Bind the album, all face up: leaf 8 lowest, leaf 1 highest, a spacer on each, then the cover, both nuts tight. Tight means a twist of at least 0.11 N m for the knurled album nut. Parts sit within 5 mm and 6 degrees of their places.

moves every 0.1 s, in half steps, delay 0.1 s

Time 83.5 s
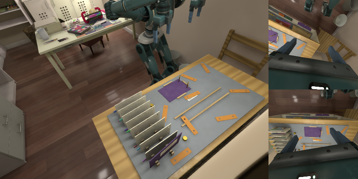C548 R532598434501600500569499573110e465564459 L599607501501600500568499573110e647566557

hold
B501499497
B504496491
B507491481
B511487471
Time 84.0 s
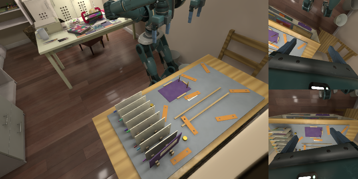C548 R530598433501600500570499572110e463564459 L598607499501600500570499572110e647566555

B515482461
B518479452
B521475444
B523472437
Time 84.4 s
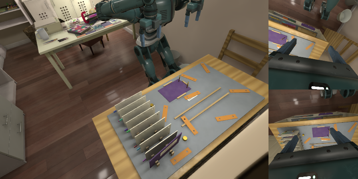C548 R513598424501600500578499563110e452564459 L588607482501600500578499563110e644566535

B525468431
B527465426
B529463421
B530462418
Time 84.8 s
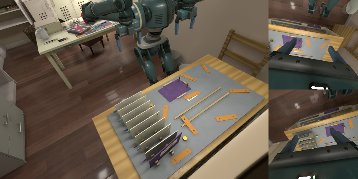C548 R482598415501600500589499545110e430564462 L568607457501600500589499546110e634566498

B529462417
B529462416
B530461416
B530462418
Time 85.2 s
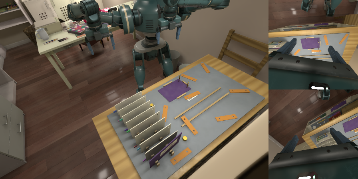C548 R444598414501600500597499522110e405564471 L537607433501600500597499523110e611566457

B528464421
B527466425
B525468430
B523471437
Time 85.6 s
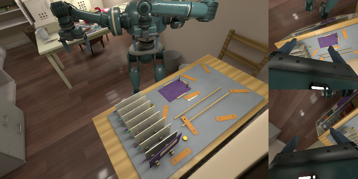C548 R410598420501600500600499500110e384564485 L504607418501600500600499500110e581566424

B521475444
B518478452
B515482460
B511487470
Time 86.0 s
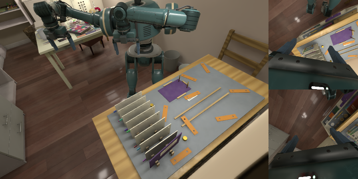C548 R386598429501600500599499484110e371564498 L480607412501600500599499484110e555566405

B508491480
B504496489
hold
hold
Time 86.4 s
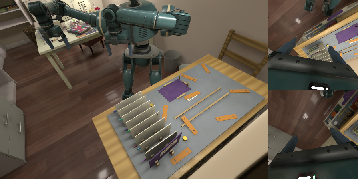C548 R379598433501600500598499479110e366564504 L471607411501600500598499479110e544566399

hold
hold
R500502500500502500460 L501502497500498500460
R513506501502506495460 L520508490500492500460
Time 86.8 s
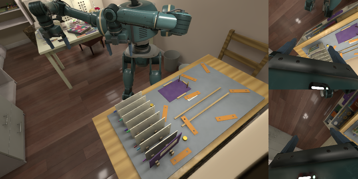C548 R380598433501600500598499479109e367564504 L472607411501600500598499479110e544566399

R527510503503514490460 L541518480500484500460
R538516505505522485460 L565528469500476500460
R546520508505528481460 L581536460500468500460
R546520512507532478460 L589540457500466500460
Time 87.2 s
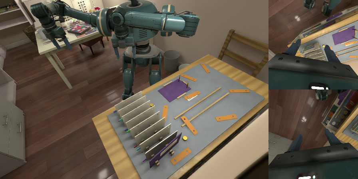C548 R385601434509600502594492467074e367564504 L482611406500600499600499492078e553568398

R541518518508532477460 L590540457500466500468
R538516520508530477464 L590540455500466500500
R537518518507530478500 L588538455500464500500e586522523
R535518514507530478500 L586538456500464500500e584520528
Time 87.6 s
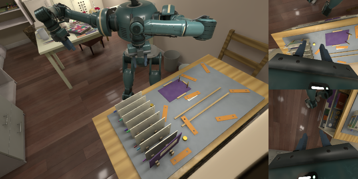C548 R394605437525597504582481446038e365570506 L501620397500600500598500518042e573575399

R537520513506530476500 L589538457499466498500
R536520510505530474500 L590540457501466497500
R537522507505528474500 L588540455500466500500
R536518505505528474500 L588538455500464500500
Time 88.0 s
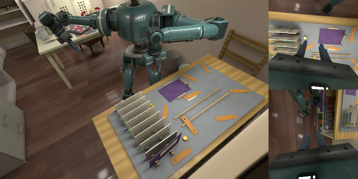C548 R402609440542591500564470429024e362582508 L519628388501600500591499542041e590580406

R537514507503528475500 L588538455500464500500
R533512509503528473500 L588538455500466500500
R534512510503528473500 L588540455500466500500
R533516509503528473500 L588538455499466498500
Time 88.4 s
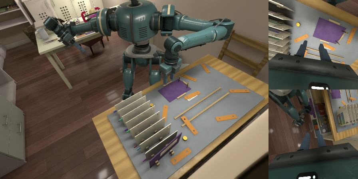C548 R409612441558581492542462418024e363605507 L538636379500600500577500563041e602586414

R533518507502526471500 L589538457499466498500e533508535
R530520501501524470500 L588538455500466500500
R531522497501522470500 L590538455498464501500
R530526488501522470500e544566524 L590540455498466501500
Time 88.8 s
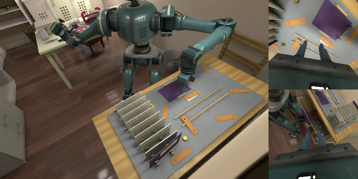C548 R416615442571568481518457412024e369626508 L557644370500600501559500581041e609589421

R530528482500520468500 L588540455500466500500
R531530475502518467500 L588540455500466500500
R533530468502518467500 L588540455500464500500
R533528457504518466500 L589538457500464500500
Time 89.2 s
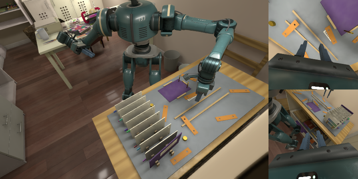C548 R422621438581550471495457410024e378639513 L575653361500600501537500593041e613592425

R536526448504516466500 L588538455499466498500
R539526436506514466500 L588538455499466498500
R541524424509514467500 L587540454498466501500
R546518414511514468500 L588540455498466501500
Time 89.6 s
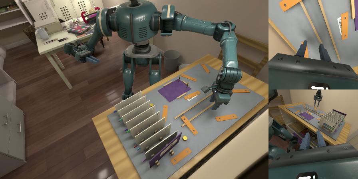C548 R430626426588530463475464410024e386648512 L594661352500600501512499599041e612594424

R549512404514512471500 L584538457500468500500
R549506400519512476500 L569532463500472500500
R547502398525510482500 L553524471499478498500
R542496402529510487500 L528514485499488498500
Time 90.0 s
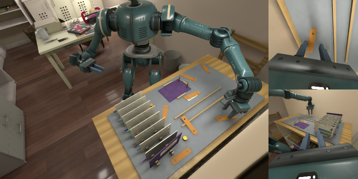C548 R440629406589517459461482410024e390653499 L611668344499600501490499600041e606598418

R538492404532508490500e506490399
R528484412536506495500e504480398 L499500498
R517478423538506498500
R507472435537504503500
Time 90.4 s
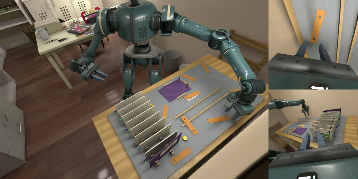C548 R448626387589521460457507410024e391651478 L613669342500600500487500599041e603600415

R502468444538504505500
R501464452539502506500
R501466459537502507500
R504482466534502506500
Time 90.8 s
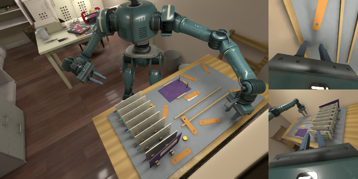C548 R449620376587535466455530416024e389641460 L613669342500600500487500599041e603600415

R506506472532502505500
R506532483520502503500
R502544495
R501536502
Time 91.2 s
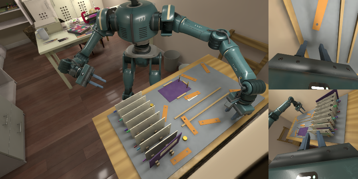C548 R450622371586543473454544423024e391634451 L613669342500600500487500599041e603600415

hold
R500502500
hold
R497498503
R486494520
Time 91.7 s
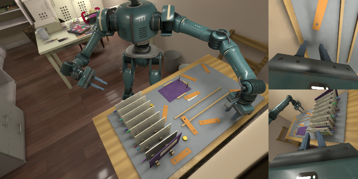C548 R450625371586543472453543423024e391636453 L613669342500600500487500599041e603600415

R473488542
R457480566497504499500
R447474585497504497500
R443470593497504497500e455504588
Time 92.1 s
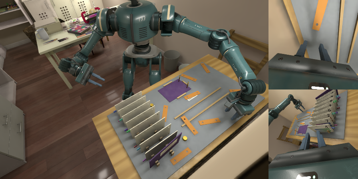C548 R447624377586543472453543423024e386637460 L613669342500600500487500599041e603600415

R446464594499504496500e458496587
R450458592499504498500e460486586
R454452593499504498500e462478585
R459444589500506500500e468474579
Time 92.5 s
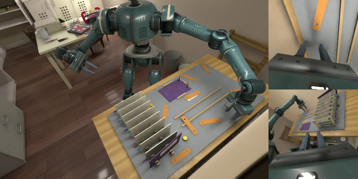C548 R434616399585541467450542424024e376636478 L613669342500600500487500599041e603599415

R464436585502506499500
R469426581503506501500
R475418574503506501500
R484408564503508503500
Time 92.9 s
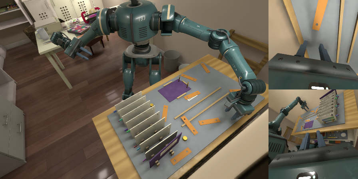C548 R426603417583541463446543427024e370630493 L613669342500600500487500599041e603599415

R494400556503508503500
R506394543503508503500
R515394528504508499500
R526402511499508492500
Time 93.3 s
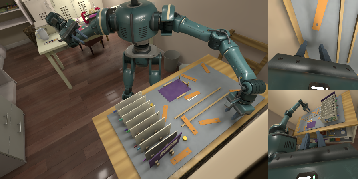C548 R424584429580545459441543432024e365617497 L613669342500600500487500599041e603599415

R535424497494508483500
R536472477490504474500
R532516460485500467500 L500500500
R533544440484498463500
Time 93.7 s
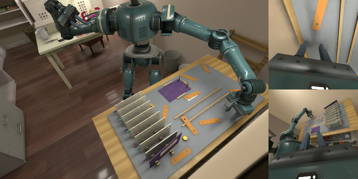C548 R431569429581536454442547433024e362606498 L613669343500600500487500599041e603599415

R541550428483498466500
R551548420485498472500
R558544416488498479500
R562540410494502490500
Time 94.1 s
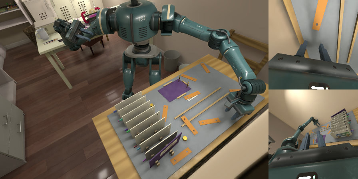C548 R439578415588510453455551427024e368626489 L613669342500600500487500599041e603599415

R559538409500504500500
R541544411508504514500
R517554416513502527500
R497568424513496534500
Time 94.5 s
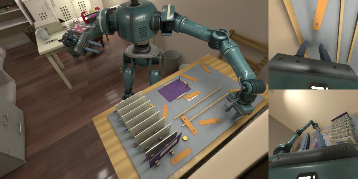C548 R451586397588508452455552427024e373629474 L613669342500600500487500599041e603599415

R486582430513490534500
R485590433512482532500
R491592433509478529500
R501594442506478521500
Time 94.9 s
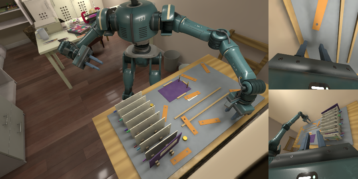C548 R450602381586532460449547428024e377626461 L613669342500600500487500599041e603599415

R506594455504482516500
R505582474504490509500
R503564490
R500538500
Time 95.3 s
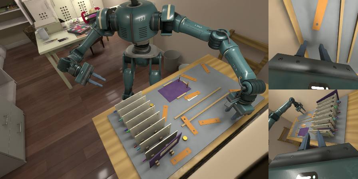C548 R450621371586543473454543423024e384627453 L613669342500600500487500599041e603599415

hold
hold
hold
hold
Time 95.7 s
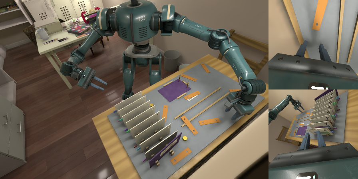C548 R450625371586543473453544423024e385629454 L613669342500600500487500599041e603599415

hold
L484500498
L464500495
L444500489
L433500487
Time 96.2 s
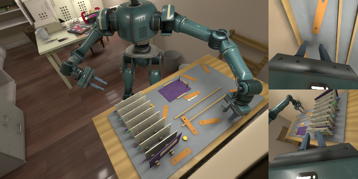C548 R450625371586543473453544423024e385629454 L608669342500600500487500599041e603599415

L427500488
L427498488
L440498489
L454500492
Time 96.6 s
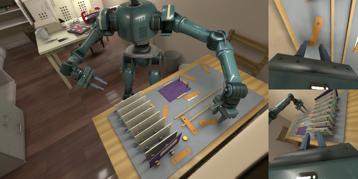C548 R450625371586543473453544423024e385629454 L595669339500600500487500599041e600599413

L475500497e493494494
Le497490497
Re504504499 L500500500
hold
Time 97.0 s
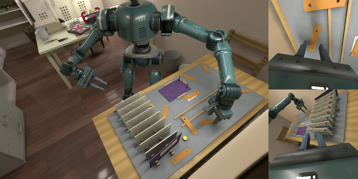C548 R450625371586543473453544423024e385629454 L589669338500600500487500599041e598598411

L500502500
L500500500
R500500500 L501510502
L499522503
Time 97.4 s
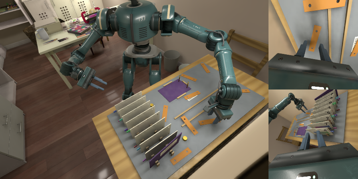C548 R450625371586543473453544423024e385630454 L589670338500600500487500599041e598598411

L497534503
L497540503
L499534503
L501526502
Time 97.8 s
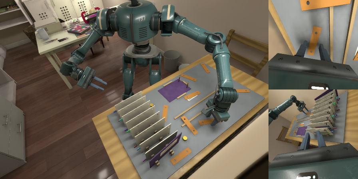C548 R450625371586543473453544423024e385630454 L589677339500600500487500599041e598601411

L500516500
L500508500500500500460
L500508500
hold
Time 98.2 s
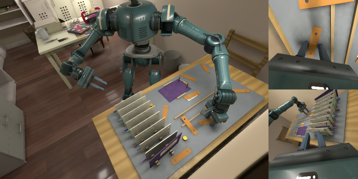C548 R450625371586543473453543423024e385630454 L589679339500600501487500599034e597603410

L499510498498500501500
hold
hold
L500492500
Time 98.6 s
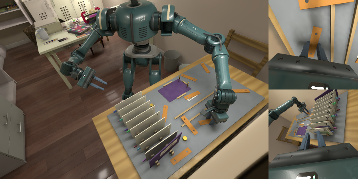C548 R450625371586543473453543423024e385630454 L588679339500600500487500599025e597603410

L501470502
L496440512
L491420527
L487416539
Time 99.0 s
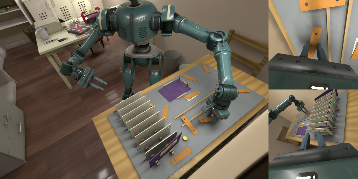C548 R450625371586543473453544423024e385630454 L588671341500600499487501599025e600600412

L486420542
L487434537
L490450530
L496474517
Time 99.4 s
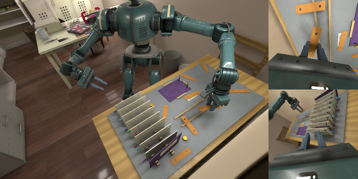C548 R450625371586543473453544423024e385630454 L585655349500600499487501599025e608593419

hold
hold
hold
hold
B500498504
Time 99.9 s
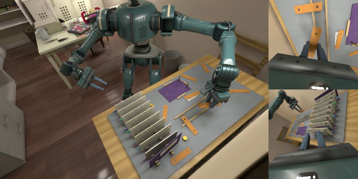C548 R450625371586543473453544423024e385630454 L585653350500600500487500599025e609592421

B501495512
B502490521
B503486529
B504482537
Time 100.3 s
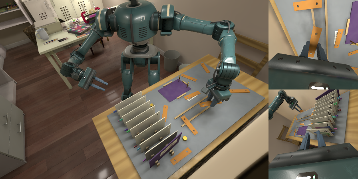C548 R452625370587543475456543422024e384630450 L587653353500600500484500599025e609592424

B504479546
B505476553
B506473560
B508470565
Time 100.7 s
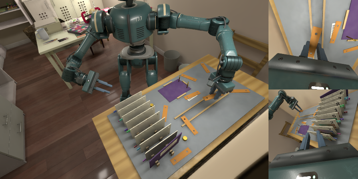C548 R460625365589543487466544417024e382630436 L596653365500600500472500596025e609592439

B508467570
B509465576
B509463580
B510462583
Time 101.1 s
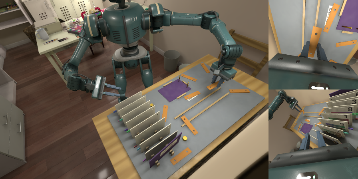C548 R473625359590543505484544411024e383630414 L606653387500600500453500588025e604592462

B510461583
B510461585
B510461585
L500500500 B510461585
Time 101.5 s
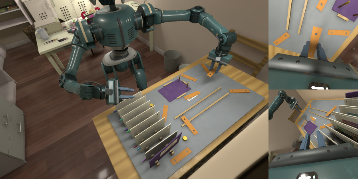C548 R490625356586543526506544410024e390630387 L613653415500600499433500574025e593592488

B510462583
B509463580
B509465577
B508467572
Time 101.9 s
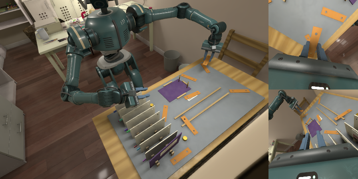C548 R508625358577543547527544414024e403630363 L613653444500600500417500556025e575592510

B508469568
B507471562
B506474555
B505478548
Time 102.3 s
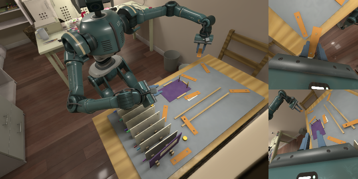C548 R522625362566543561544544421024e418630346 L607653468500600500407500538025e557592524

B504481541
B503485533
B502489524
B501493515
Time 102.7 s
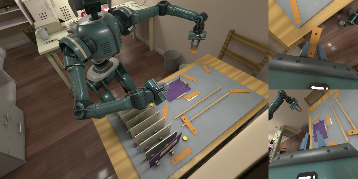C548 R530625366558543569553544427024e428630337 L601653481500600500403500526025e545592531

hold
hold
hold
hold
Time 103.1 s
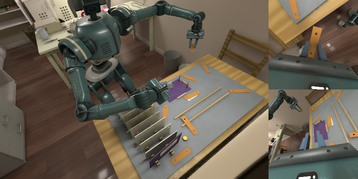C548 R531625367556543570555544429024e431630335 L600653484500600500403500524025e542592533

hold
R486504482497502497500
R470510460495502491500
R452518437491504487500
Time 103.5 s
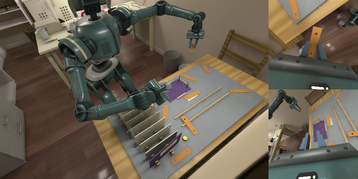C548 R530626365557544570555543428024e429630335 L600653484500600500403500524025e542592533

R442522426488504485500
R437522419487506483500
R437522419487506483500
R436522417487506483500
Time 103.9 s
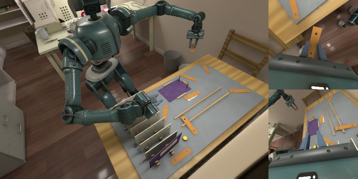C548 R517630349565542563556529423024e415631333 L600653484500600500403500524025e542592533

R436522417487504483500
R436522417487504483500
R437522419487506483500
R437522419487506483500
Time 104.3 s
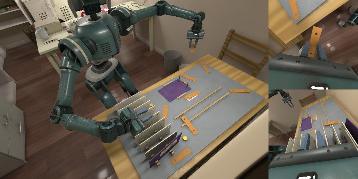C548 R506634333572539558556516419024e400630333 L600653484500600500403500524025e542592533

R437522421487506483500
R446518433491504487500
R462514450492502490500
R479508474495502493500
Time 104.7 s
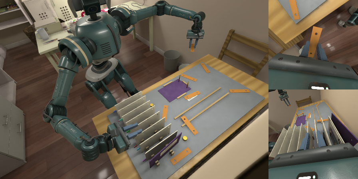C548 R492639316579535551553502415024e391630335 L600653484500600500403500524025e542592533

hold
hold
hold
hold
hold
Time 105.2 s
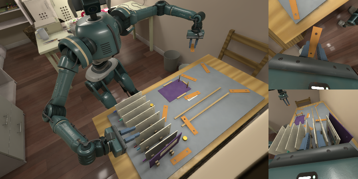C548 R491640314580534549553500415024e390630335 L600653484500600500403500524025e542592533

R503510501
R506524500501498502500
R506538498
R504542499
R501544502
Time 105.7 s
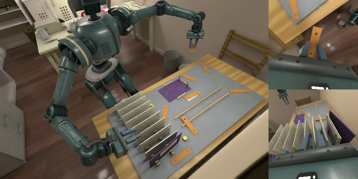C548 R492644314579534550553500415024e392631336 L600653484500600500403500524025e542592533

R500542500500500500476
R500528500
R499514498
hold
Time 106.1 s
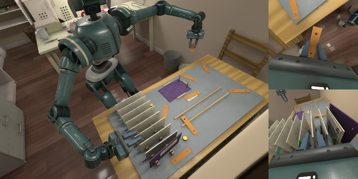C548 R492652314579534550554500416024e393634337 L600653484500600500403500524025e542592533

hold
hold
hold
hold
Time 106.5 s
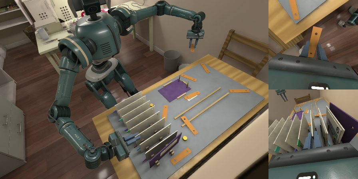C548 R492652313579534550553500415006e393634337 L600653484500600500403500524025e542592533

hold
R502482499 L492502479500492500500
R502460499e497492497 L485502456500482500500
R502438499 L477502430500474500500
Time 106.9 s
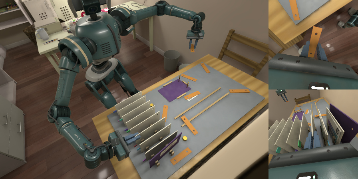C548 R492650314579534550553500415005e393634337 L599654481500600500402500520025e542593532

R505424502 L471504415501468502500
R518408508499500498500 L468506405501466502500
R531402518500502500500 L470506406500464500500
R539404530506502504500 L470504406498464501500
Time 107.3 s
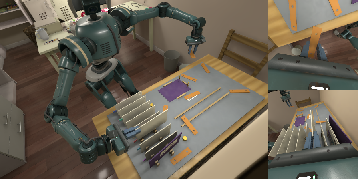C548 R494633315579534550553500415005e393630335 L593654464500600500400500497025e546593524

R544414541512504510500 L468504407498464501500
R545436549522504517500 L468506407501464502500
R542460554528506522500 L468506407501464502500
R539478558531506525500 L470504405500464500500e511496427
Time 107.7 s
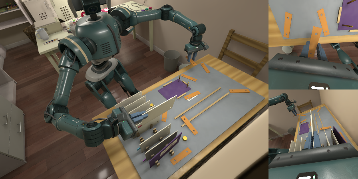C548 R503617324577537552551514415005e398624331 L587655444500600500404500471025e550594511

R538486558529508525500 L471504408500466500500
R537490557529508525500 L475504424500470500500
R537492557531506525500 L480504443498476501500
R537494557531506525500 L490502469
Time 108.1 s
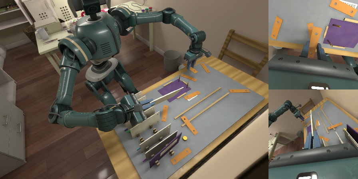C548 R511615336573539557541541419005e405623329 L581656427500600501413500450025e551594496

R537496557529508525500
R537498557529508525500 L500500500500500500500
R537500557529506525500
R537504557531506525500
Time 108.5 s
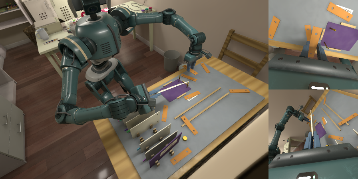C548 R518614348568539562528564428005e413623329 L580657424500600500415500447025e551594493

R537508557531506525500
R537516557529506525500
R537522557529508525500
R536532555529508525500
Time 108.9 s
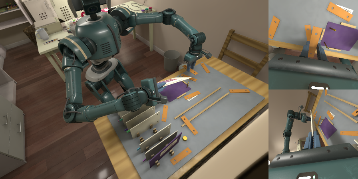C548 R526616360564538567512582443005e421624330 L580657424500600500415500447025e551594493

R534542555529506525500
R535556557529506525500
R536568559531506525500
R537576557529508525500
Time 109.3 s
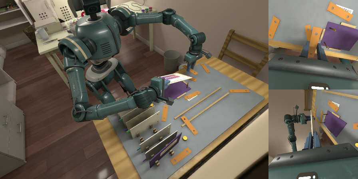C548 R534626372560534572493592462005e428629334 L580657424500600500415500447025e551594493

R534578555529506525500
R529568547523506521500
R522552534517504517500
R513526517510502509500
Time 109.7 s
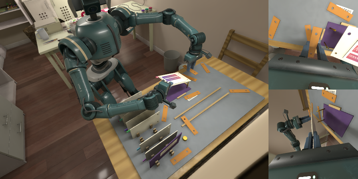C548 R541641382558530576476595481005e434636341 L580657424500600500415500447025e551594493

R502510506
hold
hold
R507508502501500497500
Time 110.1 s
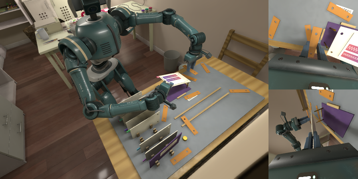C548 R541643384557529577474595484005e435638342 L580657424500600500415500447025e551594493

R514518503505500496500
R512524504
R507524502503500497500
R501520502
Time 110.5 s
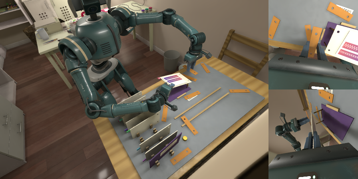C548 R544647384558526577475596486005e437640345 L580657424500600500415500447025e551594493

R499514503500500500500
R502508499
R502508495
R499508498
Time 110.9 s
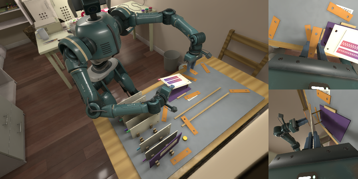C548 R544650384558526577476596486005e437641346 L580657424500600500415500447025e551594493

R497508503
R499508503499500503500
R501510497498500505500 L499500498
R504514499497500508500 L491506487
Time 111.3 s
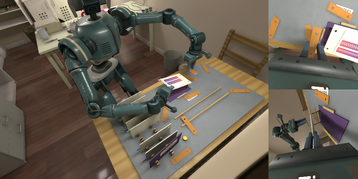C548 R544651384558526577476596486005e436641346 L580656424500600500415500447025e551594493

R503518503495500508510 L482510475
R504520505493500509508 L476514466
R505520502494500511500 L476514466497498499500
R505522502494500511500 L477516468
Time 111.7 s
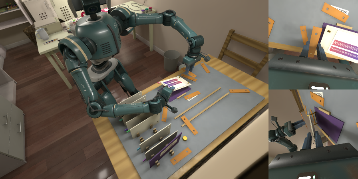C548 R544654385556532576470594483013e438640346 L577658420500600500415500447025e551595490

R505520502493500509500 L478514470
R503512503496500506500 L486508480
R503504501
hold
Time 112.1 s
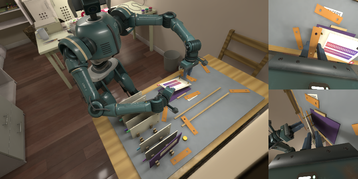C548 R545658385554539575464591479013e440639346 L573661414501600499415500447025e551596486

hold
R497508499496500506540
R492518497492500512540
R492524495491500516540
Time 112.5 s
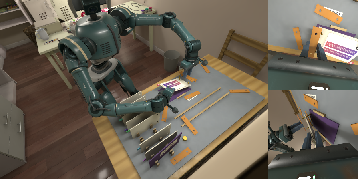C548 R545659385553542574461589477019e441638346 L573661414501600499415500447025e551596486

R492526495489500517540
R490524491488500520537
R486516486488500520482
R482488486490500512500
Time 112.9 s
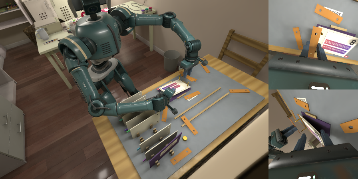C548 R543664384547554570450582471055e442635344 L573661414501600499415500447025e551596486

R477456485491498504500
R467428481488494490500
R456418474483490479500
R449414473479488474500
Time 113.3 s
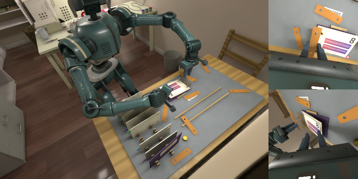C548 R537654380546559566452579462024e439630339 L573661414500600499415500447025e551596486

R447416473478488472500
R446422476478488472500
R446430476478486472500
R446440476478486472500
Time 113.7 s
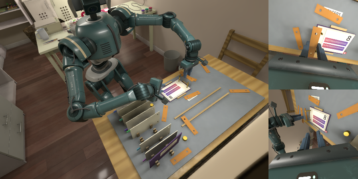C548 R526638375553559561472580446024e426624331 L573661414500600499415500447025e551596486

R445452474478488472500
R445464474478488472500
R447470473478488472500
R445478474477488474500
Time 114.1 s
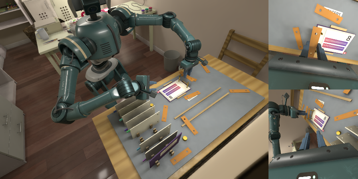C548 R514628369560557556494573432024e412619327 L573661414500600499415500447025e551596486

R445486474477488473500
R444492477478486472500
R446498476478486472500
R446500476477488473500
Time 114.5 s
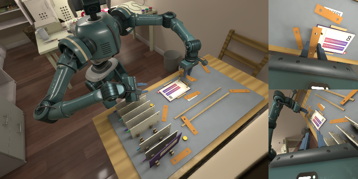C548 R502625364566553553514560421024e395614328 L573661414500600499415500447025e551596486

R443502475477488473500
R443506475478486472500
R444508477478486472500
R445510480477486473500
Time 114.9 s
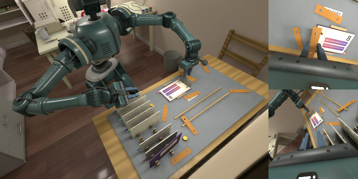C548 R491626359572547550531543415024e378603331 L573661414500600499415500447025e551596486

R447514480477486473500
R446518476477486473500
R445520474478488472500
R443524475478488470500
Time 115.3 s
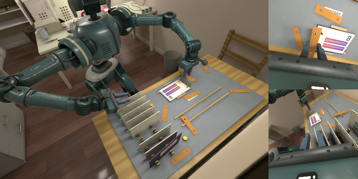C548 R479630354576542549545521413024e368583336 L573661414500600499415500447025e551596486

R444530477478488472500
R459538484483490479500
R478546493489494489500
R493534498
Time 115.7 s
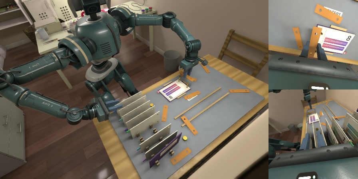C548 R470636349580534549552501415024e363579340 L573661414501600499415500447025e551596486

R498514501
hold
hold
L489504494500502500500
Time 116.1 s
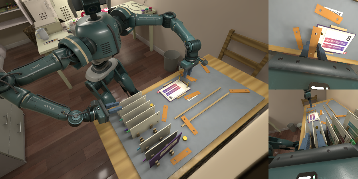C548 R469640349580534550553500415024e364581339 L573661414501600499415500447025e551596486

L478506487
L475508486
L483508489
L492512495
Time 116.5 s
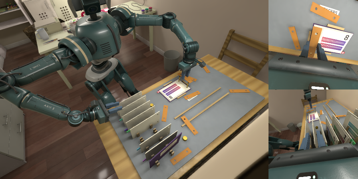C548 R469640349580534550553500415024e364581339 L569662412501600499415500447025e550597485

L497516499
L500526500
L500536500
L500544500
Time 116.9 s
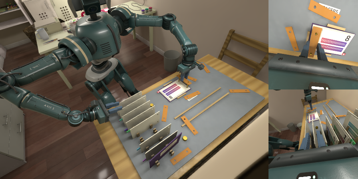C548 R469639349580534550553500415024e364581339 L569666411501600499415500447025e550599484

L500546500
L500540500499500498500
L500532500499500498510
L500518500500500500508
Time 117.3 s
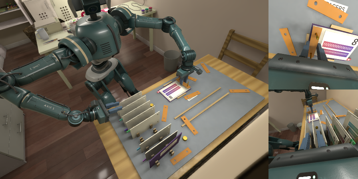C548 R469640349580534550553500415024e364581339 L569675411501600499415500448025e550603483

hold
hold
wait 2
L500496500
L500482500
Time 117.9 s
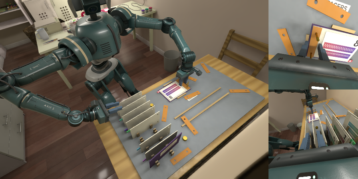C548 R469640349580534550553500415024e364581339 L569677411501600499415500448033e549604483

L500462500500500500508
L503440503500498500500
L508432510500494500500
L526460529500484500500
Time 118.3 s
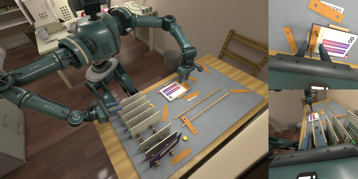C548 R469640349580534550553500415024e364581339 L569668412501600499415500447041e550601484

L542496548501474502500
L553520561501466502500
L551526560501466502500
L543524550503472501500
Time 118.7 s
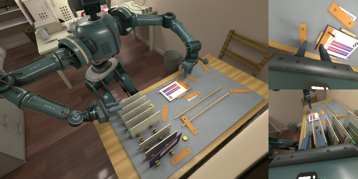C548 R469640349580534550553500415024e364581339 L578667422501600499427500431041e551599491

L533518536503478501500
L518510519
L505504509500496500500
hold
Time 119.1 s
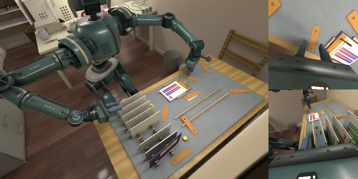C548 R469639349580534550553500415024e364581339 L583670428500600500437500423041e551601494

hold
R501510502 L499508498
R500518504 L499518498
R500526504 L500530500
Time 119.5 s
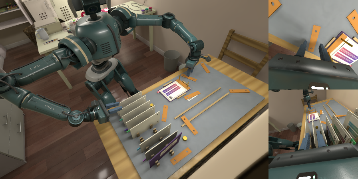C548 R469641350580534550553500415024e364581339 L583671428500600500437500422041e551601495

R499530503 L502534499e499508492
R501534502 L502530499
R501534502 L500522500
R500532500 L500516500
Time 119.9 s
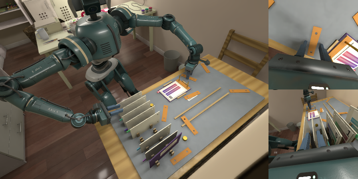C548 R469647350580534550553500415024e365584338 L583677428500600500437500423041e551603493

R500530500500500500476 L500510500500500500460
R500520500
R499510498
L497502499
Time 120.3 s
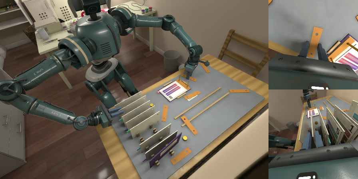C548 R469652350580534550553500415011e367588336 L583679429500600500437500422026e551604493

hold
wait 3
R500484500 L499484498
R502464499 L499464498
R503440501 L499438498500504500500
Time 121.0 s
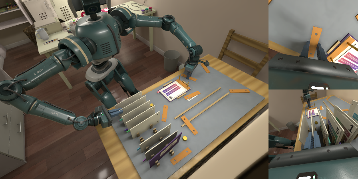C548 R469651350580534550553500415005e367587337 L583678428500600500437500423025e551603493

R508424503 L497424497500512500500
R520412512 L495418493500520500500
R535410519502500499500 L494428490500526500500
R551418526509502507500 L492458486500530500500
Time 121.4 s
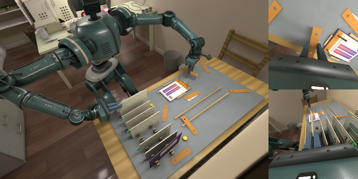C548 R471637351580535550553500415005e364580340 L583663427500600500431500428025e551597495

R561432530518504514500 L492488484500530500500
R563454531525506520500 L492506486500526500500
R560474528530506523500 L496510491500520500500
R558486523531508525500 L498508494500512500500
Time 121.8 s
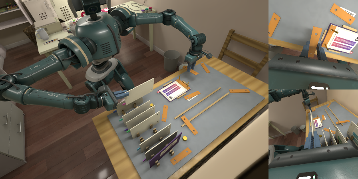C548 R482623357577537552551514415005e368583336 L581658424500600500418500443025e551595493

R555492520531510525500 L499504498
R555496522529510525500e565598479
R556498523529508525500
R556498523529506525500
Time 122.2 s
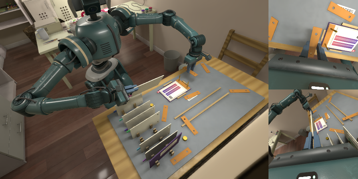C548 R494620362573538556542540418005e379605331 L581659424500600500415500448025e551596492

R554500522531508525500
R554500524531508525500
R552502525529508525500
R552504525529506525500
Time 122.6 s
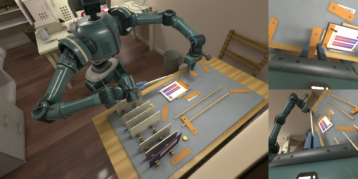C548 R505620367569538562529563428005e394616328 L581659424500600500415500448025e551596492

R552508523529506525500
R554512524529508525500
R554518524529508525500
R552526525529506525500
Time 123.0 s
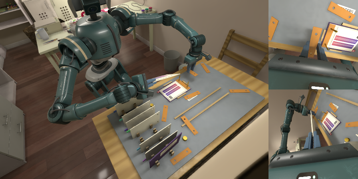C548 R517621372564537567513581442005e409620328 L581659424500600500415500448025e551596492

R552534525529506525500
R554542524528508523500
R554552522528508523500
R552560523529508525500
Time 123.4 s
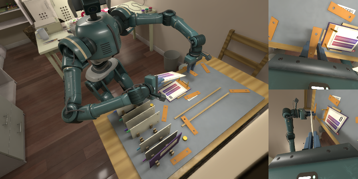C548 R528628377561534572495592460005e421625331 L581659424500600500415500448025e551596492

R552560523528506523500
R542550520522506519500
R532538516517504515500
R518520508510502509500
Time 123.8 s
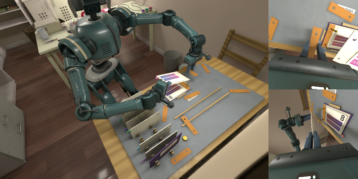C548 R538640382559530575478595480005e431631337 L581659424500600500415500448025e551596492

hold
hold
hold
hold
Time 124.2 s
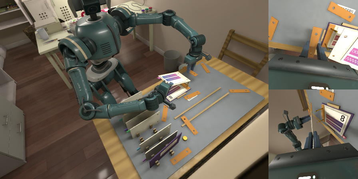C548 R541642383558529576474595484005e434633338 L581659424500600500415500448025e551596492

R511512500502500499500
R519524504504500499500
R517530504506500500500
R510526503
R503520501
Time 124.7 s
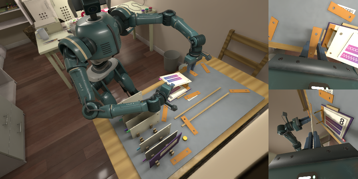C548 R544646384558527577474596486005e436635341 L581660424500600500415500448025e551596492

R501514502
R502510499
R503508497
R499508498
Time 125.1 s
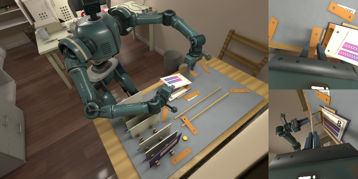C548 R544649384558526577474596487005e437636342 L581659424500600500415500448025e551596492

R497508503
R498508501498500501500
R501508497497500503500 L499500498
R503510497496500506500 L491502487
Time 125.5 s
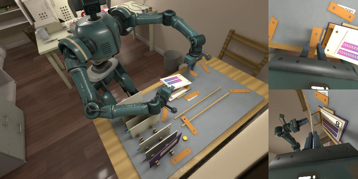C548 R544651384558526577474596487005e436637342 L581659424500600500415500448025e551596492

R503514501495500508510 L480504476
R503518503495500508508 L474504467
R503518503495500508500 L474504467499500498500
R503518503495500508500 L474506467
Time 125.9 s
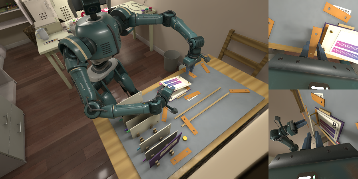C548 R545654384557532576469594483014e438635342 L577660420500600500415500448025e551596489

R503518503495500508500 L477506473498498501500
R503512501496500506500 L485504482
hold
R500500500
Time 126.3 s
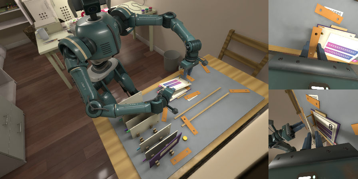C548 R545657384555538575464591480013e440634342 L573661414500600499415500447025e551597485

hold
R498502501501500502540 L497500499
R496508500498500505540 L489502494
R492516497494500511540 L480504488500502500500
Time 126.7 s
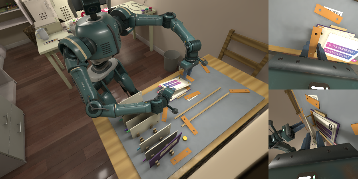C548 R545658384554538575463591480024e440634342 L573661414500600499415500447025e551597485

R492524495491500514540 L480506486
R491524493489500517533 L484508487
R488522490489500517500 L491512493
R483510483491500514469 L497514499
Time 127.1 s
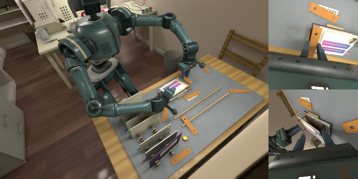C548 R543662383550549572454585474060e441632341 L569662411500600499415500448025e550597484

R482478481491498510500 L500522500
R484442476492496501500 L500532500
R483418468490494491500 L500542500
R482412458487494483500 L500544500
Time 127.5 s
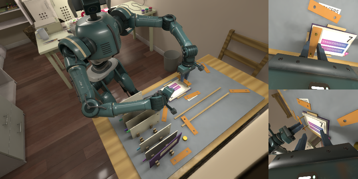C548 R540656379546555569451581468042e439626337 L569668411500600499415500448025e550599483

R480410454484492480500 L500538500499500498500
R479408452483492479500 L500530500499500498510
R479408452484492480500 L500518500500500500508
R479410450484492480500
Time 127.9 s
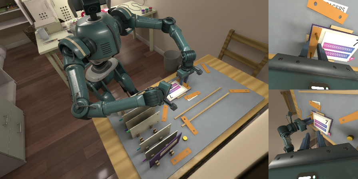C548 R535637369551556565465583456024e434618331 L569675411501600499415500448032e549603482

R478414448481490479500
R477418445480490476500 L500496500
R474428439479488474500 L500480500
R471442436479488474500 L501460502500500500497
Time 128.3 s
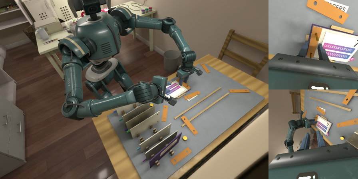C548 R531621359555557561479581445024e428611327 L569676411500600499415500448033e549604482

R470456434477488474500 L504438505
R470468434477490473500 L513428512
R470478434477490473500 L535444536
R470488434477488474500 L554470556e507478536
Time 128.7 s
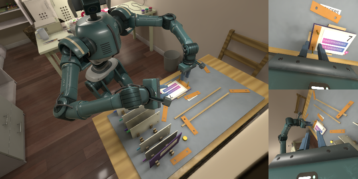C548 R524610344562554556502571430024e422608325 L571663413501600499415500448030e550598484

R470496434477488473500 L556486558503500501500
R473504435477488473500 L543492544
R470512434477488473500 L522496524
R470514434477488473500
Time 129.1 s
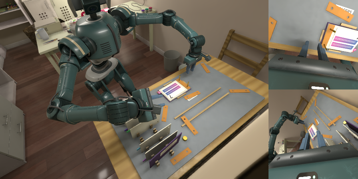C548 R519609332568551553519558421024e415608325 L580660423500600500415500448030e551595491

R469522435477490473500
R469530437477488473500
R469540437477488473500
R471546436477488473500
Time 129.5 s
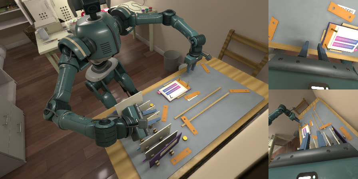C548 R512615317574545551537536414024e409611325 L581659424500600500415500448030e551595492

R471556436477488473500
R470562439477488473500
R470568439477490474500
R472570444478490476500
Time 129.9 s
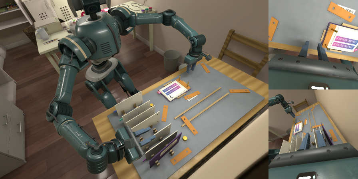C548 R506626303578538550549513414024e408616327 L581659424500600500415500448030e551595492

R481568462485492482500
R491556482
R498532494497500499500
R500512500498500501500
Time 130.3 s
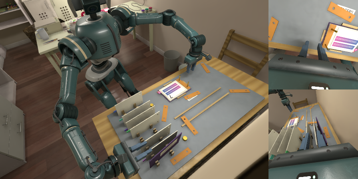C548 R502639296580534550553500415024e412620328 L581659424500600500415500448030e551595492

hold
hold
R502510499500500500496
R503524497
R504536499
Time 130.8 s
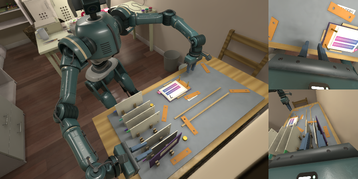C548 R502640296580534550553500415021e412621328 L581659424500600500415500448030e551595492

R502542499
R500544500
R500542500500500500480
R502528499
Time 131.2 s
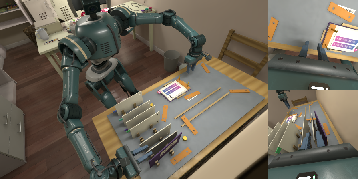C548 R503648296580534550553500415020e416623329 L581659424500600500415500448030e551595492

R501512497
R501504497
hold
R500504500
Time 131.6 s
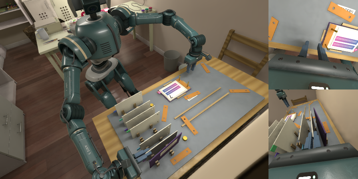C548 R503652295580534550553500415005e418624330 L581659424500600500415500448030e551595492

hold
R500500500
R500486500
R500468500
R502444499
R504428500
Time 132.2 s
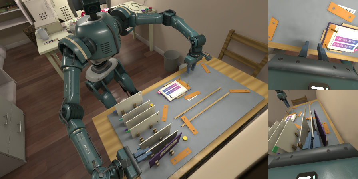C548 R503649295580534550553500415005e416623329 L581660424500600500415500448030e551595492

R516414507
R525408516
R533408526503500503500
R534414534508502505500
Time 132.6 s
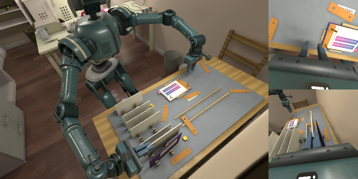C548 R506632297580534550553500415005e414618327 L581659424500600500415500448030e551595492

R537432550515504511500
R535452562522506519500
R530472568528506522500
R526482567528506523500
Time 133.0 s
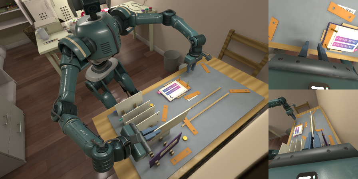C548 R513618307578536551550513415005e414614326 L581659424500600500415500448030e551595492

R523490566528506523500
R525490565528506523500
R525492565528506523500
R526494567528506523500
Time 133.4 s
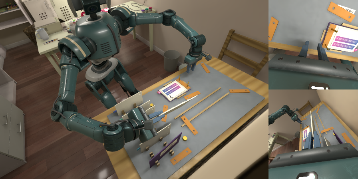C548 R518615321574538556542538418005e415614326 L581659424500600500415500448030e551595492

R524496568528506523500
R523498566528506523500
R525500565528508523500
R525502565528506523500
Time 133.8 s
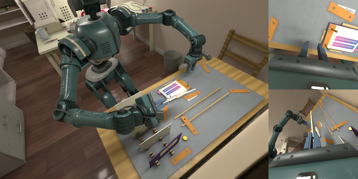C548 R523614335569539561530561427005e417614326 L581659424500600500415500448030e551595492

R524506568528506523500
R524510568528506523500
R523518566528506523500
R524526568528506523500
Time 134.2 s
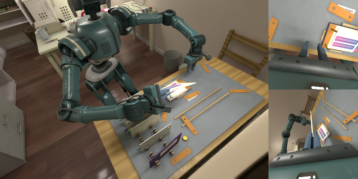C548 R529615349566538565515578440005e421615327 L581659424500600500415500448030e551595492

R526536567528506523500e522512507
R525544565528506523500
R525554565526506524500
R524564568526506524500
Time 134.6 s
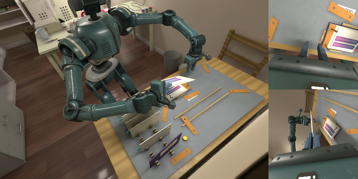C548 R534622363562535570498590457005e426618329 L581660424500600500415500448030e551595492

R524568568528506523500
R522572562526506522500
R518562553522506519500
R513546540517504515500
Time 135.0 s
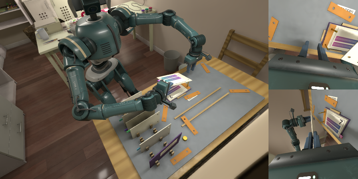C548 R539636377559531575481595476005e431626333 L581659424500600500415500448030e551595492

R507524523509502507500
hold
hold
hold
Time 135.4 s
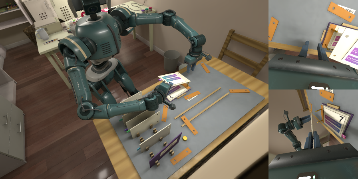C548 R541642383559529576474595484005e433629336 L581659424500600500415500448030e551595492

hold
R512512504502500499500
R521524509504500500500
R519530510504500500500
R510526505502500499500
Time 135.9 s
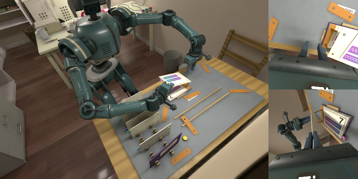C548 R543645384558528576474595485005e435631338 L581659424500600500415500448030e551595492

R503518503
R499514503
R499510498
R502510495
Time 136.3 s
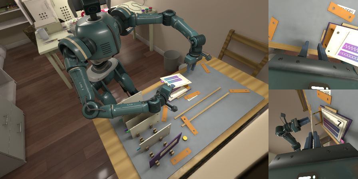C548 R544649384559527577474596486005e437633339 L581659424500600500415500448030e551595492

R499508498
R498508505501500502510
R499506503499500503508
R501506497
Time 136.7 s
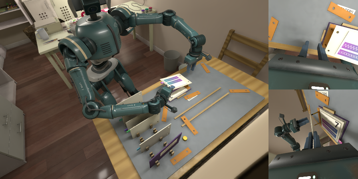C548 R544651384559527576474596486007e436634340 L581659424500600500415500448030e551595492

R499504496499500503500
R497506499499500503500
R500510500496500506500
R503518501495500508500
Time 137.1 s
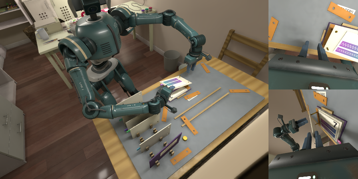C548 R544652384558529576472595486013e437633340 L581659424500600500415500448030e551595492

R503520503494500511500
R503522503494500511500
R503512501
hold
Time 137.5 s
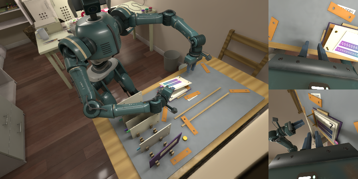C548 R545656384556536575466592482013e439632340 L581659424500600500415500448030e551595492

hold
R500500500
R500502500499500503540 L499496498500500500512
R497510499495500508540 L495480491
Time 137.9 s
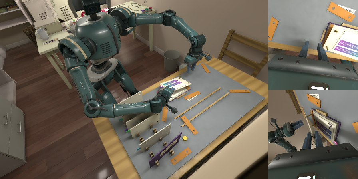C548 R545656384556537575465592481013e439631340 L581659424500600500415500448030e551595492

R494520496489500517540 L488460481
R494526496485498523540 L480436471
R494526496484498525534 L476422466500502500500
R488516490485500523500 L477428468
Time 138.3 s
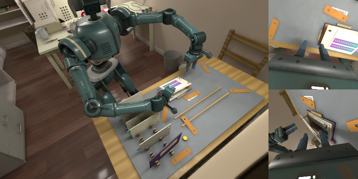C548 R544659384552545573458587476038e441628338 L579654421500600500415500448042e551592490

R479498480488500518472 L482446477
R483460479490498506500 L491470487
R488422485491496493500
R489402483486494482500
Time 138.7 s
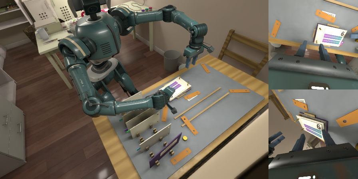C548 R541659381544559568446578467054e442622336 L575640415500600500414500448042e551587486

R486398480485490478500
R487400477482488475500 L500500500
R484406476481488473500
R484420474480488471500
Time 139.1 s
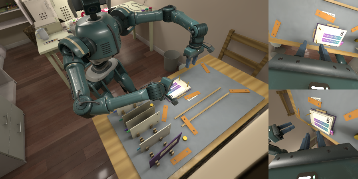C548 R538638377549559564460580456024e437613330 L575640415500600500414500448042e551587486

R482438475480488471500
R482458475480488471500
R484472474478488470500
R484486474478488470500
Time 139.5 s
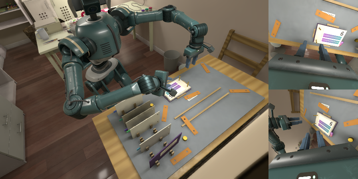C548 R534626373555558560479579443024e430608327 L575640415500600500414500448042e551587486

R482492475480488471500
R482498475480488471500
R482498475478488472500
R482500477478488472500
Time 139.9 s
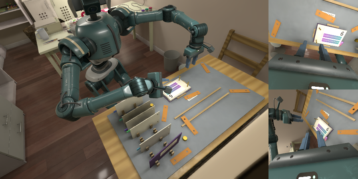C548 R530622366563553556504570429024e423609326 L575640415500600500414500448042e551587486

R482500477480488471500
R482504475480486469500
R482504477478488472500
R484502480482490477500
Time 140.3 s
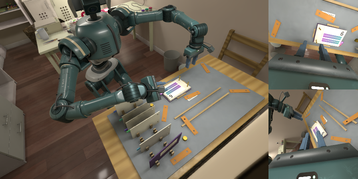C548 R527623361569547554524556420024e415612325 L575640415500600500414500448042e551587486

R488500485486492482500
R493502492
hold
hold
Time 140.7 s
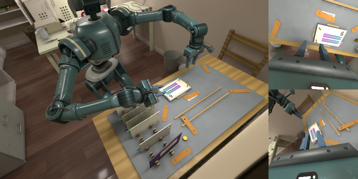C548 R524623358573543553535543417024e410614326 L575640415500600500414500448042e551587486

R500500500500500500500
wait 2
B500502495
B499505487
B499509477
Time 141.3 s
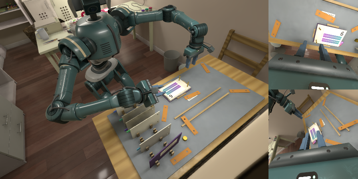C548 R524623358573543553535543417024e410614326 L575640414500600500414500449042e551587486

B499512468
B499515458
R502500499 B499518450
B498521442
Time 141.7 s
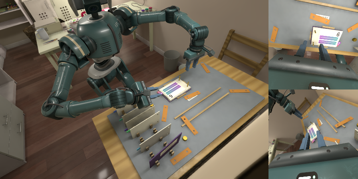C548 R517623354577543547527543414024e401614333 L573640406500600500410500456042e555587479

B498524435
B498526429
B499528425
B499530421
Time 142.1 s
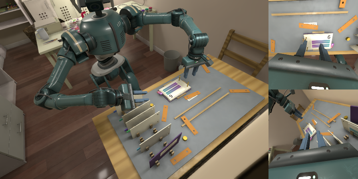C548 R502623349584543532511543411024e384614349 L567640389500600500404500474042e562587464

B499531418
B498531415
B498531415
B499531416
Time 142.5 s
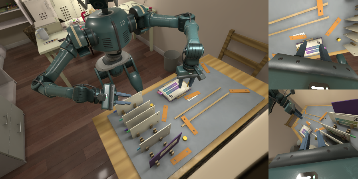C548 R482623346589543511490543410024e367614373 L555640370500600500400500497042e568587444

B499530418
B499529420
B498528424
B498527429
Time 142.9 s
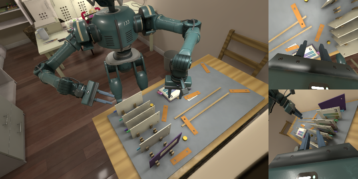C548 R462623347589543489469543415024e356614402 L538640354500600500402500521042e568587422

B498524435
B499521441
B499518449
B499516458
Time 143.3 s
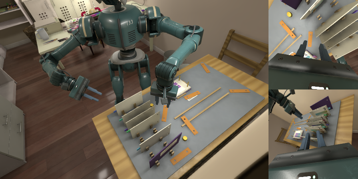C548 R446623352586543472453543423024e353614426 L522640344500600500408500539042e565587405

B499512467
B499509476
B499505486
hold
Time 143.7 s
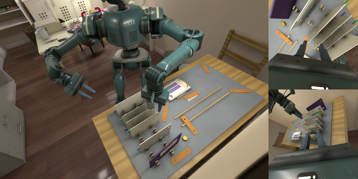C548 R438623356582543463445543428024e353614439 L512640340500600500413500549042e562587396

hold
hold
hold
hold
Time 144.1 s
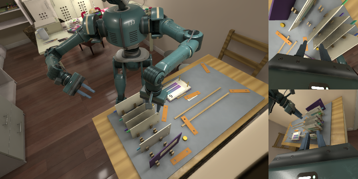C548 R437623356582543463445543429024e353614440 L511640340500600500413500550042e561587396

L515498499500492500500
L530496495502482499500
L548494492504474500500
L557494491504468500500
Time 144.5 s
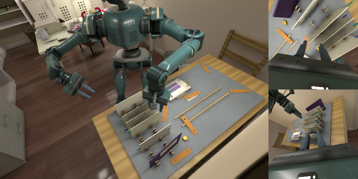C548 R437623357582543463445543429024e353614440 L515639339500600501409500542042e563587396

L563496491504464500500
L563498491504464500500
L563500491504464500500
L563502491504464500500
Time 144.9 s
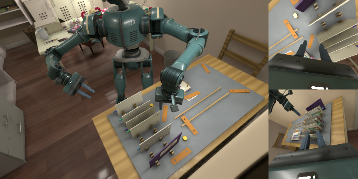C548 R437623357582543463445543429024e353614440 L528639337499600504402498518042e568587399

L563506491504464500500
L563514491504464500500
L563530491504464500500
L562546489504466499500
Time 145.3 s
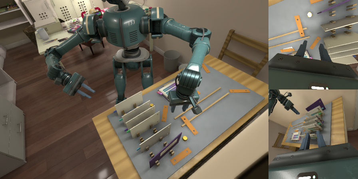C548 R437623357582543463445543429024e353614440 L542641335497600507400498491042e572588401

L560566490504468499500
L554578490504468500500
L548586492503470501500
L542586492502474499500
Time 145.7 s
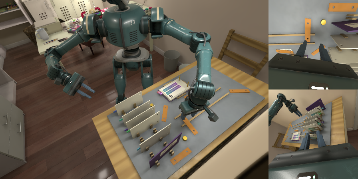C548 R437623357582543463445543429024e353614440 L554655334495599509405498468042e574594402

L536574495502480499500
L526554494502486499500
L514528497500492500500
L504510499
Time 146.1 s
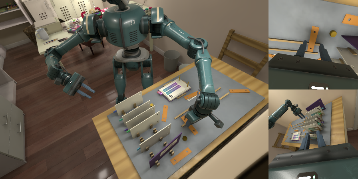C548 R437623356582543463445543429024e353614440 L561669333494599510410499455042e572601401

L500500500
hold
L500500500
L500508500
L500518500
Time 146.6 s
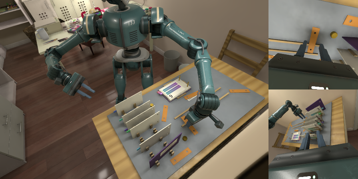C548 R437623357582543463445543429024e353614440 L561669333494599509411499455042e572601401

L499530503
L499534503
L501530502
L500522500
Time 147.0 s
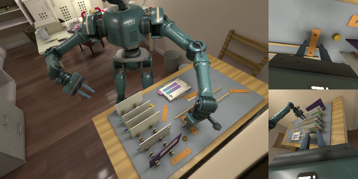C548 R437623357582543463445543429024e353614440 L561675333494599509411499455042e571604401

L500514500500502500500
L500508500500502500460
L500504500500500500460
L500504500500500500461
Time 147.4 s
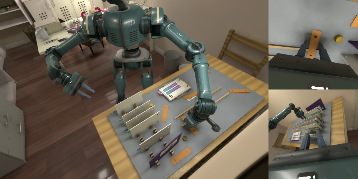C548 R437623357582543463445543429024e353614440 L561678333494599509410499456035e570606401

hold
hold
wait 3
L500480500
L502458506
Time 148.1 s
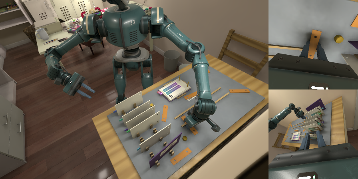C548 R437623357582543463445543429024e353614440 L561678333494599509410499456025e570606401

L508442531497498499500
L516442564
L521446588499498498500
L521454595499498498500
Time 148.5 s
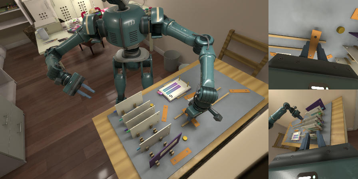C548 R437623357582543463445543429024e353614440 L563667342495600508411499455025e581600407

L523462598499496498500e578470586
L524468602498496501500
L523478605500496500500
L523484605499498498500
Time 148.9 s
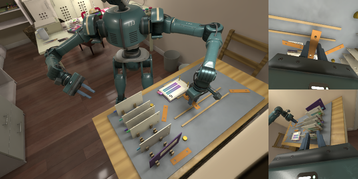C548 R437623357582543463445543429024e353614440 L567659362496600505412499453025e598595425

L525492604499498498500
L526496606497496499500
L526500606497496499500
L525502604499496496500
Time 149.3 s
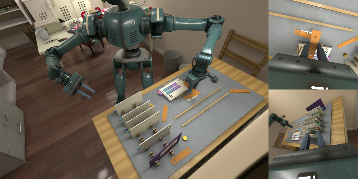C548 R437623356582543463445543429024e353614440 L572657384497600503413499451025e607594446

L523504605
L524506607499498498500
L525506604497498499500
L524508600497496497500
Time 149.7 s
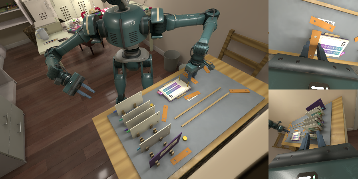C548 R437623357582543463445543429024e353614440 L577658406499600502414500449025e610593469

L520506585
L514506563499498498500e483496579
L509504535
hold
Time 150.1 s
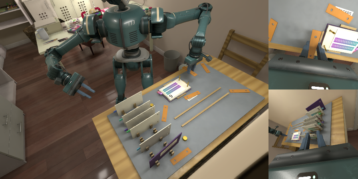C548 R437623357582543463445543429024e353614440 L581659422500600500415500448025e607591490

L500500500
hold
L499500498
L491502487
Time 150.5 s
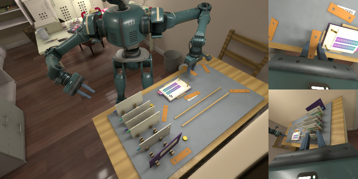C548 R437623357582543463445543429024e353614440 L581659423500600500415500448025e607591492

L483506472
L477506464
L477506464498500501500
L477506464
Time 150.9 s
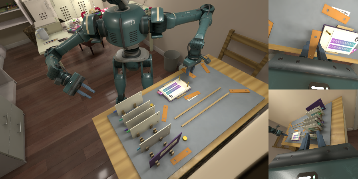C548 R437623356582543463445543429024e353614440 L578660418500600501415501448025e608592485

L479506467
L486504480
L495502491
hold
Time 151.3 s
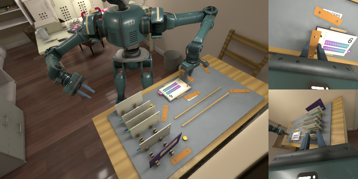C548 R437623356582543463445543429024e353614440 L574662411500600500415500448025e610592476

hold
L492502495
L483504489
L480506486
L483508489
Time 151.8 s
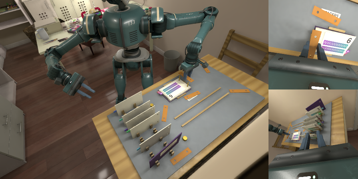C548 R437623357582543463445543429024e353614440 L572662410500600499415500448025e610592474

L489508494
L495512498
L500518500
L500524500
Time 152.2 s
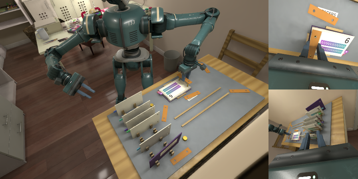C548 R437623357582543463445543429024e353614440 L570664409500600499415500448025e610593470

L500532500
L500538500
L500536500
L500526500499500498510
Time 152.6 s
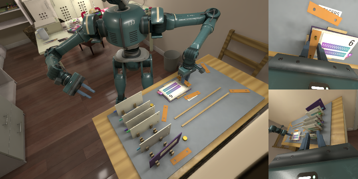C548 R437623357582543463445543429024e353614440 L570670409500600500415500448025e610593468

L500514500499500498508
L500504500500500500500
L500500500
hold
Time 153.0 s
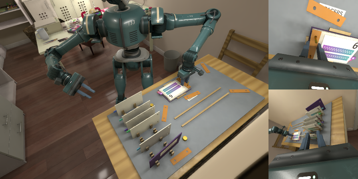C548 R437623357582543463445543429024e353614440 L570674409501600499415500448025e610593466

hold
hold
hold
L500496500
L500480500
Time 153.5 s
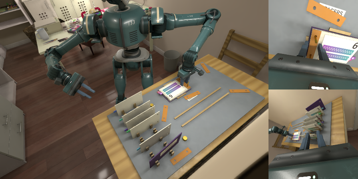C548 R437623357582543463445543429024e353614440 L570674409501600499415500448033e610593466

L502460499500498500508
L516438496500494500500
L533426492500490500500
L557428487500482500500e500502534
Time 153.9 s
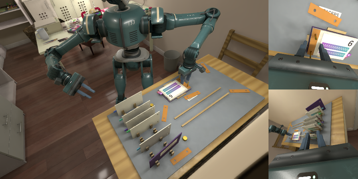C548 R437623356582543463445543429024e353614440 L571666408501600499416500446041e610592470

L576438481500476500500e499506530
L588448479500472500500e498506522
L592456477500470500500e500502511
L594464477500468500500e501502502
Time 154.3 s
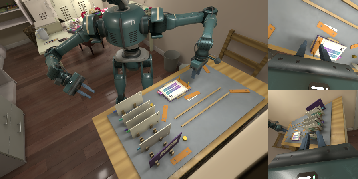C548 R437623357582543463445543429024e353614440 L585653405501600499425500433041e610593476

L596474476500468500500e500500494
L599484475500468500500e501500487
L601492474500468500500e502500478
L601504474500468500500
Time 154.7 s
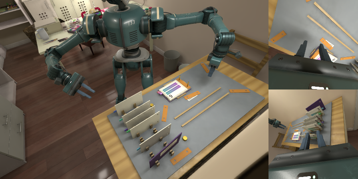C548 R437623357582543463445543429024e353614440 L606647400500600500443500418041e610593475

L599512475500468500500
L598522475500468500500
L596530476499468498500
L594542477501470497500
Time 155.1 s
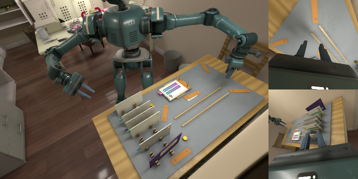C548 R437623357582543463445543429024e353614440 L627649395499600500464500407041e610593468

L589552476499470498500
L583562477500472500500
L576566481499474498500
L551564487499484498500
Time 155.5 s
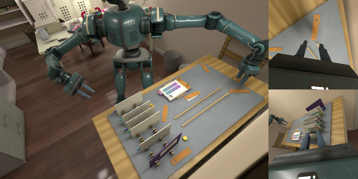C548 R437623357582543463445543429024e353614440 L645658391499600500484500401041e609594456

L523556493
L507536497501498497500
hold
hold
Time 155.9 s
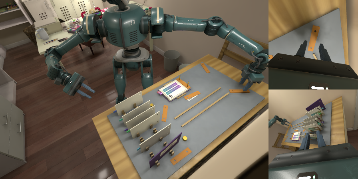C548 R437623357582543463445543429024e353614440 L652669389500600500492500400041e607597447

hold
L498510501
L498522501
L498532501
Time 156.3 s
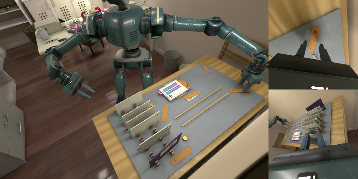C548 R437623357582543463445543429024e353614440 L652671389500600500492500400041e607597447

L498534501498502501500
L498530501
L500524500500500500500
L500516500
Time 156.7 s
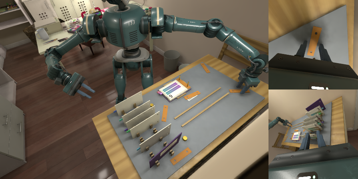C548 R437623357582543463445543429024e353614440 L652677389500600500491499400041e607599445

L500508500500500500460
L500504500
hold
hold
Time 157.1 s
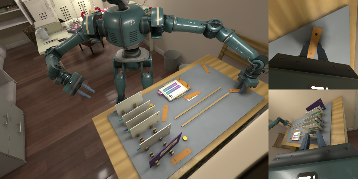C548 R437623357582543463445543429024e353614440 L652678390500600500492500400026e607599444

hold
L499486496
L499466498
L496442512500500500500
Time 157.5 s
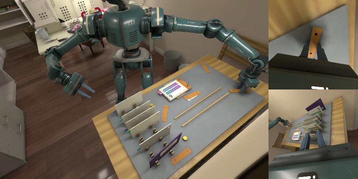C548 R437623356582543463445543429024e353614440 L652677389500600500491500400025e607599445

L491426527
L489420538
L487424544
L487438539
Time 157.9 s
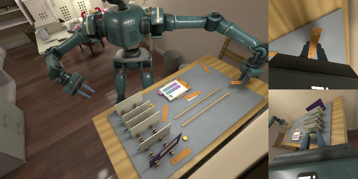C548 R437623357582543463445543429024e353614440 L650662395500600500492500400025e609594455

L490452530
L495474515
hold
hold
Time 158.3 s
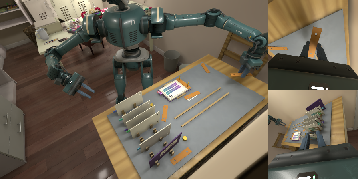C548 R437623357582543463445543429024e353614440 L648653400500600500492500400025e610592465

L500502500
hold
hold
B500499503
B501496510
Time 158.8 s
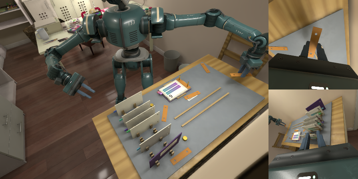C548 R437623356582543463445543429024e353614440 L648653400500600500492500400025e610592465

B502492521
B503487533
B504483544
B506479553
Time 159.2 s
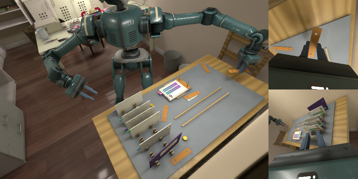C548 R442623353584543469450543425024e353614433 L650654412500600500499500400025e608592472

B507476562
B508473569
B508472575
B509470578
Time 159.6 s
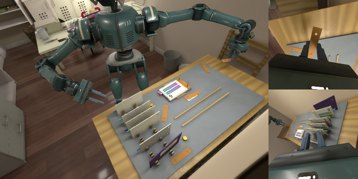C548 R457623347589543485465543417024e354614410 L650654443500600500517500402025e599592492

B509469580
B509469581
B509470581
L500500500 B509471578
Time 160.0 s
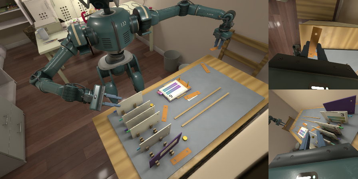C548 R476623342590543506485543411024e361614380 L642653481500600500540500408025e580592517

B508472574
B507474568
B506476561
B506480552
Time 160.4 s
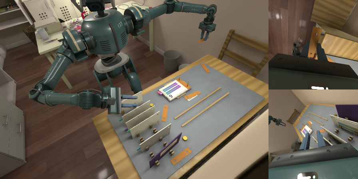C548 R492623343587543523502543410024e375614355 L629653510500600500556500417025e559592536

B505484542
B503488531
B501492520
B501496510
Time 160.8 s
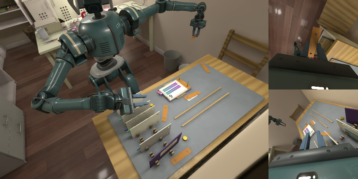C548 R504623344583543534514543411024e385614341 L617653528500600500567500426025e544592545

hold
hold
hold
hold
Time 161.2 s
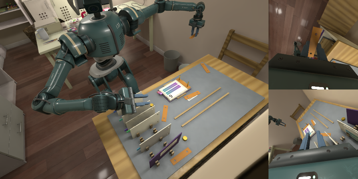C548 R505623344583543535515543411024e387614339 L616654530500600500568500427025e542592546

R487508494494494496500
R473518487488488490500
R456528480482482486500
R446534478478478483500
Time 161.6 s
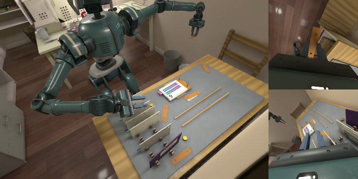C548 R501625343583542537522537410024e385615340 L616653530500600500568500427025e542592546

R443538475477476479500
R443540475475476480500
R443538475475476480500
R444536477475476480500
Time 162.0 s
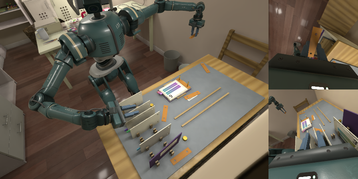C548 R490633337582537544541517410024e377619344 L616653530500600500568500427025e542592546

R452532480478480483500
R465524486485486489500
R482512492492492495500
hold
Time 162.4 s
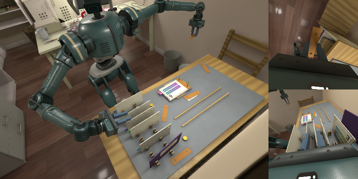C548 R481639333580534549552501415024e373621347 L616653530500600500568500427025e542592546

R500500500
hold
R500502500
R504512499
R506524498
R506536498
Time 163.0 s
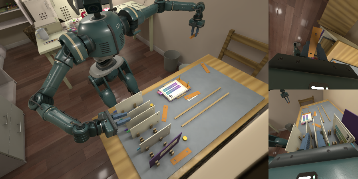C548 R480640333580534550553500415024e373621347 L616653530500600500568500427025e542592546

R504542499
R503546501
R500544500500500500476
R499528498
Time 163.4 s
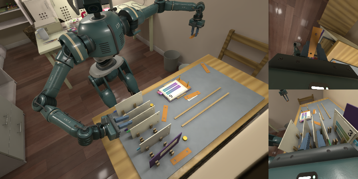C548 R481648333580534550553500415024e375625348 L616653530500600500568500427025e542592546

R501512497
hold
hold
R500500500
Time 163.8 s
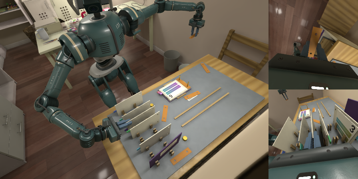C548 R482652332580534550553500415006e376627348 L616653530500600500568500427025e542592546

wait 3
R500484500 L494500483500508500500
R500464500 L488502464500518500500
R502440499 L480502443500528500500
R507426502 L476504432500532500500
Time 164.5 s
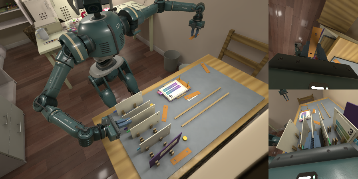C548 R482647332580534550553500415005e376625348 L614654525500600500561500421025e542592546

R520412512 L473504425500536500500
R534408521503502501500 L475504424500538500500
R548416531509504507500 L475504424500538500500
R556432539518504512500 L475504424500536500500
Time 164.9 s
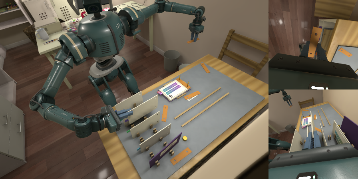C548 R486629336580535549552501415005e376620345 L609654509500600500539500408025e543592545

R555454543524504519500 L473504425498536501500
R551474543528506523500 L473504425498536501500
R546488540529508525500 L475504424500536500500
R545494538529508525500 L475504424500538500500
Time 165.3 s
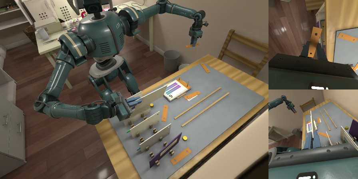C548 R497621344576537553548524415005e386618341 L603655493500600500513500401025e546593542

R545496538531506525500 L473504425500538500500
R545496538531506525500e545490489 L473504425500536500500
R543498539528506523500 L475504424500536500500
R543498539528508523500 L475504424500536500500
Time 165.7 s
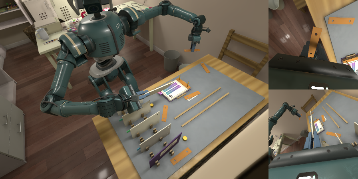C548 R507620353571539558537550422005e395617339 L598656477500600500486500401025e550594536

R543500539529506525500 L473504425500536500500e528500461
R545500538529506525500 L473504425498536501500
R545504538528506523500 L475502424497536499500
R544508541528508523500 L473504425500538500500
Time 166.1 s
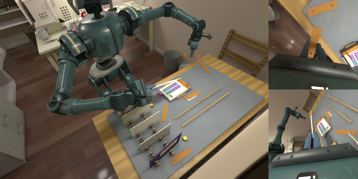C548 R516620361567539564523570433005e405615338 L593657461500600500461500408025e556595528

R544512541529508525500 L475504424500538500500
R543518539529506525500 L475504424500536500500
R543526539529506525500 L476504426499536498500
R543532539528506523500 L474504426499536498500
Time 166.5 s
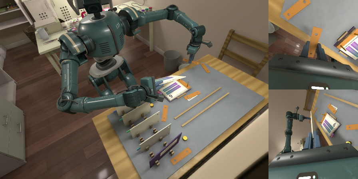C548 R525623370563537569506586449005e415616339 L587658445500600500438500422025e561597517

R545544538528506523500 L473504425498536501500
R545552538528506523500 L476504426498534501500
R543558539529508525500 L480504437500530500500
R541558540526506524500 L485502454500522500500
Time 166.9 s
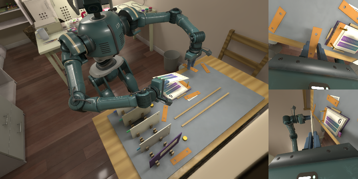C548 R534632378560532573488594468005e425620343 L582659430500600500420499441025e564598504

R534552534523506521500 L491500476500512500500
R528538523517504515500
R515520511509502507500
hold
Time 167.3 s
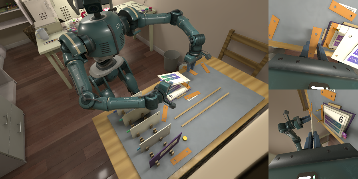C548 R541642384558529576474595483005e434625348 L581659425500600500415500447025e565599498

R500500500
hold
R502502499
R511512502502500499500
R521524505504500499500
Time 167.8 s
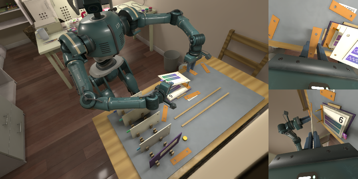C548 R542643384558529576474595484005e435626349 L581659425500600500415500447025e565599499

R519530505
R511528502
R503520501
R501514502
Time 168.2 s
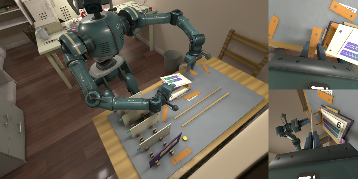C548 R545648385558527577475596485005e438628352 L581659425500600500415500447025e565599499

R501510497
R502508495
R500506500
R498506505501500502500 L499500496
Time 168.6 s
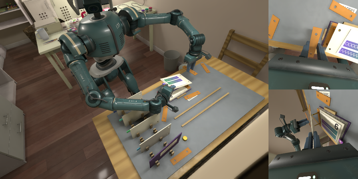C548 R545650384558527577475596485005e439629353 L581659425500600500415500447025e565599499

R498508501 L490502485500502500500
R500508496499500503500 L480506471
R501512497496500506500 L475508463
R503516501495500508510 L475506463e502500465
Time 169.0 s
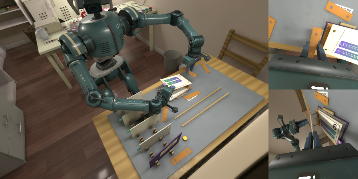C548 R545652384558528577473595485005e439629353 L578660421500600500415500448025e565599496

R504520505495500510508 L475506463500502500500e502494465
R503518503495500508500 L476504464e500498468
R503512501496500506500 L484504476
hold
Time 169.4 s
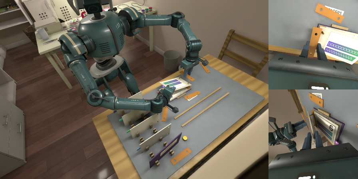C548 R546656385556535575468593481013e441628353 L573661414500600500414500448025e565599489

hold
hold
hold
hold
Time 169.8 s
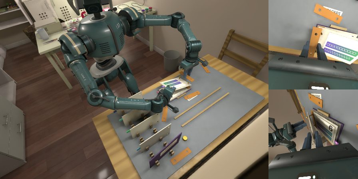C548 R546656385555535575467592481013e441628353 L573661413500600500414500448025e565599488

R495510498493500509540 L489502494
R492522495486500520540 L480506486
R493526494483500528540 L477508485499498498500
R493526494484500530540 L484510491
R488514490484500525533 L492512497500500500500
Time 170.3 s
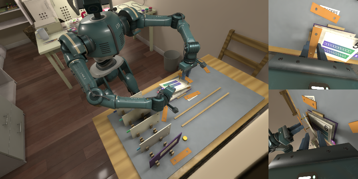C548 R545659384551547572456586474032e443624352 L570662411500600500415500448025e565600486

R478498483486500518483 L497516499
R471466479487498505500 L499528498
R463436482488494490500 L499542498
R453426484483490479500 L500542500
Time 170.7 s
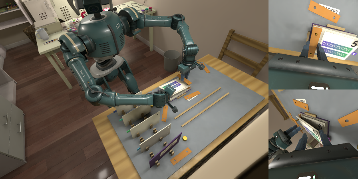C548 R541659381543561566446577465039e442617349 L569666411500600500415500448025e565602485

R446428482479488474500 L501534502500500500510
R439434481478486472500 L500520500500500500508
R439438481478486472500
R441446480478486472500
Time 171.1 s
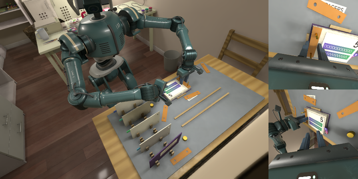C548 R530644378549562561463579451024e427611340 L569673411500600500415500448033e564605485

R442454482478486472500 L500496500
R441464480478486472500 L500480500
R439472481478486472500 L500458500500502500504
R439480481478488472500 L502442495500510500500
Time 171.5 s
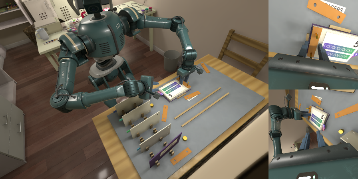C548 R517634374556560556484575436024e411608336 L569672411500600500415500448033e565604485

R440486483478488472500 L505440490500522500500
R440492483478486472500 L509454484499532498500
R439494481478486472500 L509472484500536500500
R439498481478486472500 L509484484500538500500
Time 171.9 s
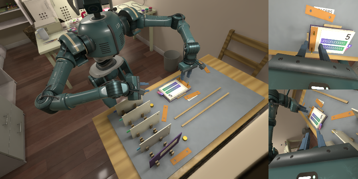C548 R504631370564556552505565424024e394608337 L570660409500600500408500460037e565600484

R440502483478486472500 L508486482500538500500
R440506483478486472500 L508486482500538500500
R440508483478488472500 L508488482499538498500
R440510483477488473500 L509492484499538498500
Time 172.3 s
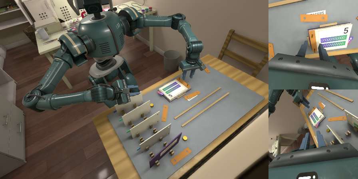C548 R492631366570551550525548416024e378609341 L572657405500600500401500487037e565598480

R438514483477486473500 L511494483500538500500
R438518483476486471500 L510496481500540500500
R438522483478486470500 L508498482500540500500
R438524483478486472500 L508500482500538500500
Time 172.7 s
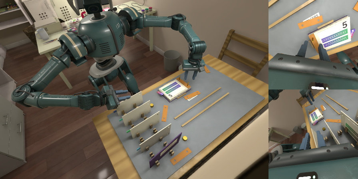C548 R479634362576544548540527413024e363606348 L573656401500600500401500515037e564598476

R440526483478486472500 L508502482500538500500
R449522485480488476500 L508504482499538498500
R462516489485490482500 L509506484499538498500
R479508495492494490500 L511510483500538500500
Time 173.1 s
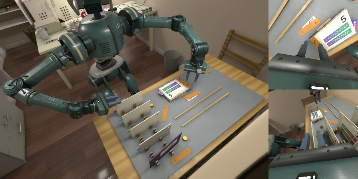C548 R467639358579536549551506414024e354599353 L575656398500600500409500542037e563598472

L510514481500538500500
R500502500 L508520482500538500500
L508524482497538499500
L509528484497538499500
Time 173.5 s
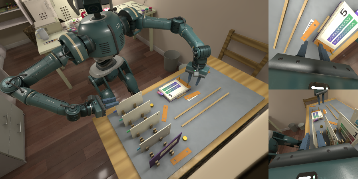C548 R464640358580534550553500415024e353598354 L577659394500600500424500565037e562599467

L509530484500538500500
L510534481500538500500
L508536482499536498500
L508532486499532498500
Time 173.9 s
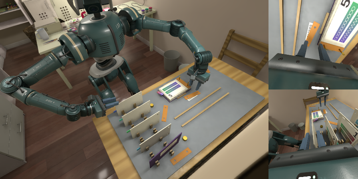C548 R464640358580534550553500415024e353598354 L579665390499600500445500584037e560602463

L506522489500524500500
L504512494500512500500
hold
hold
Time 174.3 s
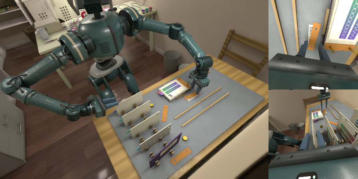C548 R464640358580534550553500415024e353598354 L580670388500600500460500592037e558604459

hold
R499508503 L500508500
R498518507 L499518498
R497526508500502500500 L499530498500502500500
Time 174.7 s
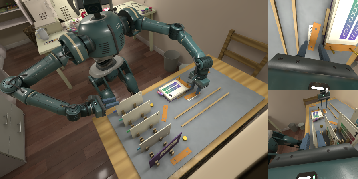C548 R464641358580534550553500415024e353598354 L580671388500600500460500592037e558605459

R497530508 L499534498
R498534505 L500532500
R501534502 L500522500
R500532500 L500514500
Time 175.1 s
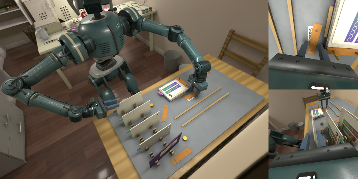C548 R463647359580534549552500415024e353600354 L580677388500600500461500592037e557608458

R499530498498500501476 L498508501500500500463
R500522500 L500506500
R501510497
hold
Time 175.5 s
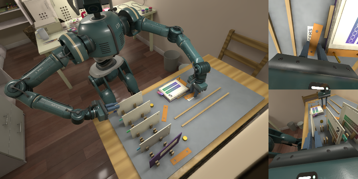C548 R464652359580534549552500415006e354603353 L580679388500600500461500592026e557609458

hold
hold
R500482500 L500482500
R502462499 L501460502500498500500
R505440502 L500432511500486500500
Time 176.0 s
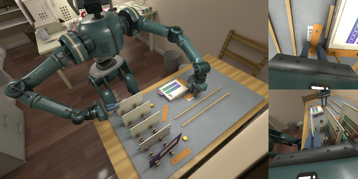C548 R464651359580534549552500415005e354602354 L580678388500600500461500592025e557608458

R514428509502500499500 L499420520500472500500
R540432521506500504500 L501420525500464500500
R567446530512502510500e536528476 L502426527501462502500e517462534
R578464530521506515500 L503434529501462502500e514464531
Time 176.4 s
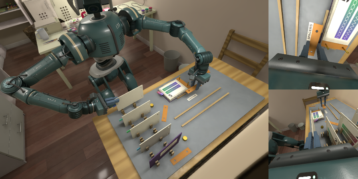C548 R467638361580535549552502415005e354599354 L580663391501600499446501584025e560601464

R573480523528508522500 L501440530501462502500e512466532
R565492520531508525500 L500450528500462500500e510478531
R562496517532506526500 L500458528503460501500e507484529
R561498515530506527500 L500468528503460501500e508486527
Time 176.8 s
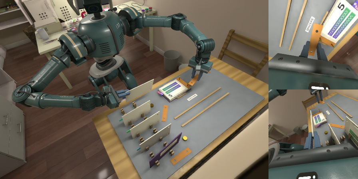C548 R482633367576537553547524415005e366608346 L580650397500600499425501566025e563594471

R561498515529508525500 L500476528501462502500
R560496517529508525500 L502482527500462500500
R560498517531508525500 L503490529500462500500
R561500515531508525500 L500494528500462500500
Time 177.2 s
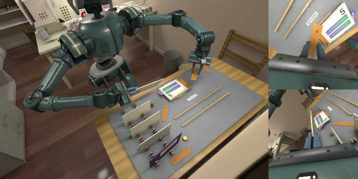C548 R495632370571539558537550421005e380612341 L580644403500600500409500542025e564592476

R561500515529508525500 L500498528501462502500
R560502517529506525500 L500502528501460502500
R560504517529506525500 L500506528500460500500
R560506516531508525500 L502510527500462500500
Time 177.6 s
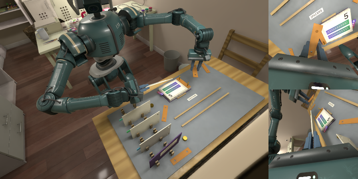C548 R508632374567539563522571433005e396613338 L580644409500600500401500515025e565592482

R560508516529508525500 L502510527501462502500
R562512517529506525500 L501514530501460502500
R562514517529506525500 L501516530500460500500
R560518517531508525500 L500522528502462499500
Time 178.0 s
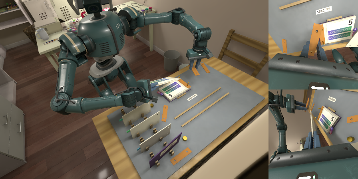C548 R519634377563537568507585448005e411615338 L581645414500600500400500490025e565593489

R560524516529508525500 L502526527502462499500
R560530516529506525500 L502532527500462500500
R560530516528506523500 L502536527498462501500
R551526515525506520500 L499544520501474502500
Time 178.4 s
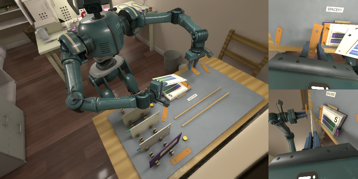C548 R533639380559532574486594470005e426618342 L581651421501600500409501460025e565595494

R538518511517506517500 L500546511500486500500
R521510505510504509500 L500532504500494500500
hold
hold
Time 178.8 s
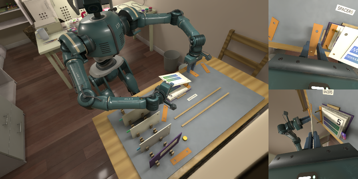C548 R542643383558529576473595484005e435620346 L581660424500600500415500448025e565598497

hold
R506510504502498499500
R512520508504498499500
R512526508
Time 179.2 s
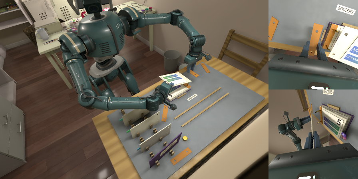C548 R542643383558529576474595484005e436621347 L581660424500600500415500448025e565598497

R508524503
R503518503
R499514503
R499510498
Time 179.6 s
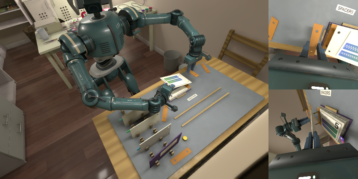C548 R544648384558527577474596486005e438624349 L581660424500600500415500448025e565598497

R502508495
R501506497
R497508503 L499500498
R497508503499500503500 L489502487
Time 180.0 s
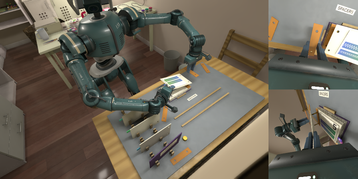C548 R544650384558527577474596486005e438625350 L581660424500600500415500448025e565598497

R501508497 L477504479
R503508497498500505500 L471504475499500498500
R503512501497500508510 L470504473
R501514504495500508508 L472504472
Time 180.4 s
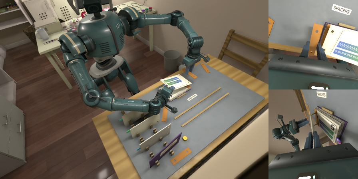C548 R544652384558528577473595485005e439625350 L578660421500600500415500448025e565599494

R503516501494500507500 L473504474498502501500e501494480
R502510499 L483504485e501492491
R501504502499500503500 L493500494e500496496
Le500500500
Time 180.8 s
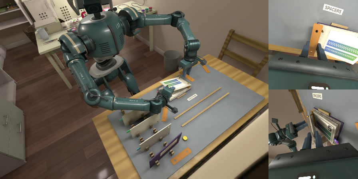C548 R545655384556534576468593482013e440624350 L572661415501600499414500448025e565598490

R500500500
hold
hold
hold
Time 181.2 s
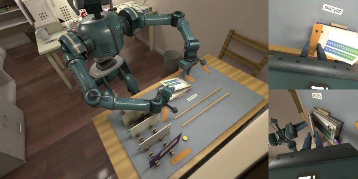C548 R545655384556535576467593482013e440624350 L572661415501600499414500448025e565598490

R497510497495500508540 L490502495500498500500
R492520495488500520540 L479506489
R492524495483498528540 L478508487
R492524495482498531537 L484510491
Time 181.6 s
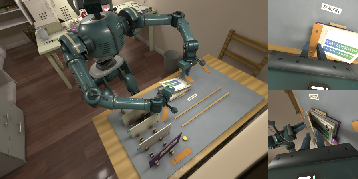C548 R544657384553541574462590478025e441621349 L570661414501600499415500448025e565599489

R488512490484500525500 L492510495
R479496480488500518481 L497514497
R475466469486496503500e481456477 L499524498
R476444460485494489500 L498536501
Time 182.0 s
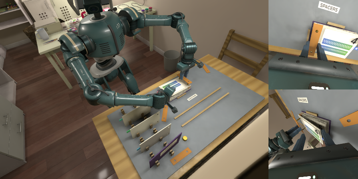C548 R541659382544558569447578468056e443614348 L568664413501600499415500448025e565600488

R472438451481490479500 L500536500
R468446444479488474500 L501532502500498500510
R468448439478488472500 L500518500500500500508
R468454439478488472500
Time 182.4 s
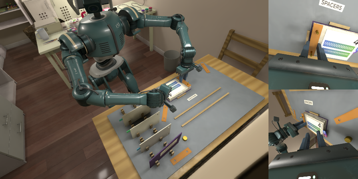C548 R535648372547561564459579455024e434606342 L568671413501600499415500447027e565602487

R466460440478486472500
R466466440478486472500 L500496500
R468472439478488472500 L500480500
R468480439478488472500 L505464502500500500508
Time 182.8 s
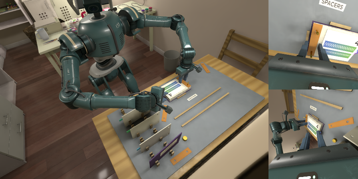C548 R528639359555560559480577439024e424604338 L567671413501600499415500448033e565603487

R466486440477488473500 L524458517500504500500
R466490440477488473500 L548466535500510500500
R467492442478486472500 L566484548500516500500
R466496440478486472500 L575502555500520500500
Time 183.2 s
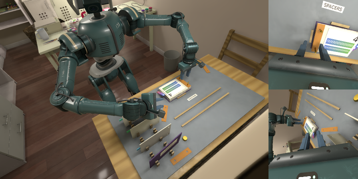C548 R521635346562557554501568426024e414605336 L572664416501600499413500450041e565600491

R466500440478488472500 L580512557500520500500
R466500440478488472500 L581512559500520500500
R467502442477488473500 L581512559501520497500
R467504442476488471500 L581512559501520497500
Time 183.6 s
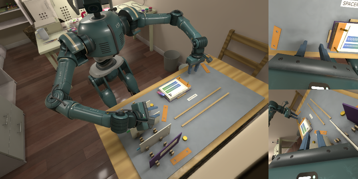C548 R514635334569552551521553418024e408608336 L588665428500600499407499463041e565599499

R467506442478486472500 L580512557500518500500
R466510440478486472500 L580512557500518500500
R467510442478488472500 L580512557502520499500
R465512443476488471500 L577512556501520497500
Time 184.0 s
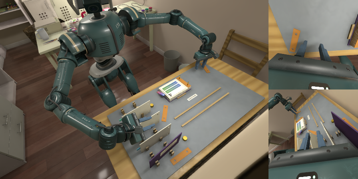C548 R507636321574545550538533413024e405612337 L605667440500600499403500476041e564600502

R465514443477488473500 L566510548499516498500
R467516446478488472500 L550508536499512498500
R472512455482488477500 L527504520502508499500
R480508465486492482500 L508502505
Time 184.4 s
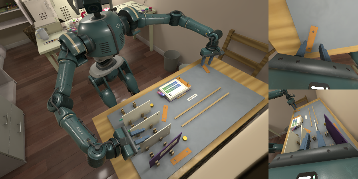C548 R500639309579537549549510413024e406615338 L619670451500600499401500488041e564601501

R490504480492496490500
hold
hold
hold
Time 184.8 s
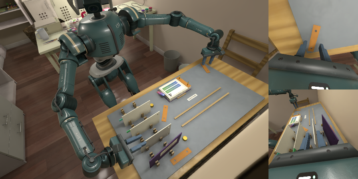C548 R497640304580534550553500415024e410615338 L620670451500600500401500489041e564602500

R500508500 L500508500
R499518503 L500518500
R500528504 L499530498
R501530502 L499534498
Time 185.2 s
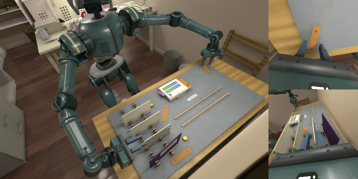C548 R497642305580534550553500415024e410616338 L620672451500600500401500489041e564602500

R500532500 L499530498
R500532500 L500522500
R500532500 L500514500
R501530502498500501476 L502508499498500501460
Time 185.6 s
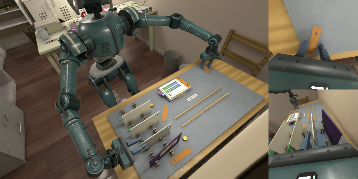C548 R497649305580534550553500415024e412618339 L620678451500600501401500489041e564605498

R500520500 L500506500
R499510498
hold
R502502499
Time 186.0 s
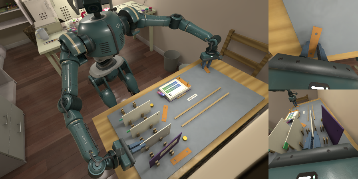C548 R498652304580534549553499415006e414619340 L620679451500600500401500489026e564605498

hold
hold
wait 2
R500484500 L499482498
R500464500 L494462496
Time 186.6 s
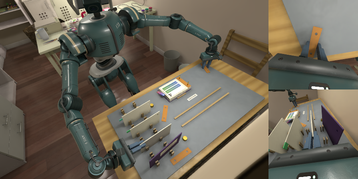C548 R498652304580534549553499415005e414619340 L619679451500600500401500489025e564605498

R503440501 L471450479500490500500
R505424502 L442452460500480500500
R519412510502500499500 L424462448500476500500e499476520
R534408521503500501500e489464489 L418470444500474500500
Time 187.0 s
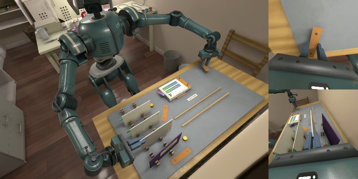C548 R498639305580535549553500415005e410616338 L612669445500600500402500480025e564602502

R545416538509502507500e493468492 L416474442501472502500
R545432551516504513500e495472493 L416474442501472502500
R542456559524506519500 L415474441501472502500
R536474561528506523500 L418474442501472502500
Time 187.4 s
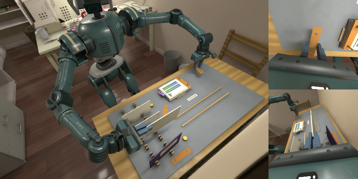C548 R507623314578536551551510415005e408609336 L594664433501600500408501462025e564599502

R533488562531506525500 L431480454501476502500
R533492562529506525500 L448486464500482500500
R531496563529506525500 L471492481500490500500
R531496563528506523500
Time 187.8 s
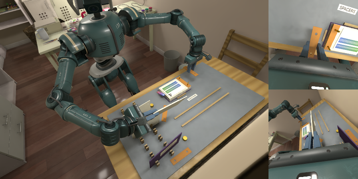C548 R514621327573539556543537418005e409607336 L581660424501600500415501448025e565598498

R530498561528506523500
R532498561529508525500
R532498561529508525500
R531500563529506525500
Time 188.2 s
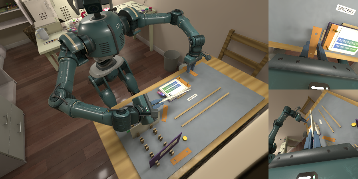C548 R520620340569539560530560426005e413606336 L581659424501600500415501447025e565598497

R530504561529506525500
R530506561528506523500
R531512563528506523500
R531518563531506525500
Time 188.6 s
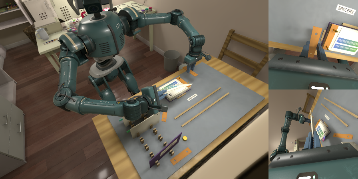C548 R527621353565538566515578440005e418606337 L581659424501600500415501447025e565598497

R530526561529506525500e529506508
R532534561529506525500e530506510
R532542561528506523500e533516513
R530552561528506523500
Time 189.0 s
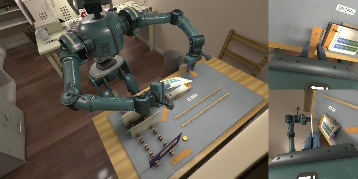C548 R533627366561535571497591458005e424608339 L581659424501600500415501447025e565598497

R531558563529506525500
R530560561529508525500
R526552550523506521500
R518538536517504515500
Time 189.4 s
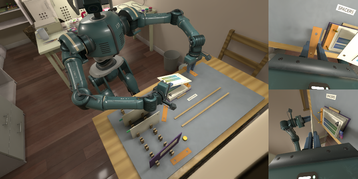C548 R540639379558530575479595478005e432614343 L581660424501600500415501447025e565598497

R510520520509502507500
hold
hold
hold
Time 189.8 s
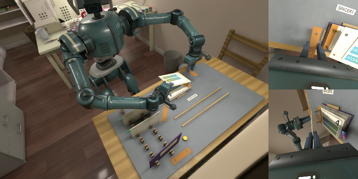C548 R541643383558529576474595484005e435617345 L581660424501600500415501447025e565598497

hold
R508510505502500499500
R516522509504500499500
R514528509504500499500
R508524505
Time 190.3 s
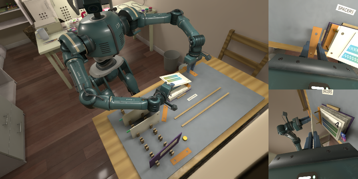C548 R544646384558527577474596485005e437619347 L581660424501600500415501447025e565598497

R501520504
R500514504
R500510500
R502508495
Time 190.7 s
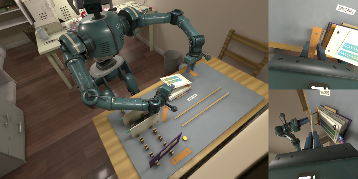C548 R544649385558527577475596486005e438622348 L581659424501600500415501447025e565598497

R499508498
R497508503 L499500498
R498508501 L491502487498500501500
R501506497499498503500 L479504474
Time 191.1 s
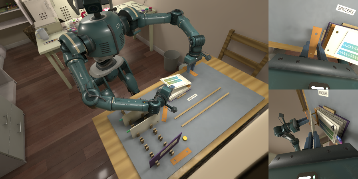C548 R544651385558527577475596486005e438622349 L580660423500600500415501447025e565598497

R503508497498498505500 L474504467
R503510501496500506510 L474504467497500499500
R501512502496502506508 L475506469
R501510502496500506500 L476506471
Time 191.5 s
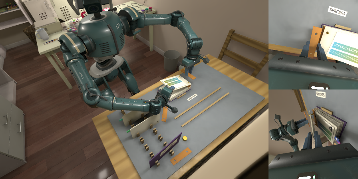C548 R544653384557530577472595484013e439622349 L575660417501600498415500447025e565599492

R500508500 L485504482
hold
hold
hold
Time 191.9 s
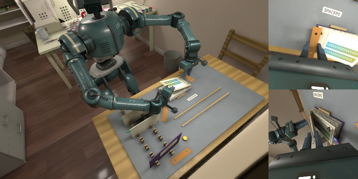C548 R544654384556533576470594482013e440621349 L573661414501600498415500447025e565599489

hold
hold
R497510497492500512540 L491502493
R492520497486500525540 L480504488499498498500
R492522497482500531540 L477506485
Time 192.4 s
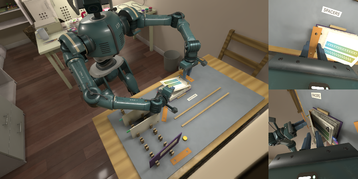C548 R544655384554538575465591479021e440620349 L572661413501600498415500447025e565599489

R493522494480500531533 L483508489
R489510487482500526500 L491510493
R479496478486500520481 L497512497
R472466477487496505500 L500520500
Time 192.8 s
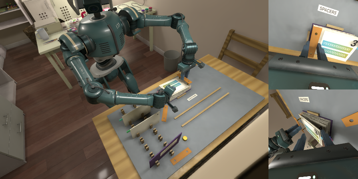C548 R542659383545556569449580469053e444611348 L569663411502600498415500447025e565600487

R467438476486492491500 L500528500
R460430475483490479500 L500530500
R452434471479488474500 L500526500500500500510
R449440468478488472500 L500516500500500500508
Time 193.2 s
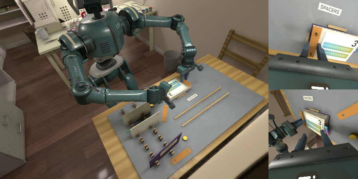C548 R534647377546562564456578457044e436603342 L569669411502600498415500447025e565602486

R449444468478488470500
R449452468478486472500
R449460468478486472500 L500496500
R451468467478486472500 L500480500
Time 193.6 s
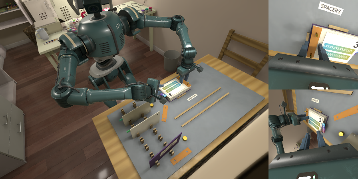C548 R523636370553561559477577441025e421597336 L568670411502600498415500447033e565603486

R449474468478488472500 L496460495500502500508
R449480468478488472500 L481448473500512500500e501472476
R447486469478486472500e429502499 L462446446500524500500e498474449
R447494469478486472500 L449458428502532499500
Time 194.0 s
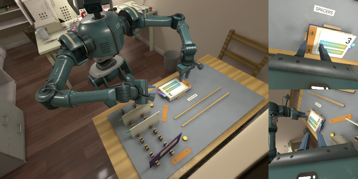C548 R513631364561558554498569428025e406597335 L566662407501600498412500452041e565600485

R449498468478488472500 L441470418500534500500
R450500470478488472500 L438480417500536500500
R448502471478486472500 L439488414500538500500
R447506469478486472500 L439498414502538499500
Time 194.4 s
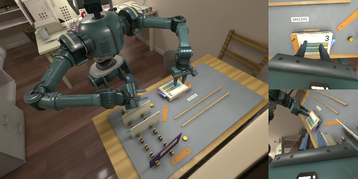C548 R502630357568553551518555418025e391600336 L554656390501600498403500475041e562598468

R447508469478486472500 L438506412502538499500
R447510469477488473500 L440518416500536500500
R448514471477488473500 L441532420501534502500
R449518473478486472500 L445546423500532500500
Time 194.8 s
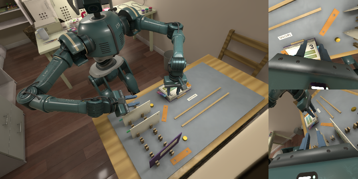C548 R491632351574547549535535413025e378603340 L541658372500600499400500502041e553598449

R448524471478486470500 L449554428500532500500
R447526469478486470500 L460550440500526500500
R449526473478488472500 L471538458500518500500
R457522478481490477500 L484522476497510499500
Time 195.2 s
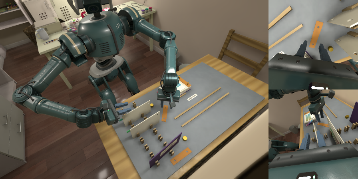C548 R480637344578538549548513413025e368605344 L532668359500600501403500522041e540603434

R468516483485492482500
R483508489492494490500
hold
hold
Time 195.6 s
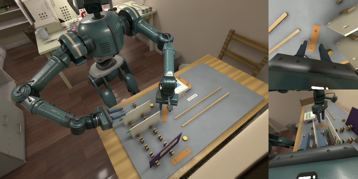C548 R474640341580534550553500415025e364605347 L530670357500600500403500525041e537605431

hold
R502508499 L500508500
R502518499 L499518498
R502528499 L499530498
R502532499 L499534498
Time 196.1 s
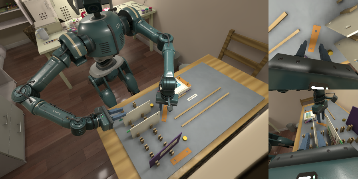C548 R475641341580534550553500415025e365606346 L530672357500600500403500525041e536606431

R502534499 L500530500
R500532500 L500522500
R500532500 L499514498
R500530500500500500476 L500510500500500500460
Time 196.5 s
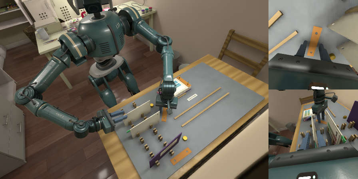C548 R475648341580534550553500415025e366609346 L530678356500600500403500525041e535609430

R500520500
R502510499 L500502500
R501502497
hold
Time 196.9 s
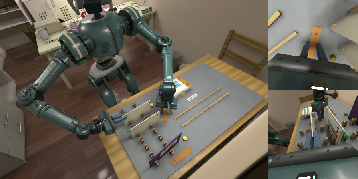C548 R475652341580534550553500415006e367611346 L531679356500600500403501525026e534609430

hold
R500482500 L498484501
R500462500 L501462504
R505438502e494470496 L518444523500492500500
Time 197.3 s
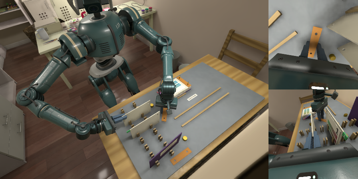C548 R475650341580534550553500415005e367610346 L530677356500600500403500525025e534609430

R514428509e498470494 L534440545500484500500
R539432524504502505500e512488491 L547444561501480502500
R562446538512502510500e534502483 L552450568501476502500
R570464542522504517500e551504476 L555460571503474501500
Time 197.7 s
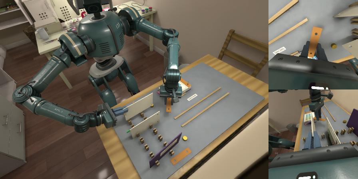C548 R480637344579535550553503415005e367606345 L537665366500600499401500514025e545603439

R564480538528506522500e551498476 L557468575502474499500
R556490534529508525500e550498479 L557476576500474500500
R553496533529508525500 L560482578500474500500
R553496531529508525500 L561490580503472501500
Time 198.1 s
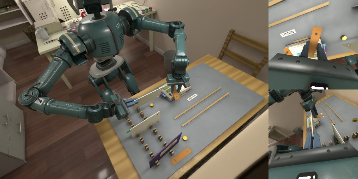C548 R493633352575538554547528416005e377606340 L549659382500600499400500495025e556599455

R551498532531508525500 L561496580503472501500
R551498532531506525500 L561500580500472500500
R551498532529506525500 L560500578500472500500
R551498532529506525500 L560502578500472500500
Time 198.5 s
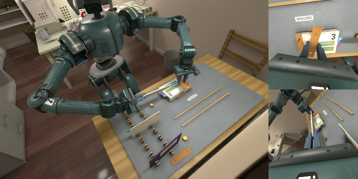C548 R504632359571539559536553423005e389606337 L562658399500600499403500475025e563598472

R551500532529508525500 L558504578500474500500
R549502533529508525500 L561508580500474500500e507492573
R549502533529506525500 L559508576503474501500
R551506532529506525500 L549506565503476501500
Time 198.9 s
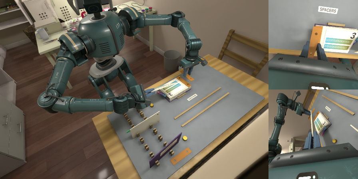C548 R514632366566539564520573435005e401606335 L574659415500600499410500456025e565598488

R551508532529508525500 L536504548500482500500
R551512532529508525500 L521502526
R551514532531506525500e564502510
R551520532531506525500e565508513 L500502500502500499500
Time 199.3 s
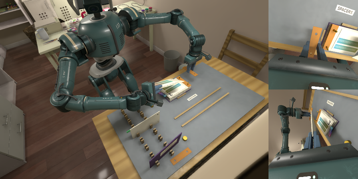C548 R525634373562536570503588452005e414606336 L581659424500600499415499447025e565598497

R550524530529508525500
R551530532529508525500
R549528533529506525500
R541526527523506521500
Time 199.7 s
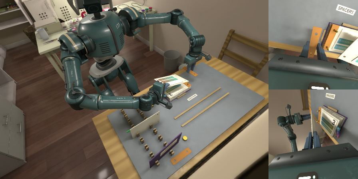C548 R536639379559531574484595473005e427609340 L581660424500600500415500447025e565597497

R531518518517504515500
R516510509509502507500 L500498500
hold
hold
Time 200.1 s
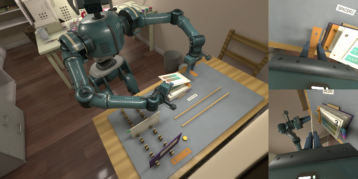C548 R541643383558529576474595484005e436612344 L581659424500600500415500447025e565597497

R500500500500500500500
R503502501
R508512505502500499500
R514522509506500498500
R514526508
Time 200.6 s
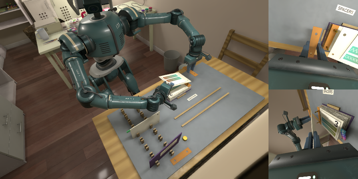C548 R542644383558528577474595484005e437613344 L581659424500600500415500447025e565597497

R508526505
R503520503
R499514503
R501508497
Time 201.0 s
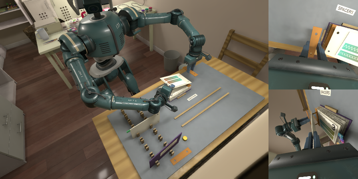C548 R544649384558526577475596486005e439617347 L581659424500600500415500447025e565597497

R502508495
R500508500
R495508504 L497500497
R498508501499500503500 L489502487
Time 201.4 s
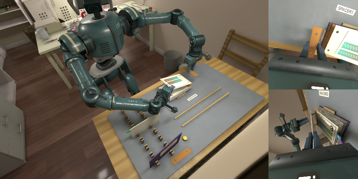C548 R544651384558526577475596486005e439618348 L581659424500600500415500447025e565597497

R501508497 L480504476497500499500
R504510499498500505500 L475506469
R501512502496500506500 L474504467
R500508500 L474504467
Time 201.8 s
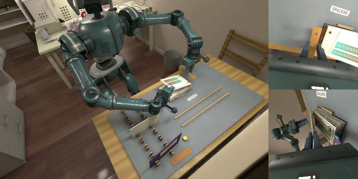C548 R544653384557529577472595485005e440618348 L577660419501600499415500447025e565598494

R500504500499500503500 L478504470498500501500
L485504482
hold
hold
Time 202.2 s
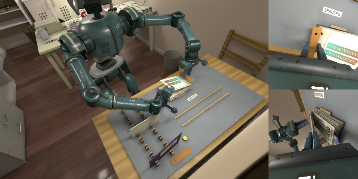C548 R544653384557531576471594484005e440617348 L573661414500600498415499447025e565599489

hold
R495508498498500505540 L491502493
R492516495494500511540 L482504488
R491520488491500514540 L477506485
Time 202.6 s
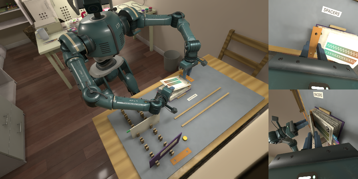C548 R544654384556533576469593483014e440617348 L571661413500600498415499447025e565599489

R494520483489500517538 L480506488
R501516476491500514500 L489508494
R507506467493500509500 L496512500
R510492464 L500518500
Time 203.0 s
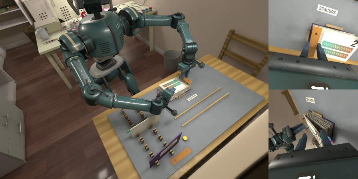C548 R543658380552543573459588477046e442613347 L568663411501600498415499447025e565600487

R508476465496500501474 L500522500
R494448468493496494500 L500524500
R475424469486494486500 L500522500499500498510
R463410465479494480500 L500514500499500498508
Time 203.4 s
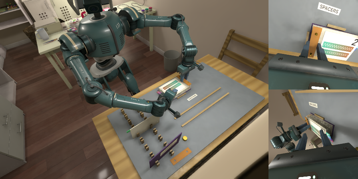C548 R543651373552546572461588472040e444610347 L568667411500600498415499447025e565601486

R458412463478492476500e436444462
R454414460477490474500
R454420458475490473500 L500498500
R454430458475490473500 L500484500
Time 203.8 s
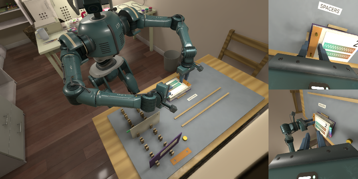C548 R534633365556548567478587456024e431598339 L568669411501600498415500447033e565602486

R452440459475490473500 L503470503500500500497
R452454459475490473500 L515464516
R453464456475490473500 L529468530
R454476458475490473500 L543476544503502501500
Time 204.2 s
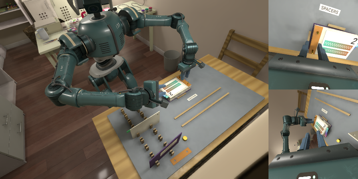C548 R524621356561549562499579439024e418593336 L570663413501600498415500447030e565600488

R453484460475490473500 L548484548
R452492459475490473500 L543490544503500501500
R452498459475490473500 L532494533
R452504459475490473500 L517498517
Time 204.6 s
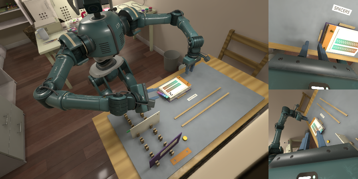C548 R514618347567547557518565426024e406594334 L579660422500600500415500448030e565598495

R452508459475490473500
R452512459475490473500 L500500500
R452516459475490473500e457514506
R453522460475490473500e458514508
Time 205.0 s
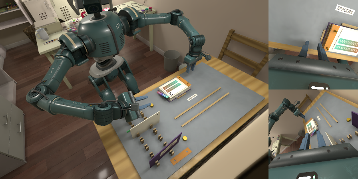C548 R504619338572544554534545417024e395598335 L580659423500600500415500447030e565598497

R452530459475490473500
R452538459475490473500
R452542459473490474500
R453546460473490474500
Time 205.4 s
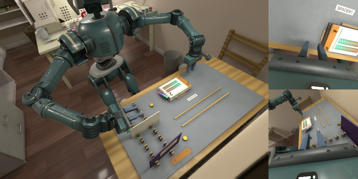C548 R494626330577539551546521414024e386602337 L580659423500600500415500447030e565598497

R453552462475490475500
R468556474483494483500
R484552487492496490500
R497532497
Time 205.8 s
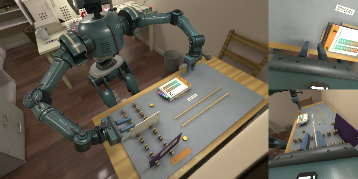C548 R486637323580535549552501415024e382608339 L580659423500600500415500447030e565598497

hold
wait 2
R500500500
R500502500
R500512500
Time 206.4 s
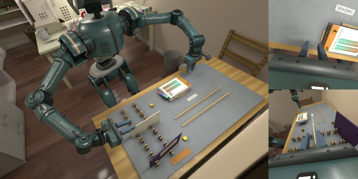C548 R486640323580534550553500415024e382610340 L580659423500600500415500447030e565598497

R501524502498502501500
R501536502
R501542502
R500544500
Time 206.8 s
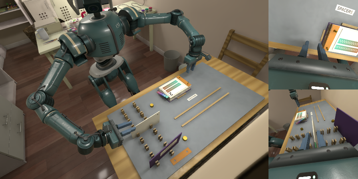C548 R486645323580534549552499415024e382611340 L580659423500600500415500447030e565598497

R499542498500500500476
R500528500
R502512499
hold
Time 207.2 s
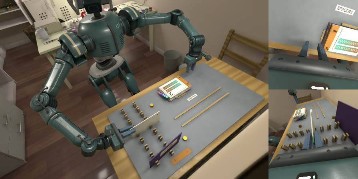C548 R486652323580534549552499415008e384615340 L580659423500600500415500447030e565598497

hold
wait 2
R500482500
R502462499
R505438502e493470492
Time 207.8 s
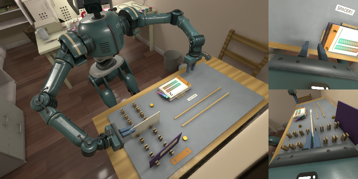C548 R486651323580534549552500415005e384615340 L580659423500600500415500447030e565598497

R514428508503500501500
R538432526506502504500
R560446543512502510500
R563466553521504515500
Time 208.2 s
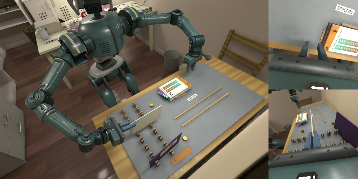C548 R490638325580535549552502415005e383609339 L580659423500600500415500447030e565598497

R554480552528506522500
R545490549529508525500
R542494548529506525500
R540496549529506525500e538488492
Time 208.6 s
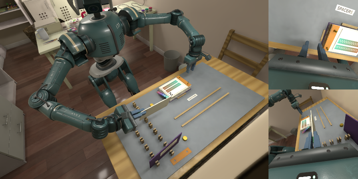C548 R501633336576537553547524415005e391607337 L580659423500600500415500447030e565598497

R540498549531506525500e536482493
R540498549531508525500e538486494
R541498546529508525500
R541498546529506525500
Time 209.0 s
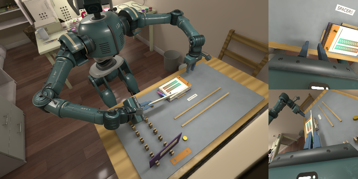C548 R510632346572539558537550422005e398604335 L580659423500600500415500447030e565598497

R541500546529506525500
R540502549529506525500
R540502549529508525500
R540504549531508525500
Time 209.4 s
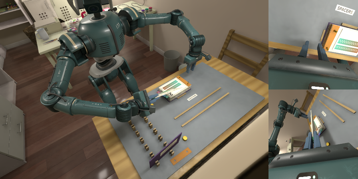C548 R518632356567539563522571433005e408603335 L580659423500600500415500447030e565598497

R541508546531508525500
R540514547529506525500
R540516549529506525500
R542520548529506525500
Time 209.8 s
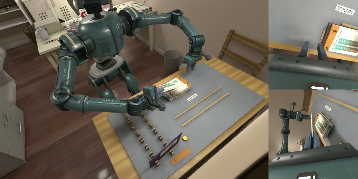C548 R527634366563536569504587450005e418603336 L580659423500600500415500447030e565598497

R542524548531506525500
R542528548529506525500
R540528547528508523500
R532524539525506520500
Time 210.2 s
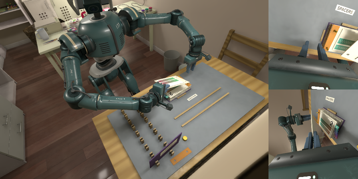C548 R535639376559532574486594470005e429607340 L580659423500600500415500447030e565598497

R523518527518504514500
R512510515510502509500
R504504505
hold
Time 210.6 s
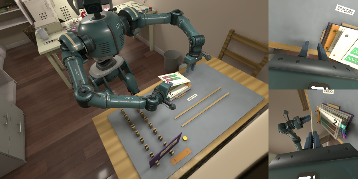C548 R541643383558529576474595484005e435610343 L580659423500600500415500447030e565598497

hold
R510512505502500499500
R520522507506498498500
R519528510
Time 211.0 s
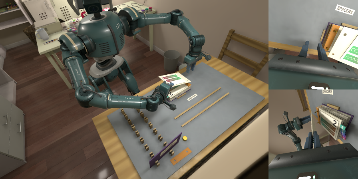C548 R542644383558528576474595485005e436611344 L580659423500600500415500447030e565598497

R510526505504500499500e513514512
R501520504
R499514503
R501510497
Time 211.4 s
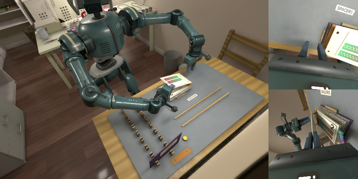C548 R544649384558526577475596487005e440614346 L580659423500600500415500447030e565598497

R502508495
R500508500498500501500
R497508503
R498506501499500503500
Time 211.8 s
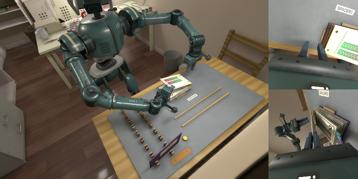C548 R544651384558526577474596486005e440615347 L580659423500600500415500447030e565598497

R501506497499500503500
R504508499497500503500
R503510501498500505500
R500506500
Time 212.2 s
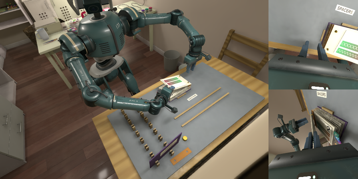C548 R544652384557529577473595485005e441615347 L580659423500600500415500447030e565598497

hold
hold
R498502501498500501540 L500496500500500500512
R495508498498500501540 L495480491
R492512495499500503540 L487458483
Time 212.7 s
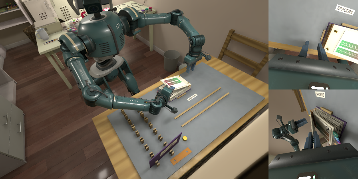C548 R544653384557530577471595485007e441615347 L580659423500600500415500447034e565598497

R488516492499500503535 L480436471e503470475
R489516487499500503500 L476424466
R494514479499500503500 L479428467
R500508472499500503500 L484446476
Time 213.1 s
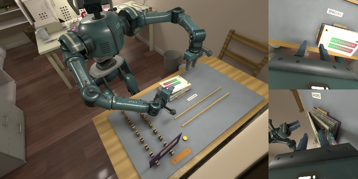C548 R542656383557531576470594484043e440615347 L577647418500600499415500447042e565593493

R507502467 L491470488
R508494465498500501473
R503474469495504504500 L500500500
R496452474493510509500
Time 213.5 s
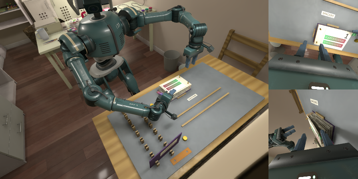C548 R543657376556533576469593483046e442615348 L575640415500600500415500447042e565591490

R488450475489518515500
R481462477485522521500
R479470478483524522500
R478470476483524522500
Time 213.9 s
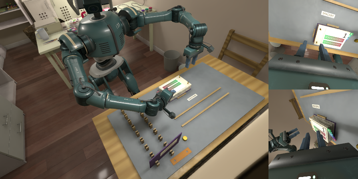C548 R541648371560544566457588480024e436603342 L575640415500600500415500447042e565591489

R475470475483526522500
R475470475483526522500
R475470475483526522500
R476468477481524524500
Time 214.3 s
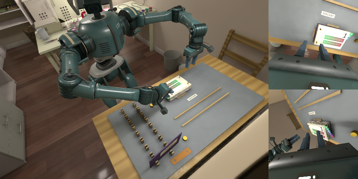C548 R536642366563561548440577479024e430585339 L575640415500600500415500447042e565591489

R474470478483524524500e504390533
R474468476483526524500e507396540
R472468477483526522500e506408545
R472468477481524522500e505420545
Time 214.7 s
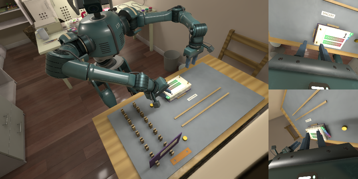C548 R530636361558576528425564483024e430563345 L575640415500600500415500447042e565591489

R471470475481524524500e507430547
R474468476483526524500e506440545
R478474481486522518500e504458533
R482480486488516513500e500474522
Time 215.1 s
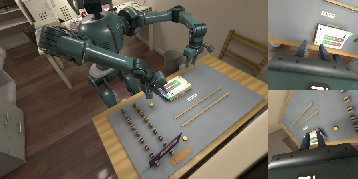C548 R524629356548587508413549490024e431548354 L575640415500600500415500447042e565591489

R489490489
R497496497499504503500
hold
hold
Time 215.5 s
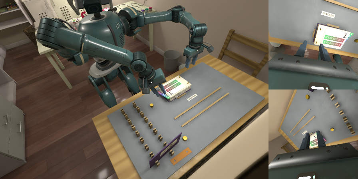C548 R522627353543590500410543494024e431545357 L575640415500600500415500447042e565591489

hold
hold
B501502505
B503509518
B505518537
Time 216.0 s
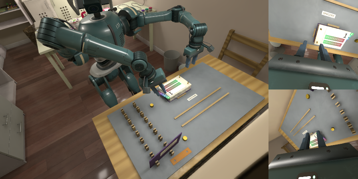C548 R523626354543590500410543494024e431545357 L575640416500600500415500447042e566591490

B506525552
B507528558
B507526554
B505520541
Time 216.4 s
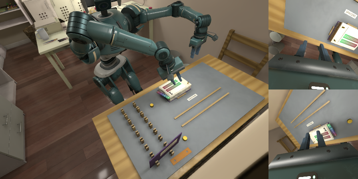C548 R547626374542590507412543481024e453545362 L590640443500600500424500435042e569591511

B503511523
B502505513
B504507520
B508516538
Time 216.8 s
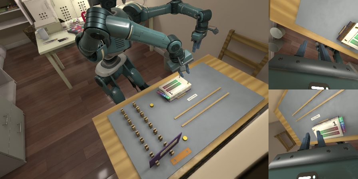C548 R557626384542590509413543475024e467545367 L595640455500600500429500430042e569591525

B512523554
B514526559
B513524554
B509518539
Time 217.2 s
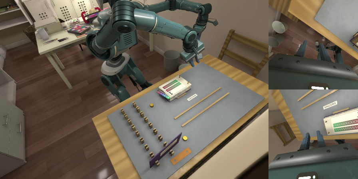C548 R578627406540590516418543462024e489545374 L605640483500600500441500420042e568591545

B504509521
hold
hold
hold
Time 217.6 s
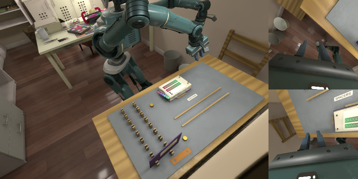C548 R584626415539590518420543457024e501545380 L607640493500600500445500416042e567591557

hold
hold
hold
R493502481497508503500e497498497
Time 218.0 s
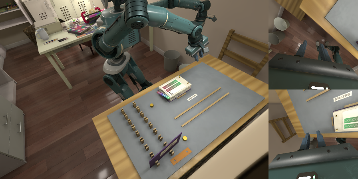C548 R584626415539590518420543457024e500545380 L607640493500600500445500417042e567591556

R486506463492514507500e491498493
R477508440487522509500e487498488
R470512428482528514500e486500486
R467512420480532514500e489502483
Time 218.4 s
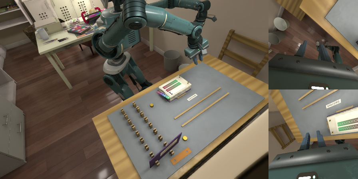C548 R581628406536593507414536465024e498544378 L607640493500600500445500417042e567591556

R466512419480532514500e490508480
R466512419482532514500e491512478
R467512420482532514500e496518478
R467510420480532514500e497522475
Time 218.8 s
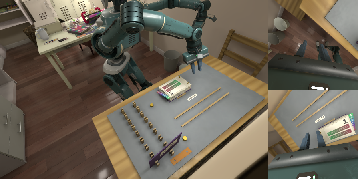C548 R574630389525596487404523482024e496546374 L607640493500600500445500417042e567591556

R465510421480532514500e499526475
R465510421482532514500e499528475
R466510423482532514500e501532474
R464510424480532516500e503536473
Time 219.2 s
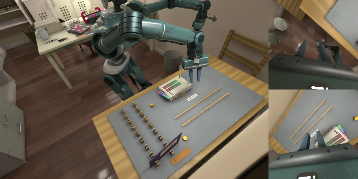C548 R567632372511595470401512502024e495551369 L607640493500600500445500417042e567591556

R464510424480530516500e503538475
R464510424482530514500e501538476
R464508424482532514500e501542476
R464508424480532514500e502544478
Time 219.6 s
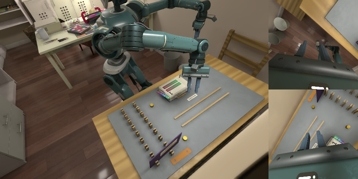C548 R560634357493590457403503523024e495559363 L607640493500600500445500417042e567591556

R463508426480532514500e505546481
R463508426480532514500e504548481
R463506426482530514500e506540487
R463508426482530514500e512528498
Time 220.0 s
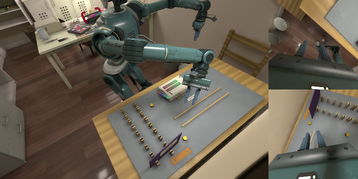C548 R552636341473581449411498545024e496568359 L607640493500600500445500417042e567591556

R463506426480532514500
R464506430480530516500
R464504430480530516500
R464506430482530514500
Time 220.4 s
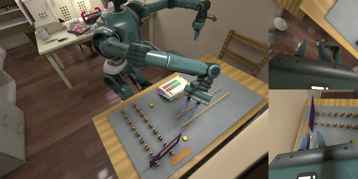C548 R545637325452570447423497564024e499574359 L607640493500600500445500417042e567591556

R465506432481530512500
R471504442483526511500e523548510
R478502459488518509500e517542506
R488502479493510505500
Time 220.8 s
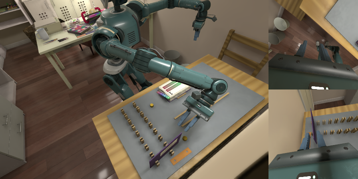C548 R538638312436559451438499579024e504583361 L607640493500600500445500417042e567591556

hold
hold
hold
R496512495
R493526492
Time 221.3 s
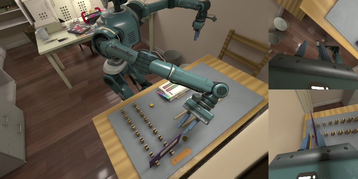C548 R537638311434557451440500580024e505586362 L607640493500600500445500417042e567591556

R492542490
R493550494
R497552497e502538499
R497548499500500500476
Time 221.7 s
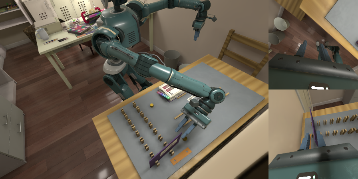C548 R536646309434557451440500580024e506590361 L607640493500600500445500417042e567591556

R498532501
R500514500
hold
hold
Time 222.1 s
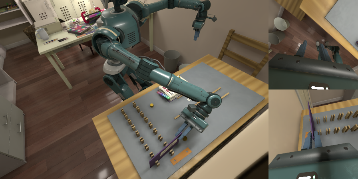C548 R535653309434557451441500580005e506595362 L607640493500600500445500417042e567591556

hold
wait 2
R500482500
R503462501
R500440500
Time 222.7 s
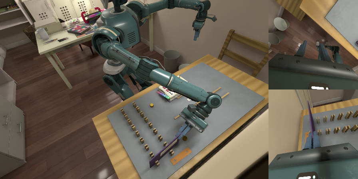C548 R535652309434557451440500580003e506595362 L607640493500600500445500417042e567591556

R500426500
R500410500
R501402502500498500500
R498404507505492496500
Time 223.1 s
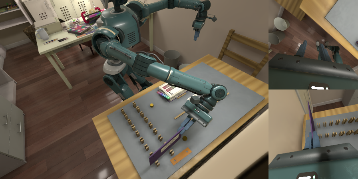C548 R536637309435558451440500580003e503586360 L607640493500600500445500417042e567591556

R495416510511484489500
R492446514513480484500
R494474517516476481500
R495492519518474480500
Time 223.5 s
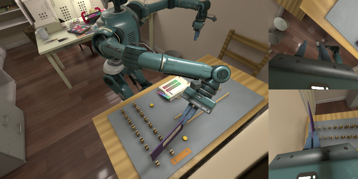C548 R535621311442563449434500575003e493573355 L607640493500600500445500417042e567591556

R493496520517474478500
R493500522517474478500
R493500522517474478500
R494498524518474480500
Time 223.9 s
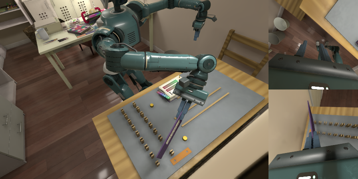C548 R533619315465579449420503560003e478569349 L607640493500600500445500417042e567591556

R494498524518474480500
R494498524517472478500
R494498524515472479500
R494496524515474479500
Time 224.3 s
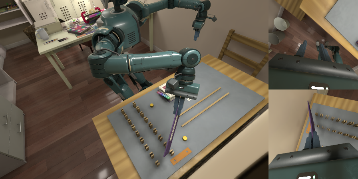C548 R532618321488588455410510544003e464571345 L607640493500600500445500417042e567591556

R494496524517474478500
R492496524517474478500
R493498526518474480500
R493498526518472480500
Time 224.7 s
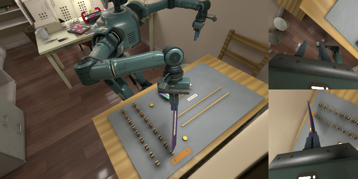C548 R531618326510593465406520527003e451576343 L607640493500600500445500417042e567591556

R493496526515472479500
R493496526515474479500
R494498528517474478500
R491498527518474480500
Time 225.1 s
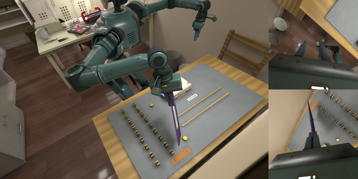C548 R529617331530594481406532512003e440583343 L607640493500600500445500417042e567591556

R491498527518472480500
R491498527517472478500
R492500529517474478500
R490502530517474478500
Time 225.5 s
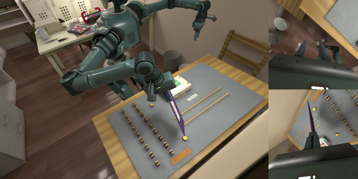C548 R528616337546589500411546498003e431590344 L607640493500600500445500417042e567591556

R489502528517474478500
R489502528517474478500
R487502528517472478500
R487504528516472481500
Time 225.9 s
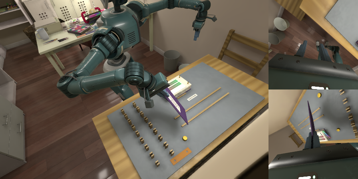C548 R525617343557579521421560489003e424596347 L607640493500600500445500417042e567591556

R487506528516472481500
R488508530517474478500
R486508529517474478500
R485510527517474478500
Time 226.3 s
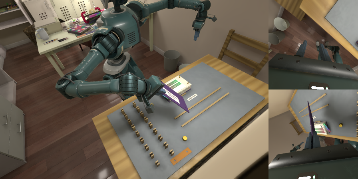C548 R523618349562567542434573482003e419599349 L607640493500600500445500417042e567591556

R485512527517472478500e492518507
R486516529517472478500
R486516529515472479500
R483522528516472481500e501492497
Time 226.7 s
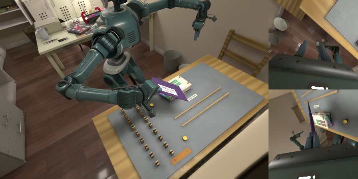C548 R520620355561550561450584481003e417603350 L607640493500600500445500417042e567590556

R483522528515472479500e508482493
R483524528517474478500e512480491
R482524526517474478500e519480488
R480526527517472478500e528478485
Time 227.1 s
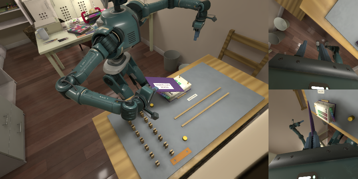C548 R516625361553533578467593483003e419600349 L607640493500600500445500417042e567591556

R480526527515472479500e534478483
R485522521512478482500
R489518515510484488500
hold
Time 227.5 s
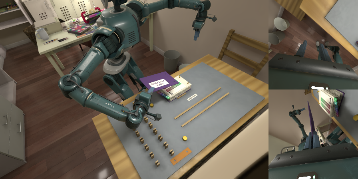C548 R512630366542517589483598490003e425596346 L607640493500600500445500417042e567591556

R497502503503496497500
hold
hold
B500500499
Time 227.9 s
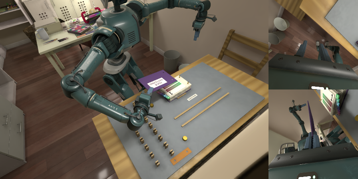C548 R512631367538513592487599492003e427595345 L607640493500600500445500417042e567591556

B499498492
R500500500 B498494478
B496490462
B494487448
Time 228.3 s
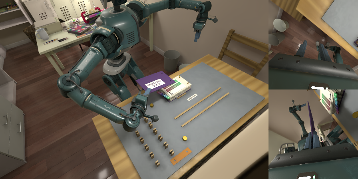C548 R506631364542513590486599492003e423595346 L606640486500600500442500419042e568591553

B492485438
B492484431
B491483426
B492483427
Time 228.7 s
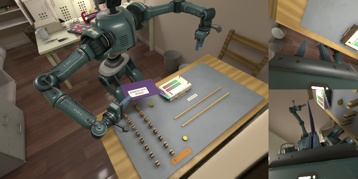C548 R479631353558513581485599495003e396595350 L600640455500600500428500431042e575591530

B492483431
B493485440
B494488451
B496492465
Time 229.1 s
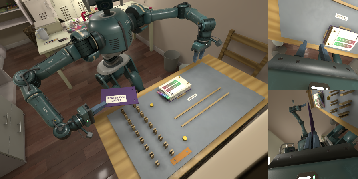C548 R450631348572513568485599498003e366595361 L587640424500600500416500446042e577591501

B498496481
B500498491
B500497486
B500492471
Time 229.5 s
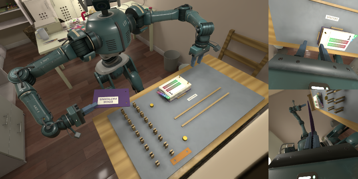C548 R442631347576513564485599499003e357595366 L583640416500600500413500451042e577591491

B500488454
B501484442
B501482433
B500480427
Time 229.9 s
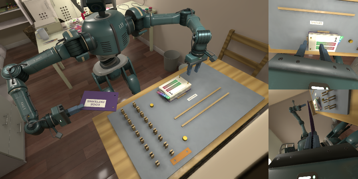C548 R421631346584513553484599501003e342595375 L571640394500600500407500463042e576591473

B500480426
B500481429
B500483436
B500486446
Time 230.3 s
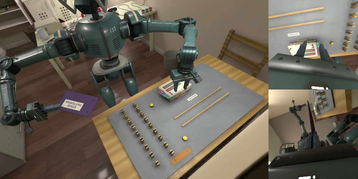C548 R389631349593513534485599504003e319595394 L546640365500600500401500484042e568591441

B500489459
B500493474
B501497488
B502498489
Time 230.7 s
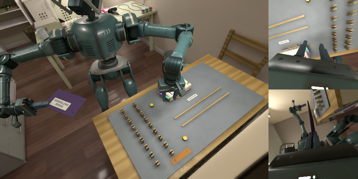C548 R374631353596512524486599506003e307595408 L532640352500600500400500494042e560591423

B503495478
B505491461
B507488447
B508485436
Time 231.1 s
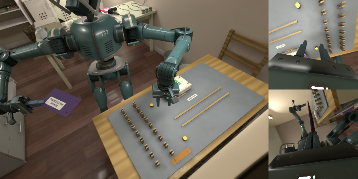C548 R364631356598513516486599507003e303595414 L521640343500600499400500502042e556591413

B508483429
B509482426
B509483427
B508484432
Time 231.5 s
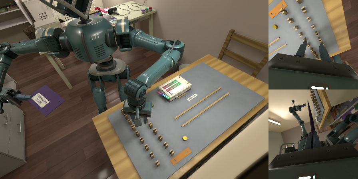C548 R339631368599513496488599509003e291595436 L490640322500600500403500523042e539591385

B507486441
B506489452
B504493466
B502496482
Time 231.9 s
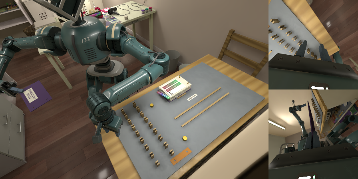C548 R321631380597513480490599511003e284595457 L462640311500600500408500538042e519591363

hold
hold
hold
hold
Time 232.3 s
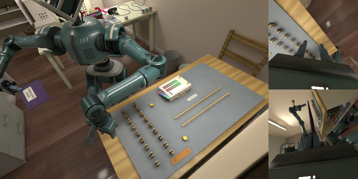C548 R319631382597513478490599511003e283595461 L459640310500600500408500540042e515591360

hold
L522494496500504500500
L548488492500510500500
L574482486500516500500
L588478483500522500500
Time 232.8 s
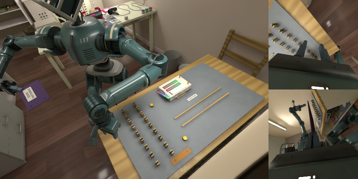C548 R319631382597513478490599512003e283595461 L464639309500600500410500543042e518590361

L598480482500524500500
L601484483498522501500
L601490483497522499500
L600494481499524498500
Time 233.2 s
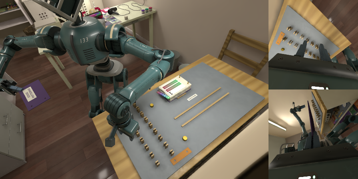C548 R319631382597513478490599512003e283595461 L483635305499600500417500556042e525590368

L600502481499524498500
L600512481500524500500
L596526482500522500500
L592540482499520498500
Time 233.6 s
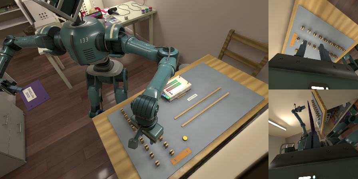C548 R319631382597513478490599512003e283595461 L504635302499600500428500570042e529590372

L584556485499520498500
L576566486499518498500
L568576487500516500500
L561580487498514501500
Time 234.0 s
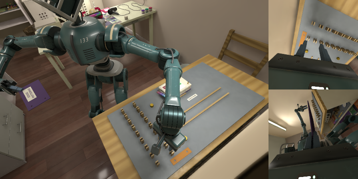C548 R319631382597513478490599512003e283595461 L522646299500600500439500579042e530593373

L558584488497514499500
L556580489499512498500
L548568490499510498500
L536552493498508501500
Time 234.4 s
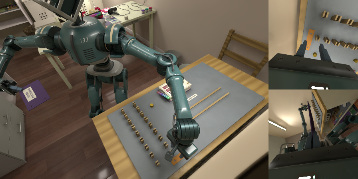C548 R319631382597513478490599511003e283595461 L535663297500600500447500585042e528599371

L518528497
L506510500500502500500
hold
hold
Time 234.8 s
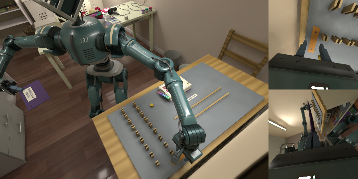C548 R319631382597513478490599511003e283595461 L540670296499600500450500587042e525602368

L500508500
L503518501
L503528503
L501532504499500498500
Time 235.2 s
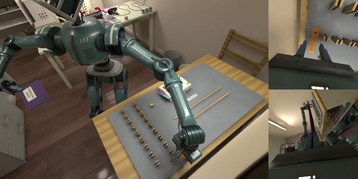C548 R319631382597513478490599512003e283595461 L540672296500600500450500587042e525603368

L501530502
L500522500
L500514500
L500508500500500500460
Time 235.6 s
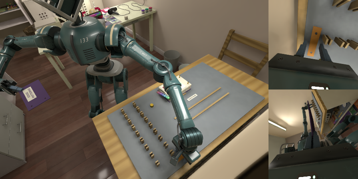C548 R319631382597513478490599512003e283595461 L540677296500600500451500587042e524606368

L500504500500500500460
L500504500500500500460
L500502500500500500467
hold
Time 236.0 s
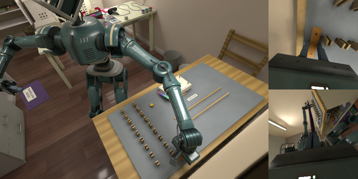C548 R319631382597513478490599511003e283595461 L540679296500600500450500587026e523606368

hold
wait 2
L500482500
L501460502e516474507
L497432510
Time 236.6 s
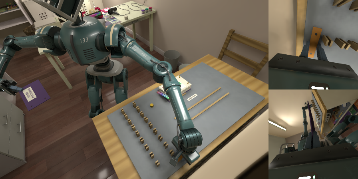C548 R319631382597513478490599512003e283595461 L540678296500600500451500587025e524606368

L495414519
L491406527
L491404531
L489404532
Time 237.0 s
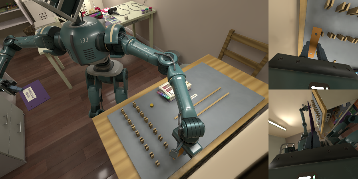C548 R319631382597513478490599511003e283595461 L539661300501600499450501587025e531597374

L491408531
L491424527
L493442522
L495470510
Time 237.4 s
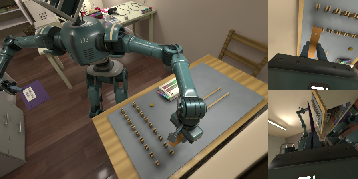C548 R319631382597513478490599511003e283595461 L537644305500600499450501587025e537592381

L499490503
hold
hold
B499501504
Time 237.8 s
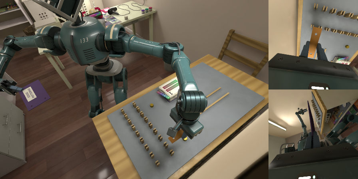C548 R319631382597513478490599512003e283595461 L537639307500600500450500587025e537591382

B497505515
B494509532
B491514548
B488517560
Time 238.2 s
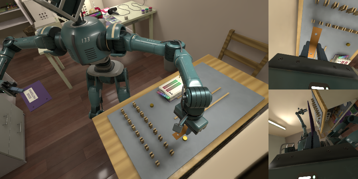C548 R324631378598512482489599511003e285595456 L544638313501600500447500585025e542591388

B487519568
B486520572
B486519570
B487518565
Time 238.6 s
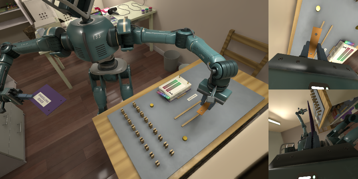C548 R344631367599513498488599509003e294595434 L572639339500600500433500575025e559591416

B489515556
B492512542
B495507526
B498503512
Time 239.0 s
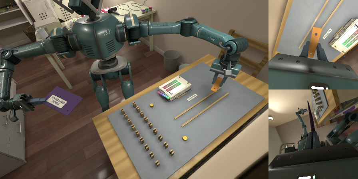C548 R370631358598513518486599507003e306595417 L599639374500600499420500561025e570591444

B499503512
B499508524
B498514542
B497519556
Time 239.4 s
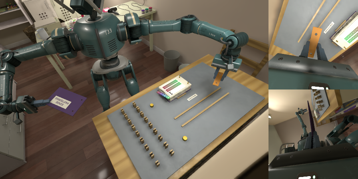C548 R376631356597512522486599506003e310595412 L604638383501600500418501557025e573591451

B496522566
B495524571
B495524572
B495523568
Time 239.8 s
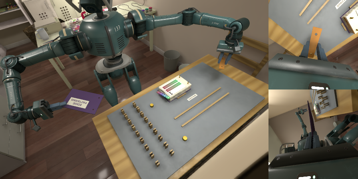C548 R404631351591513539485599503003e328595394 L623639419500600500409500541025e580591480

B496520560
B497515547
B498510532
B499505516
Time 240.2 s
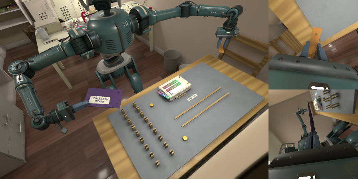C548 R431631351583513555484599500003e349595379 L636639456500600499403500524025e582591509

B500503511
B502506519
B503512536
B504518552
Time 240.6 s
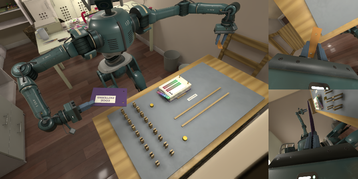C548 R439631351580512559485599500003e356595376 L637638466501600500402501519025e581591516

B505522564
L501500502 B506523570
B506524572
B505523569
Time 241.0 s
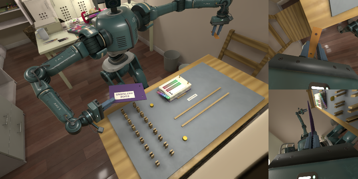C548 R467631354568513572485599497003e381595364 L643639502500600500400500502025e579591541

B504521562
B503517551
B503512536
B502506519
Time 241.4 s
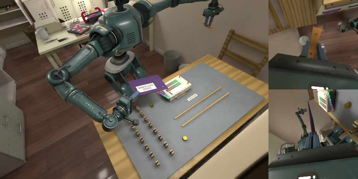C548 R496631363554513583486599494003e410595356 L642639540500600500401500484025e572591567

hold
hold
hold
hold
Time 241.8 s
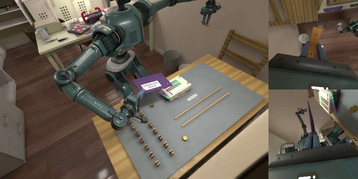C548 R501631364552513585486599494003e415595356 L641639547500600500402500480025e570591571

R504500500 L499502496
R521500505500492500500 L490504478500498500500
R540500510500484500500 L478506455500496500500
R552500512500478500500e578484468 L466512429500494500500e500502504
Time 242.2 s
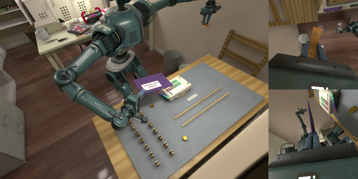C548 R503631365550513586486599494003e417594354 L640639545500600500402501480025e570592571

R549500511500480500500e574494474 L456516414500492500500
R531500507500488500500 L453514405498492501500
L451514401499492503500
L452516403499492503500
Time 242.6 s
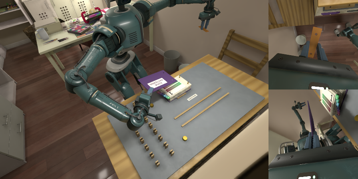C548 R512631367538513592487599492003e431592349 L632642528501600500403501475025e570592571

L449516402500492500500
L452516403500492500500
L452518403499492503500
L452518403499492503500
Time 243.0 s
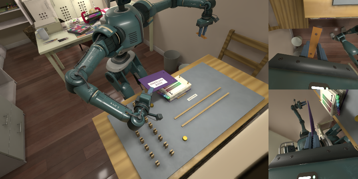C548 R512631367538513591487599491003e431592349 L622645508501600501405501469025e574594566

L453516405500492500500
L452516403500492500500
R500500500 L452516403498492501500e528502438
Re500502500 L452516403498492501500e524500433
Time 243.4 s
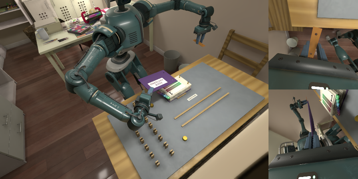C548 R512631367538513591487599491003e431592349 L612649487500600500407500464025e580595555

L452516403500492500500
L453518405500492500500
L454516404500492500500
L454516404498492501500
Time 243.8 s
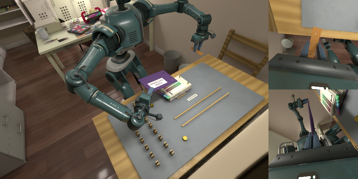C548 R512631367538513591487599491003e431592349 L602652467500600500409500458025e585596540

L452516403498492501500
L452516403500492500500
L452516403500492500500
L452516403500492500500
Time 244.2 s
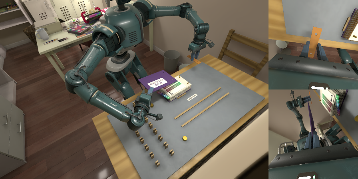C548 R512631367538513591487599491003e431592349 L592656447500600500412500453025e587599521

L453516407498492501500
L461512421498492501500
L471510442
L484506470500498500500
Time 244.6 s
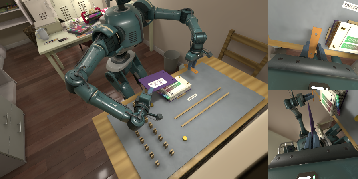C548 R512631367538513591487599491003e431592349 L583659427500600500415500448025e584601503

L496502489
hold
hold
hold
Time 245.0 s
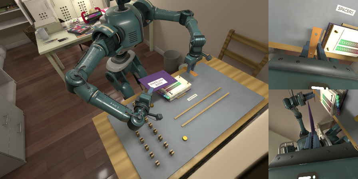C548 R512631367538513591487599491003e431592349 L581660423500600500415500447025e583601498

hold
hold
R499500498
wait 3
L489502487
L477504474499500498500
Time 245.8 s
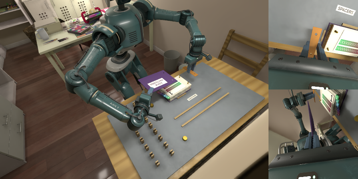C548 R512631367538513591487599491003e431592349 L581660423500600500415500447025e583601498

L473506468497500499500
L473506468497500499500
L474506467
L475504469497500499500
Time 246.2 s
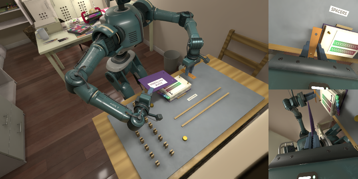C548 R512631367538513591487599491003e431592349 L576661417501600499415500447025e581602493

L484502480
hold
hold
hold
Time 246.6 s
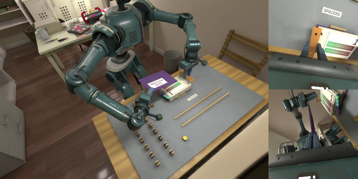C548 R512631367538513591487599491003e431592349 L573661413501600498415500447025e579603489

L489502494
L478504487
L478508487
L486510491
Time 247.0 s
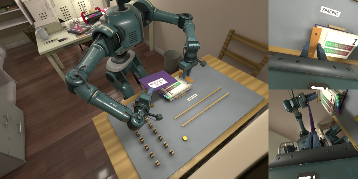C548 R512631367538513591487599491003e431592349 L571662412501600498415500447025e578603488

L492512495
L497514499
L500520500
L500524500500500500510
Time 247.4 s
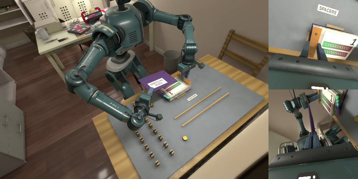C548 R512631367538513591487599491003e431592349 L569664411501600498415500447025e577604486

L500516500500500500508
L500506500
hold
R503502501
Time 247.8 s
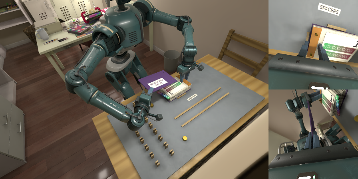C548 R512631367538513591487599491003e431592349 L569667411501600498415500447033e577606486

R517512511
R536524521 L500496500
R559536531 L501480502
R575548538 L507462508500500500497
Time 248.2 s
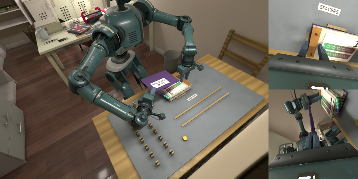C548 R517635370538513591487599492003e434593348 L569667411501600498415500447033e577606486

R580552542 L532464533503500501500
R578552541 L555476558
R565542535 L558486561503500501500
R549532526 L545492549503500501500
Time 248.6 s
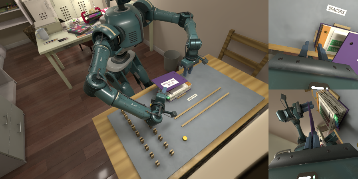C548 R533645378538513592487599492003e450596347 L576660419501600499415500447030e581602492

R527516513 L523496526
hold
L500500500
R497500499
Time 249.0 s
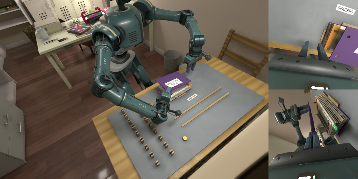C548 R538648381539513591487599492003e457599347 L581659424500600500415500447030e583601499

R503502501
R514512508502502499500
R525522516
R523526515
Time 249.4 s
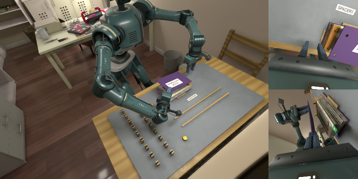C548 R540650382539512591487599492003e458600347 L581659424500600500415500447030e583601498

R514522509
R504516505
R501512502
R501508497
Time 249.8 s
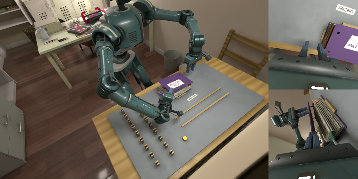C548 R542654384539512591487599492003e462603348 L581660423500600500415500447030e583601498

R503506497
R500504500
R497504503
R498506501
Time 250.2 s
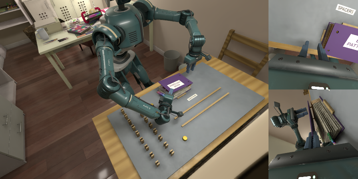C548 R543656383539512591487599492003e463604348 L581660423500600500415500447030e583601498

R501506497
R502508499
R500508500
hold
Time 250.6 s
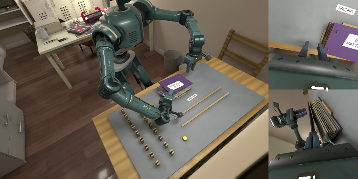C548 R543657383539512591487599492003e463605348 L581660423500600500415500447030e583601498

R498500501
hold
hold
R494504496500500500519
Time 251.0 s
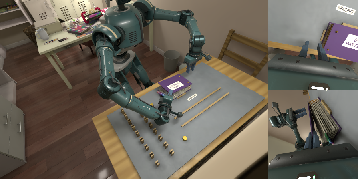C548 R542657383540512591487599492003e463605348 L581660423500600500415500447030e583601498

R488508492499500503500
R486510486
R488504481497500503500
R496502474
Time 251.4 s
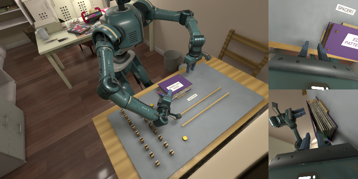C548 R540659381539513591486599492022e462605348 L581660423500600500415500447030e583601498

R504498466499500503500
R509498462
R507490463
R496460472
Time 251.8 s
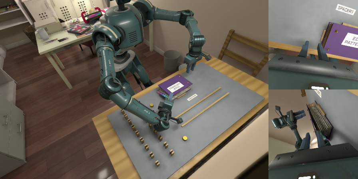C548 R541659374539515591484598491022e464605349 L581660423500600500415500447030e583601498

R480430482
R470428490e451452489
R470446494
R481470496
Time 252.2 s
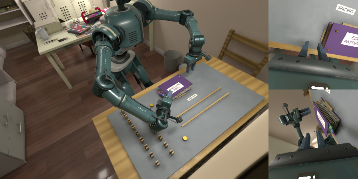C548 R537646371539515591484598491022e458599347 L581660424500600500415500447030e583602498

hold
hold
R500500500
R500500500500500500516 L501498504
R500502494495494498500 L501492519
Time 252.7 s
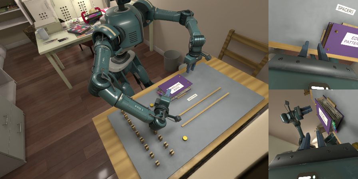C548 R535644370539515591484598491022e455597347 L581660424500600500415500447030e583602498

R502506489491488493500 L501482536
R504508483485480489500 L503472557e516482558
R503512480482474486500 L502466572e517474573
R504510477478472483500 L502462578e514474576
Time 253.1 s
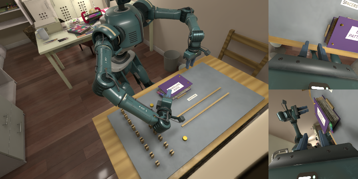C548 R536645367531520593491598482038e459597347 L581655432500600500415500447030e585600506

R503512475478472483500 L503462580e509482580
R503510475479474485500 L503460580
R502512478479472485500 L501462581
R501512480479472485500 L501462581
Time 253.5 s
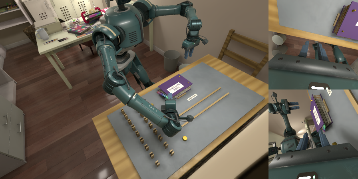C548 R536647362515532594508594467038e470598349 L581647449500600500415500447030e587595522

R501512480479472485500 L502464578
R499510481479472485500 L502470566
R499510481478472483500 L502476549
R498510479478474483500 L501486525
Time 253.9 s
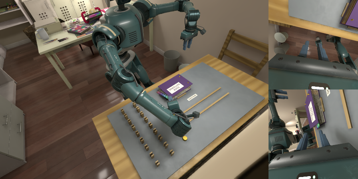C548 R536650359503543590525587457038e479599352 L582641463500600500415500447030e586592538

R498512479479474485500
R498512479479472485500
R500510478479472485500
R501510476479472485500
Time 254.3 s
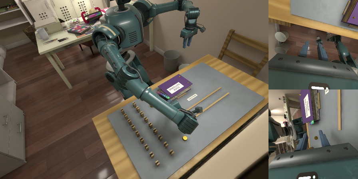C548 R536652354491559580546574451038e484598354 L582639466500600500415500447030e585592541

R501512476478472483500
R503514475478472483500
R503512473479472485500
R506512470479474485500
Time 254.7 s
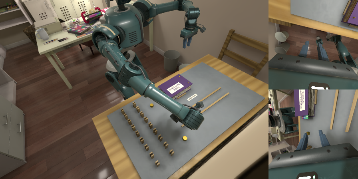C548 R537655349484572568564560452038e488596356 L582639466500600500415500447030e585592541

R507512469479474485500
R509512467476472483500
R510512466476472483500
R514512465479472485500
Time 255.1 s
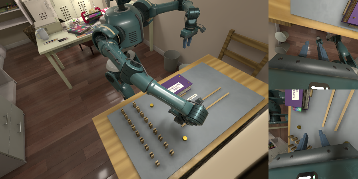C548 R538657342481584551580544458038e489593357 L582639466500600500415500447030e585592541

R516514464479472485500
R515512462479472485500
R515512460478474483500
R518512459478474483500
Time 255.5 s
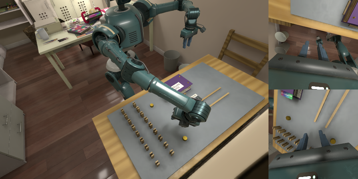C548 R541660334483592534591528470038e491592357 L582639466500600500415500447030e585592541

R518512459479474485500
R521512460479472485500
R521512460478472483500
R523510459478472483500
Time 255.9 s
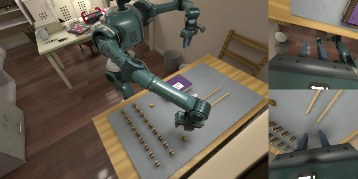C548 R545663326489598517598513485038e491591357 L582639466500600500415500447030e585592541

R523510459479474485500
R519508467482478488500
R514506475488484490500
R507502484493490494500
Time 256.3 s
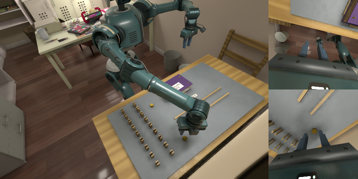C548 R550664318498600502600502502038e490591357 L582639466500600500415500447030e585592541

hold
hold
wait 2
R499512498
R497526499
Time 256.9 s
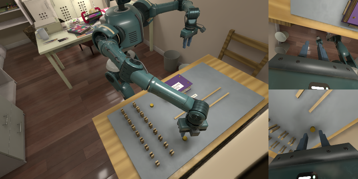C548 R550665317500600500600500505038e489591357 L582639466500600500415500447030e585592541

R496542500
R496546500
R498542501
R500534500497500499462
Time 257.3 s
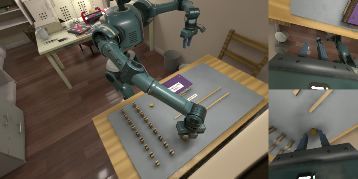C548 R549672317500600501600500504038e490595357 L582639466500600500415500447030e585592541

R500520500
R497508499500500500500
R499502498
hold
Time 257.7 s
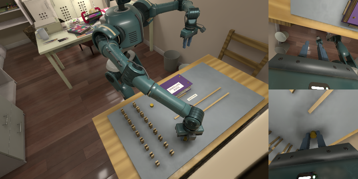C548 R549677317500600500600500504022e491598357 L582639466500600500415500447030e585592541

R500502500
hold
R500498500
R501482502
R502462506500498500500
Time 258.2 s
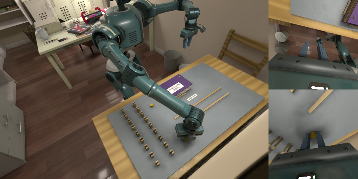C548 R549676317500600500600500505022e491598358 L582639466500600500415500447030e585592541

R507448534500488500500
R514446563500478500500e468452483
R518452585500470500500
R519458593500468500500
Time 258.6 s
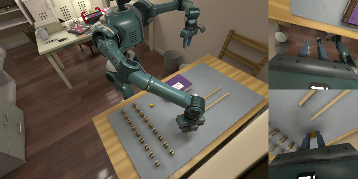C548 R551667324500600500599500513022e486590355 L582639466500600500415500447030e585592541

R520466597501466502500
R521472599503464501500
R522478603502464499500
R521484604502464499500
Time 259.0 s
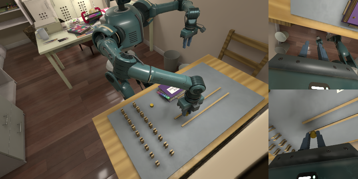C548 R555659346500600500592500540022e484582354 L582639466500600500415500447030e585592541

R521490604500464500500
R521494604501464502500e531482520
R522496603500464500500
R522498603502464499500
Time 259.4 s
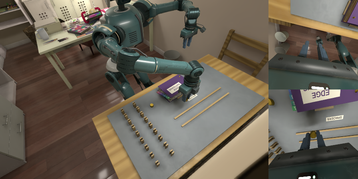C548 R559657368500600499578500562022e488579357 L582639466500600500415500447030e585592541

R521502604502464499500
R521504604500464500500
R521504605500464500500
R521504605503464501500e550498541
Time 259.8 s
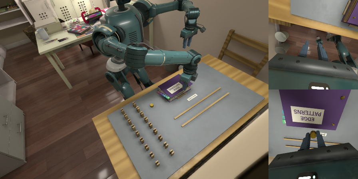C548 R563658390500600499559500580022e496578363 L582639466500600500415500447030e585592541

R521504604503464501500
R521506599500464500500
R517506583500470500500
R512504564500478500500
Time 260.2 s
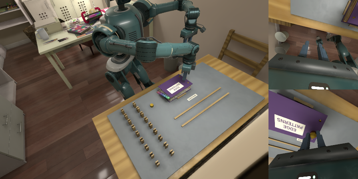C548 R567659411500600500537500593022e507578372 L582639466500600500415500447030e585592541

R507502534502488499500
hold
hold
hold
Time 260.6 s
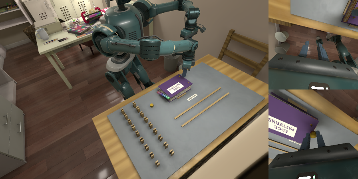C548 R569659417500600500529500596022e511579376 L582639466500600500415500447030e585592541

R493502503
R485504506
R481504505
R481502505
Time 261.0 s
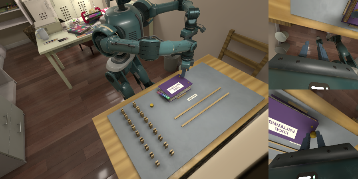C548 R567659418500600500529500596022e510579376 L582639466500600500415500447030e585592541

R481504505
R483504506
R489506504
R496506501
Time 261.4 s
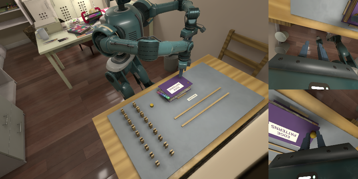C548 R563660419500600500530500596022e509578374 L582639466500600500415500447030e585592541

R497508499
R500508500
R500512500
R500512500
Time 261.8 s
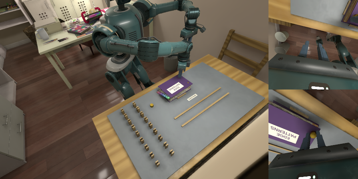C548 R563662419500600500530500596022e509579374 L582639466500600500415500447030e585592541

R500508500
hold
hold
R500506500500542500500e502490506
R500506500500586500500
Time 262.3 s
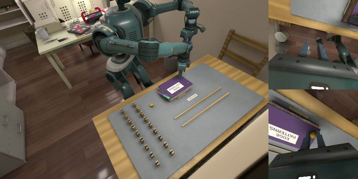C548 R563662419500600500530500596022e509580374 L582639466500600500415500447030e585592541

R500506500500606500500
R500506500500608500500
R500506500500608500500e504484511
R500506500500608500500
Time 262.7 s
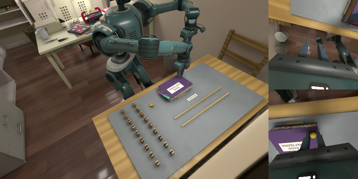C548 R563663419500600500583500556022e510577375 L582639466500600500415500447030e585592541

R500506500500608500500
R500506500500608500500
R500506500500610500500
R500506500499608498500e506480515
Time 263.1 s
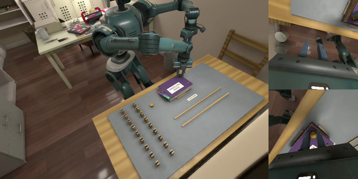C548 R563663419500600500599500483022e510574377 L582639466500600500415500447030e585592541

R500506500499608498500
R500504500500608500500
R500504500500608500500
R500504500500608500500e505480519
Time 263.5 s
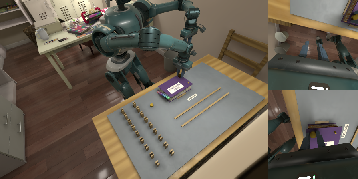C548 R563663419500600500559500419022e511570380 L582639466500600500415500447030e585592541

R498504501500610500500e504492509
R498504501500610500500
R498504501500610500500e503504501
R498504501500608500500
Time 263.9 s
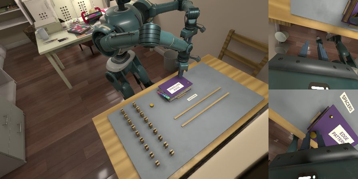C548 R563663419500600500486500401022e511567382 L582639466500600500415500447030e585592541

R498504501500608500500e501500502
R498504501500608500500e502504499
R498504501502608499500e501506497
R498504501502610499500e500508496
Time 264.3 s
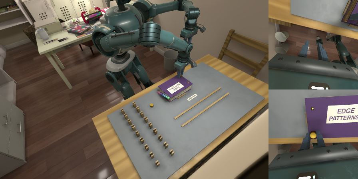C548 R563663419500600500421500439022e511567382 L582639466500600500415500447030e585592541

R501504502500608500500
R501504502500608500500
R501504502500608500500
R501504502500602500510
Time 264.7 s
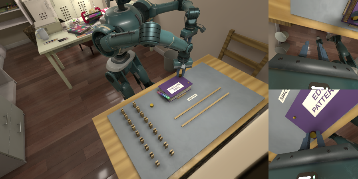C548 R563663419500600500401500512022e512566383 L582639466500600500415500447030e585592541

R501504502499564498500
R500504500499522498500
R499500498500486500500
R500500500500470500500
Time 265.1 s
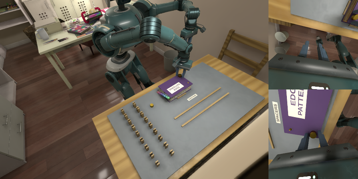C548 R563663419500600500417500556032e512564386 L582639466500600500415500447030e585592541

R500500500500464500500
R498500501500464500500
R500500500500464500500
R500500500501458502500
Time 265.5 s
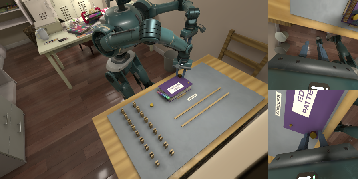C548 R563663419500600500406500535032e512565384 L582639466500600500415500447030e585592541

R500500500501432502500
R500500500500404500500
R500500500500388500500
R500498500500384500500
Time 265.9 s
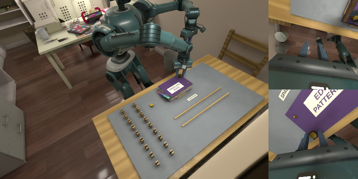C548 R563663419500600500401500487032e511568381 L582639466500600500415500447030e585592541

R500500500500384500500
R500500500500384500500
R500500500498384501500
R500498500500386500500
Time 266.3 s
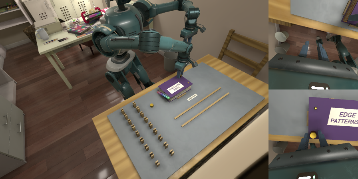C548 R563663419500600500443500418032e510573378 L582639466500600500415500447030e585592541

R500500500500384500500e497510493
R499500498500384500500
R500500500498384501500
R500500500499386503500
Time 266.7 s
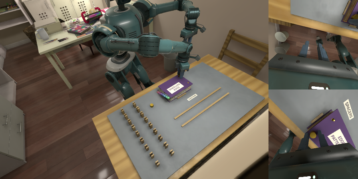C548 R563663419500600500523500403032e510576376 L582639466500600500415500447030e585592541

R500500500501384502500
R500500500501384502500
R500502500500384500500
R500500500500384500500
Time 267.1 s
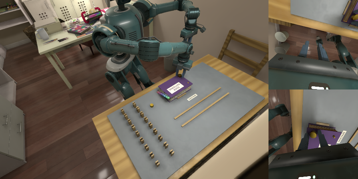C548 R562663419499600500587500451032e509580374 L582639466500600500415500447030e585592541

R500500500500384500500e499508496
R500500500500384500500
R500500500500384500500
R500500500501384502500
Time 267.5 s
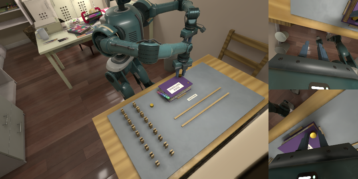C548 R563663419500600500595500532032e509582373 L582639466500600500415500447030e585592541

R500500500499384503500
R500502500498384501500e500502500
R500500500500384500500
R500500500500384500495
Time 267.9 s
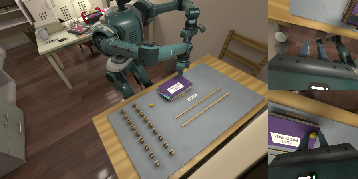C548 R563663419500600500540500592032e509584373 L582639466500600500415500447030e585592541

R500500500501384502500
R500500500501392502500
R500500500500432500500
R500500500500472500500
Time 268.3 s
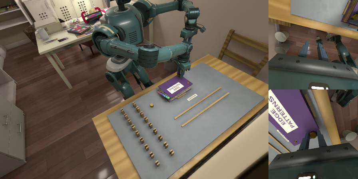C548 R563663419500600500461500592027e508586372 L582639466500600500415500447030e585592541

hold
hold
hold
hold
R500500500499502498473
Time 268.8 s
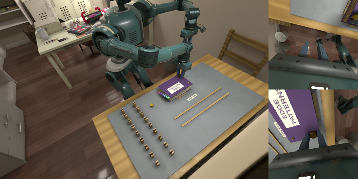C548 R563663419500600500450500586027e508586372 L582639466500600500415500447030e585592541

R500500500499512498500
R500500500500548500500
R500500500500586500500e505488507
R500500500500608500500
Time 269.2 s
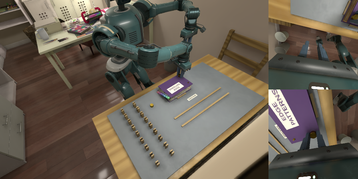C548 R563663419500600500463500593023e508586372 L582639466500600500415500447030e585592541

R500500500500614500500
R500500500500616500500
R500500500499616498500
R500500500499616498500e501488504
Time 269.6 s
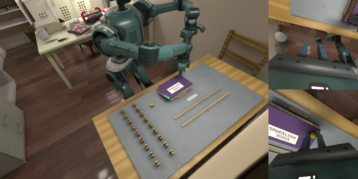C548 R563663419500600500540500592022e509584373 L582639466500600500415500447030e585592541

R499500498500616500500
R499500498500616500500
R500500500499616498500e502486506
R500500500499616498500
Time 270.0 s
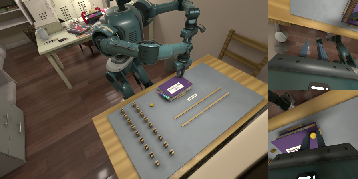C548 R563663419500600500591500541022e509582373 L582639466500600500415500447030e585592541

R500500500500616500500
R500500500501616497500
R500500500499616498500e500484504
R500500500499616498500
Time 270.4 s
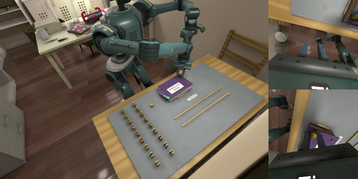C548 R563663419500600500587500451022e509580374 L582639466500600500415500447030e585592541

R500500500500616500500
R500500500500616500500e500482506
R500500500499616498500
R500500500499616498500
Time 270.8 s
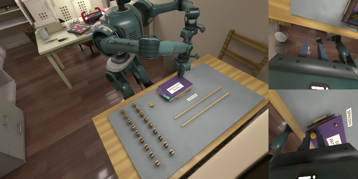C548 R563663419499600500522501403022e510577376 L582639466500600500415500447030e585592541

R501500502500616500500
R501500502500616500500e503478514
R501498502500616500500
R500498500500616500500
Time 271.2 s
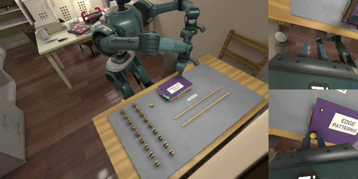C548 R563663419500600500443500418022e510573378 L582639466500600500415500447030e585592541

R502498499499616498500
R500500500500616500500
R500498500500616500500e507474523
R500498500500616500500
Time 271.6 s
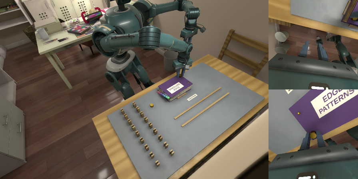C548 R563663419500600500401500487022e511569381 L582639466500600500415500447030e585592541

R500498500499606498510
R500500500500566500500
R500500500500516500500
R500500500500458500500
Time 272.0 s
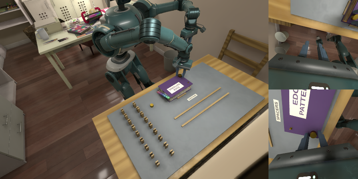C548 R563663419500600500416500554032e512564385 L582639466500600500415500447030e585592541

R498500501500414500500
R500502500500392500500
R500500500498386501500
R499500498498384501500
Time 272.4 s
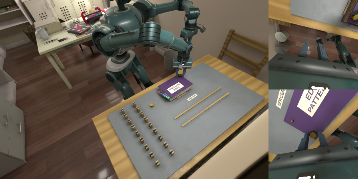C548 R563663419500600500400500507032e511567382 L582639466500600500415500447030e585592541

R500500500500384500500
R500502500501384502500
R500500500501386502500
R500500500500386500500
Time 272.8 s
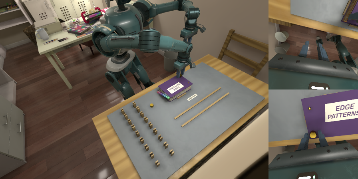C548 R563663419500600500428500431032e511573378 L582639466500600500415500447030e585592541

R499500498500384500500
R500500500500384500500e497512493
R500500500500384500500
R500500500500384500500
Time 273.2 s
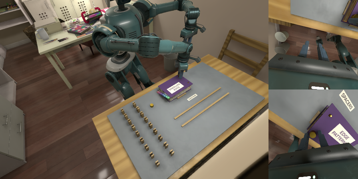C548 R563663419500600500502500400032e510576376 L582639466500600500415500447030e585592541

R500502500500384500500
R500500500500384500500
R500500500498384501500
R500500500498384501500e499504498
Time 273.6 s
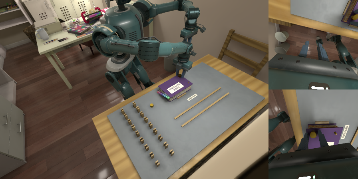C548 R563663419500600500576500435032e509580374 L582639466500600500415500447030e585592541

R500502500501384502500
R500500500501384502500
R500500500500384500500
R500500500500384500500
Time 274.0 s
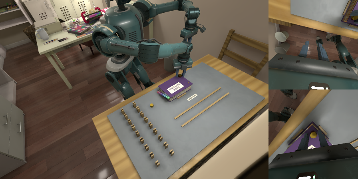C548 R563663419500600500599500512032e509582374 L582639466500600500415500447030e585592541

R500500500501384502500
R500500500500384500500
R500500500500384500500e500500500
R500500500500384500500
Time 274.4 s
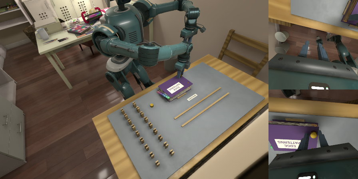C548 R563663419500600500558500582032e508584372 L582639466500600500415500447030e585592541

R500500500498384501494
R500500500498384501500
R500500500500392500500
R500500500501432502500
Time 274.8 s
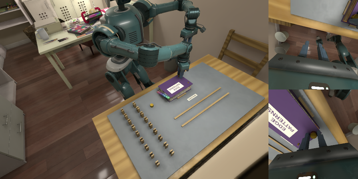C548 R563663419500600500478500598026e508585372 L582639466500600500415500447030e585592541

R500500500501472502500
R500500500
hold
hold
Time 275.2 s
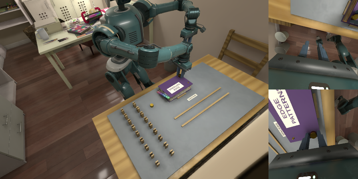C548 R563663419500600500449500586026e508586372 L582639466500600500415500447030e585592541

hold
R500500500499504498474
R500500500499512498500
R500500500500546500500
R500500500500586500500
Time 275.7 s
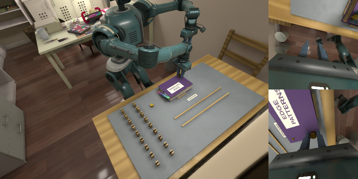C548 R563663419501600500452500588023e508586372 L582639466500600500415500447030e585592541

R500500500500608500500e505488507
R500500500500614500500
R502500499500616500500
R500500500500616500500
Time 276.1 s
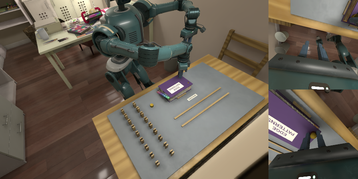C548 R563663419500600500520500598023e509584372 L582639466500600500415500447030e585592541

R500500500500616500500
R499500498499616498500e501486504
R499500498499616498500
R499500498500616500500
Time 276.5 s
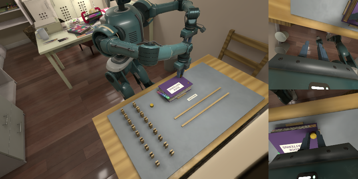C548 R563663419500600500586500551023e509583373 L582639466500600500415500447030e585592541

R500500500500616500500
R500500500499616498500e503484507
R500500500499616498500
R500500500500616500500
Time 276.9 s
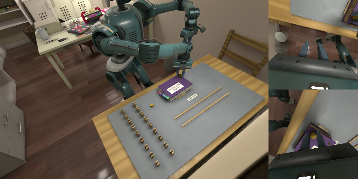C548 R563663419500600500596500470023e509581374 L582639466500600500415500447030e585592541

R500500500500616500500
R500500500499616498500e503484507
R500500500499616498500
R498500501499616498500
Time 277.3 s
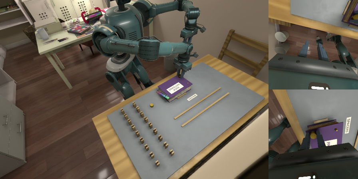C548 R563663419499600500542500409023e510578375 L582639466500600500415500447030e585592541

R500500500500616500500e502480510
R500498500500616500500
R501498502500614500500
R501498502499616498500
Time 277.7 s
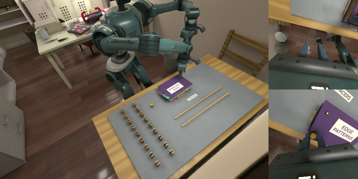C548 R563663419500600501471501404023e510574377 L582639466500600500415500447030e585592541

R500500500500616500500
R500498500500616500500
R501498502500616500500e505474519
R501498502500616500500
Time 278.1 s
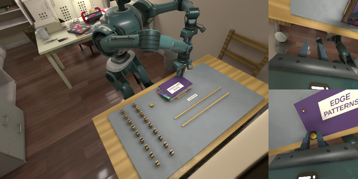C548 R563663419500600500406500467023e511571379 L582639466500600500415500447030e585592541

R500498500500616500500
R500498500500608500510
R500498500500568500509
R500498500500516500500
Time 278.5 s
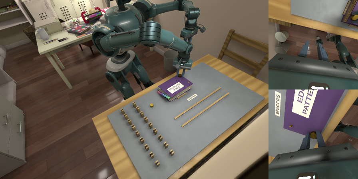C548 R563663419500600500407500538023e512566384 L582639466500600500415500447030e585592541

R500502500500458500500
R500502500500414500500
R499500498500390500500
R499500498500386500500
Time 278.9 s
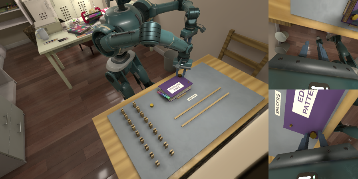C548 R563663419500600500404500527032e511567382 L582639466500600500415500447030e585592541

R498500501498384501500
R500502500498384501500
R500502500500384500500
R500500500500386500500
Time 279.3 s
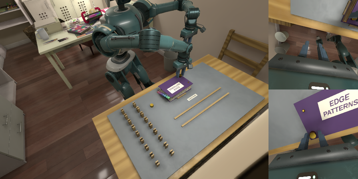C548 R563663419500600500415500447032e511572379 L582639466500600500415500447030e585592541

R500500500500384500500
R500500500501384502500e497512493
R499500498501384502500
R500500500500384500500
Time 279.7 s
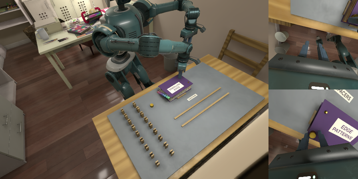C548 R563663419500600500481500402032e510576376 L582639466500600500415500447030e585592541

R500500500500384500500
R500500500500384500500
R500500500500384500500
R500500500500384500500
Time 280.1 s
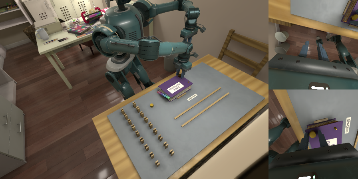C548 R563663419500600500560500420032e509579375 L582639466500600500415500447030e585592541

R500500500500384500500e499504498
R500502500500384500500
R500500500500384500500
R500500500499384503500
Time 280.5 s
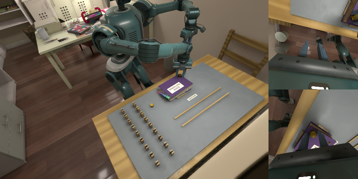C548 R563663419500600500600500491032e509581374 L582639466500600500415500447030e585592541

R500500500498384501500
R501502502500384500500
R500500500501384502500
R500500500501386502500
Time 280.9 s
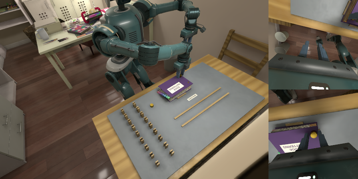C548 R563663419500600500573500568032e509584373 L582639466500600500415500447030e585592541

R500500500500384500500e500500500
R500500500500384500495
R500500500500384500500
R500500500500392500500
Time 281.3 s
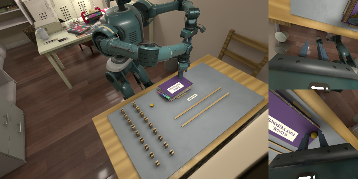C548 R563663419500600500499500600029e508585372 L582639466500600500415500447030e585592541

R499500498500430500500
R500500500500472500500
hold
hold
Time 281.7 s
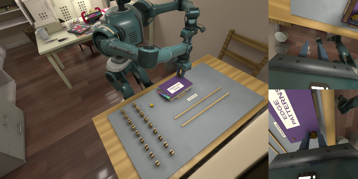C548 R563663419500600500449500586027e508586372 L582639466500600500415500447030e585592541

hold
hold
R500500500500502500473
R500500500500512500500
R500500500500548500500
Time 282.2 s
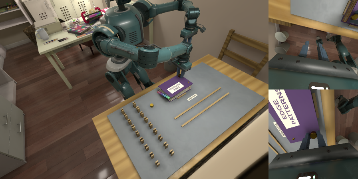C548 R563663419500600500450500587023e508586372 L582639466500600500415500447030e585592541

R500500500500586500500
R499500498500608500500e501490502
R499500498500614500500
R499500498500616500500
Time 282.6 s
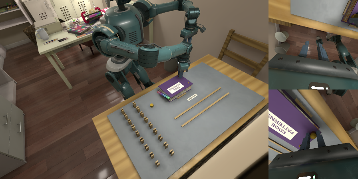C548 R563663419500600500509500600023e508586372 L582639466500600500415500447030e585592541

R500500500500618500500
R500500500500616500500e502484506
R501500497500616500500
R501500497500616500500
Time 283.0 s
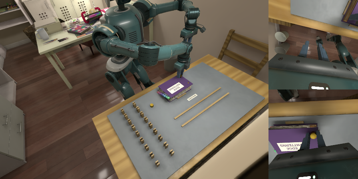C548 R563663419500600500574500568023e509584373 L582639466500600500415500447030e585592541

R499500498499616498500
R499500498497616499500
R499500498499616498500
R502500499499616498500e502486506
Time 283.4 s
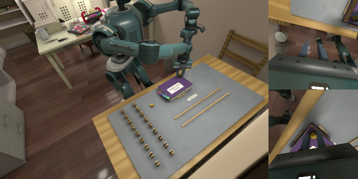C548 R563664419500600500598500481023e509582374 L582639466500600500415500447030e585592541

R500498500500616500500
R500498500500616500500
R500500500499616498500e504482509
R500500500499616498500
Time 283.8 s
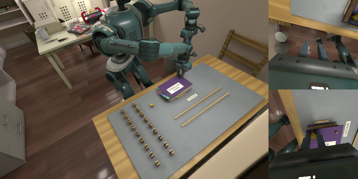C548 R563664419499600500560501420023e509580374 L582639466500600500415500447030e585592541

R500498500500616500500
R500498500500616500500
R500498500499616498500
R501498502499616498500e506478515
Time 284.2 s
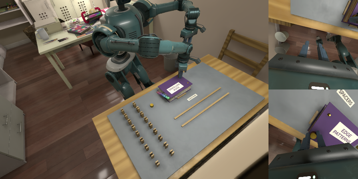C548 R563664419500600500472500404023e510577376 L582639466500600500415500447030e585592541

R501500502500616500500
R501498502500616500500
R500498500500610500500
R500498500500584500500
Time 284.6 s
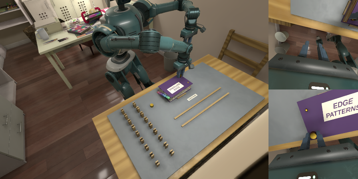C548 R563664419500600500410500456023e511573379 L582639466500600500415500447030e585592541

R500500500500558500500
R500500500500542500500
R500498500500540500500
R500498500499538498500
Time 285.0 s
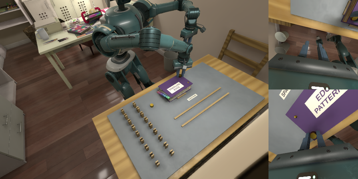C548 R563664419500600500400500496023e511571380 L582639466500600500415500447030e585592541

R500500500500490500500
hold
hold
hold
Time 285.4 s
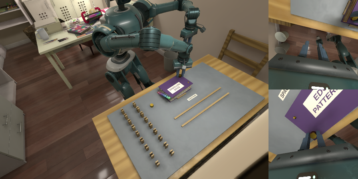C548 R563664419500600500400500496023e511571380 L582639466500600500415500447030e585592541

hold
R500500500500520500500
R500500500500542500500
R500500500500554500500
R500500500500554500500
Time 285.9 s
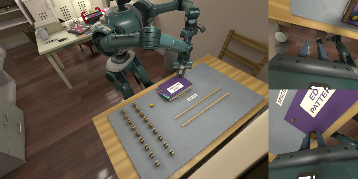C548 R563664419500600500401500515023e511570380 L582639466500600500415500447030e585592541

R501500502500554500500
R499500503500550500500
R498500501500532500500
R497500499500514500500
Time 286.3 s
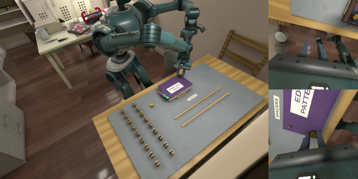C548 R563664419500600500413500548023e512568382 L582639466500600500415500447030e585592541

hold
hold
R498500501500498500510
R500500500500490500509
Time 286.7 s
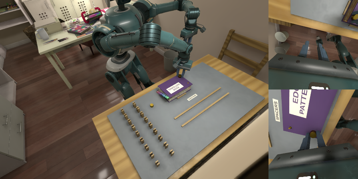C548 R563664419500600500414500551022e512568382 L582639466500600500415500447030e585592541

R500500500500454500500
R500500500500416500500
R500500500500394500500
R500500500498388501495
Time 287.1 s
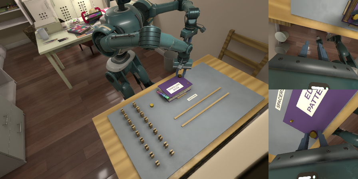C548 R563664419500600500401500512031e511570381 L582639466500600500415500447030e585592541

R500500500498388501500
R500500500501396502474
R500500500500434500500
R502500499500476500500
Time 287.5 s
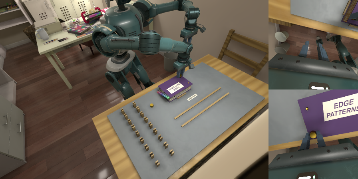C548 R563664419500600500419500441023e511574378 L582639466500600500415500447030e585592541

R500500500500506500500
R500500500500520500500
R500500500500528500500
R499500503500528500500e503490507
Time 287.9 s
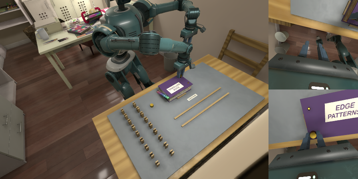C548 R563664419500600500417500444023e510574378 L582639466500600500415500447030e585592541

R500500500500520500500
R500500500
hold
hold
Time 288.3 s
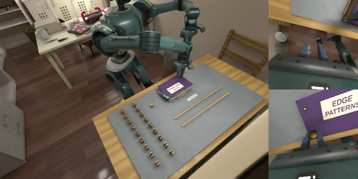C548 R563664419500600500411500454023e511573378 L582639466500600500415500447030e585592541

R500500500500502500510
hold
hold
R500500500500500500500
R500500500500480500500
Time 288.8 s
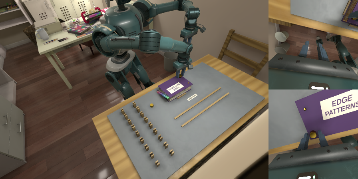C548 R563664419500600500411500454033e511573378 L582639466500600500415500447030e585592541

R500500500500444500500
R500500500500416500500
R499500498500408500500
R500500500500406500500
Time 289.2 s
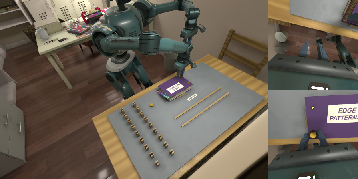C548 R563664419500600500432500427033e510575377 L582639466500600500415500447030e585592541

R500500500500406500500
R500500500501406502500
R500500500500406500500
R497490499500426500506
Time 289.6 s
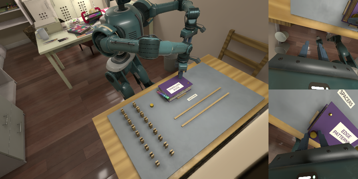C548 R563664419500600500492500400033e510578375 L582639466500600500415500447030e585592541

R497472497500460500500
R485464484500480500500
R464472467500476500500e463474469
R449484451500468500500
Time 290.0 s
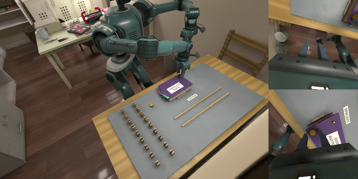C548 R561659418500600500529500404039e507577373 L582639466500600500415500447030e585592541

R445492446500464500500
R443496447501462502500
R443496447499462503500
R445496446498464501500
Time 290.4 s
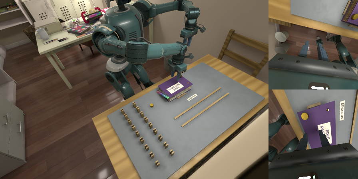C548 R550657407500600501552500415039e496574363 L582639466500600500415500447030e585592541

R445498446500464500500
R443502447501464502500
R443502447501464502500e431498471
R444504449498462501500e430502473
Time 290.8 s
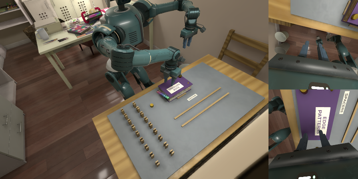C548 R539656396500600500573500431039e481575355 L582639466500600500415500447030e585592541

R444508449498462501500e429508476
R443516447501462502500
R443520447501464502500
R443526447500464500500e423540483
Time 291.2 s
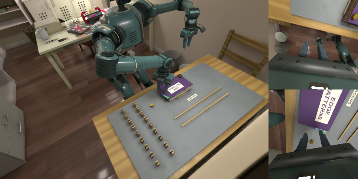C548 R527658385500600500589500454039e466576350 L582639466500600500415500447030e585592541

R443532447498464501500e424540486
R449534451498466501500e428536491
R459528460500472500500e441532497
R473518474501482502500e463524499
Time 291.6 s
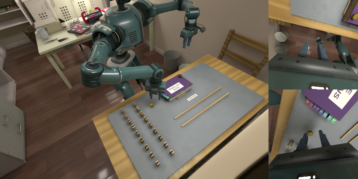C548 R516664374500600500597500478039e450584347 L582639466500600500415500447030e585592541

Re485512499
R497502499
hold
hold
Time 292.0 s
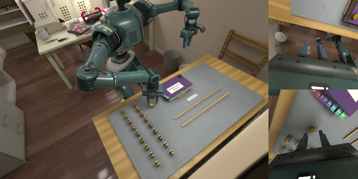C548 R512667371500600500599500486039e445587347 L582639466500600500415500447030e585592541

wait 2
R503498501
hold
R502500499
hold
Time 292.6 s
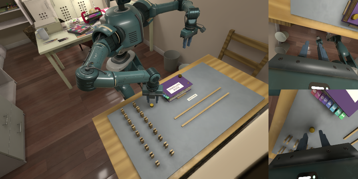C548 R512666371500600500599500485039e446587347 L582639466500600500415500447030e585592541

hold
R498510501
R496522501
R494532502
R492538501
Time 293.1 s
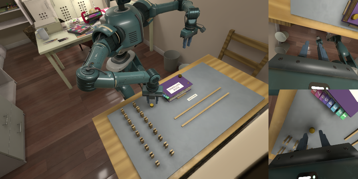C548 R512668371500600500599500485039e446588347 L582639466500600500415500447030e585592541

R494536500
R497530499499498498461
R500518500
R500508500500500500500
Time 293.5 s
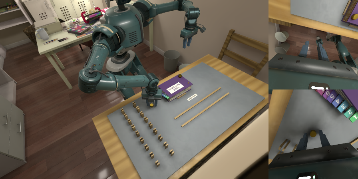C548 R511676371500600500599500486038e447590347 L582639466500600500415500447030e585592541

hold
hold
hold
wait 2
R500482500
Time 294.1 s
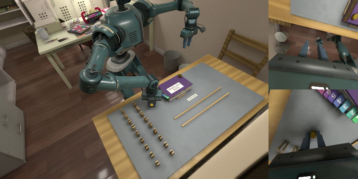C548 R511677371500600500599500486022e447591347 L582639466500600500415500447030e585592541

R505460502500498500500
R523448510500486500500
R542448520500474500500e541472501
R557454525500466500500
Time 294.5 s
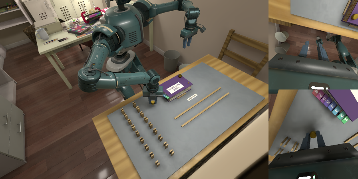C548 R514669373500600500600500492022e447589347 L582639466500600500415500447030e585592541

R561462526500464500500
R562468528500464500500
R562474528500464500500
R562480528500464500500
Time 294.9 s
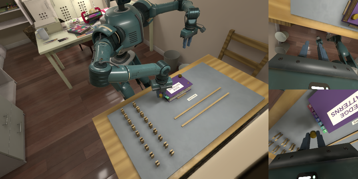C548 R527661378500600500598500518022e460583348 L582639466500600500415500447030e585592541

R562484528500464500500
R562488528500464500500
R562492528500462500500
R562496528502462499500
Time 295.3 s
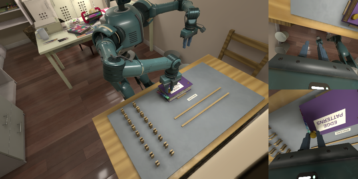C548 R538658383500600500592500540022e474582351 L582639466500600500415500447030e585592541

R562498528500464500500
R562500528499464498500e560498528
R559500526499464498500
R559502526500462500500
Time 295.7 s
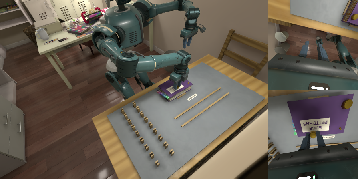C548 R553657390500600500575500566022e487582356 L582639466500600500415500447030e585592541

R560504528500464500500
R562504528500464500500
R562504528500464500500
R561506526500462500500
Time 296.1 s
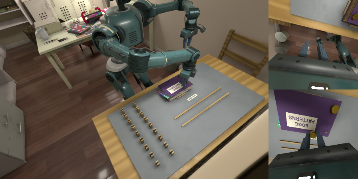C548 R565658396499600500555500583022e498584363 L582639466500600500415500447030e585592541

R559506526500464500500
R549506522499470498500
R537504518499478498500
R519502510501488497500
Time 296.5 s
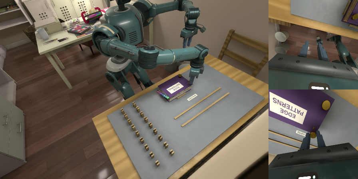C548 R576659401500600500534500594022e508587372 L582639466500600500415500447030e585592541

hold
R501498497500500500500
hold
R500500500
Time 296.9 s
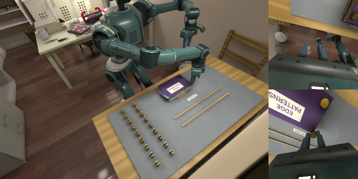C548 R578659401500600500531500595022e510588374 L582639466500600500415500447030e585592541

hold
hold
R499500498
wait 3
R490502502
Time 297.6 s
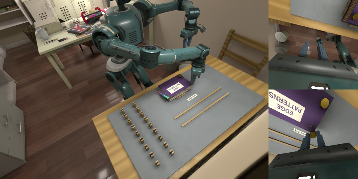C548 R578659401500600500531500595022e510588374 L582639466500600500415500447030e585592541

R478502504
R474502506
R477502507
R486504503
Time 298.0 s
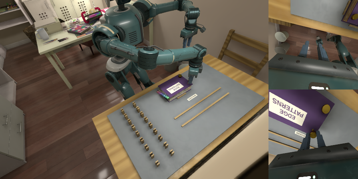C548 R574660402500600500531500595022e508588371 L582639466500600500415500447030e585592541

R494506502
R498508501
R500510500
R500510500
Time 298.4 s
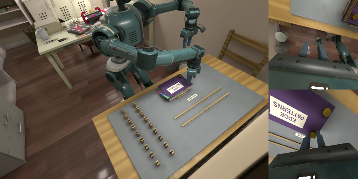C548 R573661402500600500531500595022e507588370 L582639466500600500415500447030e585592541

R500510500
R500508500
hold
hold
R500502500500544500500
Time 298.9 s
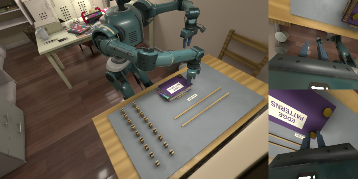C548 R573663402500600500531500595022e507589371 L582639466500600500415500447030e585592541

R500502500500588500500e504488505
R500502500500610500500
R500502500500612500500
R500502500500612500500
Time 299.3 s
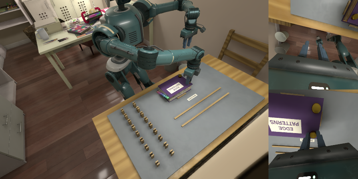C548 R573663402500600500573500568022e508587371 L582639466500600500415500447030e585592541

R500502500499612498500
R500502500499612498500
R500502500499612498500e501488504
R500502500500612500500
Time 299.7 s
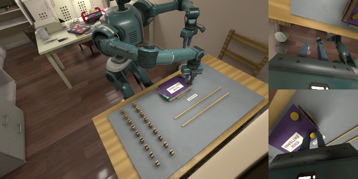C548 R573663402500600500600500495022e508586371 L582639466500600500415500447030e585592541

R500502500500614500500
R500502500499612498500
R500502500499612498500
R500502500499612498500e505486507
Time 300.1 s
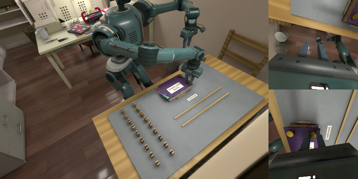C548 R573663402500600500565500424022e508584372 L582639466500600500415500447030e585592541

R500502500499612498500
R500502500500612500500
R500502500500612500500
R500502500500612500500e506484510
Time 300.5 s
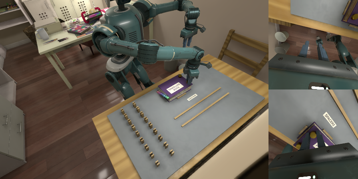C548 R573663402500600500490500400022e509581373 L582639466500600500415500447030e585592541

R500502500500612500500
R502502499500612500500
R502502499499612498500
R502502499499612498500
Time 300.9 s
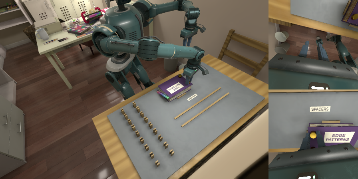C548 R573663402500600500421500438022e509578375 L582639466500600500415500447030e585592541

R500502500500612500500
R500502500500612500500
R502502499500612500500e506478517
R502502499499612498500
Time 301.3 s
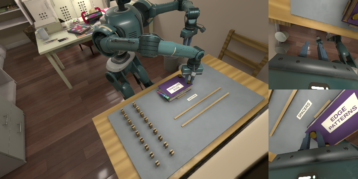C548 R573663402500600500401500514022e510575377 L582639466500600500415500447030e585592541

R503502501499606498510
R502502499500568500500
R500500500
hold
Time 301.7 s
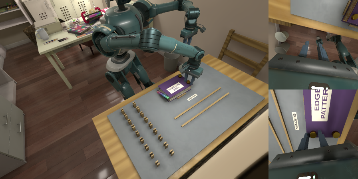C548 R573663402500600500432500574032e511572380 L582639466500600500415500447030e585592541

hold
R500498500500498500500
R500500500500490500500
R500500500500454500500
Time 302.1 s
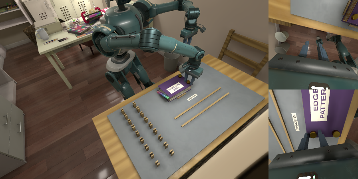C548 R573663402500600500433500574032e511572380 L582639466500600500415500447030e585592541

R500500500500414500500
R500500500500392500500
R500500500500386500500
R500500500500386500500
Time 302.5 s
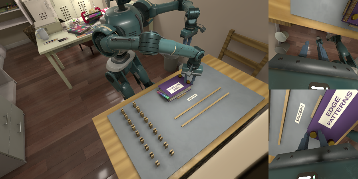C548 R573663402500600500402500522032e511574378 L582639466500600500415500447030e585592541

R500500500500386500500
R500500500500384500500
R500500500500384500500
R500500500498384501500
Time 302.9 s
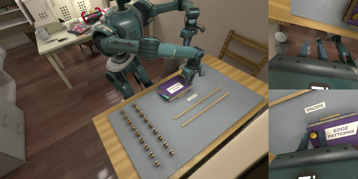C548 R573663402500600500418500443032e509578375 L582639466500600500415500447030e585592541

R500500500498384501500
R500500500501386502500
R500500500501386502500e499508496
R500500500500384500500
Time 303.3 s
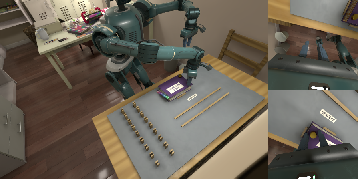C548 R573663403500600500487500401032e509581373 L582639466500600500415500447030e585592541

R500500500500384500500
R499502498501384502500
R502500499501384502500
R500500500500386500500
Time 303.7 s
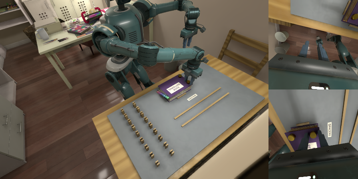C548 R573663402500600500565500424032e508584372 L582639466500600500415500447030e585592541

R500500500500386500500
R500500500500384500500
R500500500501384502500e500504500
R500500500501384502500
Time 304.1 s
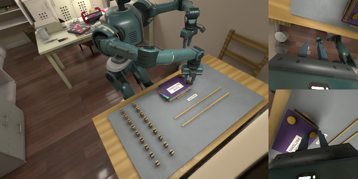C548 R573663402500600500600500496032e508586371 L582639466500600500415500447030e585592541

R500500500500386500500
R500500500500386500500
R500500500500384500500
R500500500501384502500
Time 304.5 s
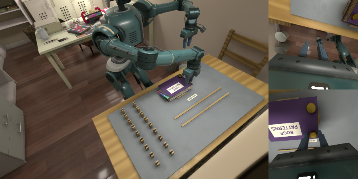C548 R573663402500600500571500571032e507588371 L582639466500600500415500447030e585592541

R500500500501384502494
R500502500500384500500
R500500500500392500500e500500500
R498500501498430501500
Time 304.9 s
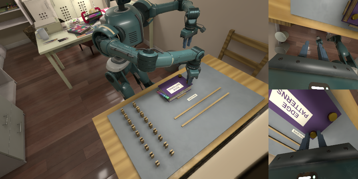C548 R573663402500600501495499600026e507590370 L582639466500600500415500447030e585592541

hold
R500500500500496500500
hold
R500500500
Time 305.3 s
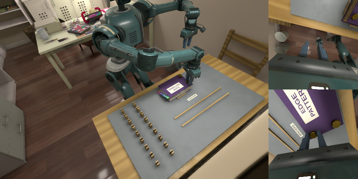C548 R573663402500600500475500597026e507589371 L582639466500600500415500447030e585592541

hold
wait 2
R500500500500502500474
R500500500500510500500
R500500500500546500500
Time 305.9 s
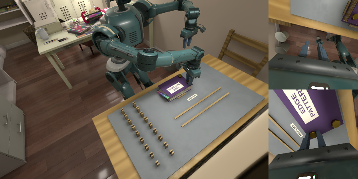C548 R573663402500600500476500597023e507589370 L582639466500600500415500447030e585592541

R500500500500586500500
R500500500500608500500
R502500499500614500500
R502500499499616498500e501490502
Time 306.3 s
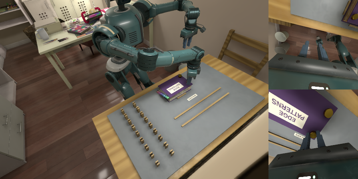C548 R573663402500600500536500593022e507589371 L582639466500600500415500447030e585592541

R502500499499616498500
R502500499499616498500
R502500499499616498500e504488505
R502500499499614498500
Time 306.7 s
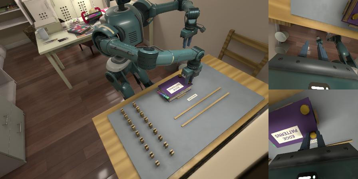C548 R573663403500600500593500536022e508588371 L582639466500600500415500447030e585592541

R500500500499614498500
R500500500499616498500
R500500500499616498500
R502500499499616498500e501488504
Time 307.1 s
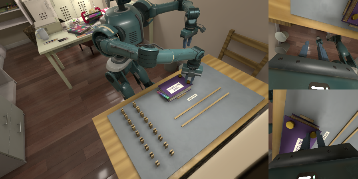C548 R573663403500600500590500456022e508586372 L582639466500600500415500447030e585592541

R502500499499616498500
R500500500499616498500
R500500500499616498500e505484507
R500500500499614498500
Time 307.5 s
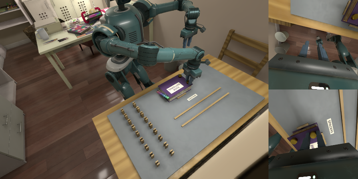C548 R573663402500600500537500407022e508584372 L582639466500600500415500447030e585592541

R500500500497614499500
R500500500498616501500
R500500500500616500500
R500500500499616498500
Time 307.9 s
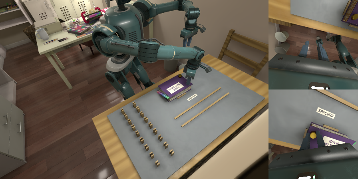C548 R573663402500600500448500415022e509581374 L582639466500600500415500447030e585592541

R500500500499616498500e504480511
R500500500500616500500
R500500500500614500500
R500500500500614500500
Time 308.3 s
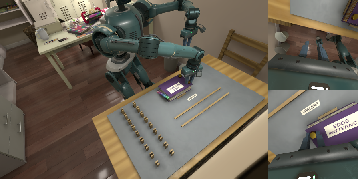C548 R573663402500600500402500481022e510577376 L582639466500600500415500447030e585592541

R500500500499616498500
R502498499499616498500
R502498499499608498510
R502498499500568500500
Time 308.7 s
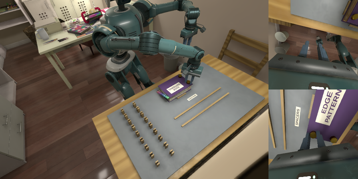C548 R573663402500600500419500559022e511574378 L582639466500600500415500447030e585592541

R500500500500516500500
R500502500500458500500
R498502501500414500500e497508493
R498500501500392500500
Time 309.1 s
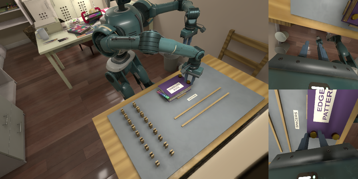C548 R573663402500600500419500559032e511574378 L582639466500600500415500447030e585592541

R500500500500386500500
R500500500501386502500
R500500500501384502500
R500500500500384500500
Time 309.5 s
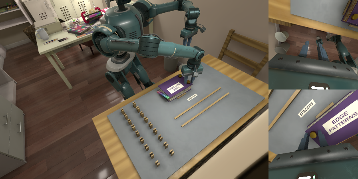C548 R573663402500600500402500481032e510577376 L582639466500600500415500447030e585592541

R499500498500384500500
R500502500500386500500
R500502500500384500500
R500500500500384500500
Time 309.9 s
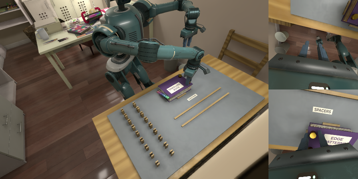C548 R573663402500600500448500415032e509580374 L582639466500600500415500447030e585592541

R500500500500386500500e499506496
R500500500498386501500
R500500500498384501500
R500500500501384502500
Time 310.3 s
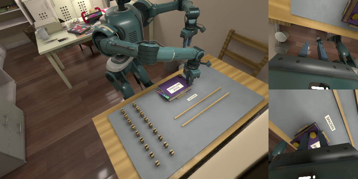C548 R573663402500600500528499404032e508582373 L582639466500600500415500447030e585592541

R500500500501384502500
R500500500501384502500
R500500500500384500500
R500500500500384500500
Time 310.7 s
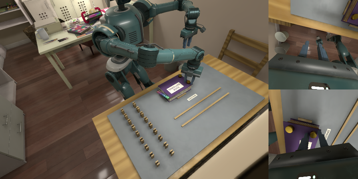C548 R573663402500600500590500456032e508585372 L582639466500600500415500447030e585592541

R500500500501384502500
R500500500501384502500e500504500
R500502500500386500500
R500500500500386500500
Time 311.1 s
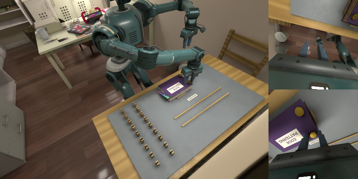C548 R573663402500600500593500537032e508587371 L582639466500600500415500447030e585592541

R500500500501384502500
R500500500501384502500
R500500500500384500495
R500500500500384500500
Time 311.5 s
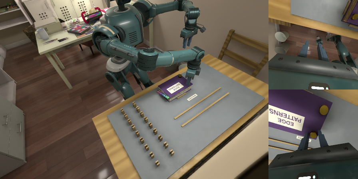C548 R573663402500600500536500593031e507589371 L582639466500600500415500447030e585592541

R500500500500392500500e500500500
R500500500500432500500
R500500500500474500500
hold
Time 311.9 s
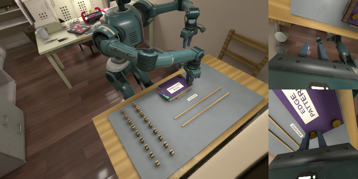C548 R573663402500600500475500597027e507590370 L582639466500600500415500447030e585592541

hold
R500500500500502500473
R500500500500510500500
R500500500500546500500
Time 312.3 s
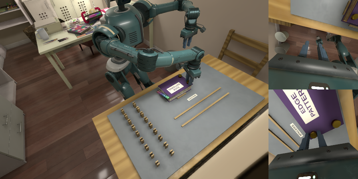C548 R573663402500600500476500597023e507590370 L582639466500600500415500447030e585592541

R499500498500586500500
R499500498500610500500
R499500498500616500500
R499500498500616500500e503490503
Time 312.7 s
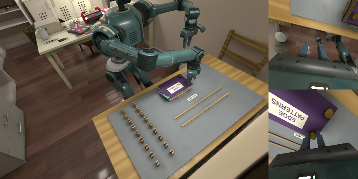C548 R573663403500600501536500593022e507589371 L582639466500600500415500447030e585592541

R499500498499616498500
R501500497499616498500
R501500497500616500500
R499500498500616500500
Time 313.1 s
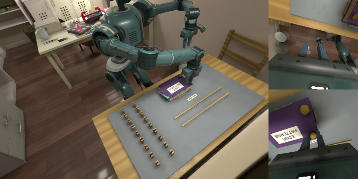C548 R573663403500600501593500536022e507588371 L582639466500600500415500447030e585592541

R499500498499616498500e501488502
R499500498499614498500
R499500498500616500500
R499500498500616500500e505484507
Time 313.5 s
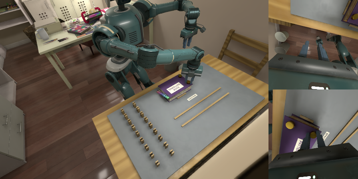C548 R573663403500600501590500456022e508586371 L582639466500600500415500447030e585592541

R499500498500616500500
R499500498497616499500
R499500498497616499500
R499500498500616500500
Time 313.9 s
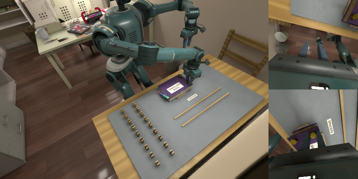C548 R573663402500600500528500404022e508583373 L582639466500600500415500447030e585592541

R500500500500616500500
R500500500500616500500
R500500500499616498500e503482507
R500500500499616498500
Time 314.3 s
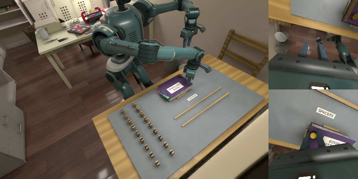C548 R573663402500600500447500415022e509582373 L582639466500600500415500447030e585592541

R500500500500614500500
R500500500500616500500
R500500500500616500500e505480513
R500500500500616500500
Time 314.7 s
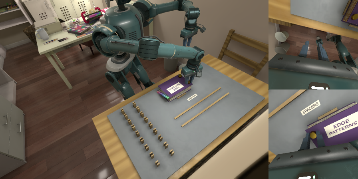C548 R573663402500600500402500482022e510578375 L582639466500600500415500447030e585592541

R500498500499614498500
R502498499499616498500
R502498499500608500510
R502498499500568500500
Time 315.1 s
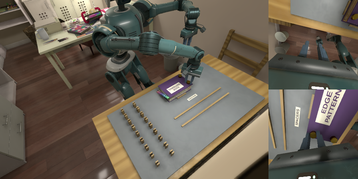C548 R573663402500600500420500560022e511574378 L582639466500600500415500447030e585592541

R500498500499516498500
R498502501500458500500
R500502500500414500500
R500502500500392500500
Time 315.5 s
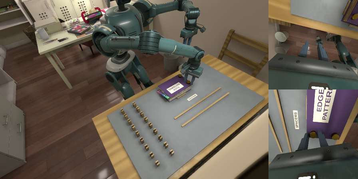C548 R573663402500600500419500559032e511574378 L582639466500600500415500447030e585592541

R500500500500386500500
R500500500500384500500
R500500500498384501500
R500500500498386501500
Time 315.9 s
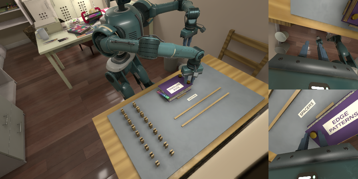C548 R573663402500600500402500481032e510578375 L582639466500600500415500447030e585592541

R500500500501386502500
R500502500501384502500e498512494
R500500500500384500500
R500500500500384500500
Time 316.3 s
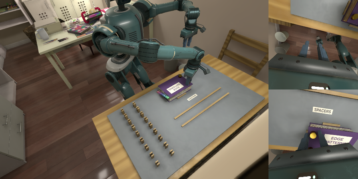C548 R573663402500600500447500415032e509581374 L582639466500600500415500447030e585592541

R500500500500386500500
R500500500500384500500
R500500500501384502500
R500502500501384502500
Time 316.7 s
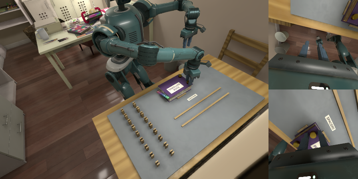C548 R573663402500600500527500404032e508583372 L582639466500600500415500447030e585592541

R500500500500384500500e499504498
R500500500500384500500
R500500500500384500500
R499502498500386500500
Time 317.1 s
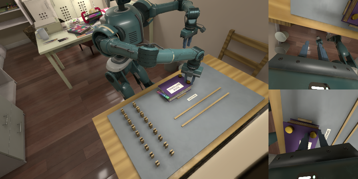C548 R573663402500600500590500455032e508585372 L582639466500600500415500447030e585592541

R500500500500386500500
R500500500499384503500
R500500500499384503500
R498500501501384502500
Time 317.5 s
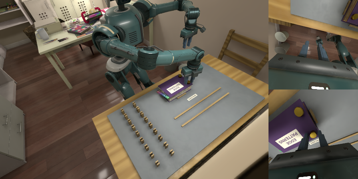C548 R573663402500600500593500536032e508588371 L582639466500600500415500447030e585592541

R500500500500384500500e497502497
R500500500500384500500
R500500500501384502495
R500500500501386502500
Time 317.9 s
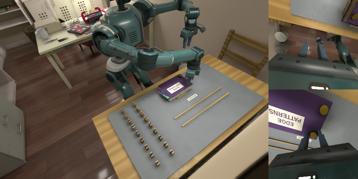C548 R573663402500600500536500593032e507589371 L582639466500600500415500447030e585592541

R500500500500392500500
R500500500500430500500
R500500500500472500500
hold
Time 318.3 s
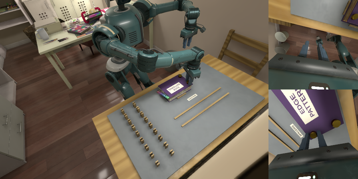C548 R573663402500600500476500597027e507590370 L582639466500600500415500447030e585592541

hold
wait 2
R500500500500502500473
R500500500500512500500
R500500500500548500500
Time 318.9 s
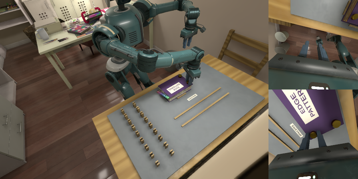C548 R573663402500600500477500597023e507590370 L582639466500600500415500447030e585592541

R499500498500586500500e503490503
R499500498500608500500
R499500498500608500500
R499500498500584500500
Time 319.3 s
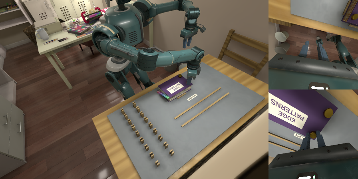C548 R573663403500600500537500593023e507589371 L582639466500600500415500447030e585592541

R499500498500558500500
R499500498499542498500
R499500498499538498500
R499500498500538500500
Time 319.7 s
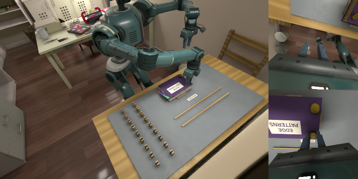C548 R573663403500600500571500570023e507589371 L582639466500600500415500447030e585592541

R499500498500544500500
R499500498500568500500e501492502
R499500498500596500500
R501500497500612500500
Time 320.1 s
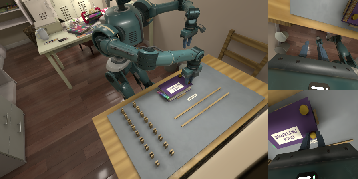C548 R573663403500600500594500535023e507588371 L582639466500600500415500447030e585592541

R501500497500616500500
R499500498499614498500e501488502
R499500498497610499500
R499500498500586500500
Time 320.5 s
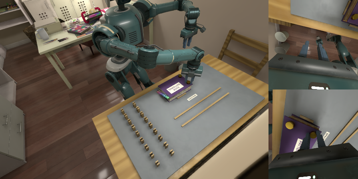C548 R573663403500600500590500455023e508586371 L582639466500600500415500447030e585592541

R499500498500558500500
R499500498500542500500
R499500498498538501500
R499500498498538501500
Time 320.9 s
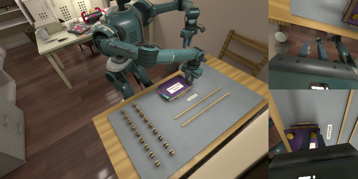C548 R573663403500600501563501423023e508585372 L582639466500600500415500447030e585592541

R499500498499542498500e501490502
R499500498499568498500
R499500498500596500500
R500500500498612501500
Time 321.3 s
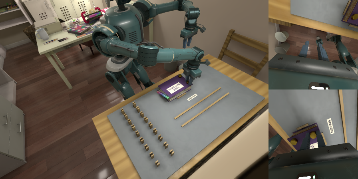C548 R573663402500600501527500404023e508584372 L582639466500600500415500447030e585592541

R500500500498616501500
R500500500500616500500e504480509
R500500500499610498500
R500500500499584498500
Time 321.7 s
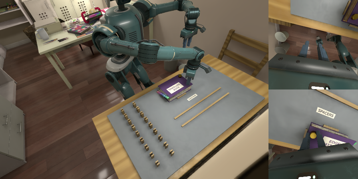C548 R573664402500600500447500415022e509582373 L582639466500600500415500447030e585592541

R500500500500558500500
R500500500500542500500
R500500500500538500500
R500500500500538500500
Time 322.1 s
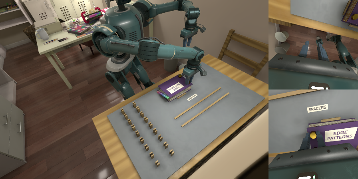C548 R573664402500600500417500444022e509579374 L582639466500600500415500447030e585592541

R500500500500542500500
R500500500500568500500
R500500500500596500500
R500500500499612498500
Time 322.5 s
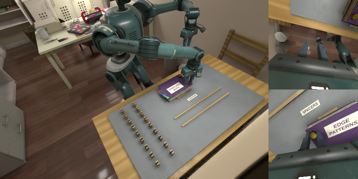C548 R573664402500600500402500482022e510578375 L582639466500600500415500447030e585592541

R502498499499610498500
R502498499500586500500
R500500500500474500500
hold
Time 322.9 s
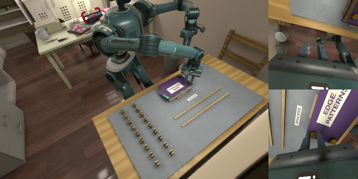C548 R573664402499600500410500544022e510576377 L582639466500600500415500447030e585592541

hold
hold
hold
R499500498500520500500
R499500498500542500500
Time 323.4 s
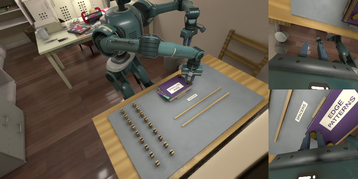C548 R573664402500600500402500522022e510577376 L582639466500600500415500447030e585592541

R500500500499552498500
R500500500499554498500
R500500500500554500500
R500500500500550500500
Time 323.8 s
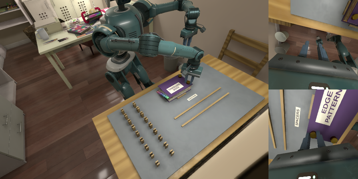C548 R572664402500600500417500556022e510576377 L582639466500600500415500447030e585592541

R501500502500532500500
R503500501500514500500
hold
hold
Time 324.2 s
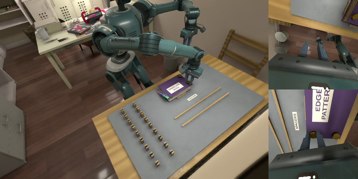C548 R572664402500600499428500570022e511575378 L582639466500600500415500447030e585592541

R500500500500502500517
hold
hold
hold
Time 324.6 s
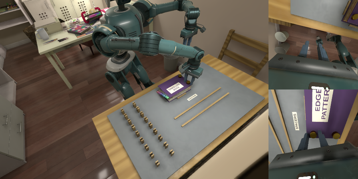C548 R573664402500600499429500570037e511575378 L582639466500600500415500447030e585592541

hold
hold
R500492500
R500476500
R493458494
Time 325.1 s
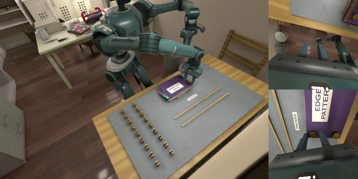C548 R572663402500600499429500570039e510575378 L582639466500600500415500447030e585592541

R481444484502498499500
R463440469502496499500
R442444454500494500500e435452459
R426450443498492501500e423454455
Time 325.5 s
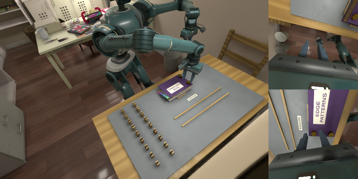C548 R567651398500600500428500569039e504568374 L582639466500600500415500447030e585592541

R423452440500492500500e416464453
R432458447501492502500
R445466457501494502500
R464478473
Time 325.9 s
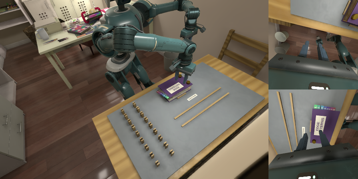C548 R552642386500600500424500565039e488560364 L582639466500600500415500447030e585592541

R484490487
hold
hold
hold
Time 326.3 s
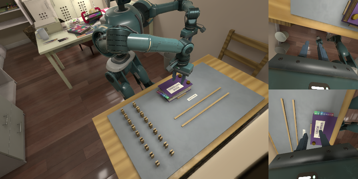C548 R549640384500600500423500564039e482559362 L582639466500600500415500447030e585592541

hold
hold
hold
hold
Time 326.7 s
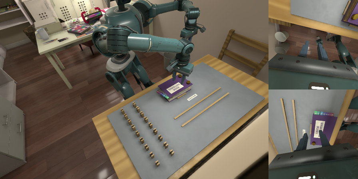C548 R549640384500600500423500564039e482559362 L582639466500600500415500447030e585592541

hold
hold
hold
hold
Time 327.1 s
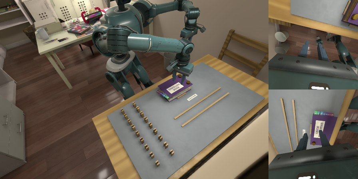C548 R549640384500600500423500564039e482559362 L582639466500600500415500447030e585592541

done
